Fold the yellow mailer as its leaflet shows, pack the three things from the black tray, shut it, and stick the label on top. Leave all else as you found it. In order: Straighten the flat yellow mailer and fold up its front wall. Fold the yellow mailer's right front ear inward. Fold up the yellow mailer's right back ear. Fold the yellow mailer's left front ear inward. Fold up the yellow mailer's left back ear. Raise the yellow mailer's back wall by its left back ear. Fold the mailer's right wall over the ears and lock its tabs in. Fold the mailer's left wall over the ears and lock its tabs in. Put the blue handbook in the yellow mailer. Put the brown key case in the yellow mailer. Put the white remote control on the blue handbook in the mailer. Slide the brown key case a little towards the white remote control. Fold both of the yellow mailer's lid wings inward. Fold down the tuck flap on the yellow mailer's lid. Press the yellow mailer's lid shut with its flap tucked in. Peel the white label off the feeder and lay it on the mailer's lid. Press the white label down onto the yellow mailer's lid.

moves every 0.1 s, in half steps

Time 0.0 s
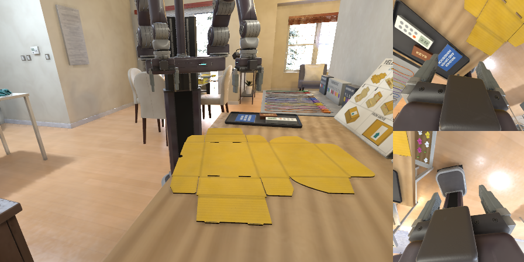C519 R465534480500600500403500477094e456411503 L552536468500600500403500477094e543422507

R499498502 L499498502
B501498502
B502494506
B505487512
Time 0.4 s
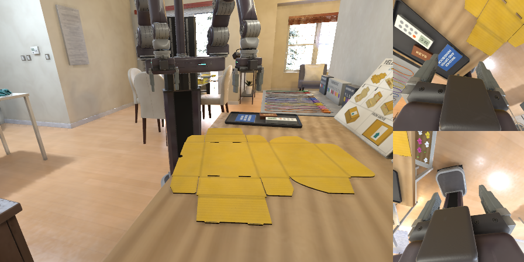C519 R465534479500600500403500476094e455411502 L552536468500600500403500476094e543422507

B507480518
B510474524
B512468530
B515462535
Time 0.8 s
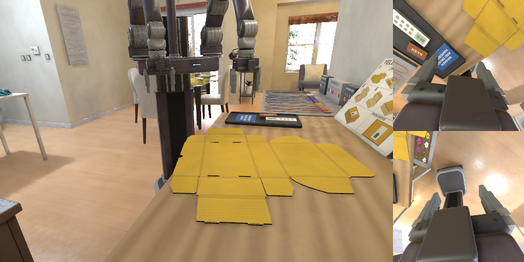C519 R461534471500600500405500469094e450411494 L549536466500600500405500469094e537422505

B517457540
B519452545
B521448549
B524443553
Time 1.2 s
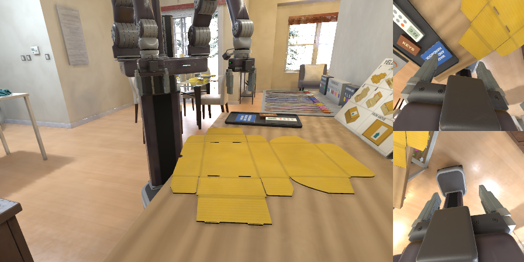C519 R456534456500600500410500456094e443411477 L544536463500600500410500456094e528422500

B525440556
B526438559
B527435562
B528434563
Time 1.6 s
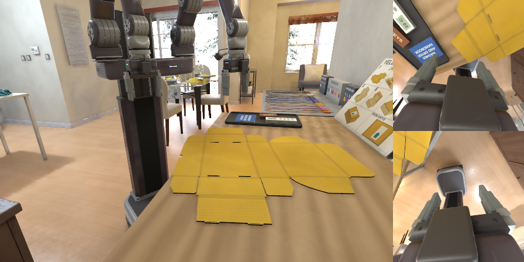C519 R453534435500600500420500441094e436411454 L538536457500600500419500441094e516422491

B529433564
B528433563
B528432563
B528433563
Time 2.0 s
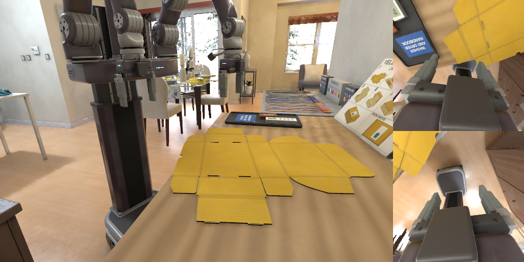C519 R453534415500600500431500428094e433411428 L533536451500600500430500428094e505422479

B528436561
B527437560
B525439557
B523443553
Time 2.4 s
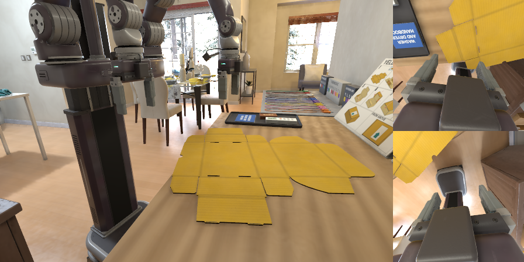C519 R458534391500600500446500416094e436411404 L530536443500600500446500416094e497422467

B522447550
B520452546
B517457541
B515461536
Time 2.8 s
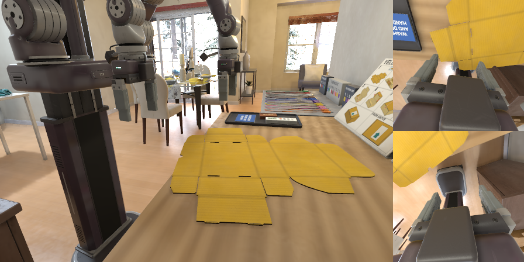C519 R464534377500600500458500409094e441411385 L528536437500600500458500409094e492422456

B513466531
B511472526
B508479520
B505486514
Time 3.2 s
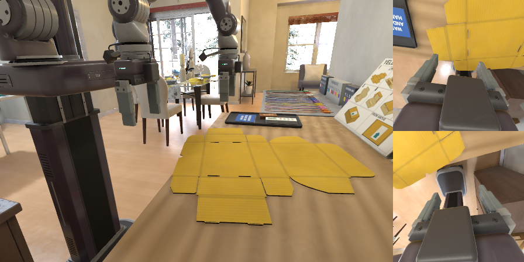C519 R468534369500600500464500407094e444411375 L528536434500600500464500407094e490421450

B503492507
hold
hold
hold
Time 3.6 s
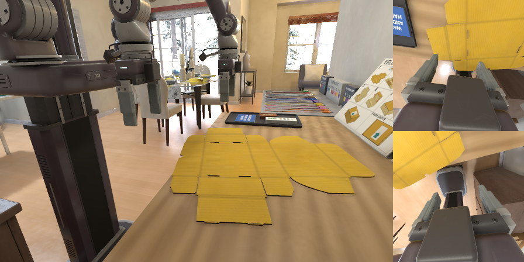C519 R469534369500600500465500406094e445411373 L528536434500600500465500406094e490421449

hold
hold
R514508494498498499460 L499520502503494499460
R535518489497494501460 L499544506508486498460
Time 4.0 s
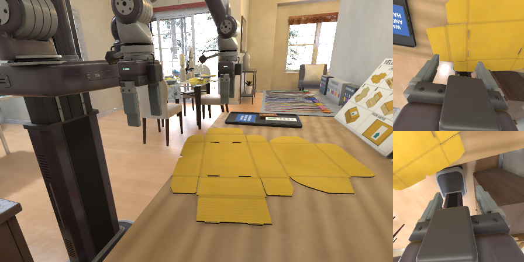C519 R471535368500600499466499406068e446412373 L527539434500600502468502405074e491423448

R559532484495490502460 L501572512515478497460
R578542478493488501460 L504592514518472496460
R587546474490486501460 L501604514515472497460
R589546473491486500486 L499604511512478495480
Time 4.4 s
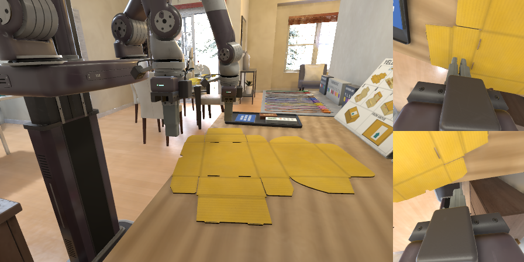C519 R488545363498600494475494403000e458422372 L528560437501599513487513402000e499437443

R589546473491486500500 L496590507509488496500
R589546473491486500500 L496570503504496497500
R591546474491486500500 L497548501
R588550475491486500500 L497532501
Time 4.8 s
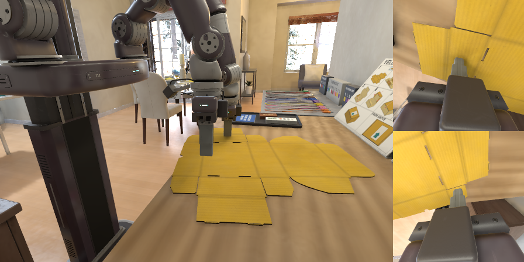C519 R507555357497599488485488402000e470437370 L528574438501599516490516402000e503452439

R572562480491488500500 L498516499
R553572485494490499500
R530568491
R511558497
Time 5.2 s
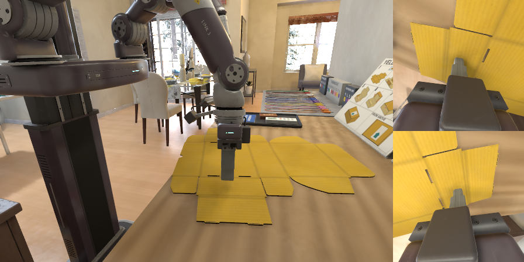C519 R516570354497599485491484402000e478454369 L528575438502599516490516402000e503453439

R503542499
R500528500
R500514500
hold
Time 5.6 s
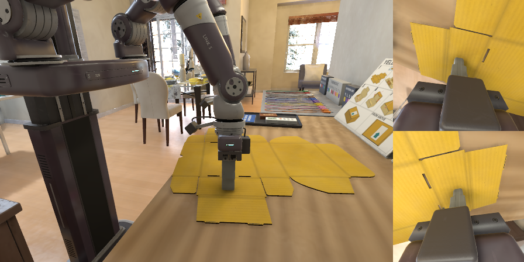C519 R517575354498599484491484402000e479460369 L528575438502599516490516402000e503453439

hold
R487506500500504500500 L499504497500504500500
R473508499500510500500 L500504496500508500500
R453508499500516500500 L502504492498516499500
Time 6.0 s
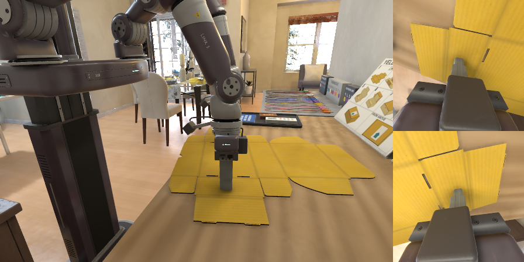C519 R514575354499599484486484402000e479459369 L528574437502599516487516402000e503453439

R436510500501520503500 L502504488498520499500
R431510502501522503500 L500504487500522500500
R432510504500520504500 L501504485500522500500
R441510505500516504500 L502506488500518500500
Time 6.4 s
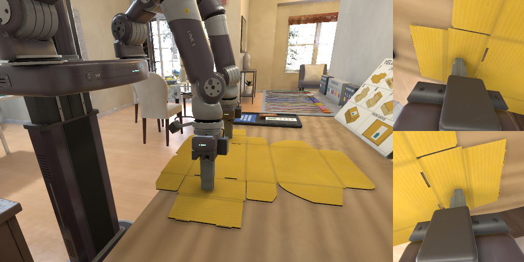C519 R503575355497599485472485405000e476455368 L529574435505599515472516405000e502453438

R452510504500512504500 L501506489500512500500
R470510502500508504500 L499504493500506500500
hold
hold
L498504499
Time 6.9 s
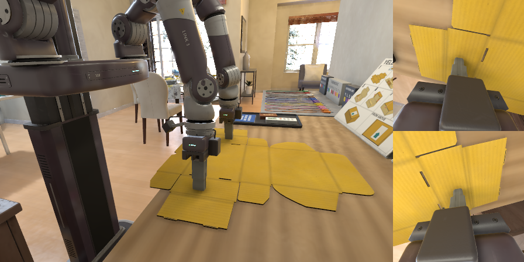C519 R500575355496599485468485407000e475454368 L529574434505599515468516407000e502453437

R488506501501500503500 L498502499497500501540
R489498503506498501500 L497494496492500502540
R490488506514496499500 L498482492486496504540
R485474515520496493500 L495468475481494506540
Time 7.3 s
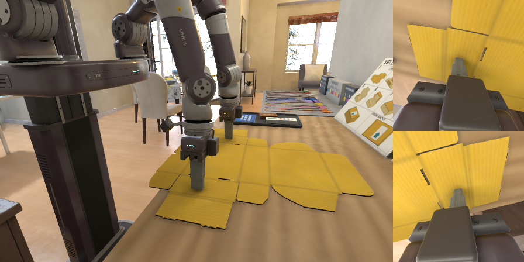C519 R499575356496599488469488406000e475452367 L529574433504599512468512406000e503451438

R477464526521494486500 L492464452479494505540
R453476541511496483500 L488476425486496504540
R432492554501498480500 L486492404495500502540
R424500561499500477500 L487504409497500501540
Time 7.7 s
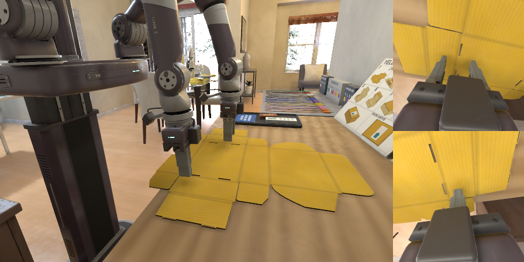C519 R490570364509600498471501404000e471443368 L527569418500600501471501404072e500448433

R424502566499502477500 L491512427498500499522
R425502568503500477500 L494524460
R425502568504498475500 L499532486
R429506569508498477500 L498530499
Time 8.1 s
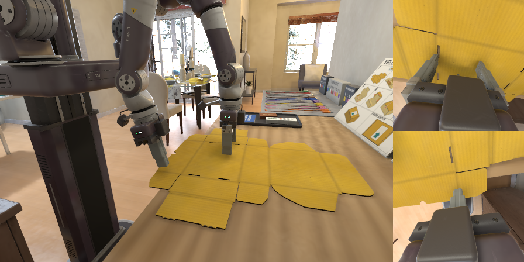C519 R474570378526596499472506404000e469445379 L526573408500600500471501404094e498454427

R436514563510498478500 L499524502
R466524543509498484500 L499516502500500500500
R498532521
R510524507
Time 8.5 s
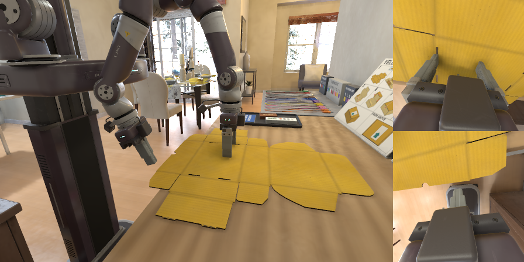C519 R466575388537593503474514404000e469456388 L526575408500600500471500404093e499456426

hold
hold
R502500501
hold
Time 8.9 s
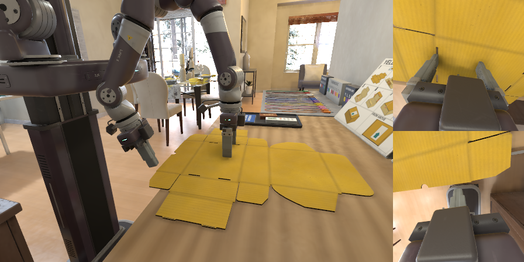C519 R466576388537593503474514405000e469457388 L526575408500600500471500404093e499456426

L499518502
hold
hold
R509518500
R518536501
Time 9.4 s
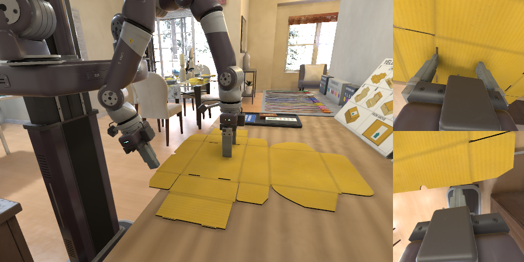C519 R467579388537593504474514405000e469459388 L526575408500600500471500404093e499456426

R526552503
R528556504503502499500
R520528501
R510490499500500500500
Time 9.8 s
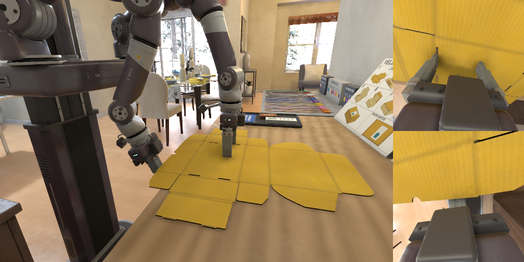C519 R472586388537593504473515405000e471467388 L526575408500600500471500404093e499456426

R504464497
R502452496
R508440493
R518434492498500499500
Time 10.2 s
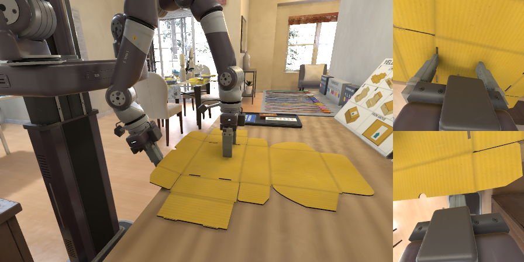C519 R472575387537593504473515405000e470457387 L526575408500600500472500404093e499456426

R531432489497502501500
R543436487496502503500
R555448482497500510500
R559462479498500517500 L496520503
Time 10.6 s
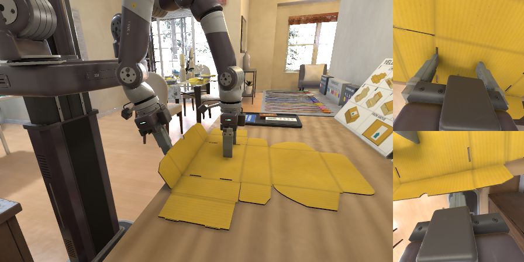C519 R481564384532595502472511405000e467441384 L526575407501600500472500404093e499456426

R563476480497500523500
R564492482496500528500
R560504485497500526500
R551512486499500522500
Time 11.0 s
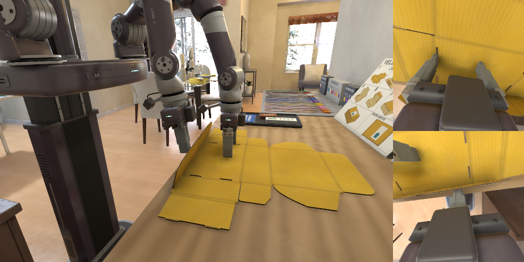C519 R491562381515599500471504404000e469437381 L526575407501600500472500404093e499456426

R540516490499500518500
R530518491500500513500
R523518492500500509500
R519518494501500507500
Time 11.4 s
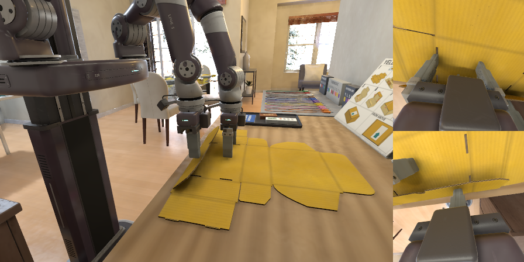C519 R497566379503600500471501404000e473442379 L526575407501600500472500404093e499456426

R514518496500500504500
R514520496500500504500
R514520496
R509516496 L496522503
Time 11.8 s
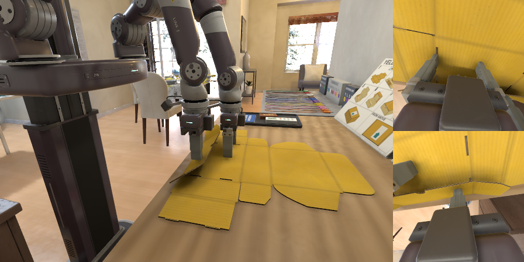C519 R498567379499600500471500404000e474445379 L526575407501600500472500404093e499456426

R498504499
R485490503
R459476510
R433472514
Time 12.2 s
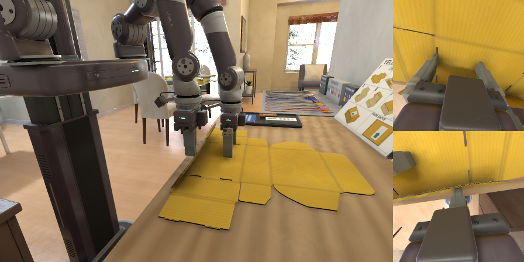C519 R493563380500600500471500404000e472441380 L526575407500600500472500404093e499456426

R421486512 L496520503
R415508502
R426532485 L496518503
R445546471
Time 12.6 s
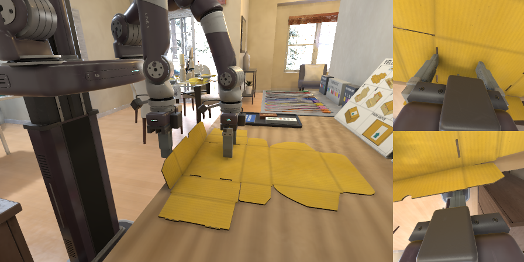C519 R476567379500600500471500404000e469439380 L526575407500600500472500404093e499456426

R468544471 L496520503
R482534479
R492518489
hold
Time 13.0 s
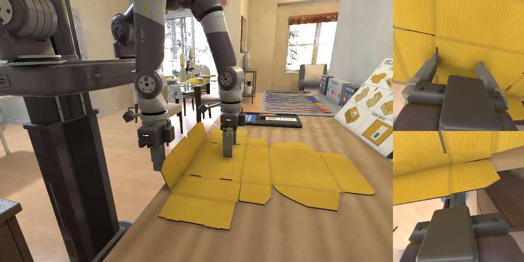C519 R473573375500600500471500404000e471445375 L526575407500600500472500404093e499456426

hold
hold
hold
R504500480
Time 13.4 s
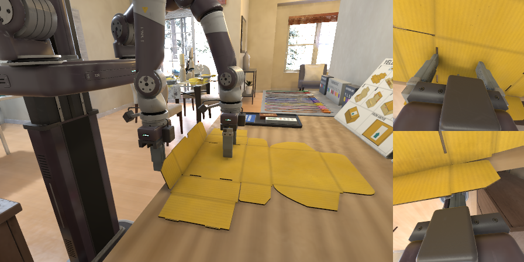C519 R473573375500600500471500404000e471445375 L526575407500600500472500404093e499456426

R509500457500498500500
R520500442
R531498437
R547498441
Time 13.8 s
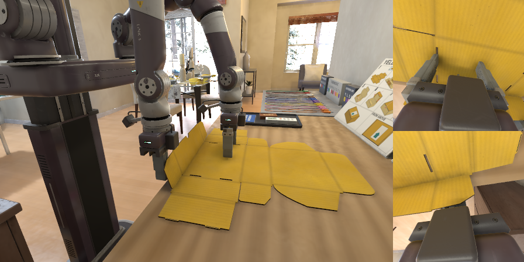C519 R478573362500600500472500404000e470446365 L526575407501600500472500404093e499456426

R562498452
R573500474
R575500495
R573500521
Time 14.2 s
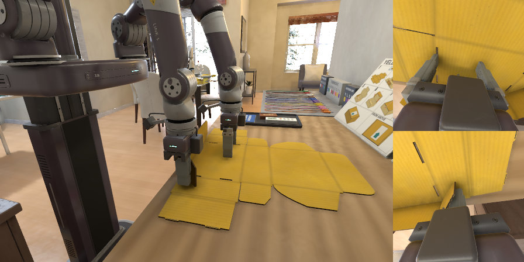C519 R491573358499600500471500404000e472448363 L526575407500600500472500404093e499456426

R567498540498498499500
R551498557
R534500568
R512500570
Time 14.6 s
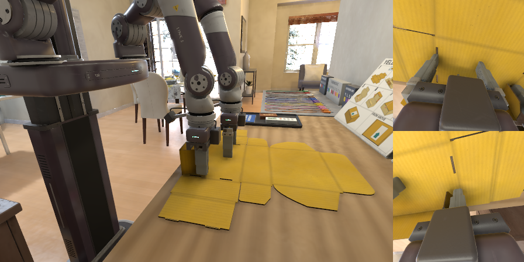C519 R502573371500600499472499404000e476450372 L526575407500600500472500404093e499456426

R495500563 L496518503
R486500547
R483500532
R489500517
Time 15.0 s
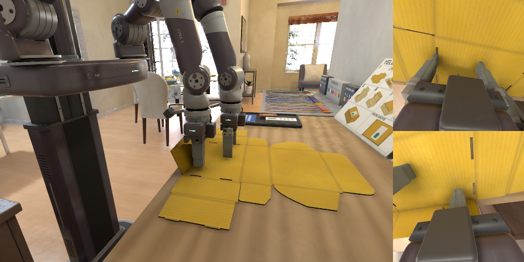C519 R500572379500600499472499404000e476450380 L526575407500600500472500404093e499456426

R498500504
R511500483
R518500462
R510500435
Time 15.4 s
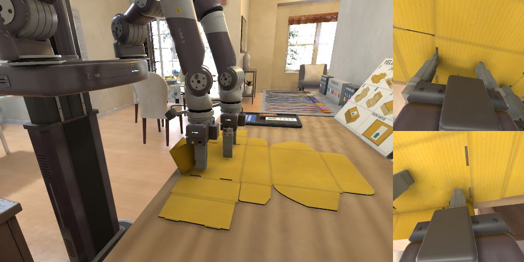C519 R502572375500600500472500404000e476450378 L526575407500600500472500404093e499456426

R503500413
R518494407
R542490414
R566490424
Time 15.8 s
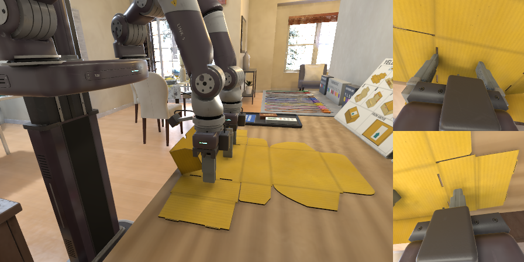C519 R507571356500600500472500404000e475452365 L526575407500600500472500404093e499456426

R579494433
R579502433497500501500e520550467 Le501516498
R571510431496500500500
R555512441
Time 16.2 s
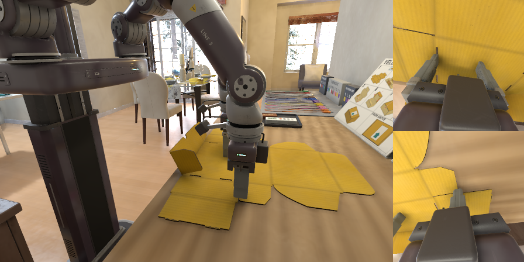C519 R521572343499600499472499404000e478462357 L526575407500600500472500404093e499456426

R536510458496500500500
R519504478
hold
hold
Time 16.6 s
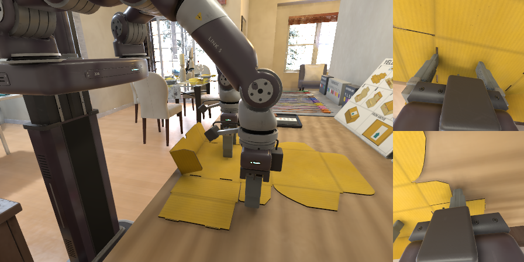C519 R526573337499600498472497404000e479468355 L526575407500600500472500404093e499456427

R502500501
hold
R500500500
R500500500
R502508501
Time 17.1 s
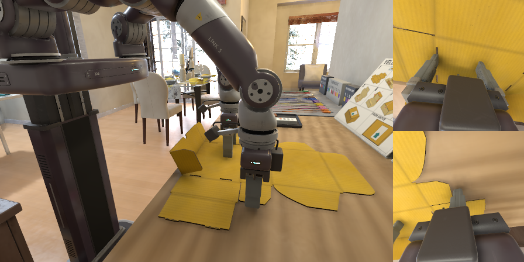C519 R526573337499600497472497404000e479468355 L526575407500600500472500404093e499456427

R503514504 L496520503
R503514506
R504510509
R504506514
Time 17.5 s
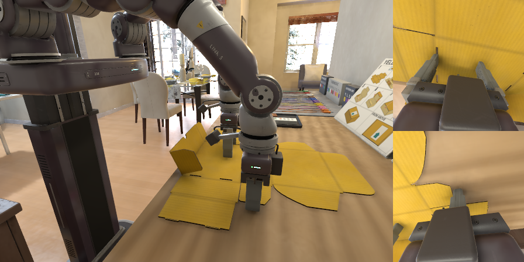C519 R527576338499600497472497404000e479471356 L526575407500600500472500404093e499456427

R506504514
R503504511
R502502508
R502494508
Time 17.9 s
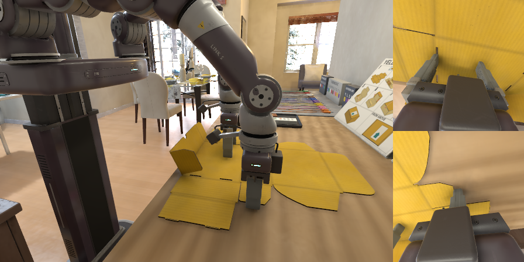C519 R527576339499600497472497404000e479471357 L526575407500600500472500404093e499456427

R502486508
R502476508
R503470511
R505466516
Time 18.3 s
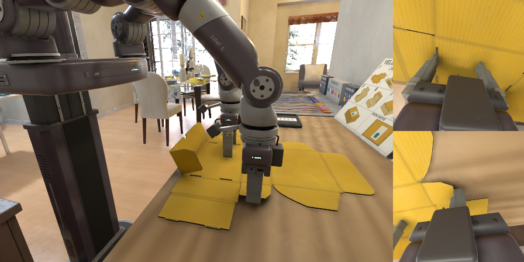C519 R527571340499600497472496404000e479467357 L526575407500600500472500404093e499456427

R507462522
R507462529
R510464537
R512472545
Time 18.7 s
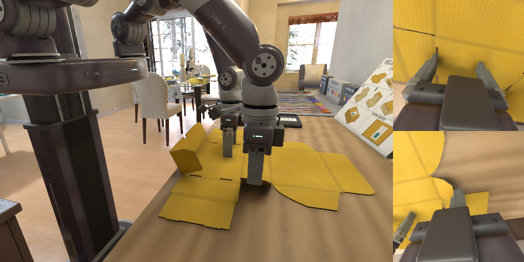C519 R529563344499600497472496404000e479460360 L526575407500600500472500404093e499456427

R515480553
R515494560
R520500561
R518516560
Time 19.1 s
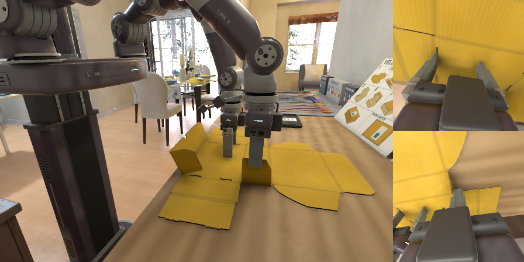C519 R532560354499600497472497404000e481459367 L526575407500600500472500404093e499456427

R515532556
R514542546
R511544535
R507538524
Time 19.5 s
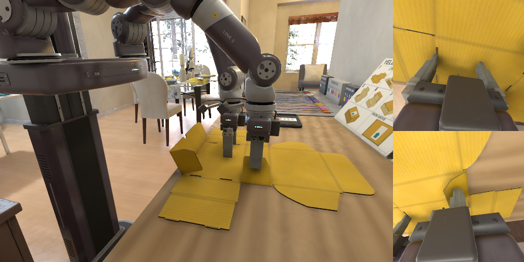C519 R535567365499600497472497404000e483467373 L526575407500600500472500404093e499456426

R503530515
R503516506
R500502500
R498480492
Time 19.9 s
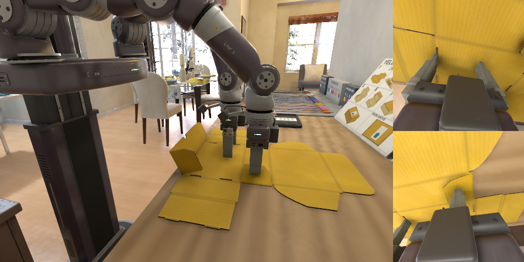C519 R536573368499600497472497404000e483471374 L526575407500600500472500404093e499456426

R493464478
R484454453
R471458432503500499500
R445478441
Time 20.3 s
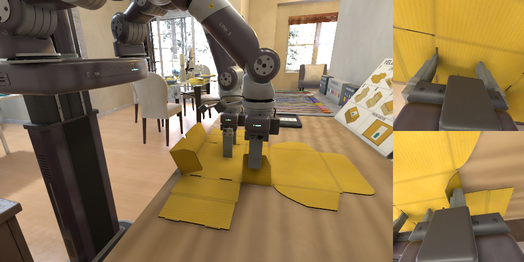C519 R532564359500600498472498404000e481460368 L526575407500600500472500404093e499456426

R424502473504500500540 L496516503
R429514523502500501540 L497500505
R443516567499500502540 L497476510500502500460
R464516596499500502540 L496440516500502500460
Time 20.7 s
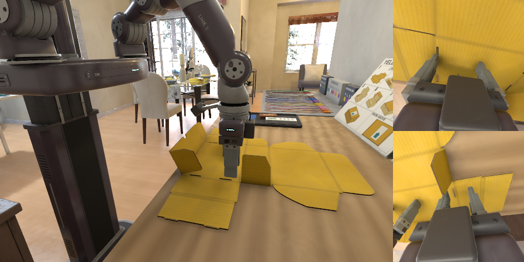C519 R518566362500600500472500404046e478451369 L526573408500600500471500404082e498454427

R482516601500500500540 L489412524500502500460
R488522582500500500519 L473412542500500500460
R491528554 L456430560500500500460
R496532528 L435454562502500501486
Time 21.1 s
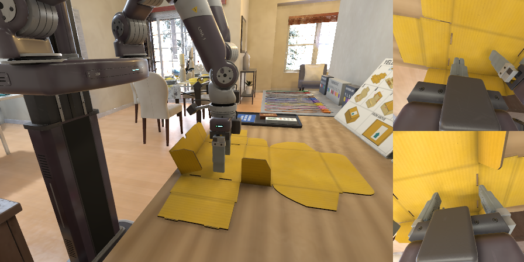C519 R516571379500600499472499404094e479453380 L521556416501600499471500404000e494436434

R500534509 L415478557
R500530500 L405492551
R498522499 L401500549
R498520499 L406512545
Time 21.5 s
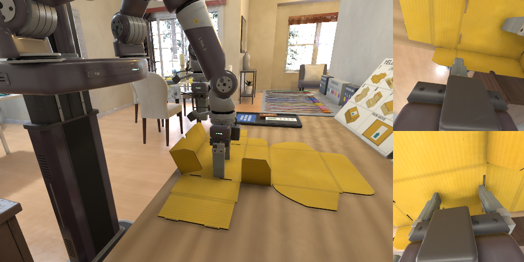C519 R516575380500600500472500404093e480458380 L505553427501600500471500404000e488428437

L417528540
L452558526
L483584511
L502578501
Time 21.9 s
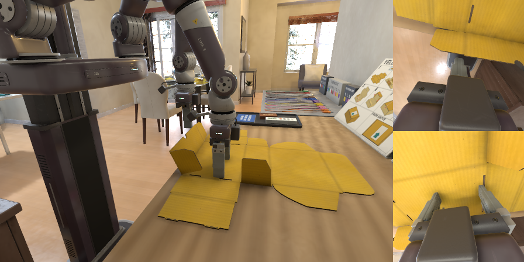C519 R516575380500600500472500404093e480458380 L491562434500600500471500404000e490438435

L504554497
L503526499
hold
hold
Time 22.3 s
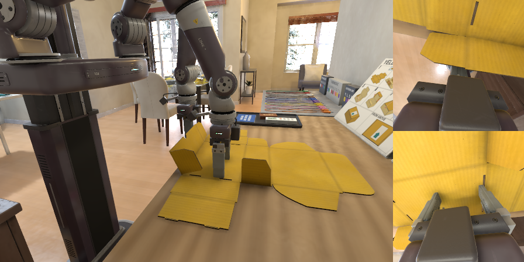C519 R516575380500600500472500404093e480458380 L491573434500600500471500404000e492445433

hold
hold
hold
L503500499
hold
L503500499
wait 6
L512500516
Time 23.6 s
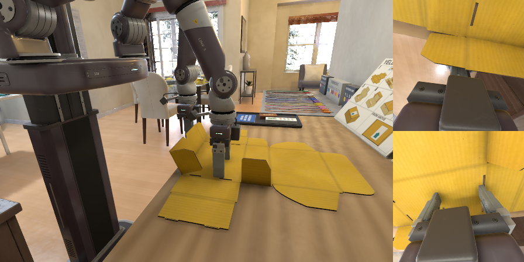C519 R516575380500600500472500404093e480458380 L491572434500600500471500404000e492445433

L526500532
L544500537499498502500
L559500534
L571500520
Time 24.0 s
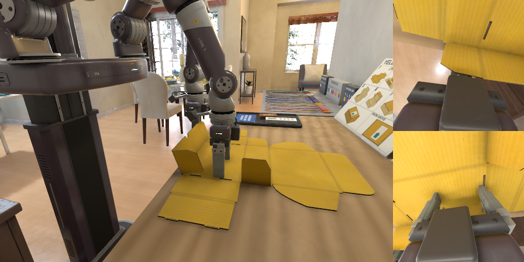C519 R516575380500600500472500404093e480458380 L498572440499600500472499404000e498445442

L576500502
L574500481
L567500459
L549500442
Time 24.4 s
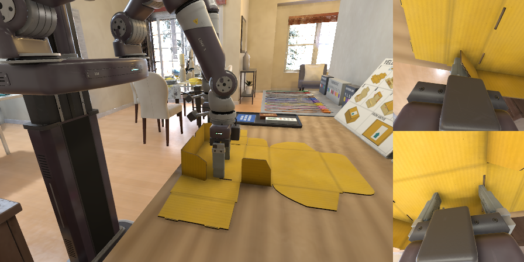C519 R516575380500600500472500404093e480458380 L513572439499600500472500404000e502447443

L532500431
L512500427
R498518499 L491500427
L475500437
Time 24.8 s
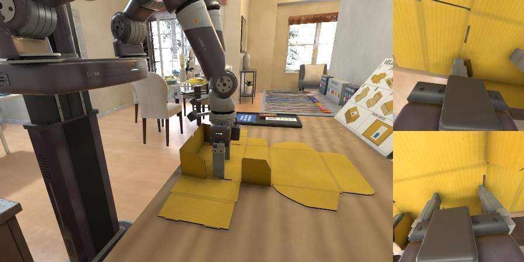C519 R516575380500600500472500404093e480458380 L518572423499600500472500404000e499449434

L463500451
L463500467500500500500
L472500480
L484500491
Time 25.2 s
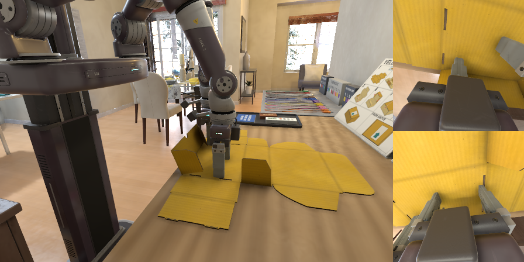C519 R516575380500600500472500404093e480458380 L511572415500600501472501404000e494449427

L496500498
L518500509
L535500523
L544500549
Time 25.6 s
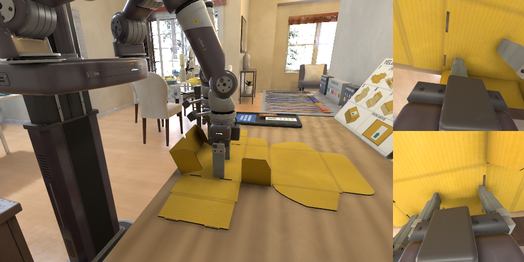C519 R516575380500600500472500404093e480458380 L512572416500600500472500404000e496449429

L551500570
L563496568
L581490553
L596490529
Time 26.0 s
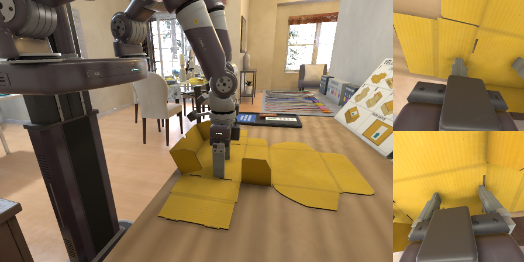C519 R516575380500600500472500404093e480458380 L527571430499600500472500404000e503450441

L604496513
L605504516503500499500
L599510524504500497500
L576512523504500497500
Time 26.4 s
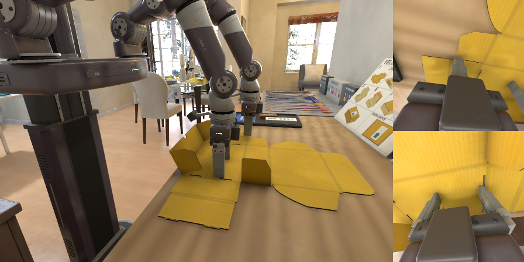C519 R516575380500600500472500404093e480458380 L549572434499600501472501404000e509459446

L552510517504500497500
L529504509
hold
hold
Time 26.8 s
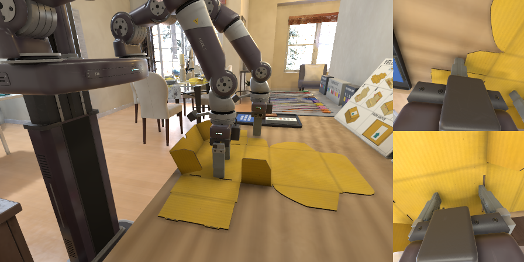C519 R516575380500600500472500404093e480458380 L556573436500600502472502404000e511464448

hold
hold
hold
L499500497
hold
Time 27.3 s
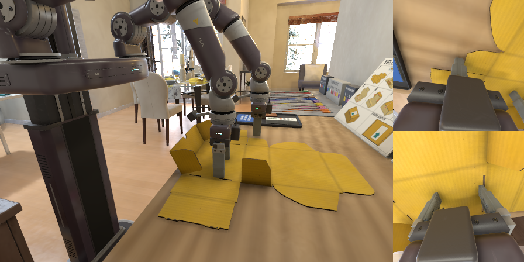C519 R516575380500600500472500404093e480458380 L556573436500600503472503404000e511464448

hold
hold
L501508498
L499514497
L498514492
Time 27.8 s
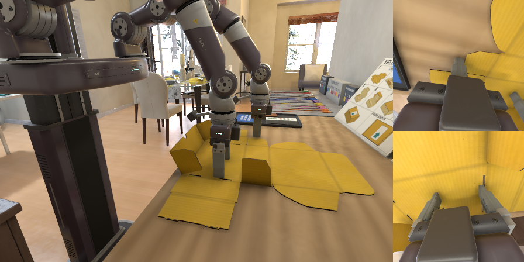C519 R516575380500600500472500404093e480458380 L556574436500600503472503404000e511465447

L497510489
L496504486
L496504486
L497504489
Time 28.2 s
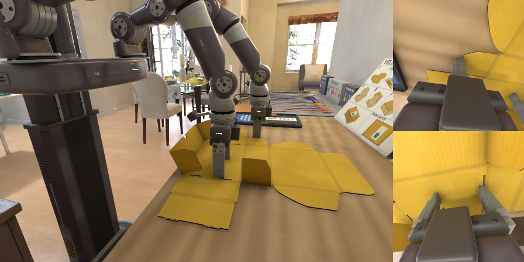C519 R516575380500600500472500404093e480458380 L555575434501600503472503404000e511466446

hold
L497496489
L497488489
L496478486
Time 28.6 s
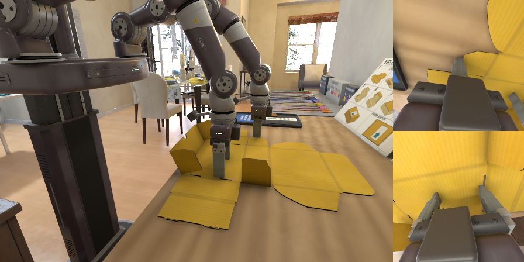C519 R516575380500600500472500404094e480458380 L555574434501600504472504404000e511465446

L494472486
L493466480
L490462476
L489462469
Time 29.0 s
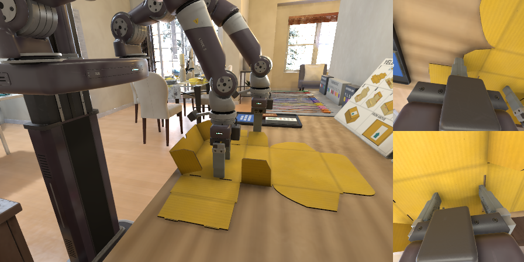C519 R516575380500600500472500404094e480458380 L555568432501600504472504404000e510458445

L486466463
L483474455
L483482448
L482496440
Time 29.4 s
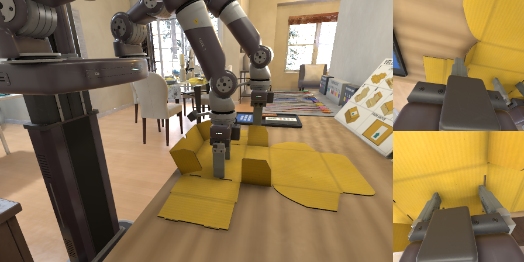C519 R516575380500600500472500404094e480458380 L552560424500600503472503404000e507454440

L486502438
L483516439
L483530443
L486542454
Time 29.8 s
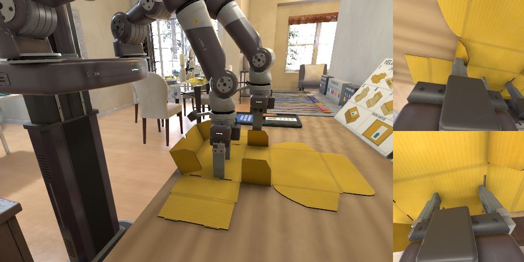C519 R516575380500600500472500404094e480458380 L548563411500600503472503404000e504458433

L491544466
L494538477
L497530485
L498516492
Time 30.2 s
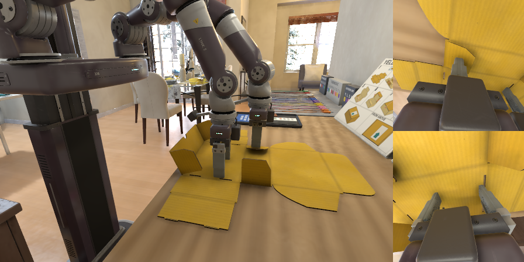C519 R516575380500600500472500404094e480458380 L547572405500600503472503404000e504466429

L499502497
L501482507
L505464521
L513454548500504500500
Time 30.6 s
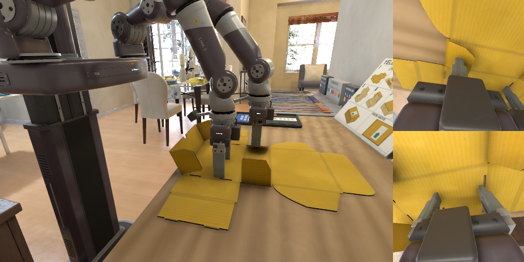C519 R516575380500600500472500404094e480458380 L547568407501600502472502404000e504462430

L519452569497510501540
L518468569496522503540
R496516498 L513486552497532501540
R496500500 L508492527500536500540
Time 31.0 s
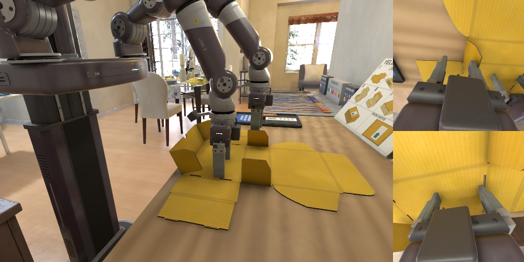C519 R516575380500600500472500404094e480458380 L551562420500600500458500409055e506454439

R497484505 L502492508500538500539
R504478534 L498492499501538498500
R509480559500502500500 L494490499499538497500
R505502550497502501500 L496488500499536497500
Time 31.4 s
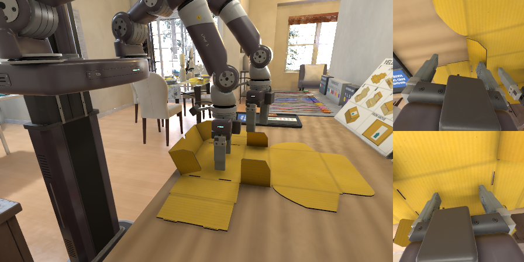C519 R518572387500600500472500404094e480455385 L551560421501600500434501425094e506452440

R504522527 L497492501501536498500
R501530510 L499492497501538498500
R499526502 L499492497501538498500
R496524498 L499492497499536497500
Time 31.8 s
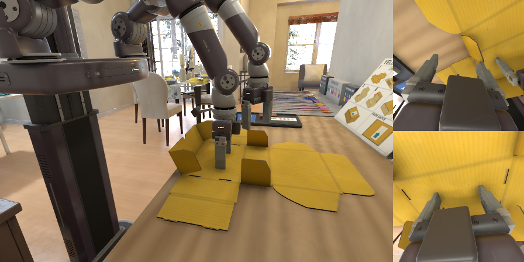C519 R518575390500600500471500404093e480459387 L551558421503600500416502446094e505450440

L501494498499536497500
L503496499501536498500
L501494498501538498500
L501492498501538498500
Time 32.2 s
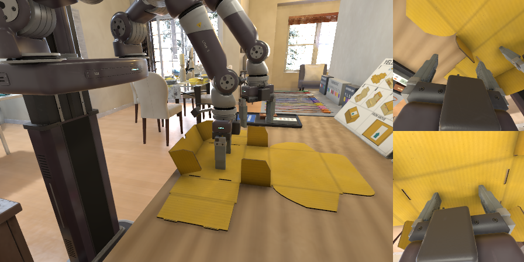C519 R518575390500600500471500404093e480459387 L551557421504600499404504472094e505449440

L501492498501536498500
L501494498501536498500
L501494498501536498500
L501496494503536504500
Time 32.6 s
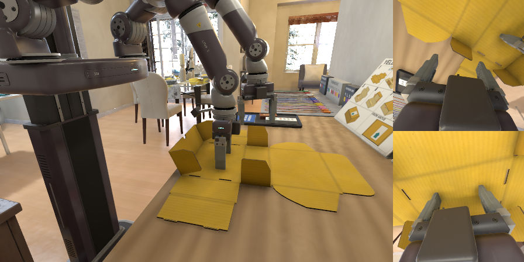C519 R518575390500600500471500404093e480459387 L551555421505600498400505495094e504447440

L501498489505536507500
L502502483505534512500
L501510480506530514500
L500538487504518514500
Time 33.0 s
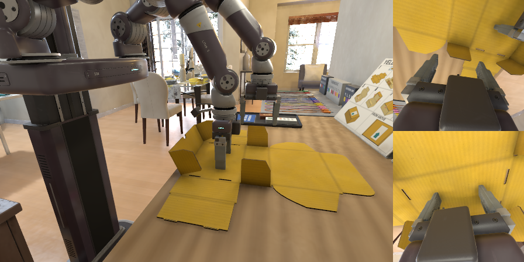C519 R518575390500600500471500404093e480459387 L551556417497600502403497524094e506452438

L501562494502510508500
L501564498
L500552500
L501528498
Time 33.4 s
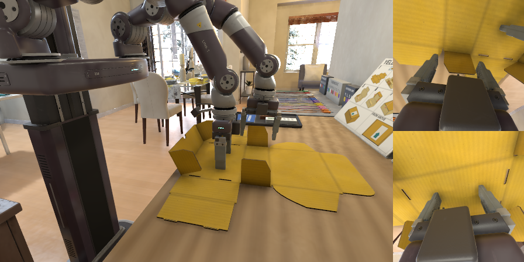C519 R518575390500600500471500404093e480459387 L551568417493600503404493529094e508465437

L501510498
hold
hold
L494504499
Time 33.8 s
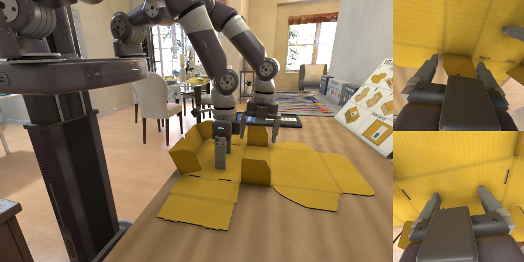C519 R518575390500600500471500404093e480459387 L551569416494600503404493528094e508466436

L485506499
L482494499
L486480501
L487472502
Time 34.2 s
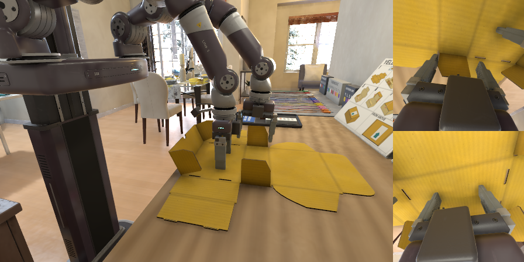C519 R518575390500600500471500404093e480459387 L548569416494600503404494528094e507462436

L484470505
L476470507
L470470509
L459472512503500504500
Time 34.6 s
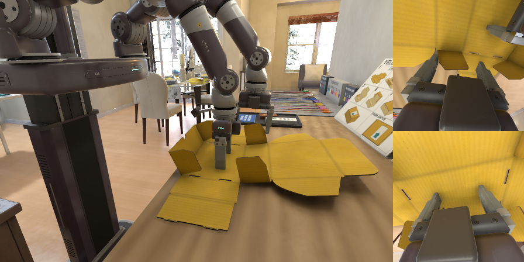C519 R518575390500600500471500404093e480459387 L545562417496600502404495528094e504453437

L451474515
L446480516
L445486518
L445494518
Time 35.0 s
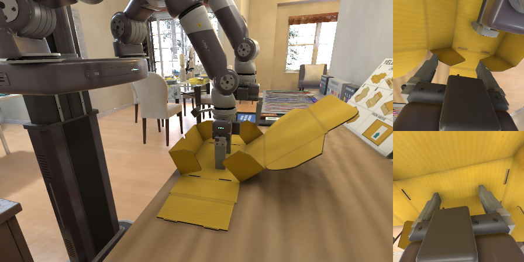C519 R518575390500600500471500404093e480459387 L535555419497600502404496528094e500442437

L450500516
L456506515
L462508511
L467510510503500504500
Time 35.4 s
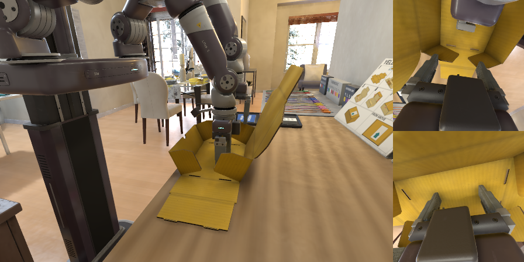C519 R518575390500600500471500404093e480459387 L527554422496600503404495528094e497438438

L475514509501500503500
L485516508498500499500
L493518505497500496500
L494520503497500496500
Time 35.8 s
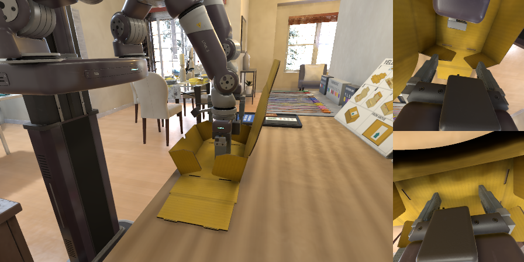C519 R518575390500600500471500404093e480459387 L524555423498600502404498529093e496437438

hold
hold
hold
R496504495496500503460 L496522503499500497500
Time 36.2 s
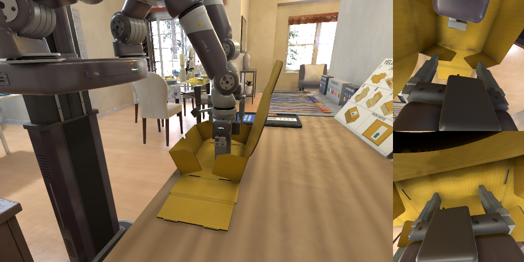C519 R518575390500600500471500404090e480459387 L524555423499600501404498529093e496437438

R497480494499500502460 L499526502498500492490
R496442491499502502460 L500528500496498486500
R496408486500502500460 L495528502495498488482
R489404469500500496460 L487528502497498494500
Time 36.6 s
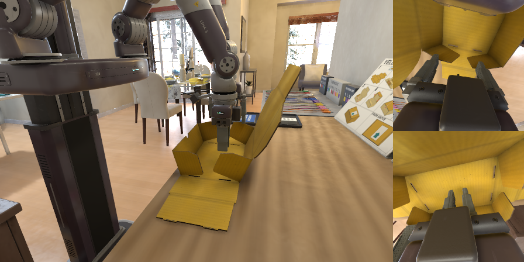C519 R518562388500600500471500404011e478450386 L526556423507600499404507528081e494436438

R481416447501500489479
R475448423500500484500
R473476406497500480500 L490520501501500503500
R469492397494500477500
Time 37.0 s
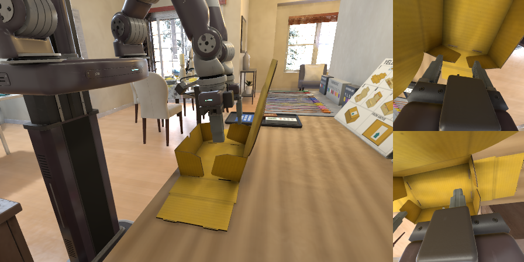C519 R513553374511599500471503404000e471435377 L526556423509600498405509529073e494436438

R467496396491500475500
R469500397488500475500
R470506395485500476500
R469514393483502477500
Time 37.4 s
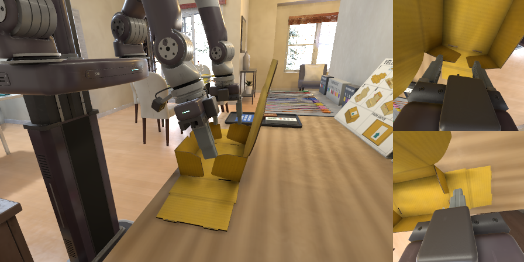C519 R506553350531595491472500404000e465433364 L526556422509600498405509529073e494436438

R469518388479502475500
R467524392477502476500
R469530397477504476500
R476548414487502477500
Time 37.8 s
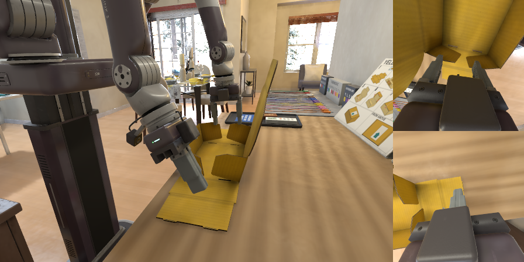C519 R501558330545587478469492405000e461440350 L526556422509600498405509529073e494436438

R480562435499498481500
R487562461508496486500
R492548485512496491500
R497526496
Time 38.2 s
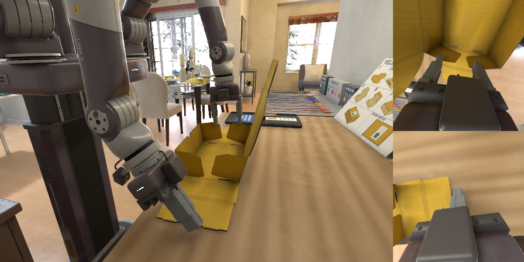C519 R498571321555582484471500404000e459454337 L526556422509600498405509529073e494436438

hold
hold
R499498502
hold
hold
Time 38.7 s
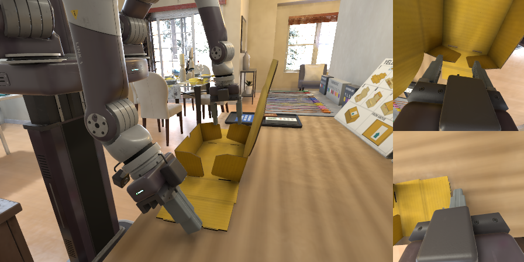C519 R498571321555582484471500404000e458455336 L526556422509600498405509529073e494436438

R502508505
R502514508
R502514513
R501508514
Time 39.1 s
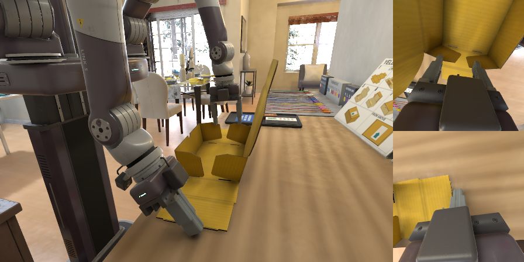C519 R498574322555582483471500404000e459457337 L526556422509600498405509529073e494436438

R503504515
R504504518
hold
R503504511
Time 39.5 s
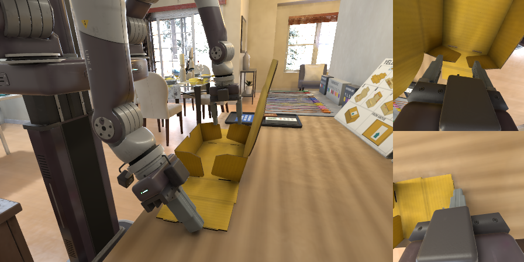C519 R498574324555582483471499404000e460457339 L526556422509600498405509529073e494436438

R502496508
R503486511
R503468511
R504454514
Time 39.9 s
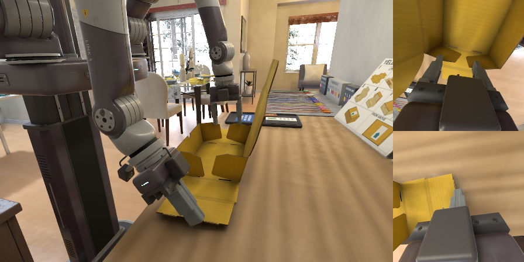C519 R499569325554582483471499404000e460454340 L526556422509600499405509529073e494436438

R505446521 L492522507
R506444526
R508452532
R509462534503500499500
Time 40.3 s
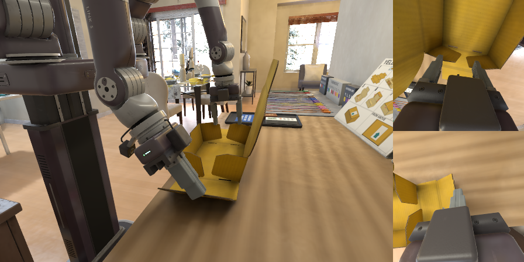C519 R500559329554582483471499404000e459443345 L526556422509600498405509529073e494436438

R510472537508500498500
R510482537514498496500
R510492537519498494500
R511498535524500493500
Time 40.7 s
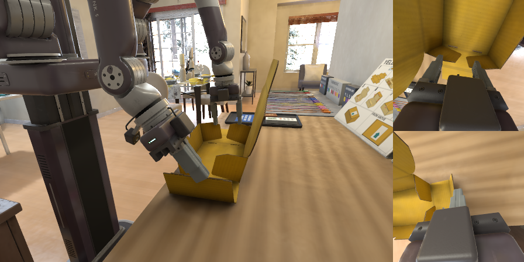C519 R502555336557582492471510405000e459439348 L526556422509600498405510528073e494436438

R510510533533500490500
R510520528535500489500
R506530519530500491500
R501536510522498493500
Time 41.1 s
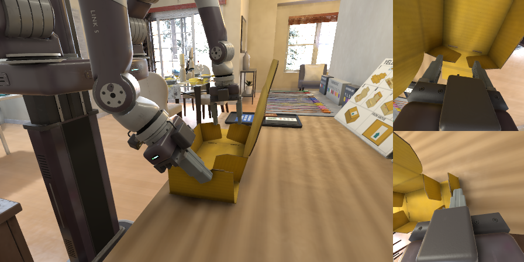C519 R504560341562578509473533410000e460445342 L526556422509600498405510529073e494436438

R500542504
R498542499500500500500
R498536499492500502500
R500530500486500504500
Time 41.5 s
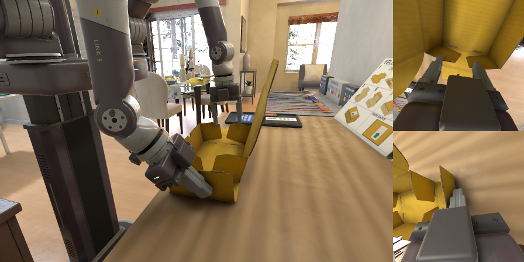C519 R504569341562578510473533409000e461454339 L526556422509600498405510529073e494436438

R500518500486500504500
R498506504489500503500
R501494507487500502500
R501480510485500503500
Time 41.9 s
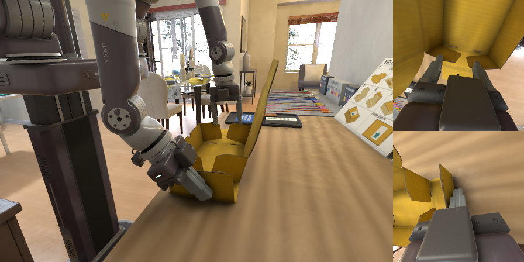C519 R504570341560580504473525407000e463454342 L526556422509600498405510529073e494436438

R503466515482500504500
R505458521482502504500e512456545 Le508518498
R506458526482502504500
R509458530481500506500
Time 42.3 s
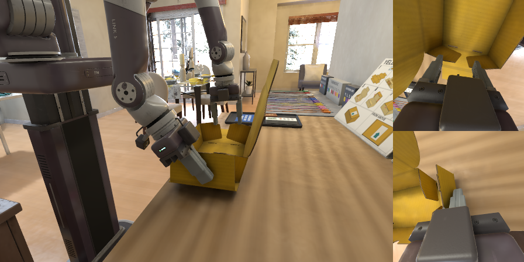C519 R505561345557582492471511405000e465446351 L526556422509600498405510529073e494436438

R511462535482498504500
R512464541485500503500
R512470541489500503500
R510478537
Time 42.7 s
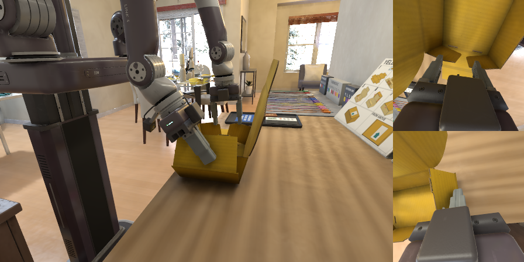C519 R507554352555582484471501404000e466438363 L526556422509600498405510528073e494436438

R506488523
hold
hold
hold
R506496519 L489522503501500503500
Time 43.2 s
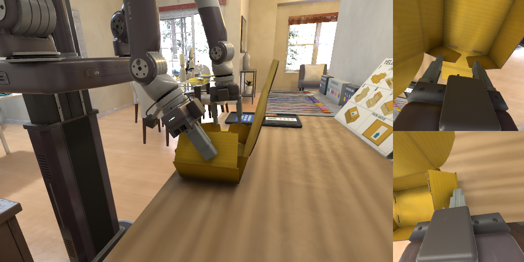C519 R507553354555582484471501404000e466437366 L526556422509600498405510528073e494436438

R511494535498498499516 L487524500500500500492
R512498541 L487526500498500499500
R511508535500500500524 L487526500498498499495
R510520528 L486528501498498499500
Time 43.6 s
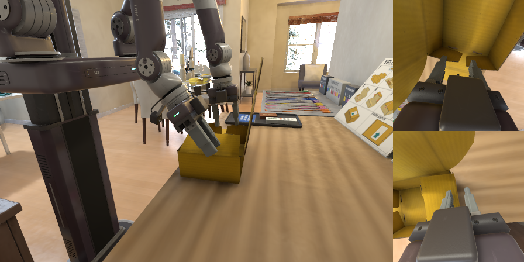C519 R509553361555582484471501404038e467437372 L525557422512599497405513529056e493437437

R508526523499500502518 L487526500499500497494
R506534519 L487528500501500498500
R504538514500500500507 L487526500498498499496
R501542510 L486526501
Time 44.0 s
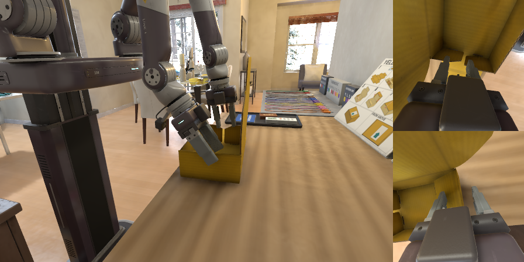C519 R511559365555582484471501404062e470443375 L525558421516599496406517529042e491438437

R501546510499498502488 L489524503
R500546504
R496538498499500502485
R496524495
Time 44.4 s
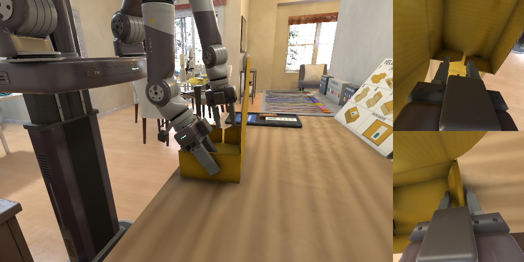C519 R511568366555582484472500404035e473452376 L525558420516599495406517528042e491438437

R497510494500500500490
R494504490
R494502486497502501490 L491524504502500501500
R492500485497502501490
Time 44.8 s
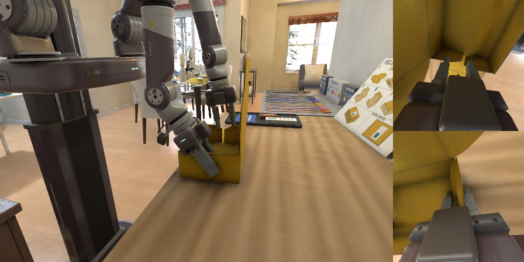C519 R511569366556582486472502404027e473452374 L524558421517599496406517528042e491438437

R493498483496502503490
R495498484494502503490
R498500487494502503490
R499500490495502502490
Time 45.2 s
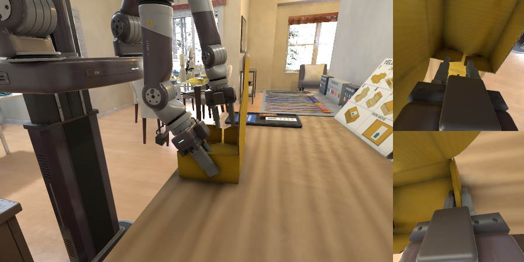C519 R510569364555582487472503404018e473452373 L524558420517599496406517528042e491438437

R499500493495502502491
R499500493495502502491
R499500493495502502492
hold
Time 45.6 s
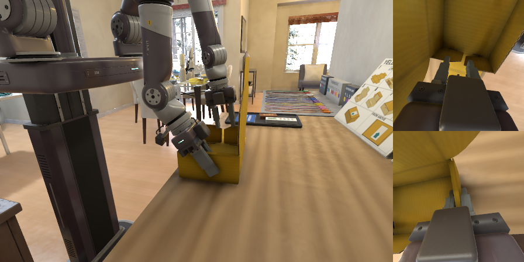C519 R510569364555582487472503404016e473452373 L524558420517599496406517528042e491438437

hold
R499498493
R499496493
hold
hold
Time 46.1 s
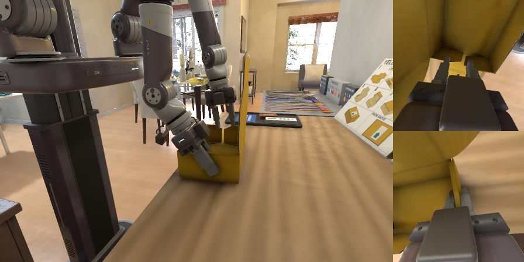C519 R510568364555582486472502404016e473452373 L524558421517599496406517528042e491438437

hold
hold
R499500493496500500510
R499502493496500500492
R498500495497500501490
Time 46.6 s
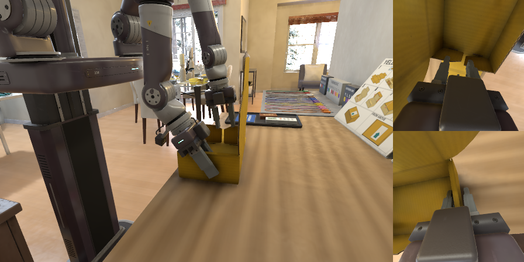C519 R510569363555582485472501404024e473452373 L524558420517599496406517528042e491438437

R500494500497500501476
hold
hold
hold
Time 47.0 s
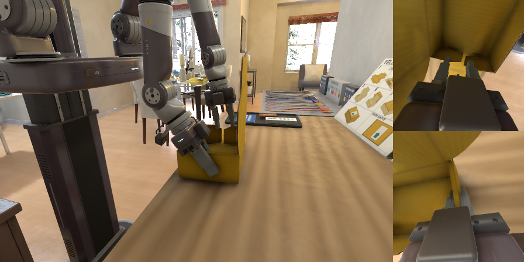C519 R510568363555582485472501404013e473452373 L524559421517598496406517528041e490438437

R500508500500502500497
R500516500
R501522503
R501528503499500502508
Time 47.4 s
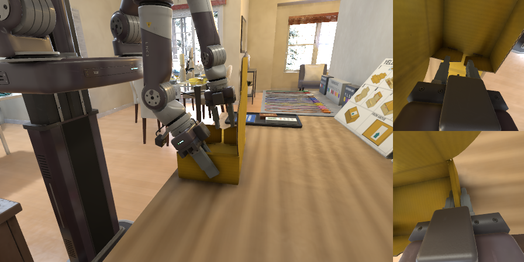C519 R510569363556582485472501404015e473453373 L524559420517598496406517528041e491438437

R501530503
R502528501
R504528502
R504526502
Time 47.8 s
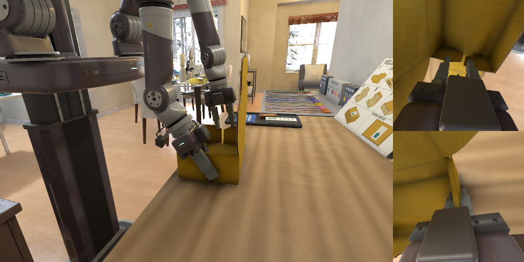C519 R510571363553584485472501404014e473454372 L524559420517598496406518528042e491438437

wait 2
R504526502
R504528502
hold
R504528502497500494510
R504528502497500494503
hold
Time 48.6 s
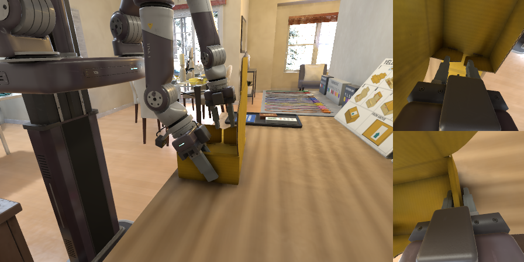C519 R510571363552584486472501404023e474454372 L524559420517598496406518528042e491438437

hold
R504526500495502493483
hold
hold
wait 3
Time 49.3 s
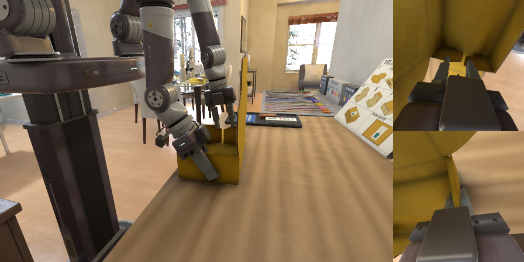C519 R510571363552584486472501404013e474454372 L524559420517598496406518528042e491438437

R506526501496500491508
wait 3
R506528501
R506530501
hold
R506530501496502491510
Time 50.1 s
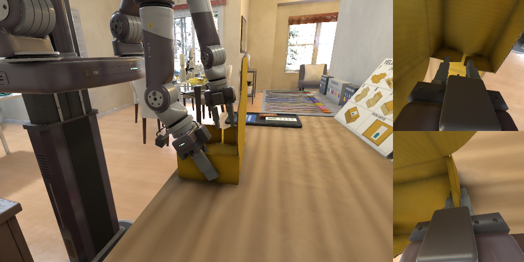C519 R510571363552584486472501404014e474454372 L524559420517598496406518528042e491438437

R506530501496502491503
hold
hold
R506528501496502491483
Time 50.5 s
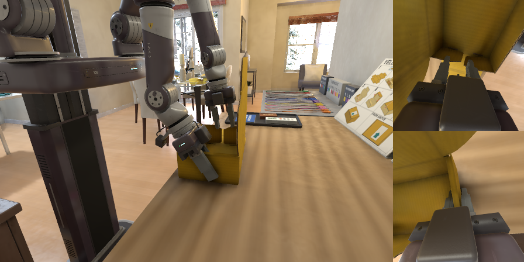C519 R509571363551585486472501404017e474454372 L524559420517598496406518528042e491438437

hold
hold
hold
R506528501496500491497
hold
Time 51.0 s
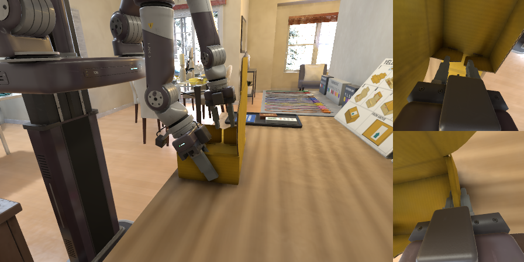C519 R509571363551585486472501404014e474454372 L524559420517598496406518528042e491438437

hold
R506528501496502491508
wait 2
R506530501
R506532501
hold
R506532501496502491510
R506532501496502491503
hold
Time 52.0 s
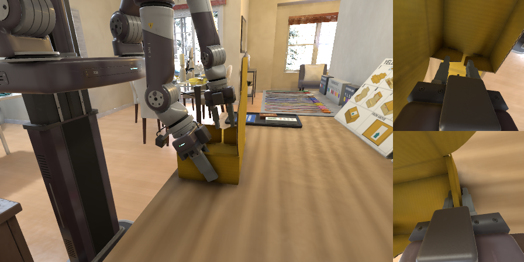C519 R509572363551585486472501404017e474454372 L524559420517598496406518528042e491438437

hold
R507530499495502488483
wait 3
R506530501495500488497
hold
hold
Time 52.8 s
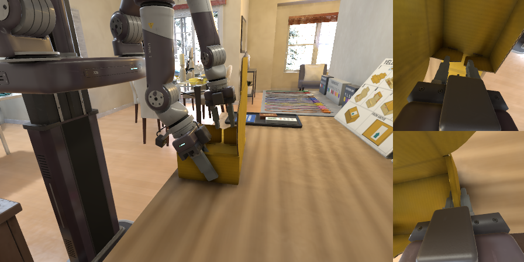C519 R509572363551585486472501404013e474454372 L524559420517598496406518528042e491438437

R506530501495500488496
R506530501495500488508
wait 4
R505522498
R504512497
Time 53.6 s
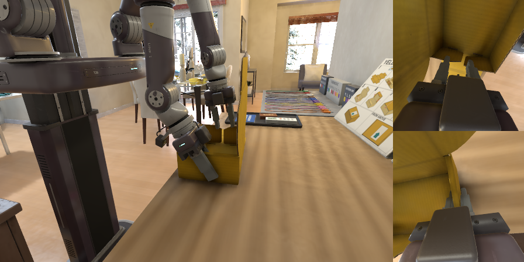C519 R509572363551585486472501404014e474453372 L524559420517598496406518528042e491438437

R502504496
R502498496
R500498496
R499500497498502492490
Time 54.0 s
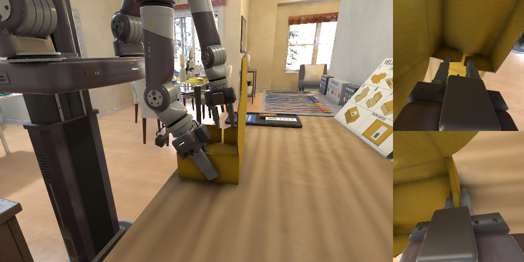C519 R510571363552584485472501404014e473453373 L524559421517599496406517528042e490438437

hold
R501502498497500494493
R501502498498500495494
R501502498498500495494
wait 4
R501508498498500495505
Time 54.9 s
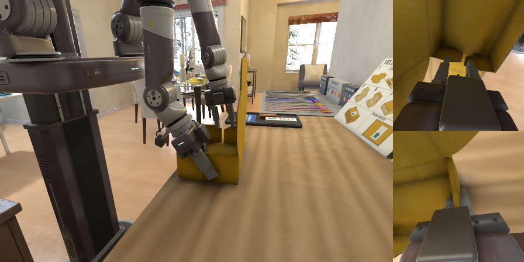C519 R509571363553584485472500404013e473453373 L524559421517599496406517528042e490438437

R501512498
R501518498
R501522498
R501524498
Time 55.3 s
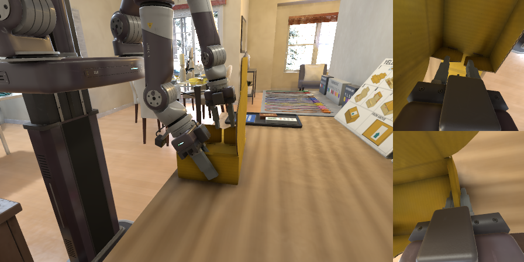C519 R509571363553584485472500404013e473453373 L524559421517598496406518528042e491438437

R501528498
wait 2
R500530496498500495507
hold
R500532496498500495507
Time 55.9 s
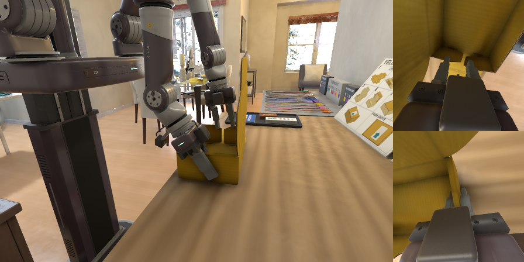C519 R509571363553584485472500404014e473454372 L524559421517598496406518528042e491438437

hold
hold
hold
hold
R502530496498500492509
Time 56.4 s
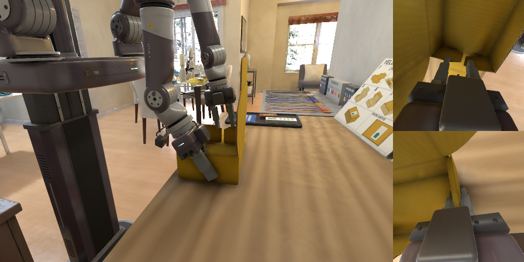C519 R509571363552584485472500404014e473454372 L524559421517598496406518528042e491438437

R502530496
R503530495
R503532495
hold
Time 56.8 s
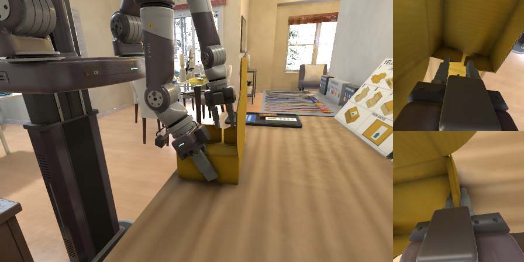C519 R509572363551585485472500404014e474454372 L524559421517598496406518528042e491438437

hold
hold
hold
R503522495497500489490 L495502502
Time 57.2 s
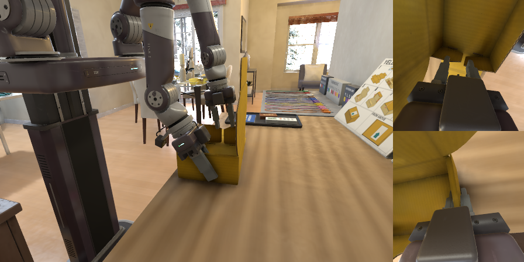C519 R509572363551585485472500404014e474454372 L524559421517598496406518528042e491438437

R503514495497500489510 L496484500499496502460
R503512495497502489503 L499478506494484499460
L503480515491472495465
L504488522489468494500
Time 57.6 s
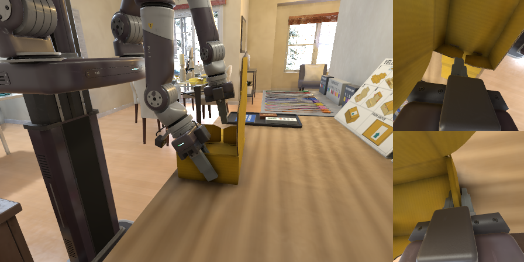C519 R509571363552584485472500404017e473453373 L524555423518598494403519517000e489435440

L507492524488466493500
L508494523488464493500
L508494523488464493500
L508494523489466494500
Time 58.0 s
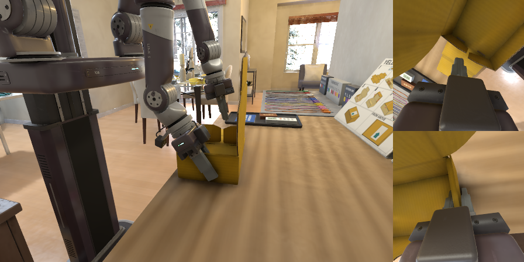C519 R509571363553584485472500404017e473453373 L525553428525596490403524490000e484435446

L507494524488466493500
L507494524488466493500
L507494524487466495500
L508492523487466495500
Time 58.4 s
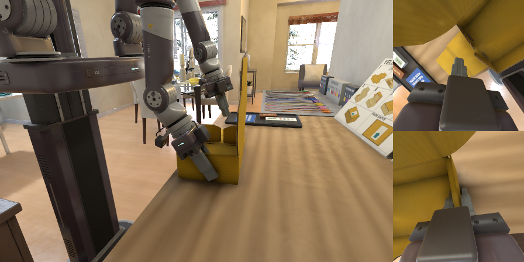C519 R509571363553584484472500404017e473454373 L527552433532594488411526463000e478436453

L508494523487468495500
L509496525486468492500
L510498528486466492500
L511502531487466495500
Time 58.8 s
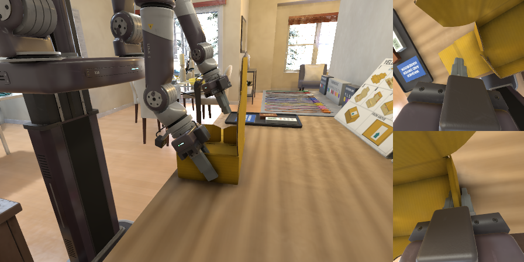C519 R509571363553584484472500404017e473454373 L529551439539591487424524440000e472439458

L514508533487466495500
L518514539489466492500
L518516542489466492500
L518516543489466492500
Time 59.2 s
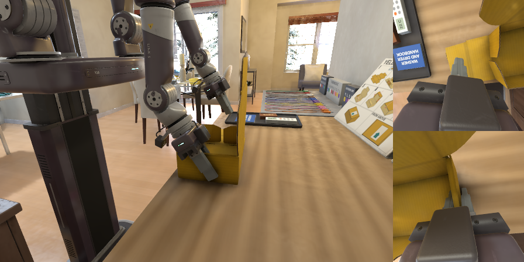C519 R509571363553584485472500404017e473453373 L532553447546588488443520421000e472442461

L516518543487466491500
L518518543487466491500
L516522543486468492500
L515542540482474495500
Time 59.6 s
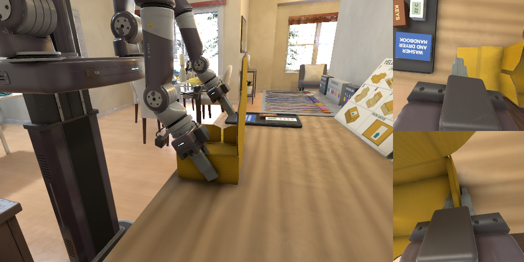C519 R509571363552584485472500404017e473453373 L536557456553584491463514408000e476446465

L512562533479482498500
L509564521482492499500
L504550509486500501500
L499528502
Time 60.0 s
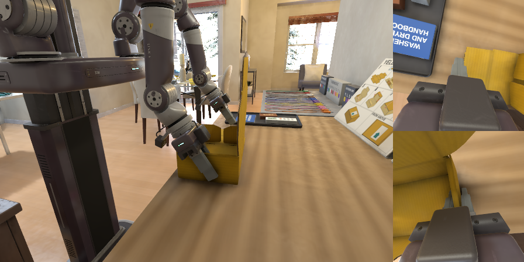C519 R509571363552584485472500404017e473453373 L538569462555582486473502404000e483457470

hold
hold
hold
hold
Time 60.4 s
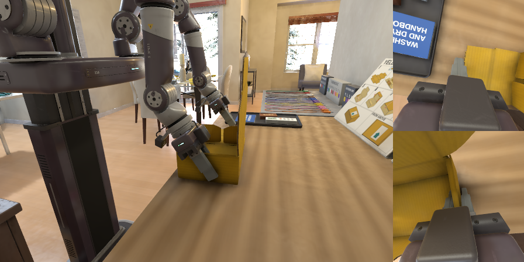C519 R509571363553584485472500404017e473454373 L538571462555582484472500404000e484458471

L497508496
L494514494500498500500
L493514492e507510495
L495510488e511504492
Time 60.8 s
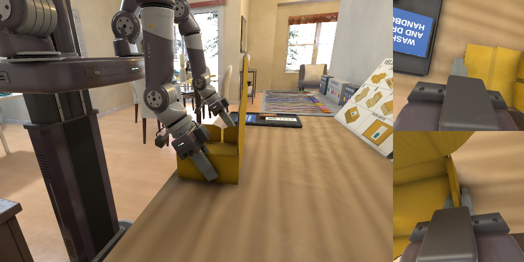C519 R509571363552584485472500404017e473453373 L537573462555582484473499404000e485460470

L494506486e509502491
Re502522501 L493506483e510500490
hold
L498504487
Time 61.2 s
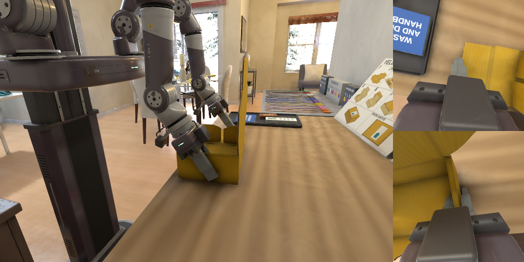C519 R509571363553584484472500404017e473454373 L536573460556582485473500404000e486459469

L499496488
L498486487
L496470486
L492456482
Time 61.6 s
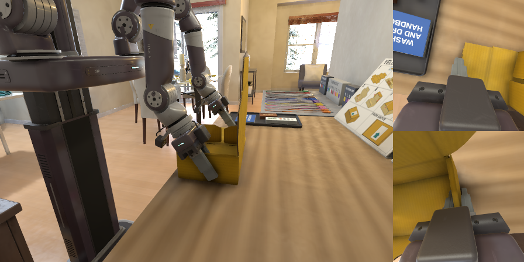C519 R509571363552584484472500404017e473454372 L537571460556582485473501404000e485456468

L492448477
L489446474
L489454469
L489466465
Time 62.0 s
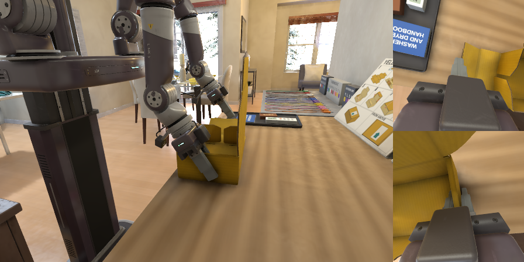C519 R509571363553584484472500404017e473454372 L535559455555582485473500404000e481446466

L490476463494500503500
L490482463486500504500
L490492463479502505500
L492500464474502506500
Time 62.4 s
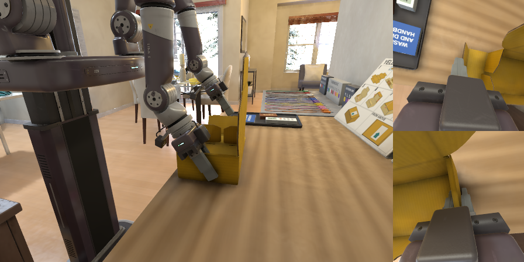C519 R509571363553584484472500404017e473454373 L533555448553582478473492404000e480442464

L493510467468500508500
L493520471466500509500
L493530478470500509500
L495536488478502507500
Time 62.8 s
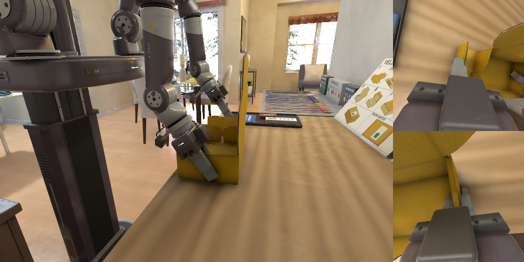C519 R509571363552584484472500404017e473453373 L532559443548578460475469408000e487446467

L497540496
L500544500500500500500e524540502
L502538501508500498500
L502530501514500496500
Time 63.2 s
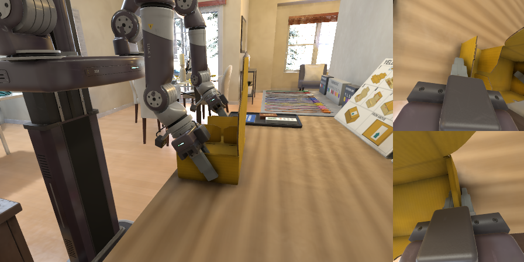C519 R509571363552584484472500404017e473453372 L532566443547577457475465410000e492455468

L498520499514500496500
L497508496513500498500
L498494495513500498500
L498480492514500496500
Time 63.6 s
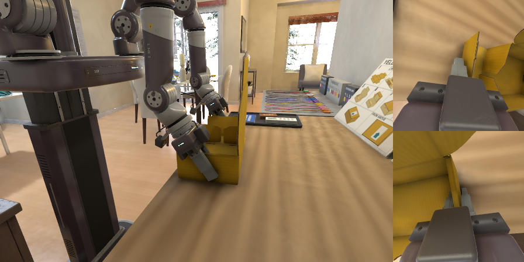C519 R509571363552584484472500404017e473454373 L532569443549580465474475407000e491455465

L497468485517500493500
L495460479520500493500
L494458474519500494500
L494458469519500494500
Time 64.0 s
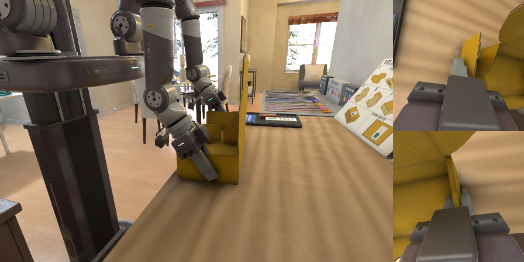C519 R509571363553584484471500404017e473454373 L531562439552581475473488404000e484447458

L492460464516500495500
L490464459514500496500
L490472459510500499500
L490480463507502499500
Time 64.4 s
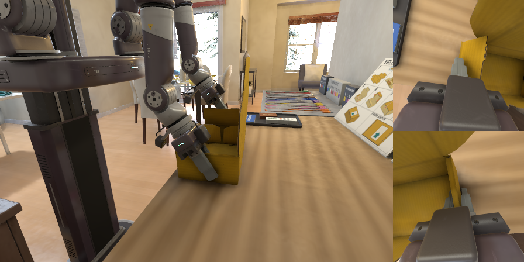C519 R509571363553584484471500404017e473454373 L529554432555582484474498404000e478441450

L494488477
hold
hold
hold
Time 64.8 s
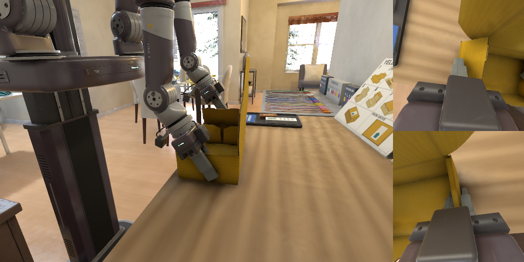C519 R509571363552584484471500404017e473454373 L528553430555582484473500404000e477439448

L495498479
L493496462500500500516
L490500459
L493508462500500500536
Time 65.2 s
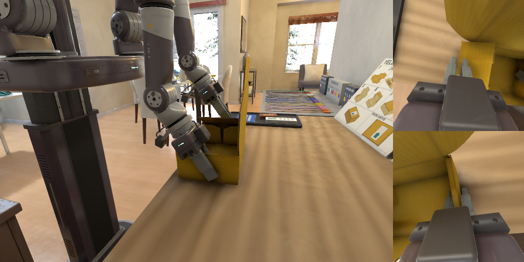C519 R509571363553584484471500404017e473454373 L526552424555582484473500404016e476439444

L496520470
L495526475500502500519
L495534479
L496538486500500500507
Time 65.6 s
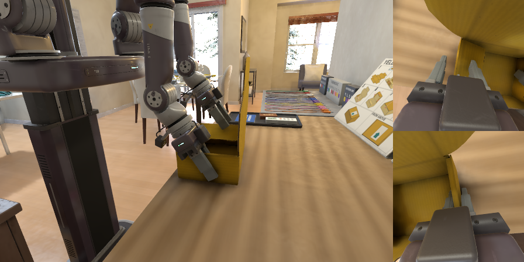C519 R509571363552584484471500404017e473454373 L525556419555582484472500404056e477443440

L497542489
L497548489500500500487
L498546495
L499538502502500501482
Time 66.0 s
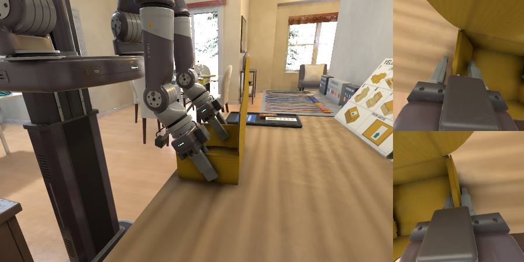C519 R509571363552584484471500404017e473453373 L525565417555582484473499404050e479452437

L502524505
L502510505502500501490
L502504508
L504502514504500500490
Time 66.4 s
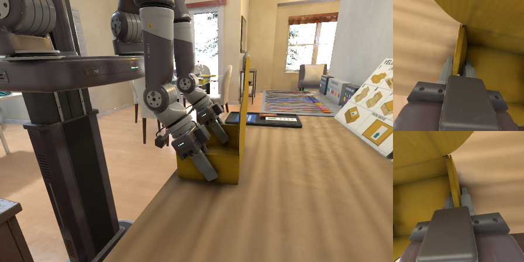C519 R509571363553584484471500404017e473454373 L525569417555582483472499404028e480454437

L503502515507500499490
L503504515510500499490
L502504513508498498490
L503506511507498499491
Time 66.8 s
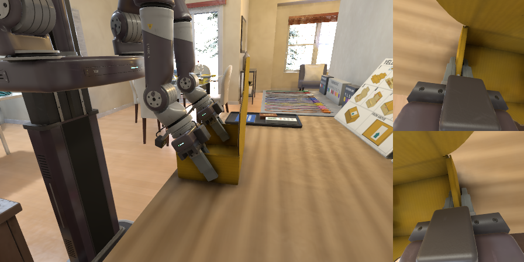C519 R509571363552584484471500404017e473454373 L525568419555582484472501404016e480454438

L502506508507500499492
L502506508505500498492
L501506507504500500493
L502506505504498500493
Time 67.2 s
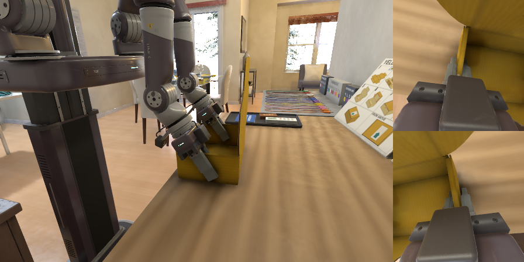C519 R509571363552584484471500404017e473454373 L525568419555582485472501404013e480454438

hold
hold
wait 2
L502512505504500500507
L502518505
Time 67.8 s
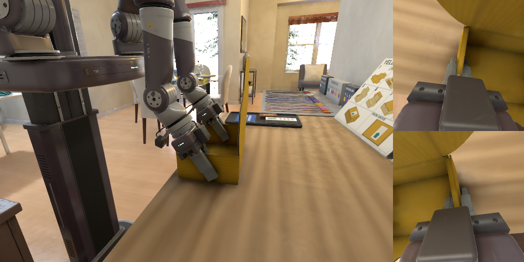C519 R509571363553584484471500404017e473454373 L525569419555582486472502404014e480454437

L502526505
L500528504503500499507
R501516498 L500530504
L500530504
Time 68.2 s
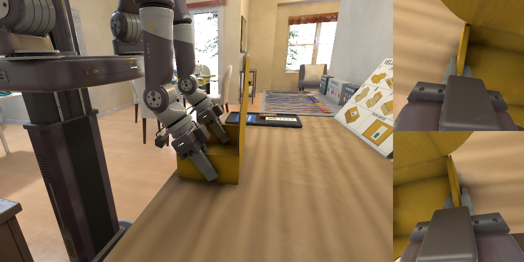C519 R509571363553584484471500404017e473454373 L525570419554583487473502404015e481455437

hold
L503526504
hold
hold
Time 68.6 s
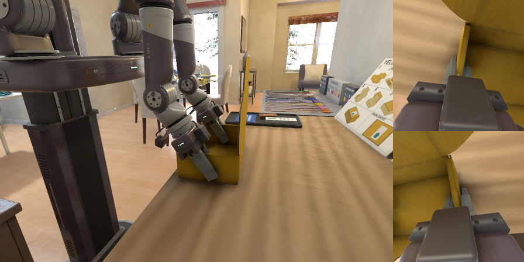C519 R509571363553584484471500404017e473454373 L525571419554583487473502404014e481455437

R501498498498500495511 L502504501501500494514
R498478499 L502480501
R497444501 L500444500
R489418503 L487414502500500496500
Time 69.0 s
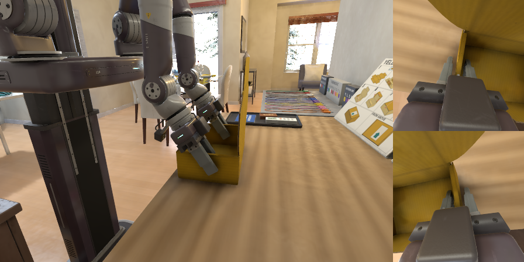C519 R509563363554583484471500404028e472448373 L525563419555583487473503404028e479450437

R465418511501498498500 L459414510501500507500
R443432517505498503500 L436434518500502521500
R422456522507498508500 L419460520499502531500
R409478526508498511500 L406482522501500537500
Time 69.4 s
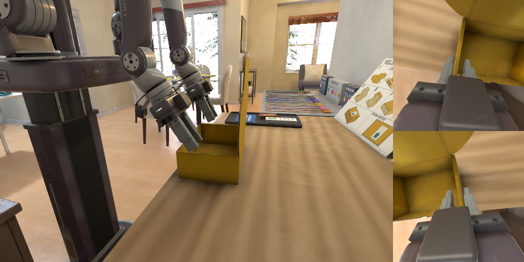C519 R496551367551585488473503404028e464433374 L511551423540591487472499404028e472434442

R401488528509498512500 L400490526502500538500
R405490529510498510500 L400490526502500538500
R421492524507498508500 L416490521503500533500
R446494516505498507500 L439494517503500524500
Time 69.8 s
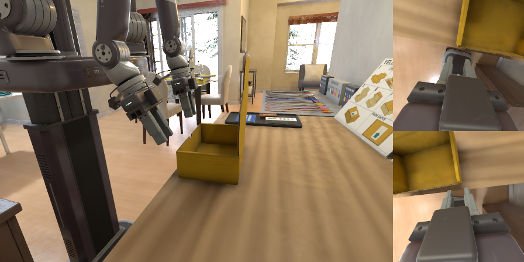C519 R478549372546589493474507404028e459429375 L493549428518598489472494404028e467427446

R473498508 L467496510502500513500
hold
L498500499
hold
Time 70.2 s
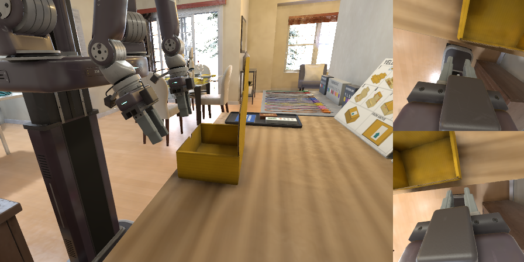C519 R477549373544589495474507404028e458428375 L490549429514598490473494404028e466426447

hold
hold
R497498501 L496500503
L496498503
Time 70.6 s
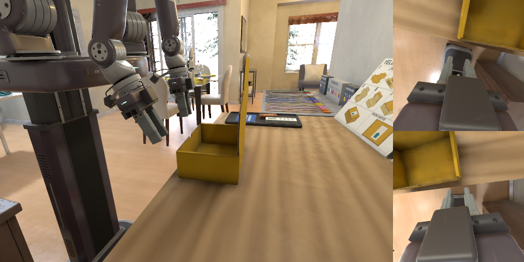C519 R476549373544589495474507404028e458428375 L490549429514598490473494404028e466426447

hold
R497500501
hold
hold
B503503501
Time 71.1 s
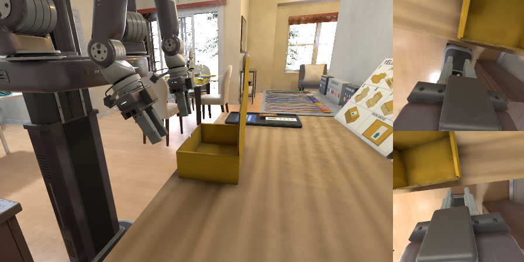C519 R476549373544589495474507404028e458428375 L490549429514598490473494404028e466426447

L497500501 B511510505
B523521510
L507502504499500502500 B533530514
B540536517
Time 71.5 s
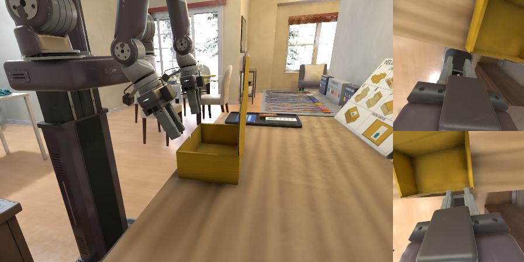C519 R487548379545589496476508403028e470428381 L499549435515598490475494403028e476426453

L509504505 B541537518
B538534516
B530527513
B520518509
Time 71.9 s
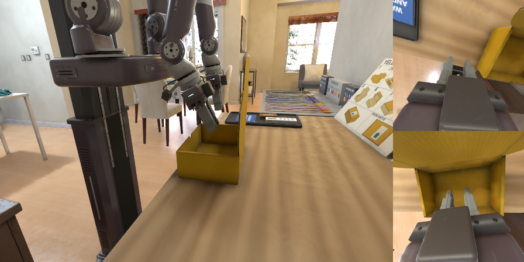C519 R513549392544590498481507402028e493428392 L522549450514599491480493402028e494426465

hold
hold
hold
hold
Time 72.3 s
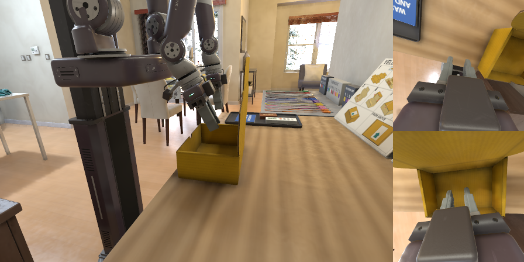C519 R512549392545589498482507402028e495428393 L522549449515598491480494402028e496426466

R505500503
hold
hold
hold
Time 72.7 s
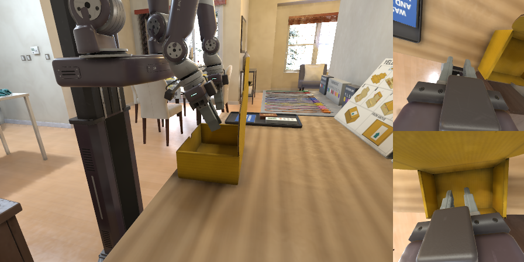C519 R514549393545589498482507402028e495428394 L523549450514599491480494402028e497426466

hold
hold
R497498494496494500508e486496497 L505498507502508501540
R493496487492488502500 L512500516503516499540
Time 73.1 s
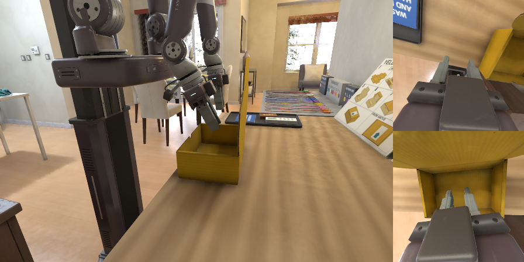C519 R513549392545589498483506402029e494428393 L523549450514599491478494403046e497426466

R487494477486482504500 L518500526505526498540
R483494468481476506500 L524498531507532499525
R483494464479472505500 L528500533509536500500
R483492464478470507500 L529500534511538501500
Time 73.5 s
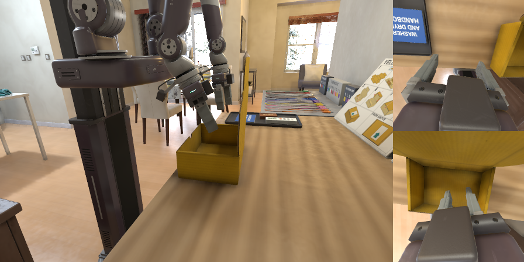C519 R510547385542590494503492400036e492426388 L529549457512599493454499411094e501426470

R483492464480470507500 L528500536511538501500
R483494464481470506500 L528500538509538500500
R482494465479470505500 L527500539508538502500
R482492465479470505500 L527500539508538502500
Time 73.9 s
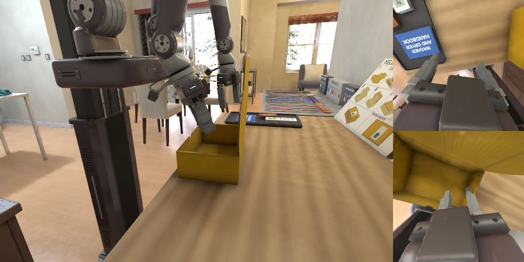C519 R507546377540591490526478406036e490424382 L536549465509600496431504428094e508426473

R483492464478472507500 L529500538505538503500
R485492465478472507500 L530500537505538503500
R485492465479470505500 L528500536505538503500
R483492464479470505500 L527500535505538503500
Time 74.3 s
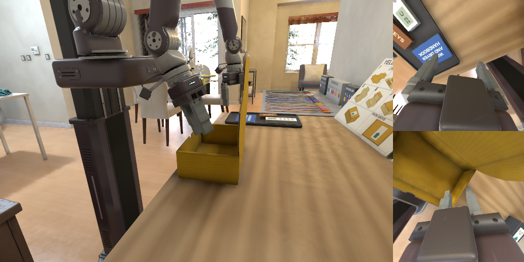C519 R504545369539591485547466419036e487423377 L542549472506600498413504451094e512427477

R481492460478472507500 L527498535505538503500
R479490459479472509500 L528498536504538502500
R477490454480472512500 L529498534504538502500
R476490451479472514500 L528500536504538502500
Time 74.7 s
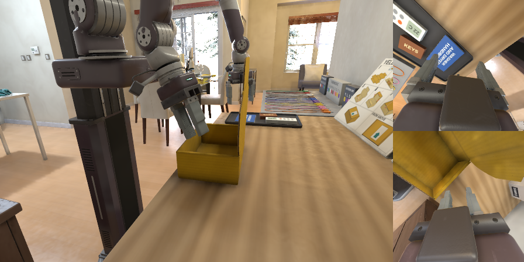C519 R499543360536591479565459436036e482421371 L549550480503600499402503478094e516429482

R475490450481474515500 L527500535502538501500
R476490448481474515500 L529498534502538501500
R475490446481472515500 L528504533502538501500
R475488446483472516500 L525514529502538501500
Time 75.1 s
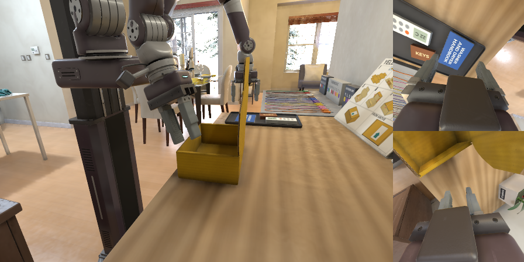C519 R494541349531591474581460457036e476419365 L555550487501600499400501507094e520431486

R477488447483472516500 L519538524502538501500
R477490449481474515500 L511562517502536501500
R481492460485480510500 L504566509500528500500
R486492472491486509500 L501552503500518500500
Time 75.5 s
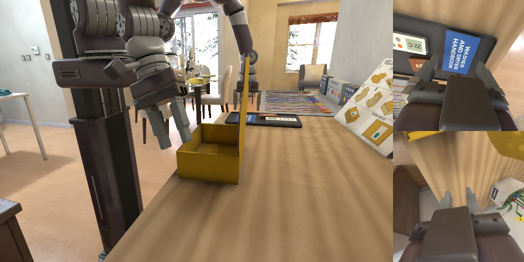C519 R490539339528591469590464476036e471417361 L558563490500600499405500530094e526442489

R491494486 L498528499500510500500
R496498495497498501500 L498508499
hold
L497498501
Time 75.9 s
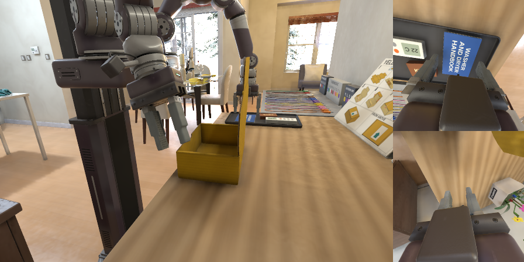C519 R489539338527591468591465479036e470417360 L558565490500600500406500533094e528445489

Re493500512 L497500501
L499508506
L499518511
L500526509
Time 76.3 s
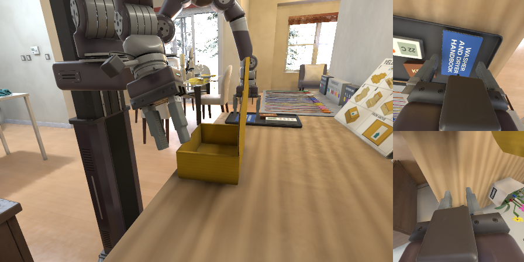C519 R489539338527591468591465479036e469417361 L558567491500600500406500533094e528447489

L499532506
L498528504
L497520501
hold
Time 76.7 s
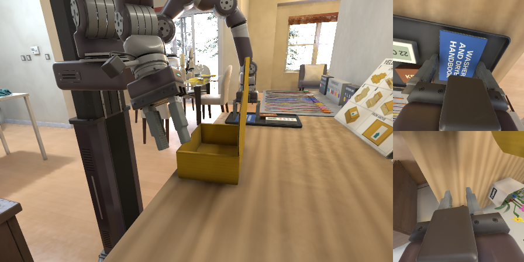C519 R489539338527591468591465479036e469417361 L558574491499600500406500533094e530452490

hold
hold
L497500501500502500490
hold
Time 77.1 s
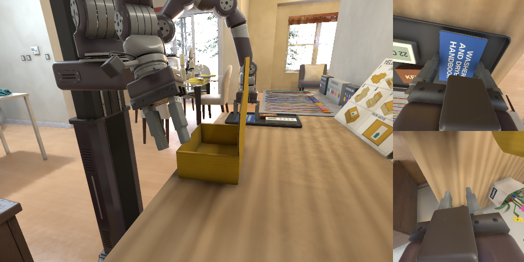C519 R489539338527591468591465479036e469417361 L558574491500600500406500533087e530452490

hold
hold
L500498500500500500496
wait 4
L497498501
hold
hold
hold
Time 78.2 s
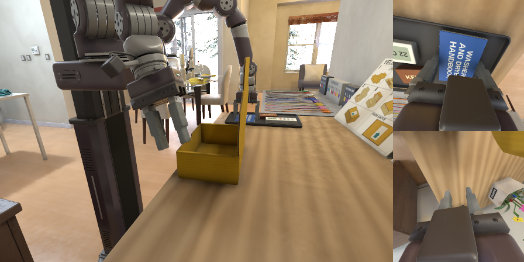C519 R489539338527591468591465479036e469417361 L558574491499600500406500534088e530452490

L499478502
L499454502
L498426499
L494408494
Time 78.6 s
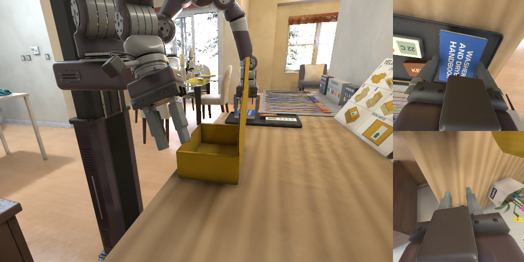C519 R489539338527591468591465479036e469417361 L558567492500600500406500534088e527445490

L482406479
L467416460500498500500
L452448438
L440478422499498502500
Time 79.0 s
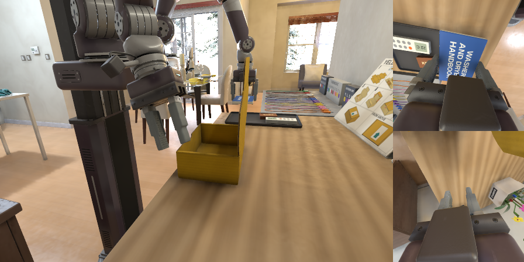C519 R489539338527591468591465479036e469417361 L552548484501600500405501533088e517430484

L432494416
L431498413499498502500
L434500412
L437500410499498502500
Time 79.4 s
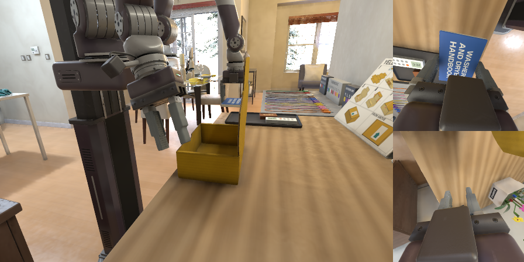C519 R489539337527591468591465479036e469417361 L538548465500600501405500531088e511426473

L446500405
L456500401497498501500
L464500399497498501500
L467500396
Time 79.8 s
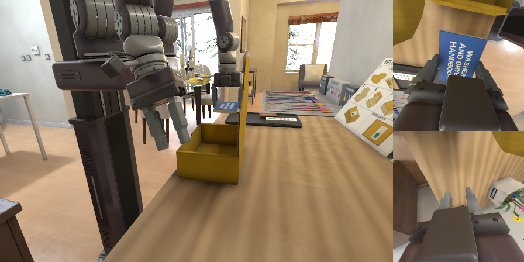C519 R489539337527591468591465479036e469417361 L529548447500600501405500530088e505427460

L470500395497498501500
L470502395
L470502395497498501500
L470502395
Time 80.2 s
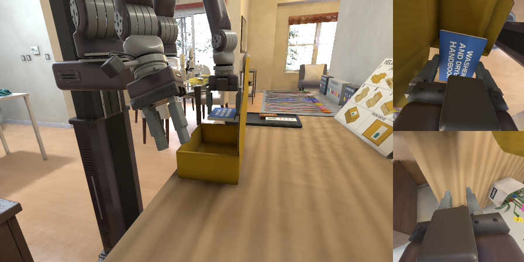C519 R489539337527591468591465479036e469417361 L522548422500600501404500528088e500430447

L472500396497498501500
L472502403
L479514430
L486522458
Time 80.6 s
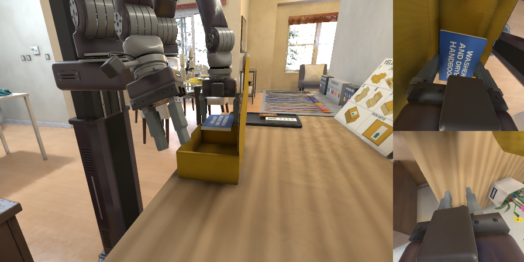C519 R489539337527591468591465479036e469417361 L516550403500600501404500528088e496435436

L493516483
L496506498500498500500
hold
hold
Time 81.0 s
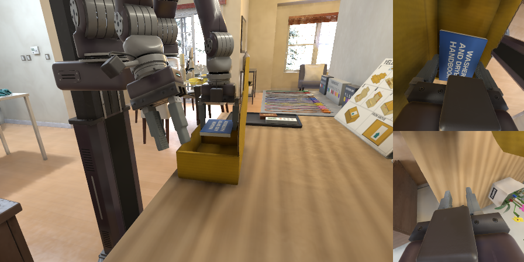C519 R489539337527591468591465479036e469417361 L516552400500600500404500527088e496437434

L496514503
L494536506
L497560505
L498574504
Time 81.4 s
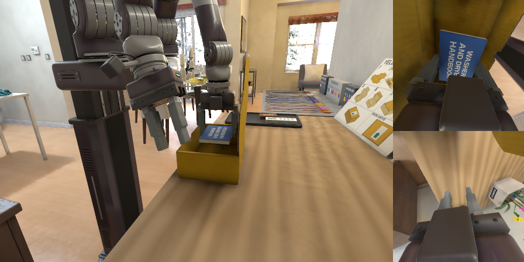C519 R489539337527591468591465479036e469417361 L515560401500600501404499527088e497443432

L499568502
L499552502
L499534502
L498524504498500499510
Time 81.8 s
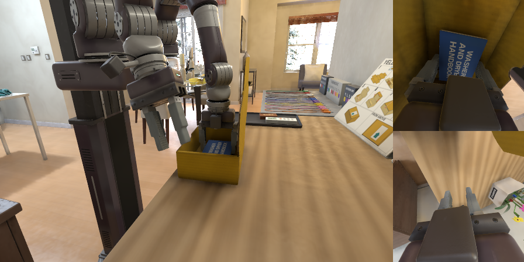C519 R489539337527591468591465479036e469417361 L515572401500600501404499527088e499453429

hold
hold
L499498502
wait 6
L501498503
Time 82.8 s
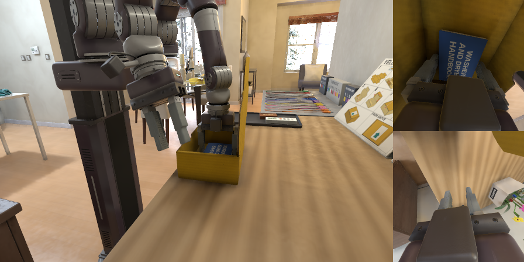C519 R489539337527591468591465479036e469417361 L515574401500600500404500527094e499454428

hold
hold
hold
L498476504
L498450504
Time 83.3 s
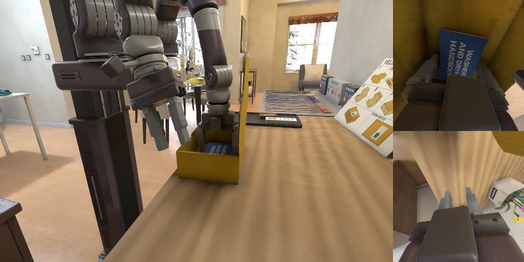C519 R489539337527591468591465479036e469417361 L515572401500600500404500527094e499453429

L499420502e484440525
L499402506500500500496
L505408528
L513428557
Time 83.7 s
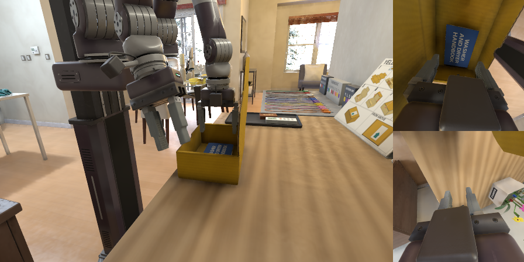C519 R489539337527591468591465479036e469417362 L516554403500600499404501527090e496438436

L520458586
L526482605502498501500
L529496611
L530496614502498501500
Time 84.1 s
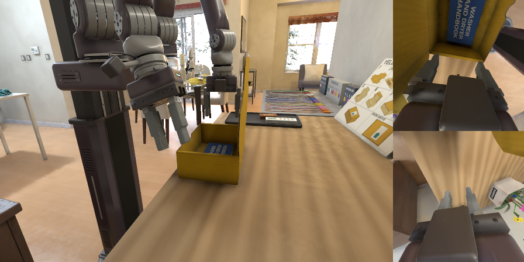C519 R489539337527591468591465479036e469417361 L521548423500600499403500526090e500430448

L527496614
L527496614501498498500
L531496612501496498500
L534496609
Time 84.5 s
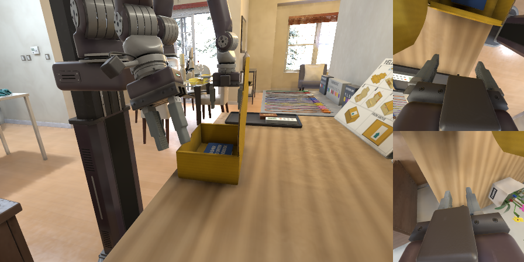C519 R489539337527591468591465479036e469417361 L528548447500600499403500524090e505426462

L550498602503498499500
L564500591503498499500
L579502581
L588502572503498499500
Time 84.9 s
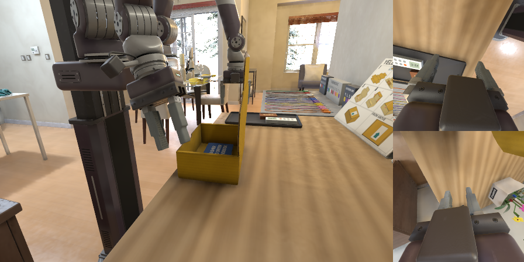C519 R489539338527591468591465479036e469417361 L542548466499600499403500523090e513427474

L592502570
L594502571501498498500
L592502570501496498500
L595504569
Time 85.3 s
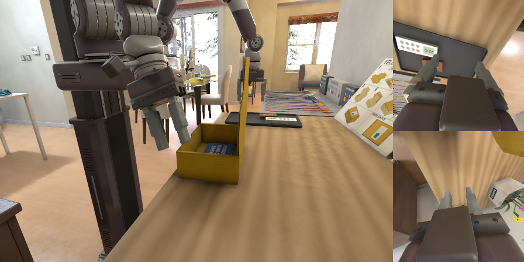C519 R489539338527591468591465479036e469417361 L561548480499600499402499521090e522433483

L595504569
L589510566502498496500
L578534558
L561560547501498498500
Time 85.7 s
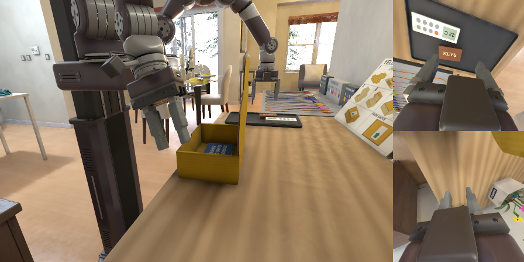C519 R489539338527591468591465479036e469417361 L580552493499600499402499520090e532444491

L535566528
L512554511
L501530503
L497510501
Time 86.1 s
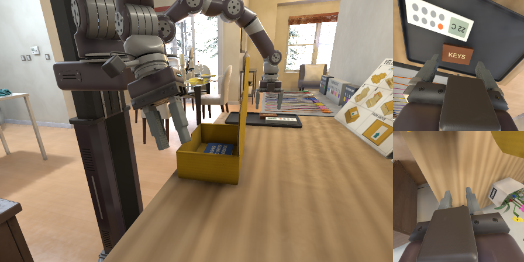C519 R489539338527591468591465479036e469417361 L585563497499600499402499519090e537456493

hold
hold
hold
hold
L498498499
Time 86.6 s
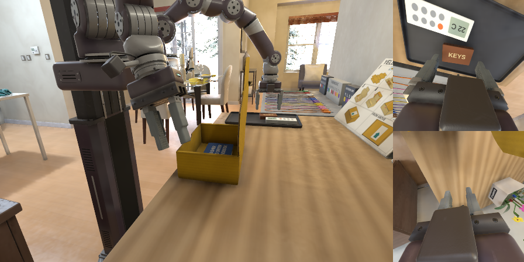C519 R489539338527591468591465479036e469417361 L585563497500600500402500519090e537456493

L499498497
hold
hold
hold
L501510498
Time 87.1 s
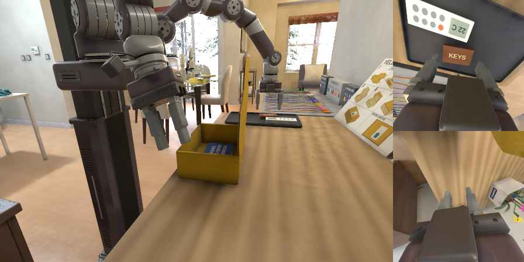C519 R489539338527591468591465479036e469417361 L585563496500600500402500519090e537456492

L505524496
L505534496
L504536497
L500530500
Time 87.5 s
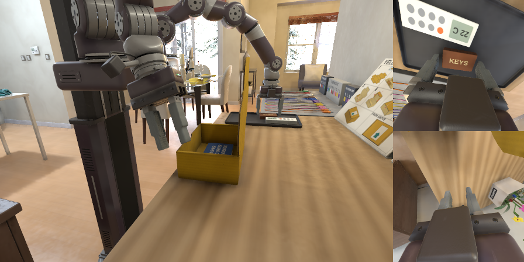C519 R489539338527591468591465479036e469417361 L586569496499600500402499519090e539462492

L497522501
L497510501
hold
hold
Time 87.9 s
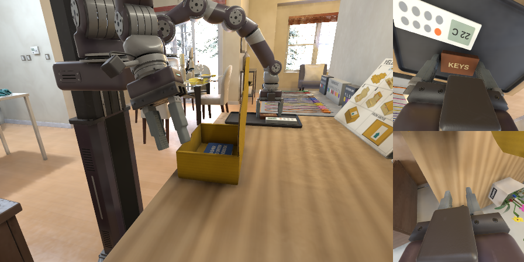C519 R489539338527591468591465479036e469417361 L586573496500600500402500519090e539465492

L498498499500500500485
hold
hold
hold
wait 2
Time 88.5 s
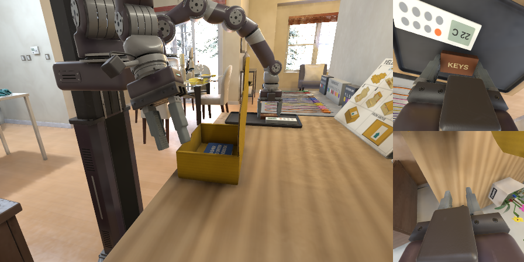C519 R489539338527591468591465479036e469417361 L586573496500600500402500519079e539465492

L499478502
L499452502
L498422499
L493404496
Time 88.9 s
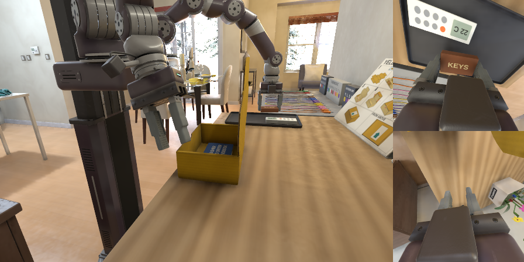C519 R489539338527591468591465479036e469417361 L586562496500600500402500519079e537457492

L475404484
L453418470
L432448454502502501500
L415476443
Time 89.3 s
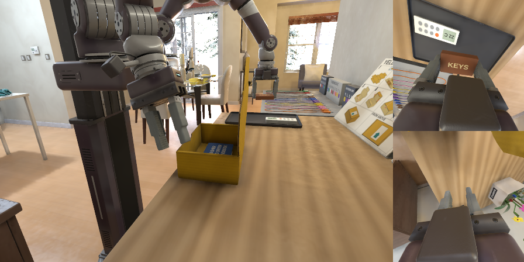C519 R489539338527591468591465479036e469417361 L575548488501600501402501520079e529440488

L407494436499502502500
L406498438
L406498438499502502500
L406498438
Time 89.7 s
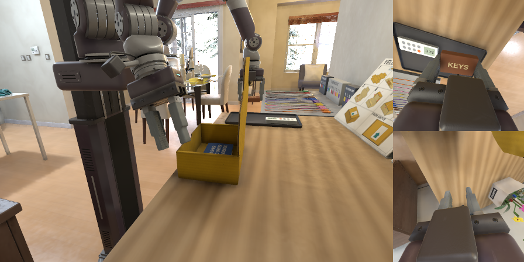C519 R489539338527591468591465479036e469417361 L556547475501600501402501521079e520431480

L406500438499502502500e456480463
L406500438e455484462
L410500436499502502500e458486459
L416498428e461488454
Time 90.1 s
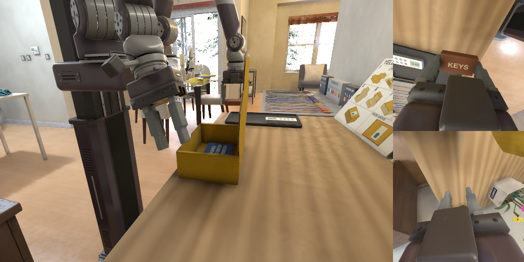C519 R489539337527591468591465479036e469417362 L537547461501600501402501522079e510427472

L432500416499502502500e467494448
L448500406e471502444
L461500400498504504500
L467500396
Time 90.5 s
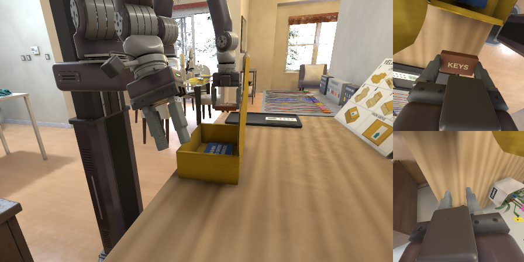C519 R489539337527591468591465479036e469417362 L527548441500600501403500524079e504427460

L469500393497502501500
L471500394
L470500395497502501500
L470500395
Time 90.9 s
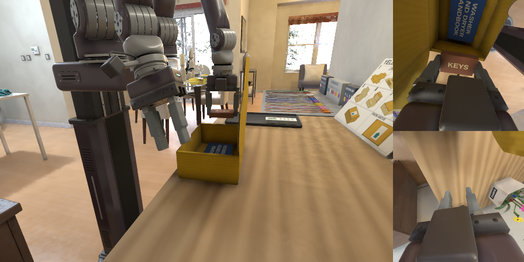C519 R489539337527591468591465479036e469417362 L520548419500600501403500525079e499430447

L469500393497502501500
L472500392
L471500394498502499500
L471500394
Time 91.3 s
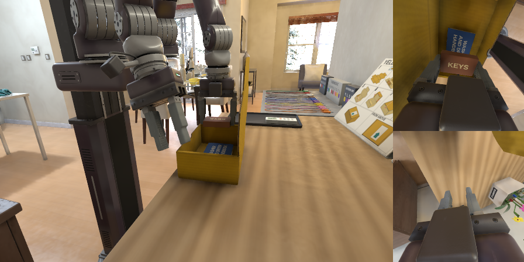C519 R489539337527591468591465479036e469417362 L514548396500600501403500526079e494435435

L471500394497502501500
L472502401
L480514428
L488524459
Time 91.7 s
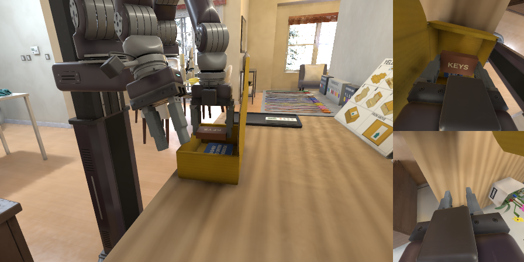C519 R489539337527591468591465479036e469417362 L509550379500600501404500526079e491443425

L493518483
hold
hold
hold
hold
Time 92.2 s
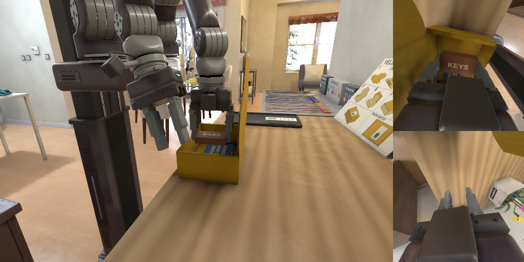C519 R489539337527591468591465479036e469417362 L508552377500600500404500526079e491446423

hold
L492504485
L488518468
L490550472
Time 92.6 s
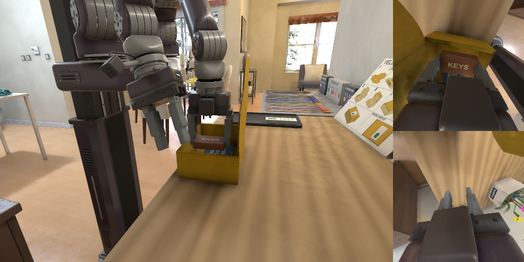C519 R489539337527591468591465479036e469417362 L507554373500600500404499526079e490449421

L494578486498502499500
L497580496
L499566502
L500544504
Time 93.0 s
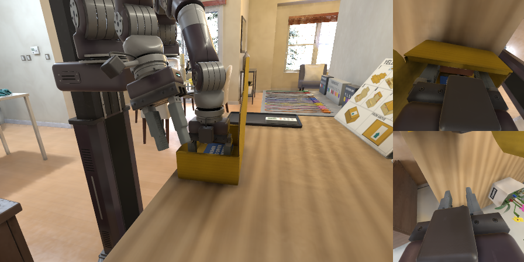C519 R489539337527591468591465479036e469417362 L507571371500600500404500527079e491463417

L498528504500500500510
L498512504500500500506
L499502502
hold
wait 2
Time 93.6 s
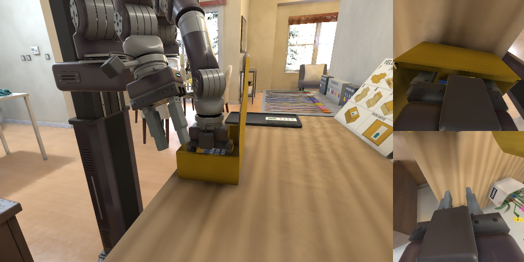C519 R489539337527591468591465479036e469417362 L507574371500600500404500527085e491466417

hold
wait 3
L498476504
L498452504
L499424502
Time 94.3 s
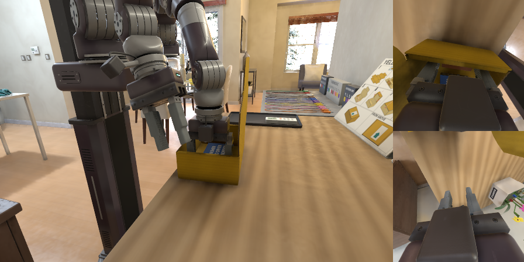C519 R489539337527591468591465479036e469417362 L507567371500600500404500527085e490462418

L501406507500498500475
L505406525500494500500
L510422549502486501500
L519454578502478501500
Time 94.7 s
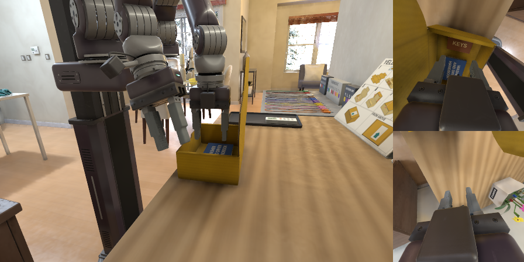C519 R489539337527591468591465479036e469417362 L508550378500600499402500520060e490445424

L524482599502472501500
L526494607502470501500
L527496610503470499500
L526498612503470499500
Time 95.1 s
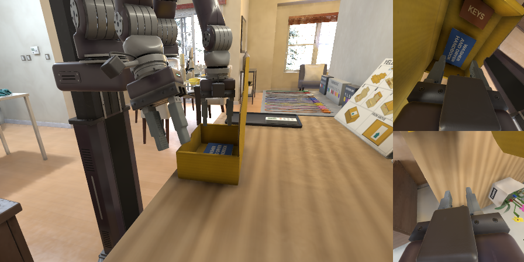C519 R489539337527591468591465479036e469417362 L515549400500600500400500499060e494435435

L525498609500470500500
L527496610500468500500
Re501500498 L527496610503470499500e518482560
L525498609503470499500
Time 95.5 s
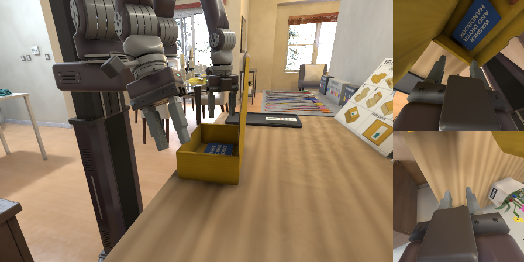C519 R489539337527591468591465479036e469417362 L521548423500600499403500477060e499430447

L525498609503470499500
L527496610503468499500
L528498608502470501500
L534498607502470501500
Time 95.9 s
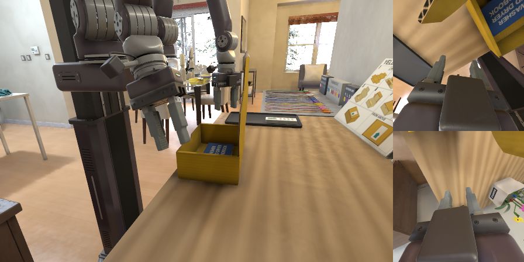C519 R489539337527591468591465479036e469417361 L528548445499600499410499455060e503427460

L542498600503468499500
L561498585503466499500
L581500569503466499500
L595502551503468499500
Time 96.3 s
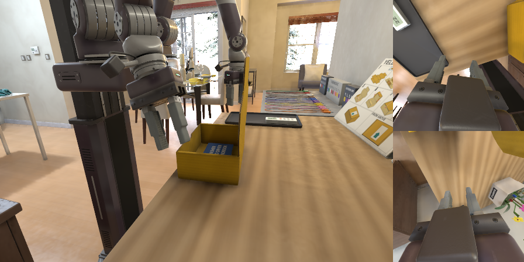C519 R489539338527591468591465479036e469417361 L540547460499600499422499437060e511428471

L604504540503470499500
L606504534501470498500
L607502533502468496500
L607502533502468496500
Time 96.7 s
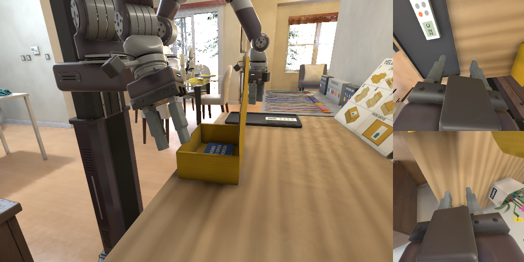C519 R489539337527591468591465479036e469417362 L565548468499600500441499420060e522434476

L606502534501470498500
L606504534501470498500
L603510533501470498500
L588536527501472498500
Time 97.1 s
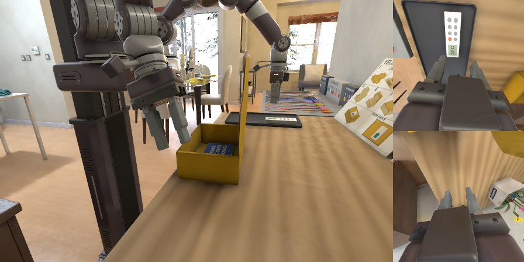C519 R489539338527591468591465479036e469417362 L587550475499600500459499409060e533446480

L566562522501476498500
L536564513501484498500
L513552505500492496500
L502530501500496496500
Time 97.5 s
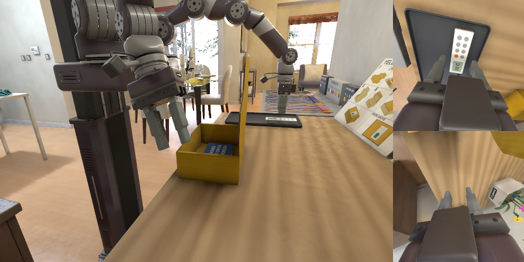C519 R489539338527591468591465479036e469417362 L594563477499600500469500405060e540461481

hold
hold
hold
hold
hold
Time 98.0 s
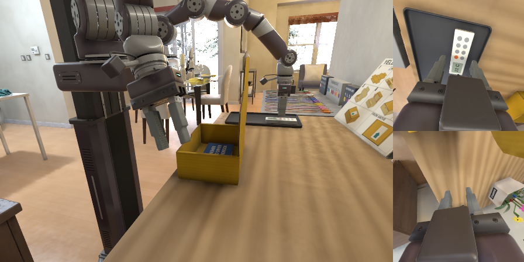C519 R489539338527591468591465479036e469417362 L594563477500600500469500405060e540462481

L498510499
L499524497500502500500
L499534497
L498536499
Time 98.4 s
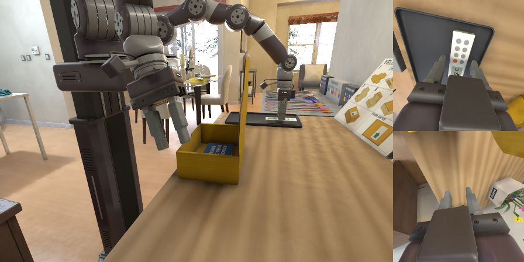C519 R489539338527591468591465479036e469417362 L594568476500600500468500405060e541466481

L498530499
L497522501
L497510501
hold
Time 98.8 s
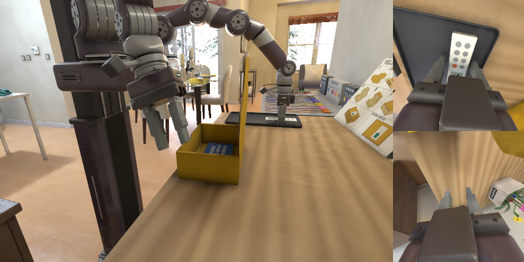C519 R489539338527591468591465479036e469417362 L594573476500600500468500405060e541470480

L498498499
L498498499500500500479
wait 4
L499498502500500500495
hold
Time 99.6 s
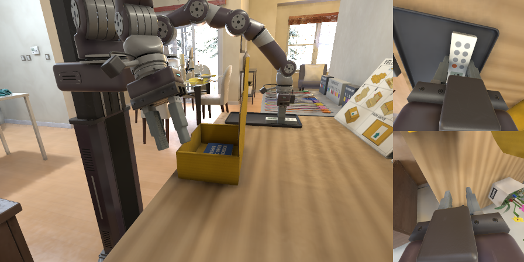C519 R489539338527591468591465479036e469417362 L594573476500600500468500405044e541470480

hold
hold
L497478501
L497452501
L498422499
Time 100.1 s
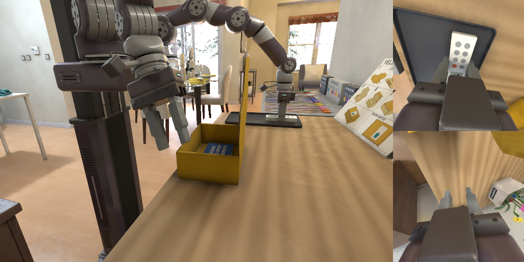C519 R489539338527591468591465479036e469417362 L594569476500600500468500405043e541466481

L492402498500502500500
L470400493500510500500
L444418486499520502500
L421448478499530502500
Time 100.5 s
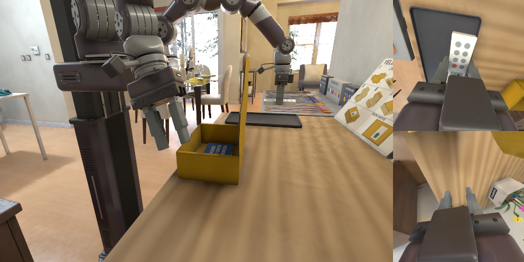C519 R489539338527591468591465479036e469417362 L588550475501600500461500408043e534447480

L406480472501536503500
L398496470501538503500
L396498469499538502500
L397498472499538502500
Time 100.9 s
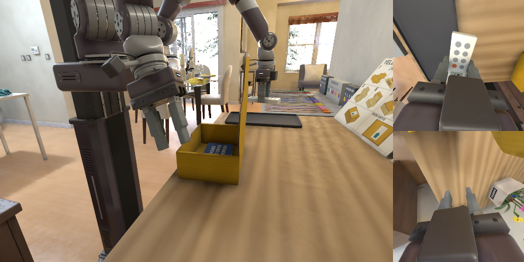C519 R489539337527591468591465479036e469417362 L568547469501600500438500421043e524436476

L395498471499540502500
L397498472499540502500
Re501500498 L397500472499538502500e447478481
L400500467499538502500
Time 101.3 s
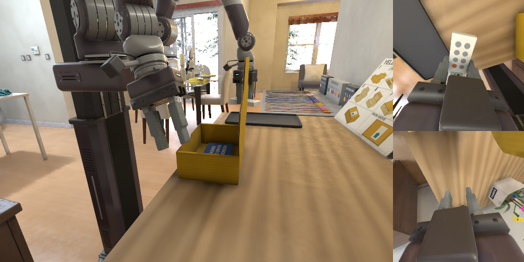C519 R489539337527591468591465479036e469417361 L546547463501600500419500442043e513429472

L406498459499540502500
L424498443499540502500
L440502425499538502500
L454502407499538502500
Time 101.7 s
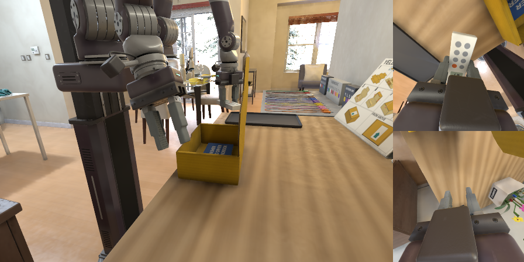C519 R489539338527591468591465479036e469417361 L531547453500600500407500464043e505426465

L465500397499538502500
L469500393499538502500
L469502393497536501500
L469500393497536501500
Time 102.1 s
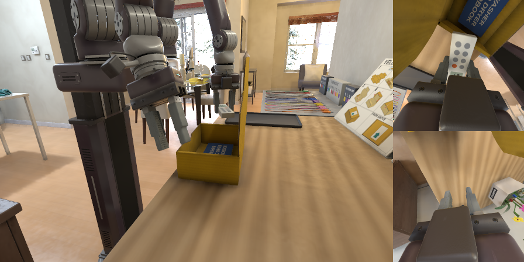C519 R489539337527591468591465479036e469417361 L524548431500600501400500491043e500429451

L471500394497538501500
L471500394497538501500
L473504399497534501500
L479514425497524501500
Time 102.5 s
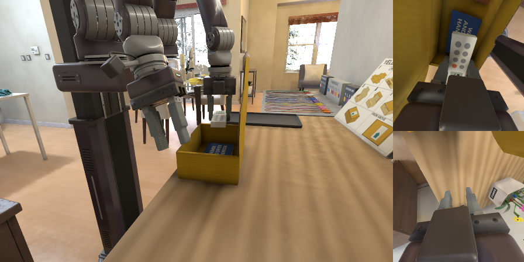C519 R489539337527591468591465479036e469417361 L517548406500600501402500520043e496434439

L487524457498516499500
L493518483
hold
hold
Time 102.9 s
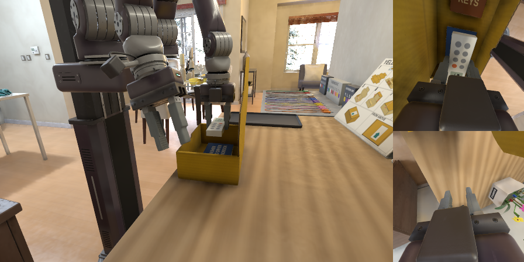C519 R489539337527591468591465479036e469417362 L515552400500600500404500527043e495438435

hold
L500514500
L500532500
L499552502
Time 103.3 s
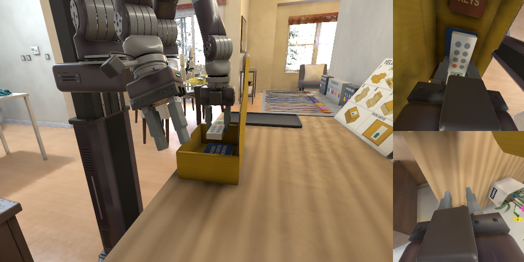C519 R489539337527591468591465479036e469417361 L515556400500600501404500527043e496440434

L499564502
L499558502
L498544504
L498528504
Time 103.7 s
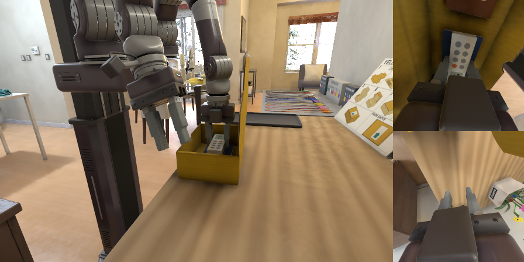C519 R489539337527591468591465479036e469417361 L515568400500600501404500527043e498450430

L499518502498500499510
L499510502498500499506
hold
L499498502
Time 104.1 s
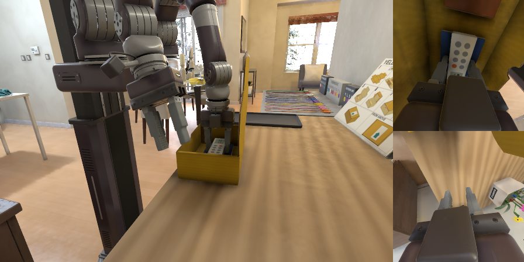C519 R489539337527591468591465479036e469417361 L515571400500600500404500527049e498452430

hold
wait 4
L494490490500500500540
L490484472500500500540
L484484446500500500528
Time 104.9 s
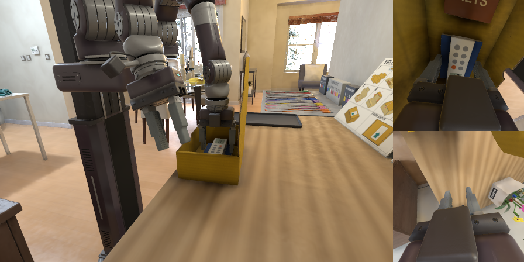C519 R489539337527591468591465479036e469417361 L514569397500600500404500527090e497452429

L476490426
L473496415
L474500413
L480500432
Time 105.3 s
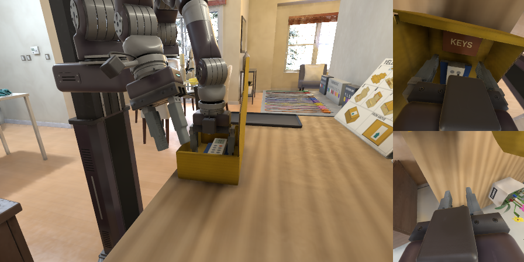C519 R489539337527591468591465479036e469417361 L509568379500600501404500527092e492457421

L486500454
L492500477
hold
hold
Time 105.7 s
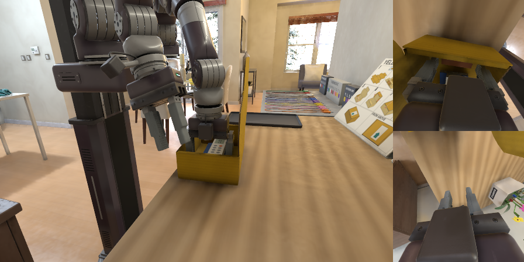C519 R489539337527591468591465479036e469417362 L507569373500600500404500527092e490461418

hold
L499506497
L498516495
L497520496
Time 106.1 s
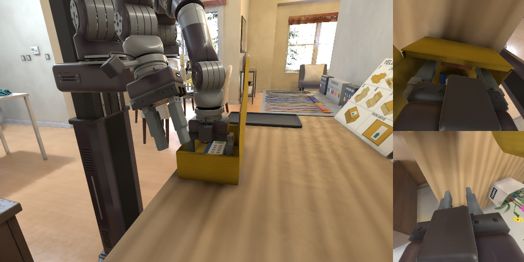C519 R489539337527591468591465479036e469417362 L507570372500600500404500527092e491463418

L499516497
L500510500
L499502502
hold
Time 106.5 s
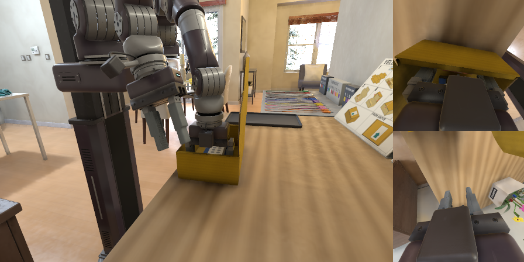C519 R489539337527591468591465479036e469417362 L507573372500600500404500527092e491465417

L498498504500500500485
hold
L499498502
hold
hold
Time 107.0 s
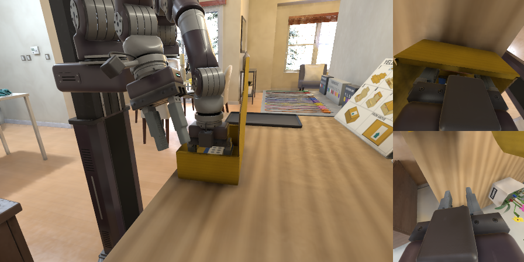C519 R489539337527591468591465479036e469417362 L507573372500600500404500527080e491465417

L501496510
L503496520
L505496521
L503498520500500500507
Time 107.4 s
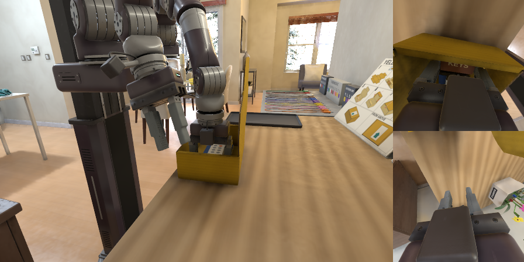C519 R489539337527591468591465479036e469417362 L508573375500600500404500527080e491463418

L501500512
hold
hold
hold
hold
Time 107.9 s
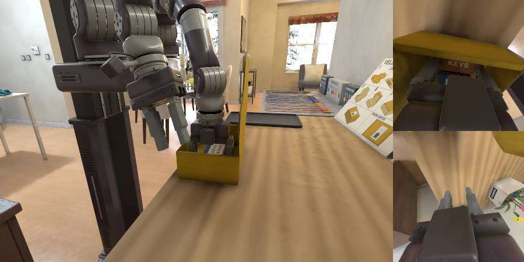C519 R489539337527591468591465479036e469417361 L508573376500600500404500527087e492463419

L500476504
L500452504
L498424504
L500406509500500500460
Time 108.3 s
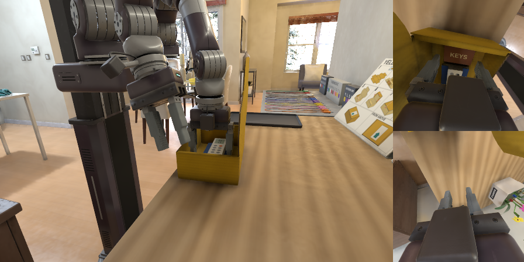C519 R489539337527591468591465479036e469417362 L508561376500600500404500527087e491455421

L507412538500500500460
L514434571502500501460
L520456595502500501479
R500496504 L523470605
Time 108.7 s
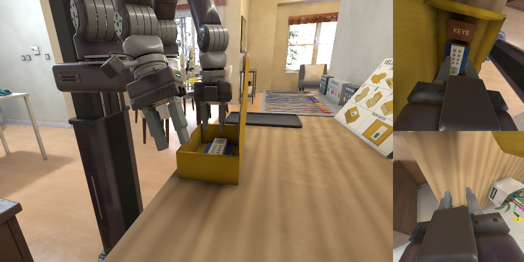C519 R489539337527591468591465479036e469417361 L511548391500600499404500527036e492439430

R505496516501500498500 L524476613
R510496533504500497500 L523478610
R515492553506498494500 L524476613
R522490569508498493500e505496516 L524476611e508466570
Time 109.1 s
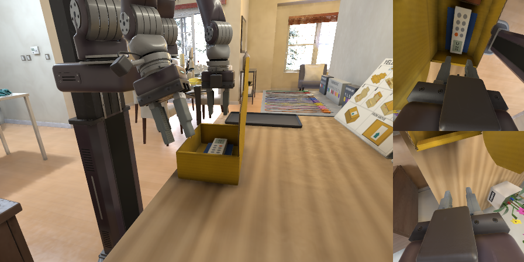C519 R492538345530591471590463478036e471416365 L517544414500600499404500527036e495429444

R525490577509496491500e522492539 L523478610
R525490577509496491500e519492544 L521480604
R520492563509498491500e510494537 L516482584
R513494543507498495500e498496529 L511488560e502490522
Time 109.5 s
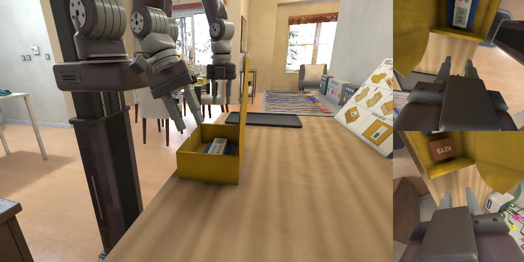C519 R497537359535591476589460477036e475415373 L521540432500600499404500527036e496422457

R507496522e494498515 L505494532
hold
L501498503500500500500
R500500500501500498500
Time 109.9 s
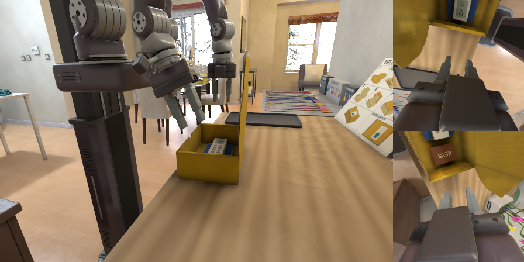C519 R498536361536591478589459477036e474414376 L522539436500600500404500527036e496421459

hold
hold
R497498501
hold
B498498500
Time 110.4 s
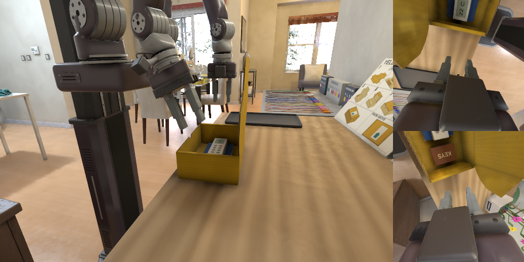C519 R498536361536591478588459477036e474415375 L522539436500600500404500527036e497421459

B490491500
B480481500
B470472499
B462465499
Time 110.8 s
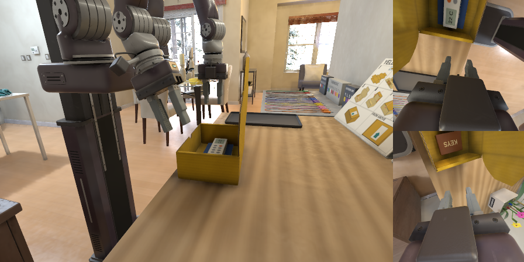C519 R489536357536591478589459477036e464415370 L514540432499600499404499527036e487421455

B457460499
B455458499
B457459499
B460463499
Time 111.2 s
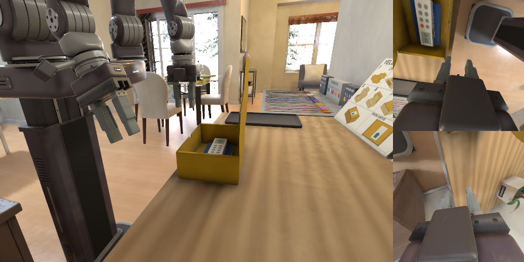C519 R462536343537591478588459477036e442415359 L487539418500600500404500527036e465421443

B467469500
B474476500
B485486500
hold
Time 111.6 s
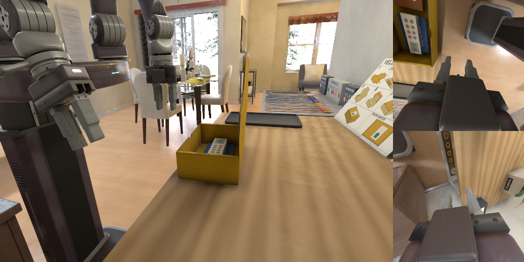C519 R450536337537590478588459477036e428415352 L475539412500600500404500527036e451421436

hold
hold
hold
hold
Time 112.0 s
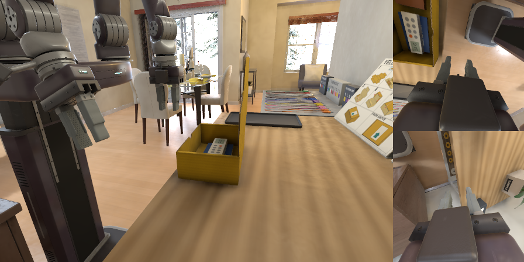C519 R452536338536591478588459477036e428415352 L477539412500600500404500527036e451421436

hold
hold
hold
R521496511499498493500 L510498507496500495500
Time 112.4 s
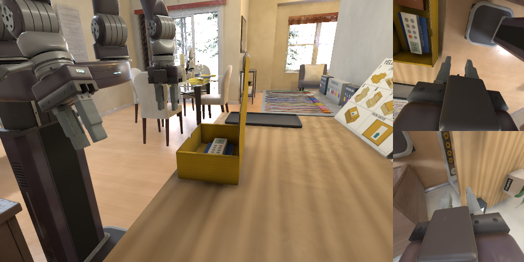C519 R452536338537590478588458477036e428415352 L477539412500600500404500527036e451421436

R544492519500498487500 L519496515491500488500
R570488531501496478500 L532492524485500478500
R592484540502494471500 L543490530481500472500
R603484549504494471500 L548488533481500467500
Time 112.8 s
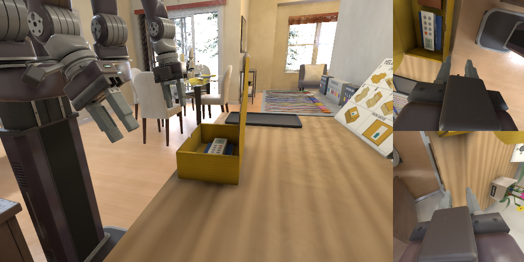C519 R469534344552583480581445479036e432416357 L485538417516598488405519526036e449420442

R606484548508494472500 L549488535485500465500
R604484540515494481500 L552488539488500464500e496498529
R599484531522492489500e511502501 L558486545489498462500e515498522
R579488513527490501500e500502496 L567482552494496460500e533498518
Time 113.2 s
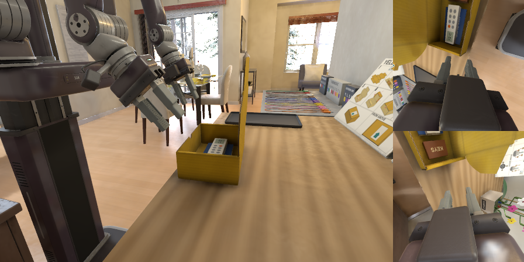C519 R488532352562578490575438476036e438419361 L495535424538590479412543523036e449419448

R557492492530488512500e495502484 L573480558498496462500e537504520
R542494477532488517500 L581480560498496470500
R536494472531488519500 L586482555496498482500
R535496478528488520500 L573488533490502501500
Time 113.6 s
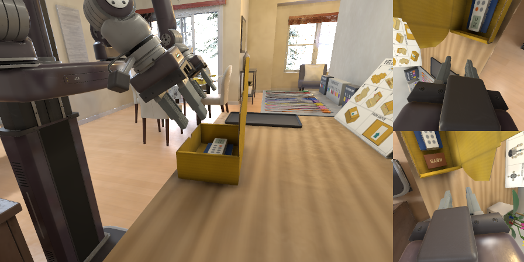C519 R500530348551584516584455470036e441419352 L514531437556579477423560519036e457420454

R534496480529488518500 L557492512483506518500
R534494480529490518500 L543494505482508529500
R532492479529488518500 L537494504481510531500
R531492480531488519500 L538494502481510531500
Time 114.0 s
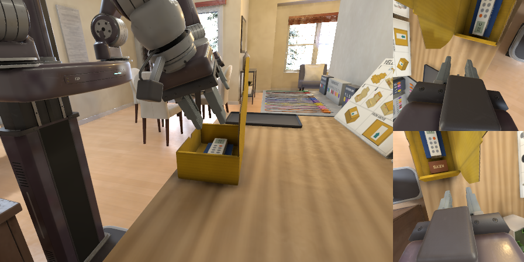C519 R506530344539585536591471470036e448424342 L523531437539585464414548518036e471418460

R529492479531488519500 L538494500481510531500
R529490479532488517500 L536494501481510531500
R530490482531488514500 L533492502481510531500
R531492485531490514500 L533492502481510531500
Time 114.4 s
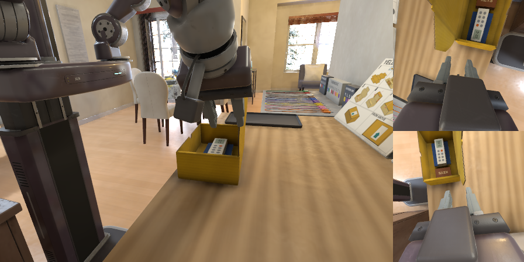C519 R514528339521577560597493475036e455437334 L532530437513585449406527520036e482423465

R531494489531490514500 L535492503478510532500
R529506504522492510500 L535492503479510530500
R527518521 L534490500479510530500
R517514523504500497500 L534490500478508529500
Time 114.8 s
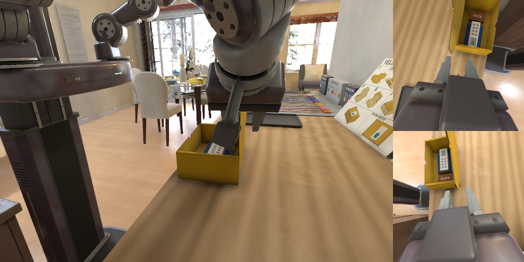C519 R520531340514570570598502479036e460454330 L540528438490577437403507524036e491437469

L531494496477508526500
L521506482483506518500
L511518467
L504514471497500501500
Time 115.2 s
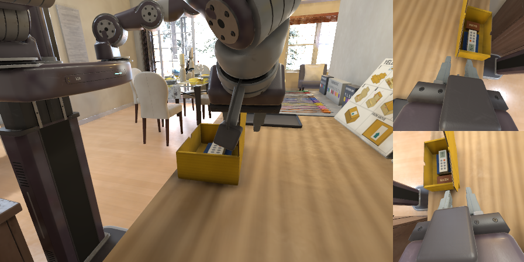C519 R520531341515570570598501479036e461455331 L544530435479570431404498528036e498453470

hold
hold
hold
hold
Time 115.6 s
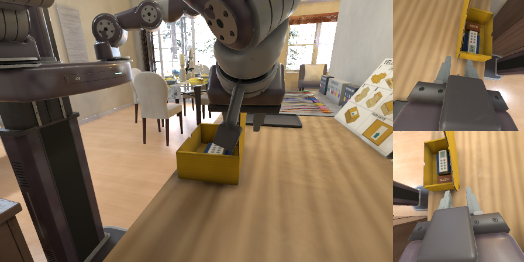C519 R520531341515570570598501479036e461455331 L545531433479569431404498527036e498454469

hold
hold
L496498498
L496498498
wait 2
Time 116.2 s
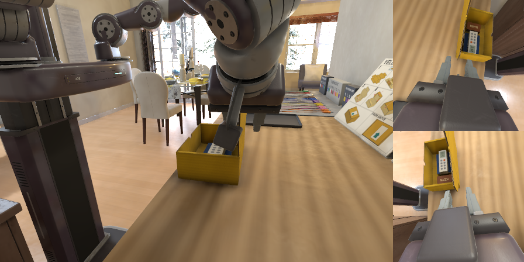C519 R520531341515570570598501479036e461455331 L545531433479569431404499527036e498454469

R495506509500504500500 L496508491
R494516520500510500500 L494520481
R497526530 L492530473500498500500
R503530536 L489532469
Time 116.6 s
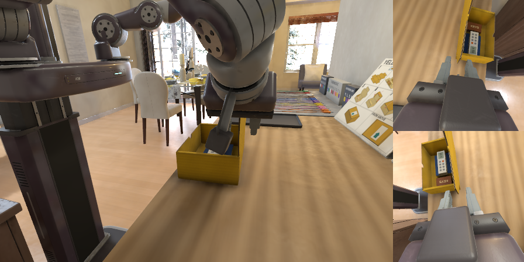C519 R520534344518569570597501474036e461453332 L544535429479569431404498527036e499455467

R504530534 L488530471
R504524527 L490524476
R501512514 L492512485
R500502504 L496502495
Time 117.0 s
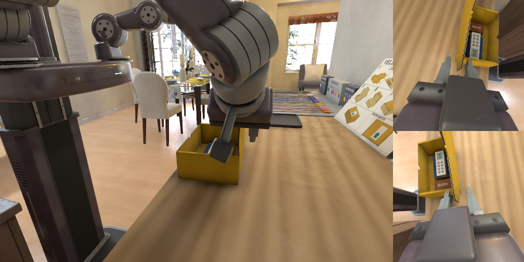C519 R522540350517570570597501475036e463456335 L542540424480569431404498527036e499457464

hold
R497498501500500500470 L497498501500500500470
hold
hold
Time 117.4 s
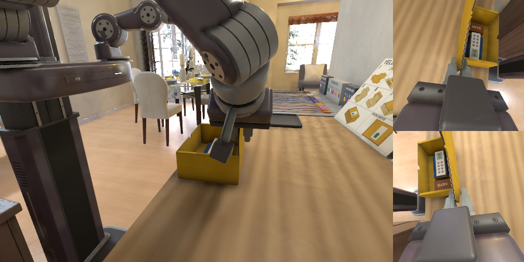C519 R522540350517570570597501475016e463456335 L542540424480569431404498527013e499457464

hold
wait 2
R497498501500502500500
R495498502500510500500 L495498502501492498500
R490498501500518500500 L490498501501482498500
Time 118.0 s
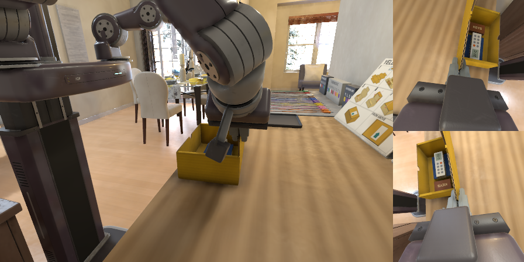C519 R521540350521570569595502470007e463454335 L542540424483569430403499523007e499456464

R486498504499528497500 L486496501499472497500
R485498508499534497500 L483496502499466497500
R484498509499536497500 L482498499499464497500
R484498509499538497500 L482498499499462497500
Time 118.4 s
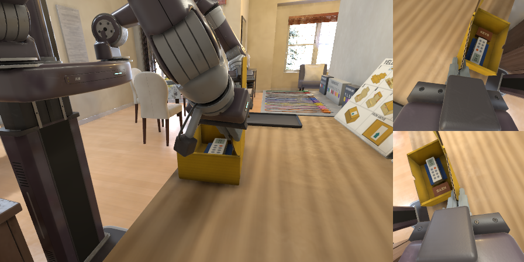C519 R519539351536569563587500450007e459445335 L539540425500569428400501501007e495446466

R484498509499538497500 L481498497501462498500
R484498512499538497500 L480498494501464498500
R486500513499538497500 L480498494499464497500
R487500516499536497500 L481498492499462497500
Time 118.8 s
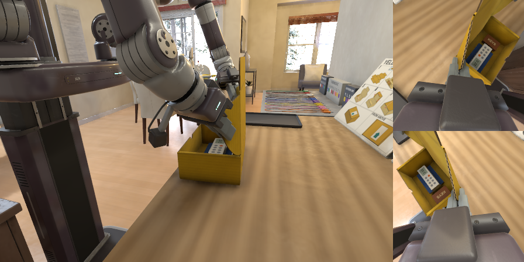C519 R516540353556568548566498425007e456438338 L536540424524568431405502470007e492439465

R487500516501536498500 L483500493498462499500
R489500517501538498500e506484526 L484500491498464499500e491494486
R489500517500538496500 L484500491497464496500e489490474
R490500515499536493500 L482500491497464494500e492494468
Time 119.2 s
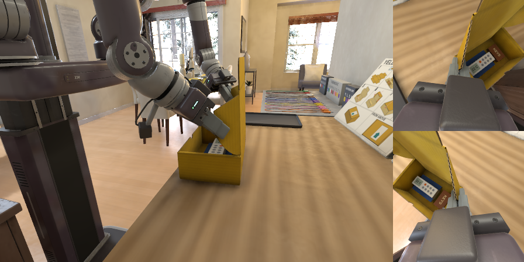C519 R513540356568567530543497410006e457434344 L532541423543567439417503445007e489435461

R490502515499536493500 L482500491497464494500e494500465
R491500516501536494500 L485500490497464494500
R493502517502536492500 L488500489497464494500
R495502518502536492500 L488500489495464493500
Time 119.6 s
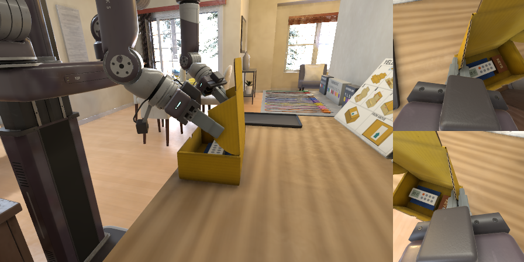C519 R512540359576563513520496402007e459435353 L530541422558564450432504427007e487436453

R495502518502536492500 L488500489495462493500
R496502516502536492500 L489500487495462493500
R498502517501536489500 L491502486493464492500
R498504517501536489500 L491502486491466491500
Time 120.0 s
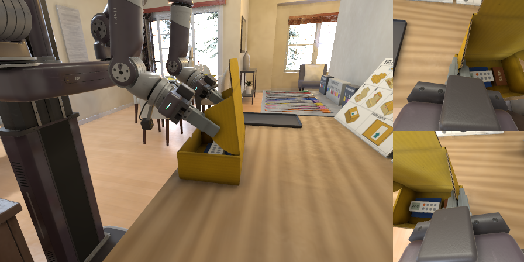C519 R511541362581559493493497400007e462438366 L527542419573559465455503411007e484439440

R498506517503534486500e519532569 L491504488491468488500
R496508516502532483500e519540567 L491506488490468485500
R495510513500528479500e518548569 L491508488489470483500
R495512513500526475500 L490510490488474480500
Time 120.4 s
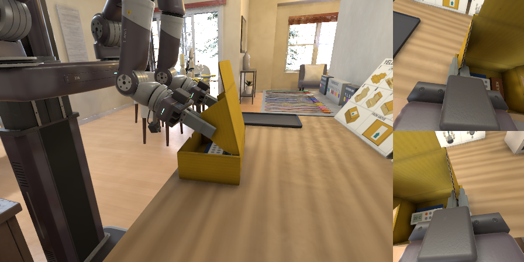C519 R509543365584547472468501405007e466445381 L524544417586547481479498402007e481446426

R494514511499518472500 L490512493488482475500
R493516510497510471500 L490514497490490472500
R493518505493502471500 L491516500493498471500
R492518502490494472500 L492516502495506472500
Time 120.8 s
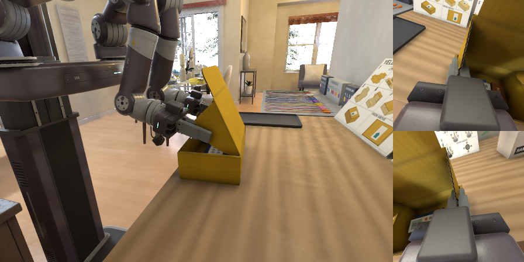C519 R507546366590528466463505407007e468460389 L522547417594528483484495401007e478461418

R492516498487488477500 L494516503498512474500
R493514496485484481500 L495514504502516476500
R495510497487484486500 L494510506506516480500
R496506495489486492500 L497506505508514486500
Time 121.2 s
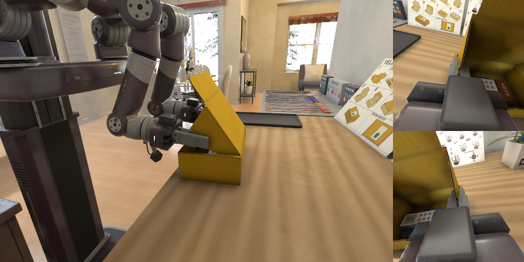C519 R506549365595514474473500404007e469474385 L521550419595514473473500404007e482476422

R496502498493492496500 L498502504504508493500
hold
R498500499
R498500499500500500500
hold
L496500503500500500511
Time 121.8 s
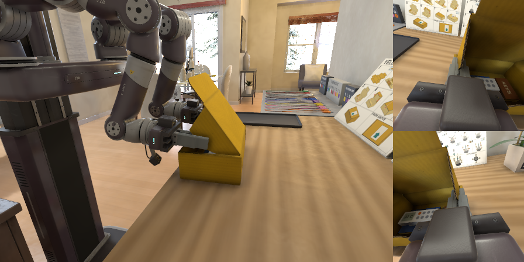C519 R506549365596512476476498403006e469476382 L521550419595512471471502404007e483478425

L491498504
L480496507
L460494510
L441494516
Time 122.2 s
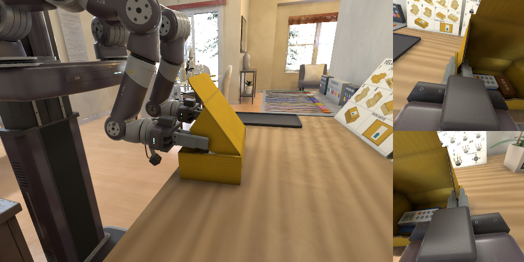C519 R506549365596512476476498403006e469476382 L517550421595512471471502404018e482478424

L431492522500502500500
L435494528503506499500
L462498536505516498500
L491498543509524500500
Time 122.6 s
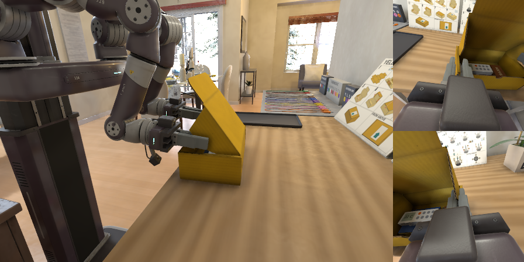C519 R506549365596512476476498403006e469476382 L505549427593513467466504406018e477480432

L511486542516526500500
L521474536522528496500
L524466531528528495500
L524460527530526496500e466410597
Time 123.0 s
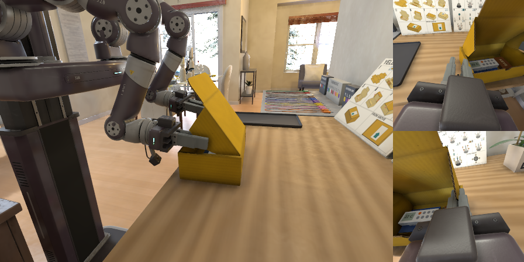C519 R506549365596512476476498403006e469476382 L508546434587517454451516414018e484471463

L521448516534520496500
L517436507536516497500
L513428498538512498500
L510422494538510498500
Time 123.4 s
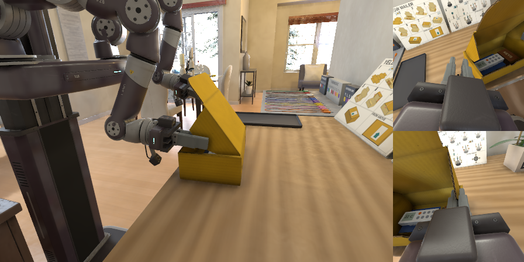C519 R506549365596512476476498403006e469476382 L512534438581528448441538428018e476448469

L509418491538510498500
L509418491538512498500
L506420492537512499500
L506422492535512498540
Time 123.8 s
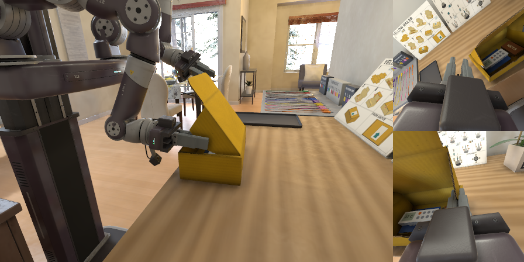C519 R506549365596512476476498403006e469476382 L514515436577542452437558449018e463422464

L509428484535514498540
L510438478535516498540
L511454467532516499538
L513464459534518500500
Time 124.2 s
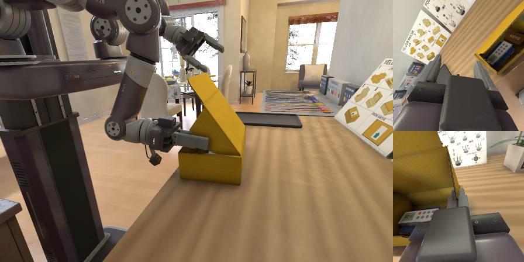C519 R506549365596512476476498403006e469476382 L516502431573553456433569473094e448408460

L515472456534520500500
L512476452532520499500
L508482438530516500500
L501490426527514501500
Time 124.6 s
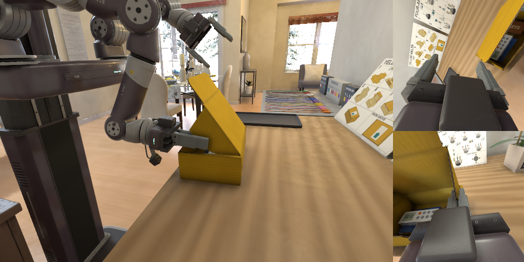C519 R506549365596512476476498403006e469476382 L520498420567563461432573499094e443404455

L496496427518512501500
L492500443511506501500
L493502471504502500500
L496500491
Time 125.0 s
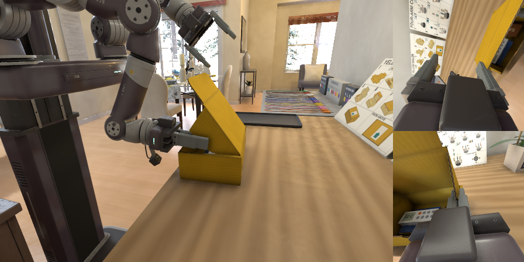C519 R506549365596512476476498403006e469476382 L519497408565567464431572510094e442405451

hold
hold
L501516494502502505500
L501534489505502512500
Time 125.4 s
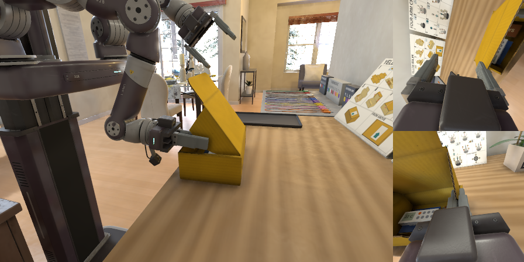C519 R506549365596512476476498403006e469476382 L519498408565567464431572510094e443406450

L495548493507500513500
L484558500507500513500
L478564504503500511500
L479566505502500508500
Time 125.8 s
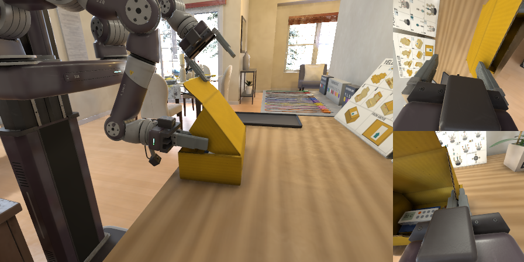C519 R506550365596513476476498403007e469477382 L517511407557575467424564514093e450410446

L488570501502500505500
L499570497503500504500
L512564495503500504500
L514552494503500504500
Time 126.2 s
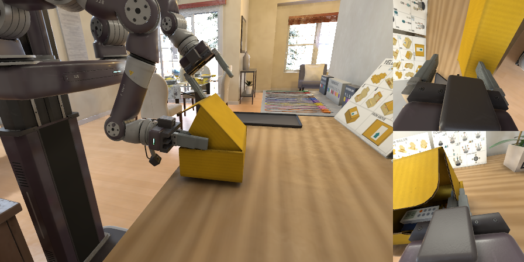C519 R506549365596512476476498403006e469477382 L516522407554578469422560515093e458417441

L506542497
L498534499502500501479
L496526500500500500500
L496522500498500499460
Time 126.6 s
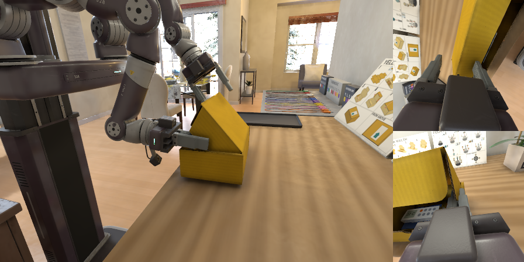C519 R506550365596512476476498403007e469477382 L517531407552580470420558517077e462422438

L498516499500500500500
L498512499501500503500
L498508499
hold
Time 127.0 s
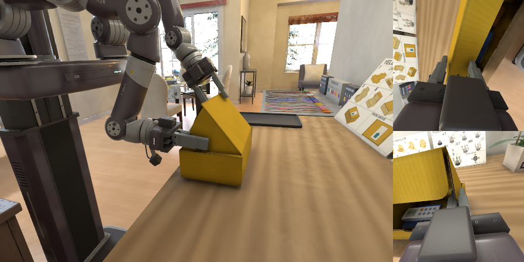C519 R506550365596513475475498403007e469476383 L517534406550581470419556517052e463424438

hold
L500500500499500497485
hold
hold
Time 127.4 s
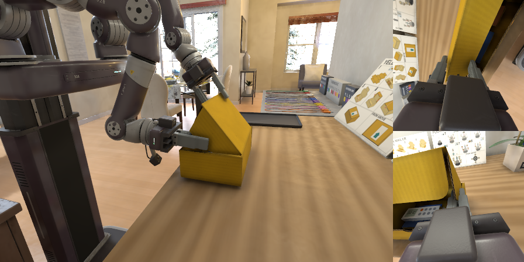C519 R506549365596513475475498403007e469476383 L517535407551581470419557517052e463424438

L500498500500500500500
hold
hold
hold
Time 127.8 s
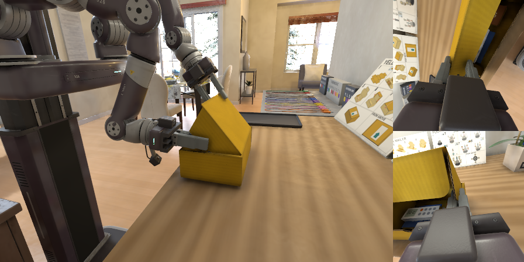C519 R506550365596513475475498403007e469476382 L517534407551581470420557516039e463424438

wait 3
R491496504500498500511
R480494507
R459494510
R441496512
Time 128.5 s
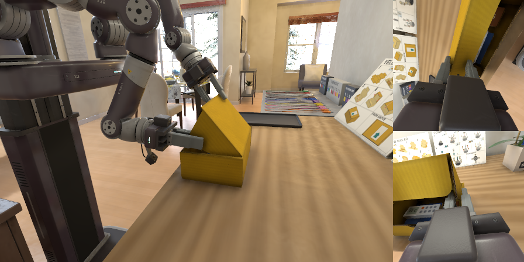C519 R503549366596513476476498403018e468477385 L517534407551581470419557517038e463424438

R430494512501498498500
R429494510e471520525 Le499502502
R449498493505492498500
R469500477510488499500
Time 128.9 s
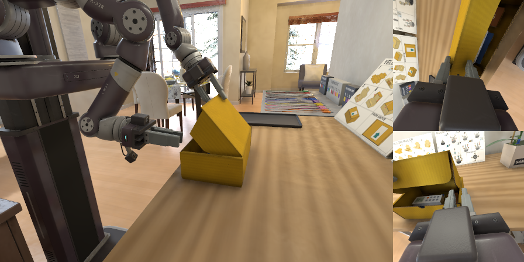C519 R488548368597513479479500402018e464480387 L517534407551581470419557517038e463424438

R477500463514488496506
R473498449519490494500e434486360 Le499502502
R468496437526496494500e433492350 L499502497501502498500
R464496428532500492500e425496353 L502508496501504494500
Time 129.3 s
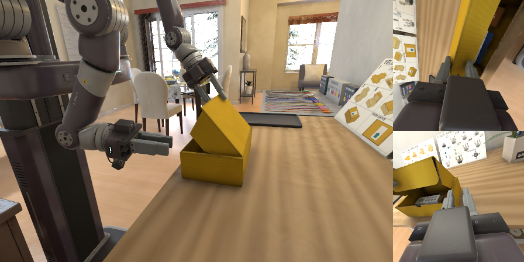C519 R483548357598511487485514402024e452479360 L517534407551581470420557517038e463424438

R462498423536504492500e412496360 L503518495502506492500
R461498420536506492500 L497530496499508490500
R461498420536506492500 L492538498497506489500
R461500420536506492500 L487544502495504488500
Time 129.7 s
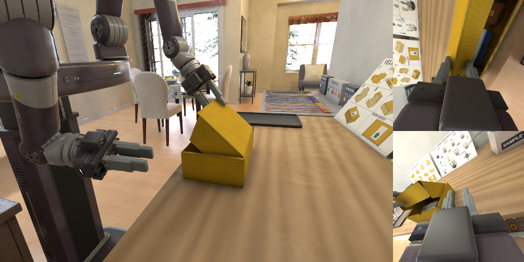C519 R474548341599509485483540410024e433478332 L516540406555577468425562521039e465430436

R463498421535506494500 L488542505496502491500
R461498420535506494500 L490540506497500494500
R461498420536508492500 L488532505500500500500
R459500419536508492500 L478514507506500514500
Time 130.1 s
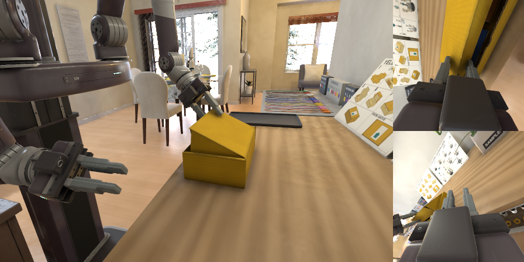C519 R466548323598508483482563425024e414477317 L514548406558574466428566520039e468437434

R460500417536508492500 L470500509511500526505
R457500416534510491500 L475498509515500531500
R456500413534512491500 L483500507519500533507
R455502410533514493500 L486504506519500533500
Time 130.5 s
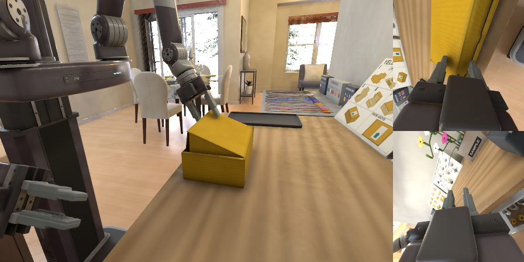C519 R457548305597506478483582446024e400477310 L509548408541588475416547526052e467432434

R457504407533514493500 L487504507520500531510
R454504407534512491500 L487510507518502530500
R453504406535510489500 L489514503516502529504
R453504406535508489500 L491522504514500525500
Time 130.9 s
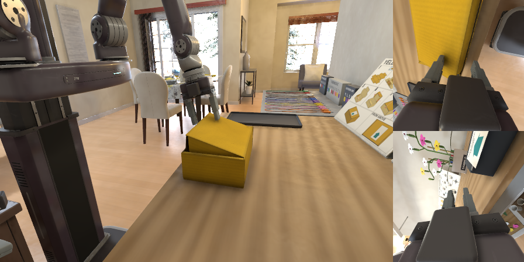C519 R448550287596506472484593467024e390477305 L507549409523596486409526531067e470431432

R457504407534508491500 L494524503512498520500
R460504410534508491500 L496524503509500514500e523520483
R471506423532508492500 L496522503506500510500e521518486
R495508454524508493500 L499518502503500506500e514516491
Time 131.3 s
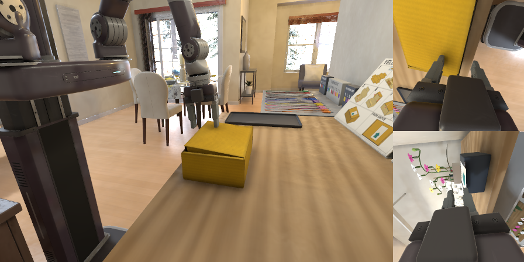C519 R438551265595507469491599495024e385481301 L506554409509599495406511532066e474435429

R511506479516508495500 L499516502e509516496
R512500495
L501504503499500502500
hold
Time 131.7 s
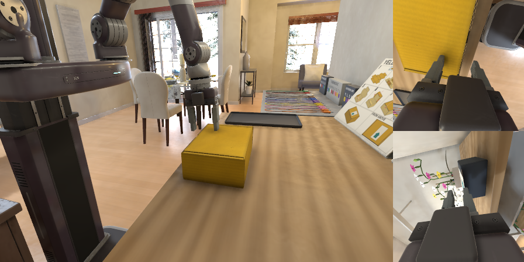C519 R440552262594507467493600502024e386482301 L506556409508600496406509532066e475437428

L499500502500500500500
hold
hold
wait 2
R500496504 L501500503
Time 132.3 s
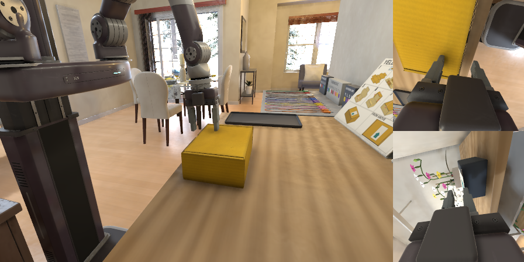C519 R440552262594507467493600502024e386482301 L506557409508600496406509532066e475437428

L500502504
hold
hold
R510508503 L500482504
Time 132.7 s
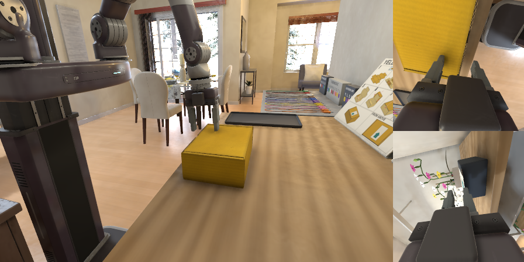C519 R440552263594507466493600502024e387482301 L506556409508600496406509532066e475437428

R520518504 L503460499500500500460
R528520504 L515442481500500500460
R530516498 L526434460501500503460
R530510496 L542448439501500503463
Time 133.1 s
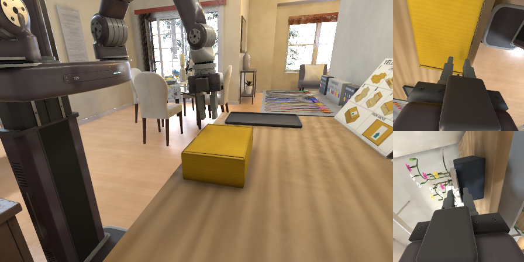C519 R446557262594507467493600502024e391486301 L510544403507600496406508532012e472431429

R526504494500502500476 L552466424501500503500
R515498497 L558476418501500503500
L556476421501498503500
L543482437
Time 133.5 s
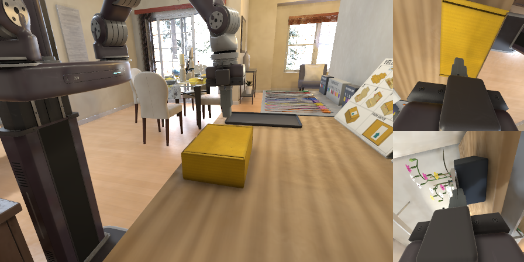C519 R449556261594506466494600502000e394487301 L522539386505600497405505532000e475437421

L528488456499500502500
R502504501 L514492478
hold
hold
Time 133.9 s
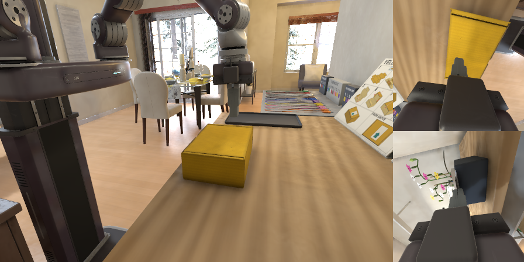C519 R449556261594505466495600502000e394487301 L524538382504600497405505532000e477441419

hold
R496488503
R488470505
R475450512
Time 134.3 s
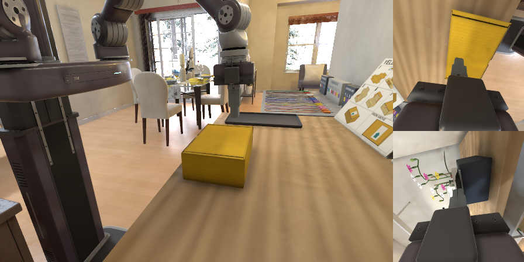C519 R448553262594507466494600503000e393483300 L525538381504600497405505532000e477441419

R470440522
R491448547
R520466572500502500500
R542484586500504500500 L502500501
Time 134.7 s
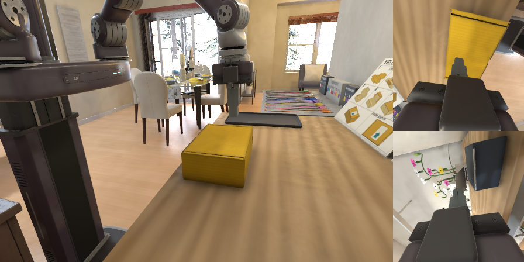C519 R448544273593508464493600503000e392472302 L524538382504600497405505532000e477441419

R553494592498504499500
R556496594498502499500
R556496594
R556498594
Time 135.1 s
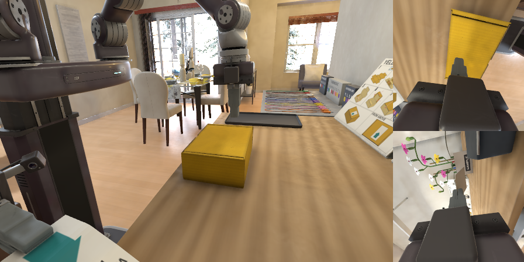C519 R461544292592508462493600502000e406471307 L524538381504600497405505532000e477441419

R555498593
R555498593
R555498591501496498500
R557498592e594510573
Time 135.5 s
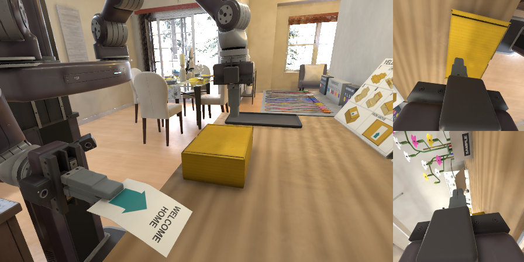C519 R473544311593507464493600503000e425473316 L524538381504600497405505532000e477441419

R555498593498496499500
R556496594498496499500e587502608
R556498594500496500500e569496626
R556496594500496500500e550492636
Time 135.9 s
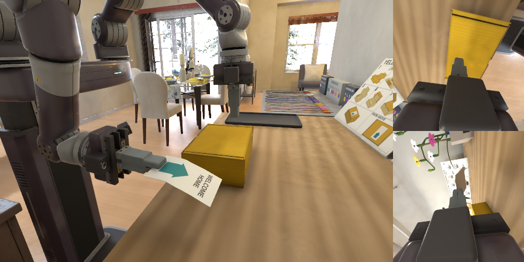C519 R486544331594507466493600502000e444473339 L524538382504600497405505532000e477441419

R553496596e542494634
R547498598500498500500
R542498600
R535498603500498500500
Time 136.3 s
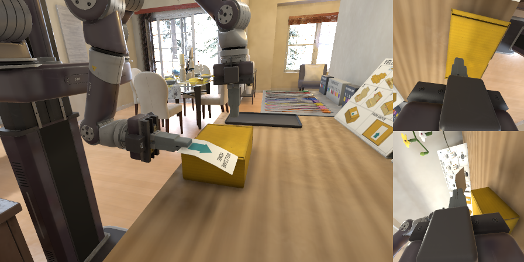C519 R496543351594507467493600502000e452472367 L524538382504600497405505532000e476441419

R528498604
R523498605500498500500
R518498605
R517498604
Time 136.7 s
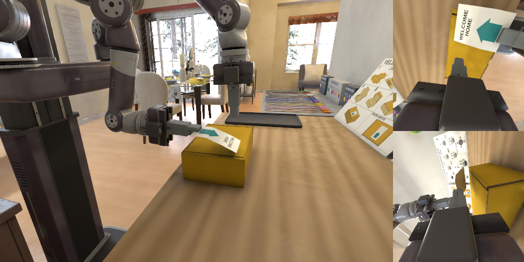C519 R502543374595507468494600502000e450471391 L524538382504600497405505532000e476441419

R517498600
R514498580
R509498555
R504498527
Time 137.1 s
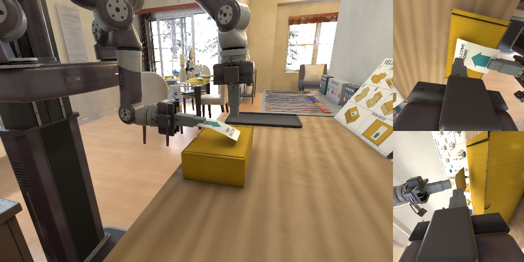C519 R505543389595507468493600502000e446471405 L524538382504600497405505532000e477441419

hold
hold
R498500499
L497502501
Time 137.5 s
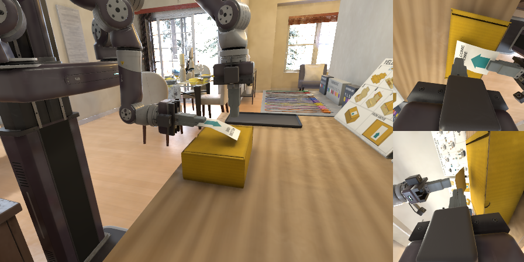C519 R505543389595507468493600502000e446471406 L524538382504600497405505532000e477441419

R500510500 L497516501
R500524500 L498532499
R498532499 L500552500
R498532499 L499564502
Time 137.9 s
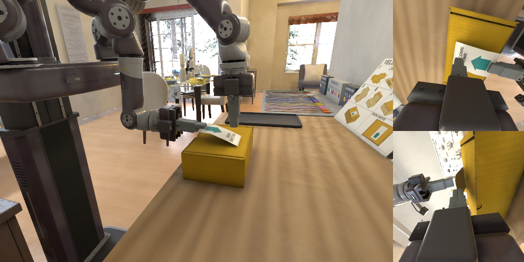C519 R505549389595507468493600502000e446475406 L525547382504600497405504532000e478446418

R500532500 L499558502
R500528500 L497542501
R498516499 L498526499
R496504500500500500512 L497520501
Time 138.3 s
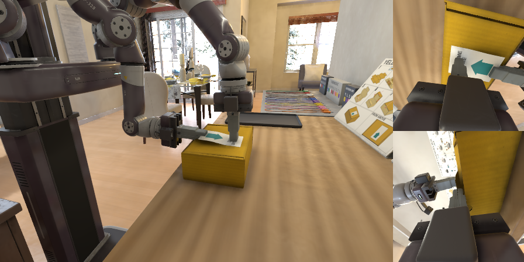C519 R505553389595506468494600502000e446481406 L524555382504600497405504532000e480453416

R496500500 L500510500
R490500501
R477504506
R459500505 L500502500
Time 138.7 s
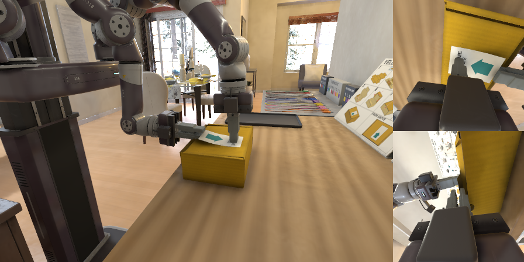C519 R504552390595506468494600502009e446480407 L524556382504600497405505532000e480454416

R450496482 L500490500
R454484455500498500500 L494474503500500500528
R464474428 L468466508502500501500
R466472411 L444472515503500504500
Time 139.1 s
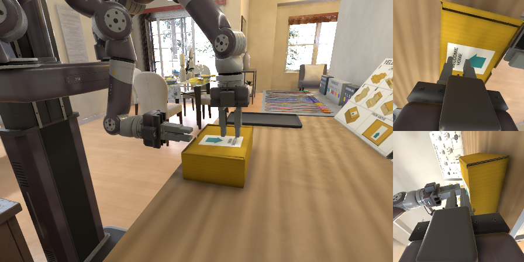C519 R495550381595507469493600502012e444477403 L522552383503600498405504532028e478449417

R466472407 L435490520504500505500
R469474413 L442508519504500505500
R475478432 L465522511503500504500
R483486452 L488526505
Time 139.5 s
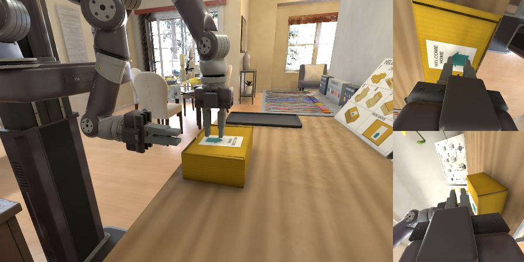C519 R489545364595507469493600502012e448474386 L511553386501600500405501532028e475444417

R490492476500502500500 L496524503
R497496494 L499518502
L499510502
hold
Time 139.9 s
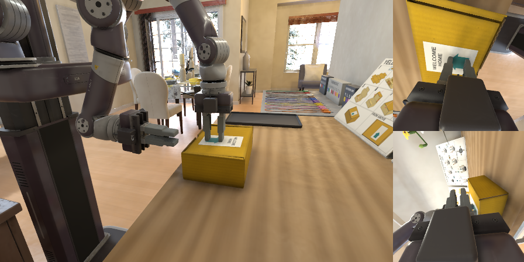C519 R487544360595507469493600502012e449473382 L511556386501600500405501532028e475447416

hold
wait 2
R500500500
hold
R501500498
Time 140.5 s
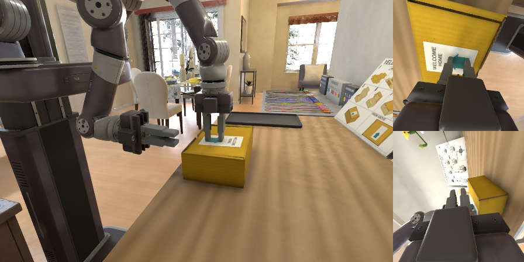C519 R488544360595507469493600502012e449473382 L511556386501600500405501532027e475447416

hold
hold
hold
R499498502500500500540 L496486503
R499498502500500500540 L495464509501500503532
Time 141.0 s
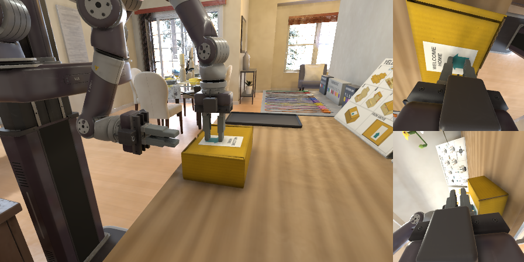C519 R488544360595507469493600502020e449473382 L511556386501600500405501532028e475446416

R499498502498500499540 L488442535
L475434564
L465438586
L466448593
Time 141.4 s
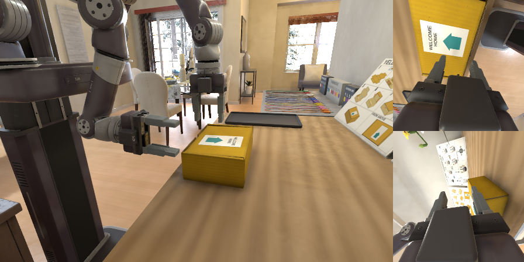C519 R488544360595507469493600502060e449474382 L507543398501600499405501532060e471432425

L473462576
L481474553
L488486527
L494496511
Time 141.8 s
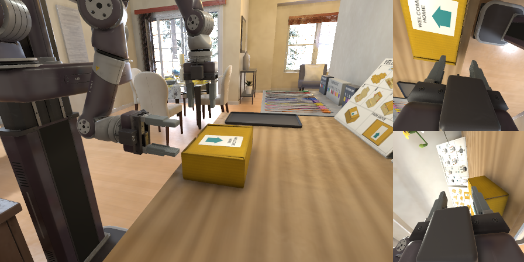C519 R488544360595507468493600501060e449474382 L503537410500600499405500532060e468424432

hold
hold
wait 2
R497498501 L498498499
R496498500 L496496498
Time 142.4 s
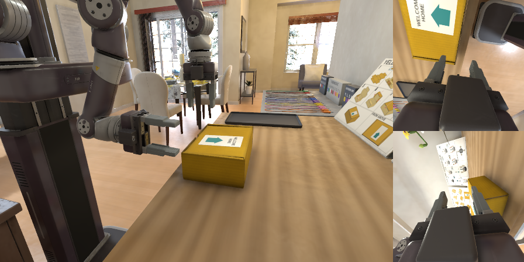C519 R488544360595507468493600502060e449474382 L503537410500600500405500532060e468424432

hold
R497498501
hold
hold
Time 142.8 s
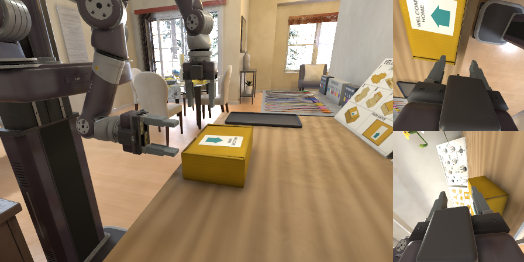C519 R487544360595507469493600502060e449474382 L503537410500600500405500532060e468424432

hold
hold
hold
hold
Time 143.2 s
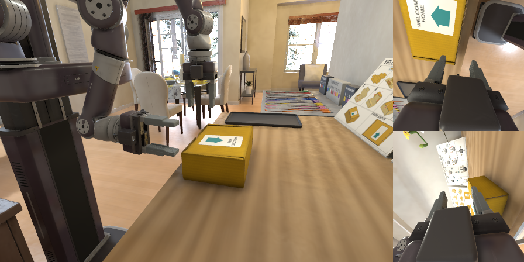C519 R488544360595507468493600502060e449474382 L503537410500600500405500532060e468424432

done
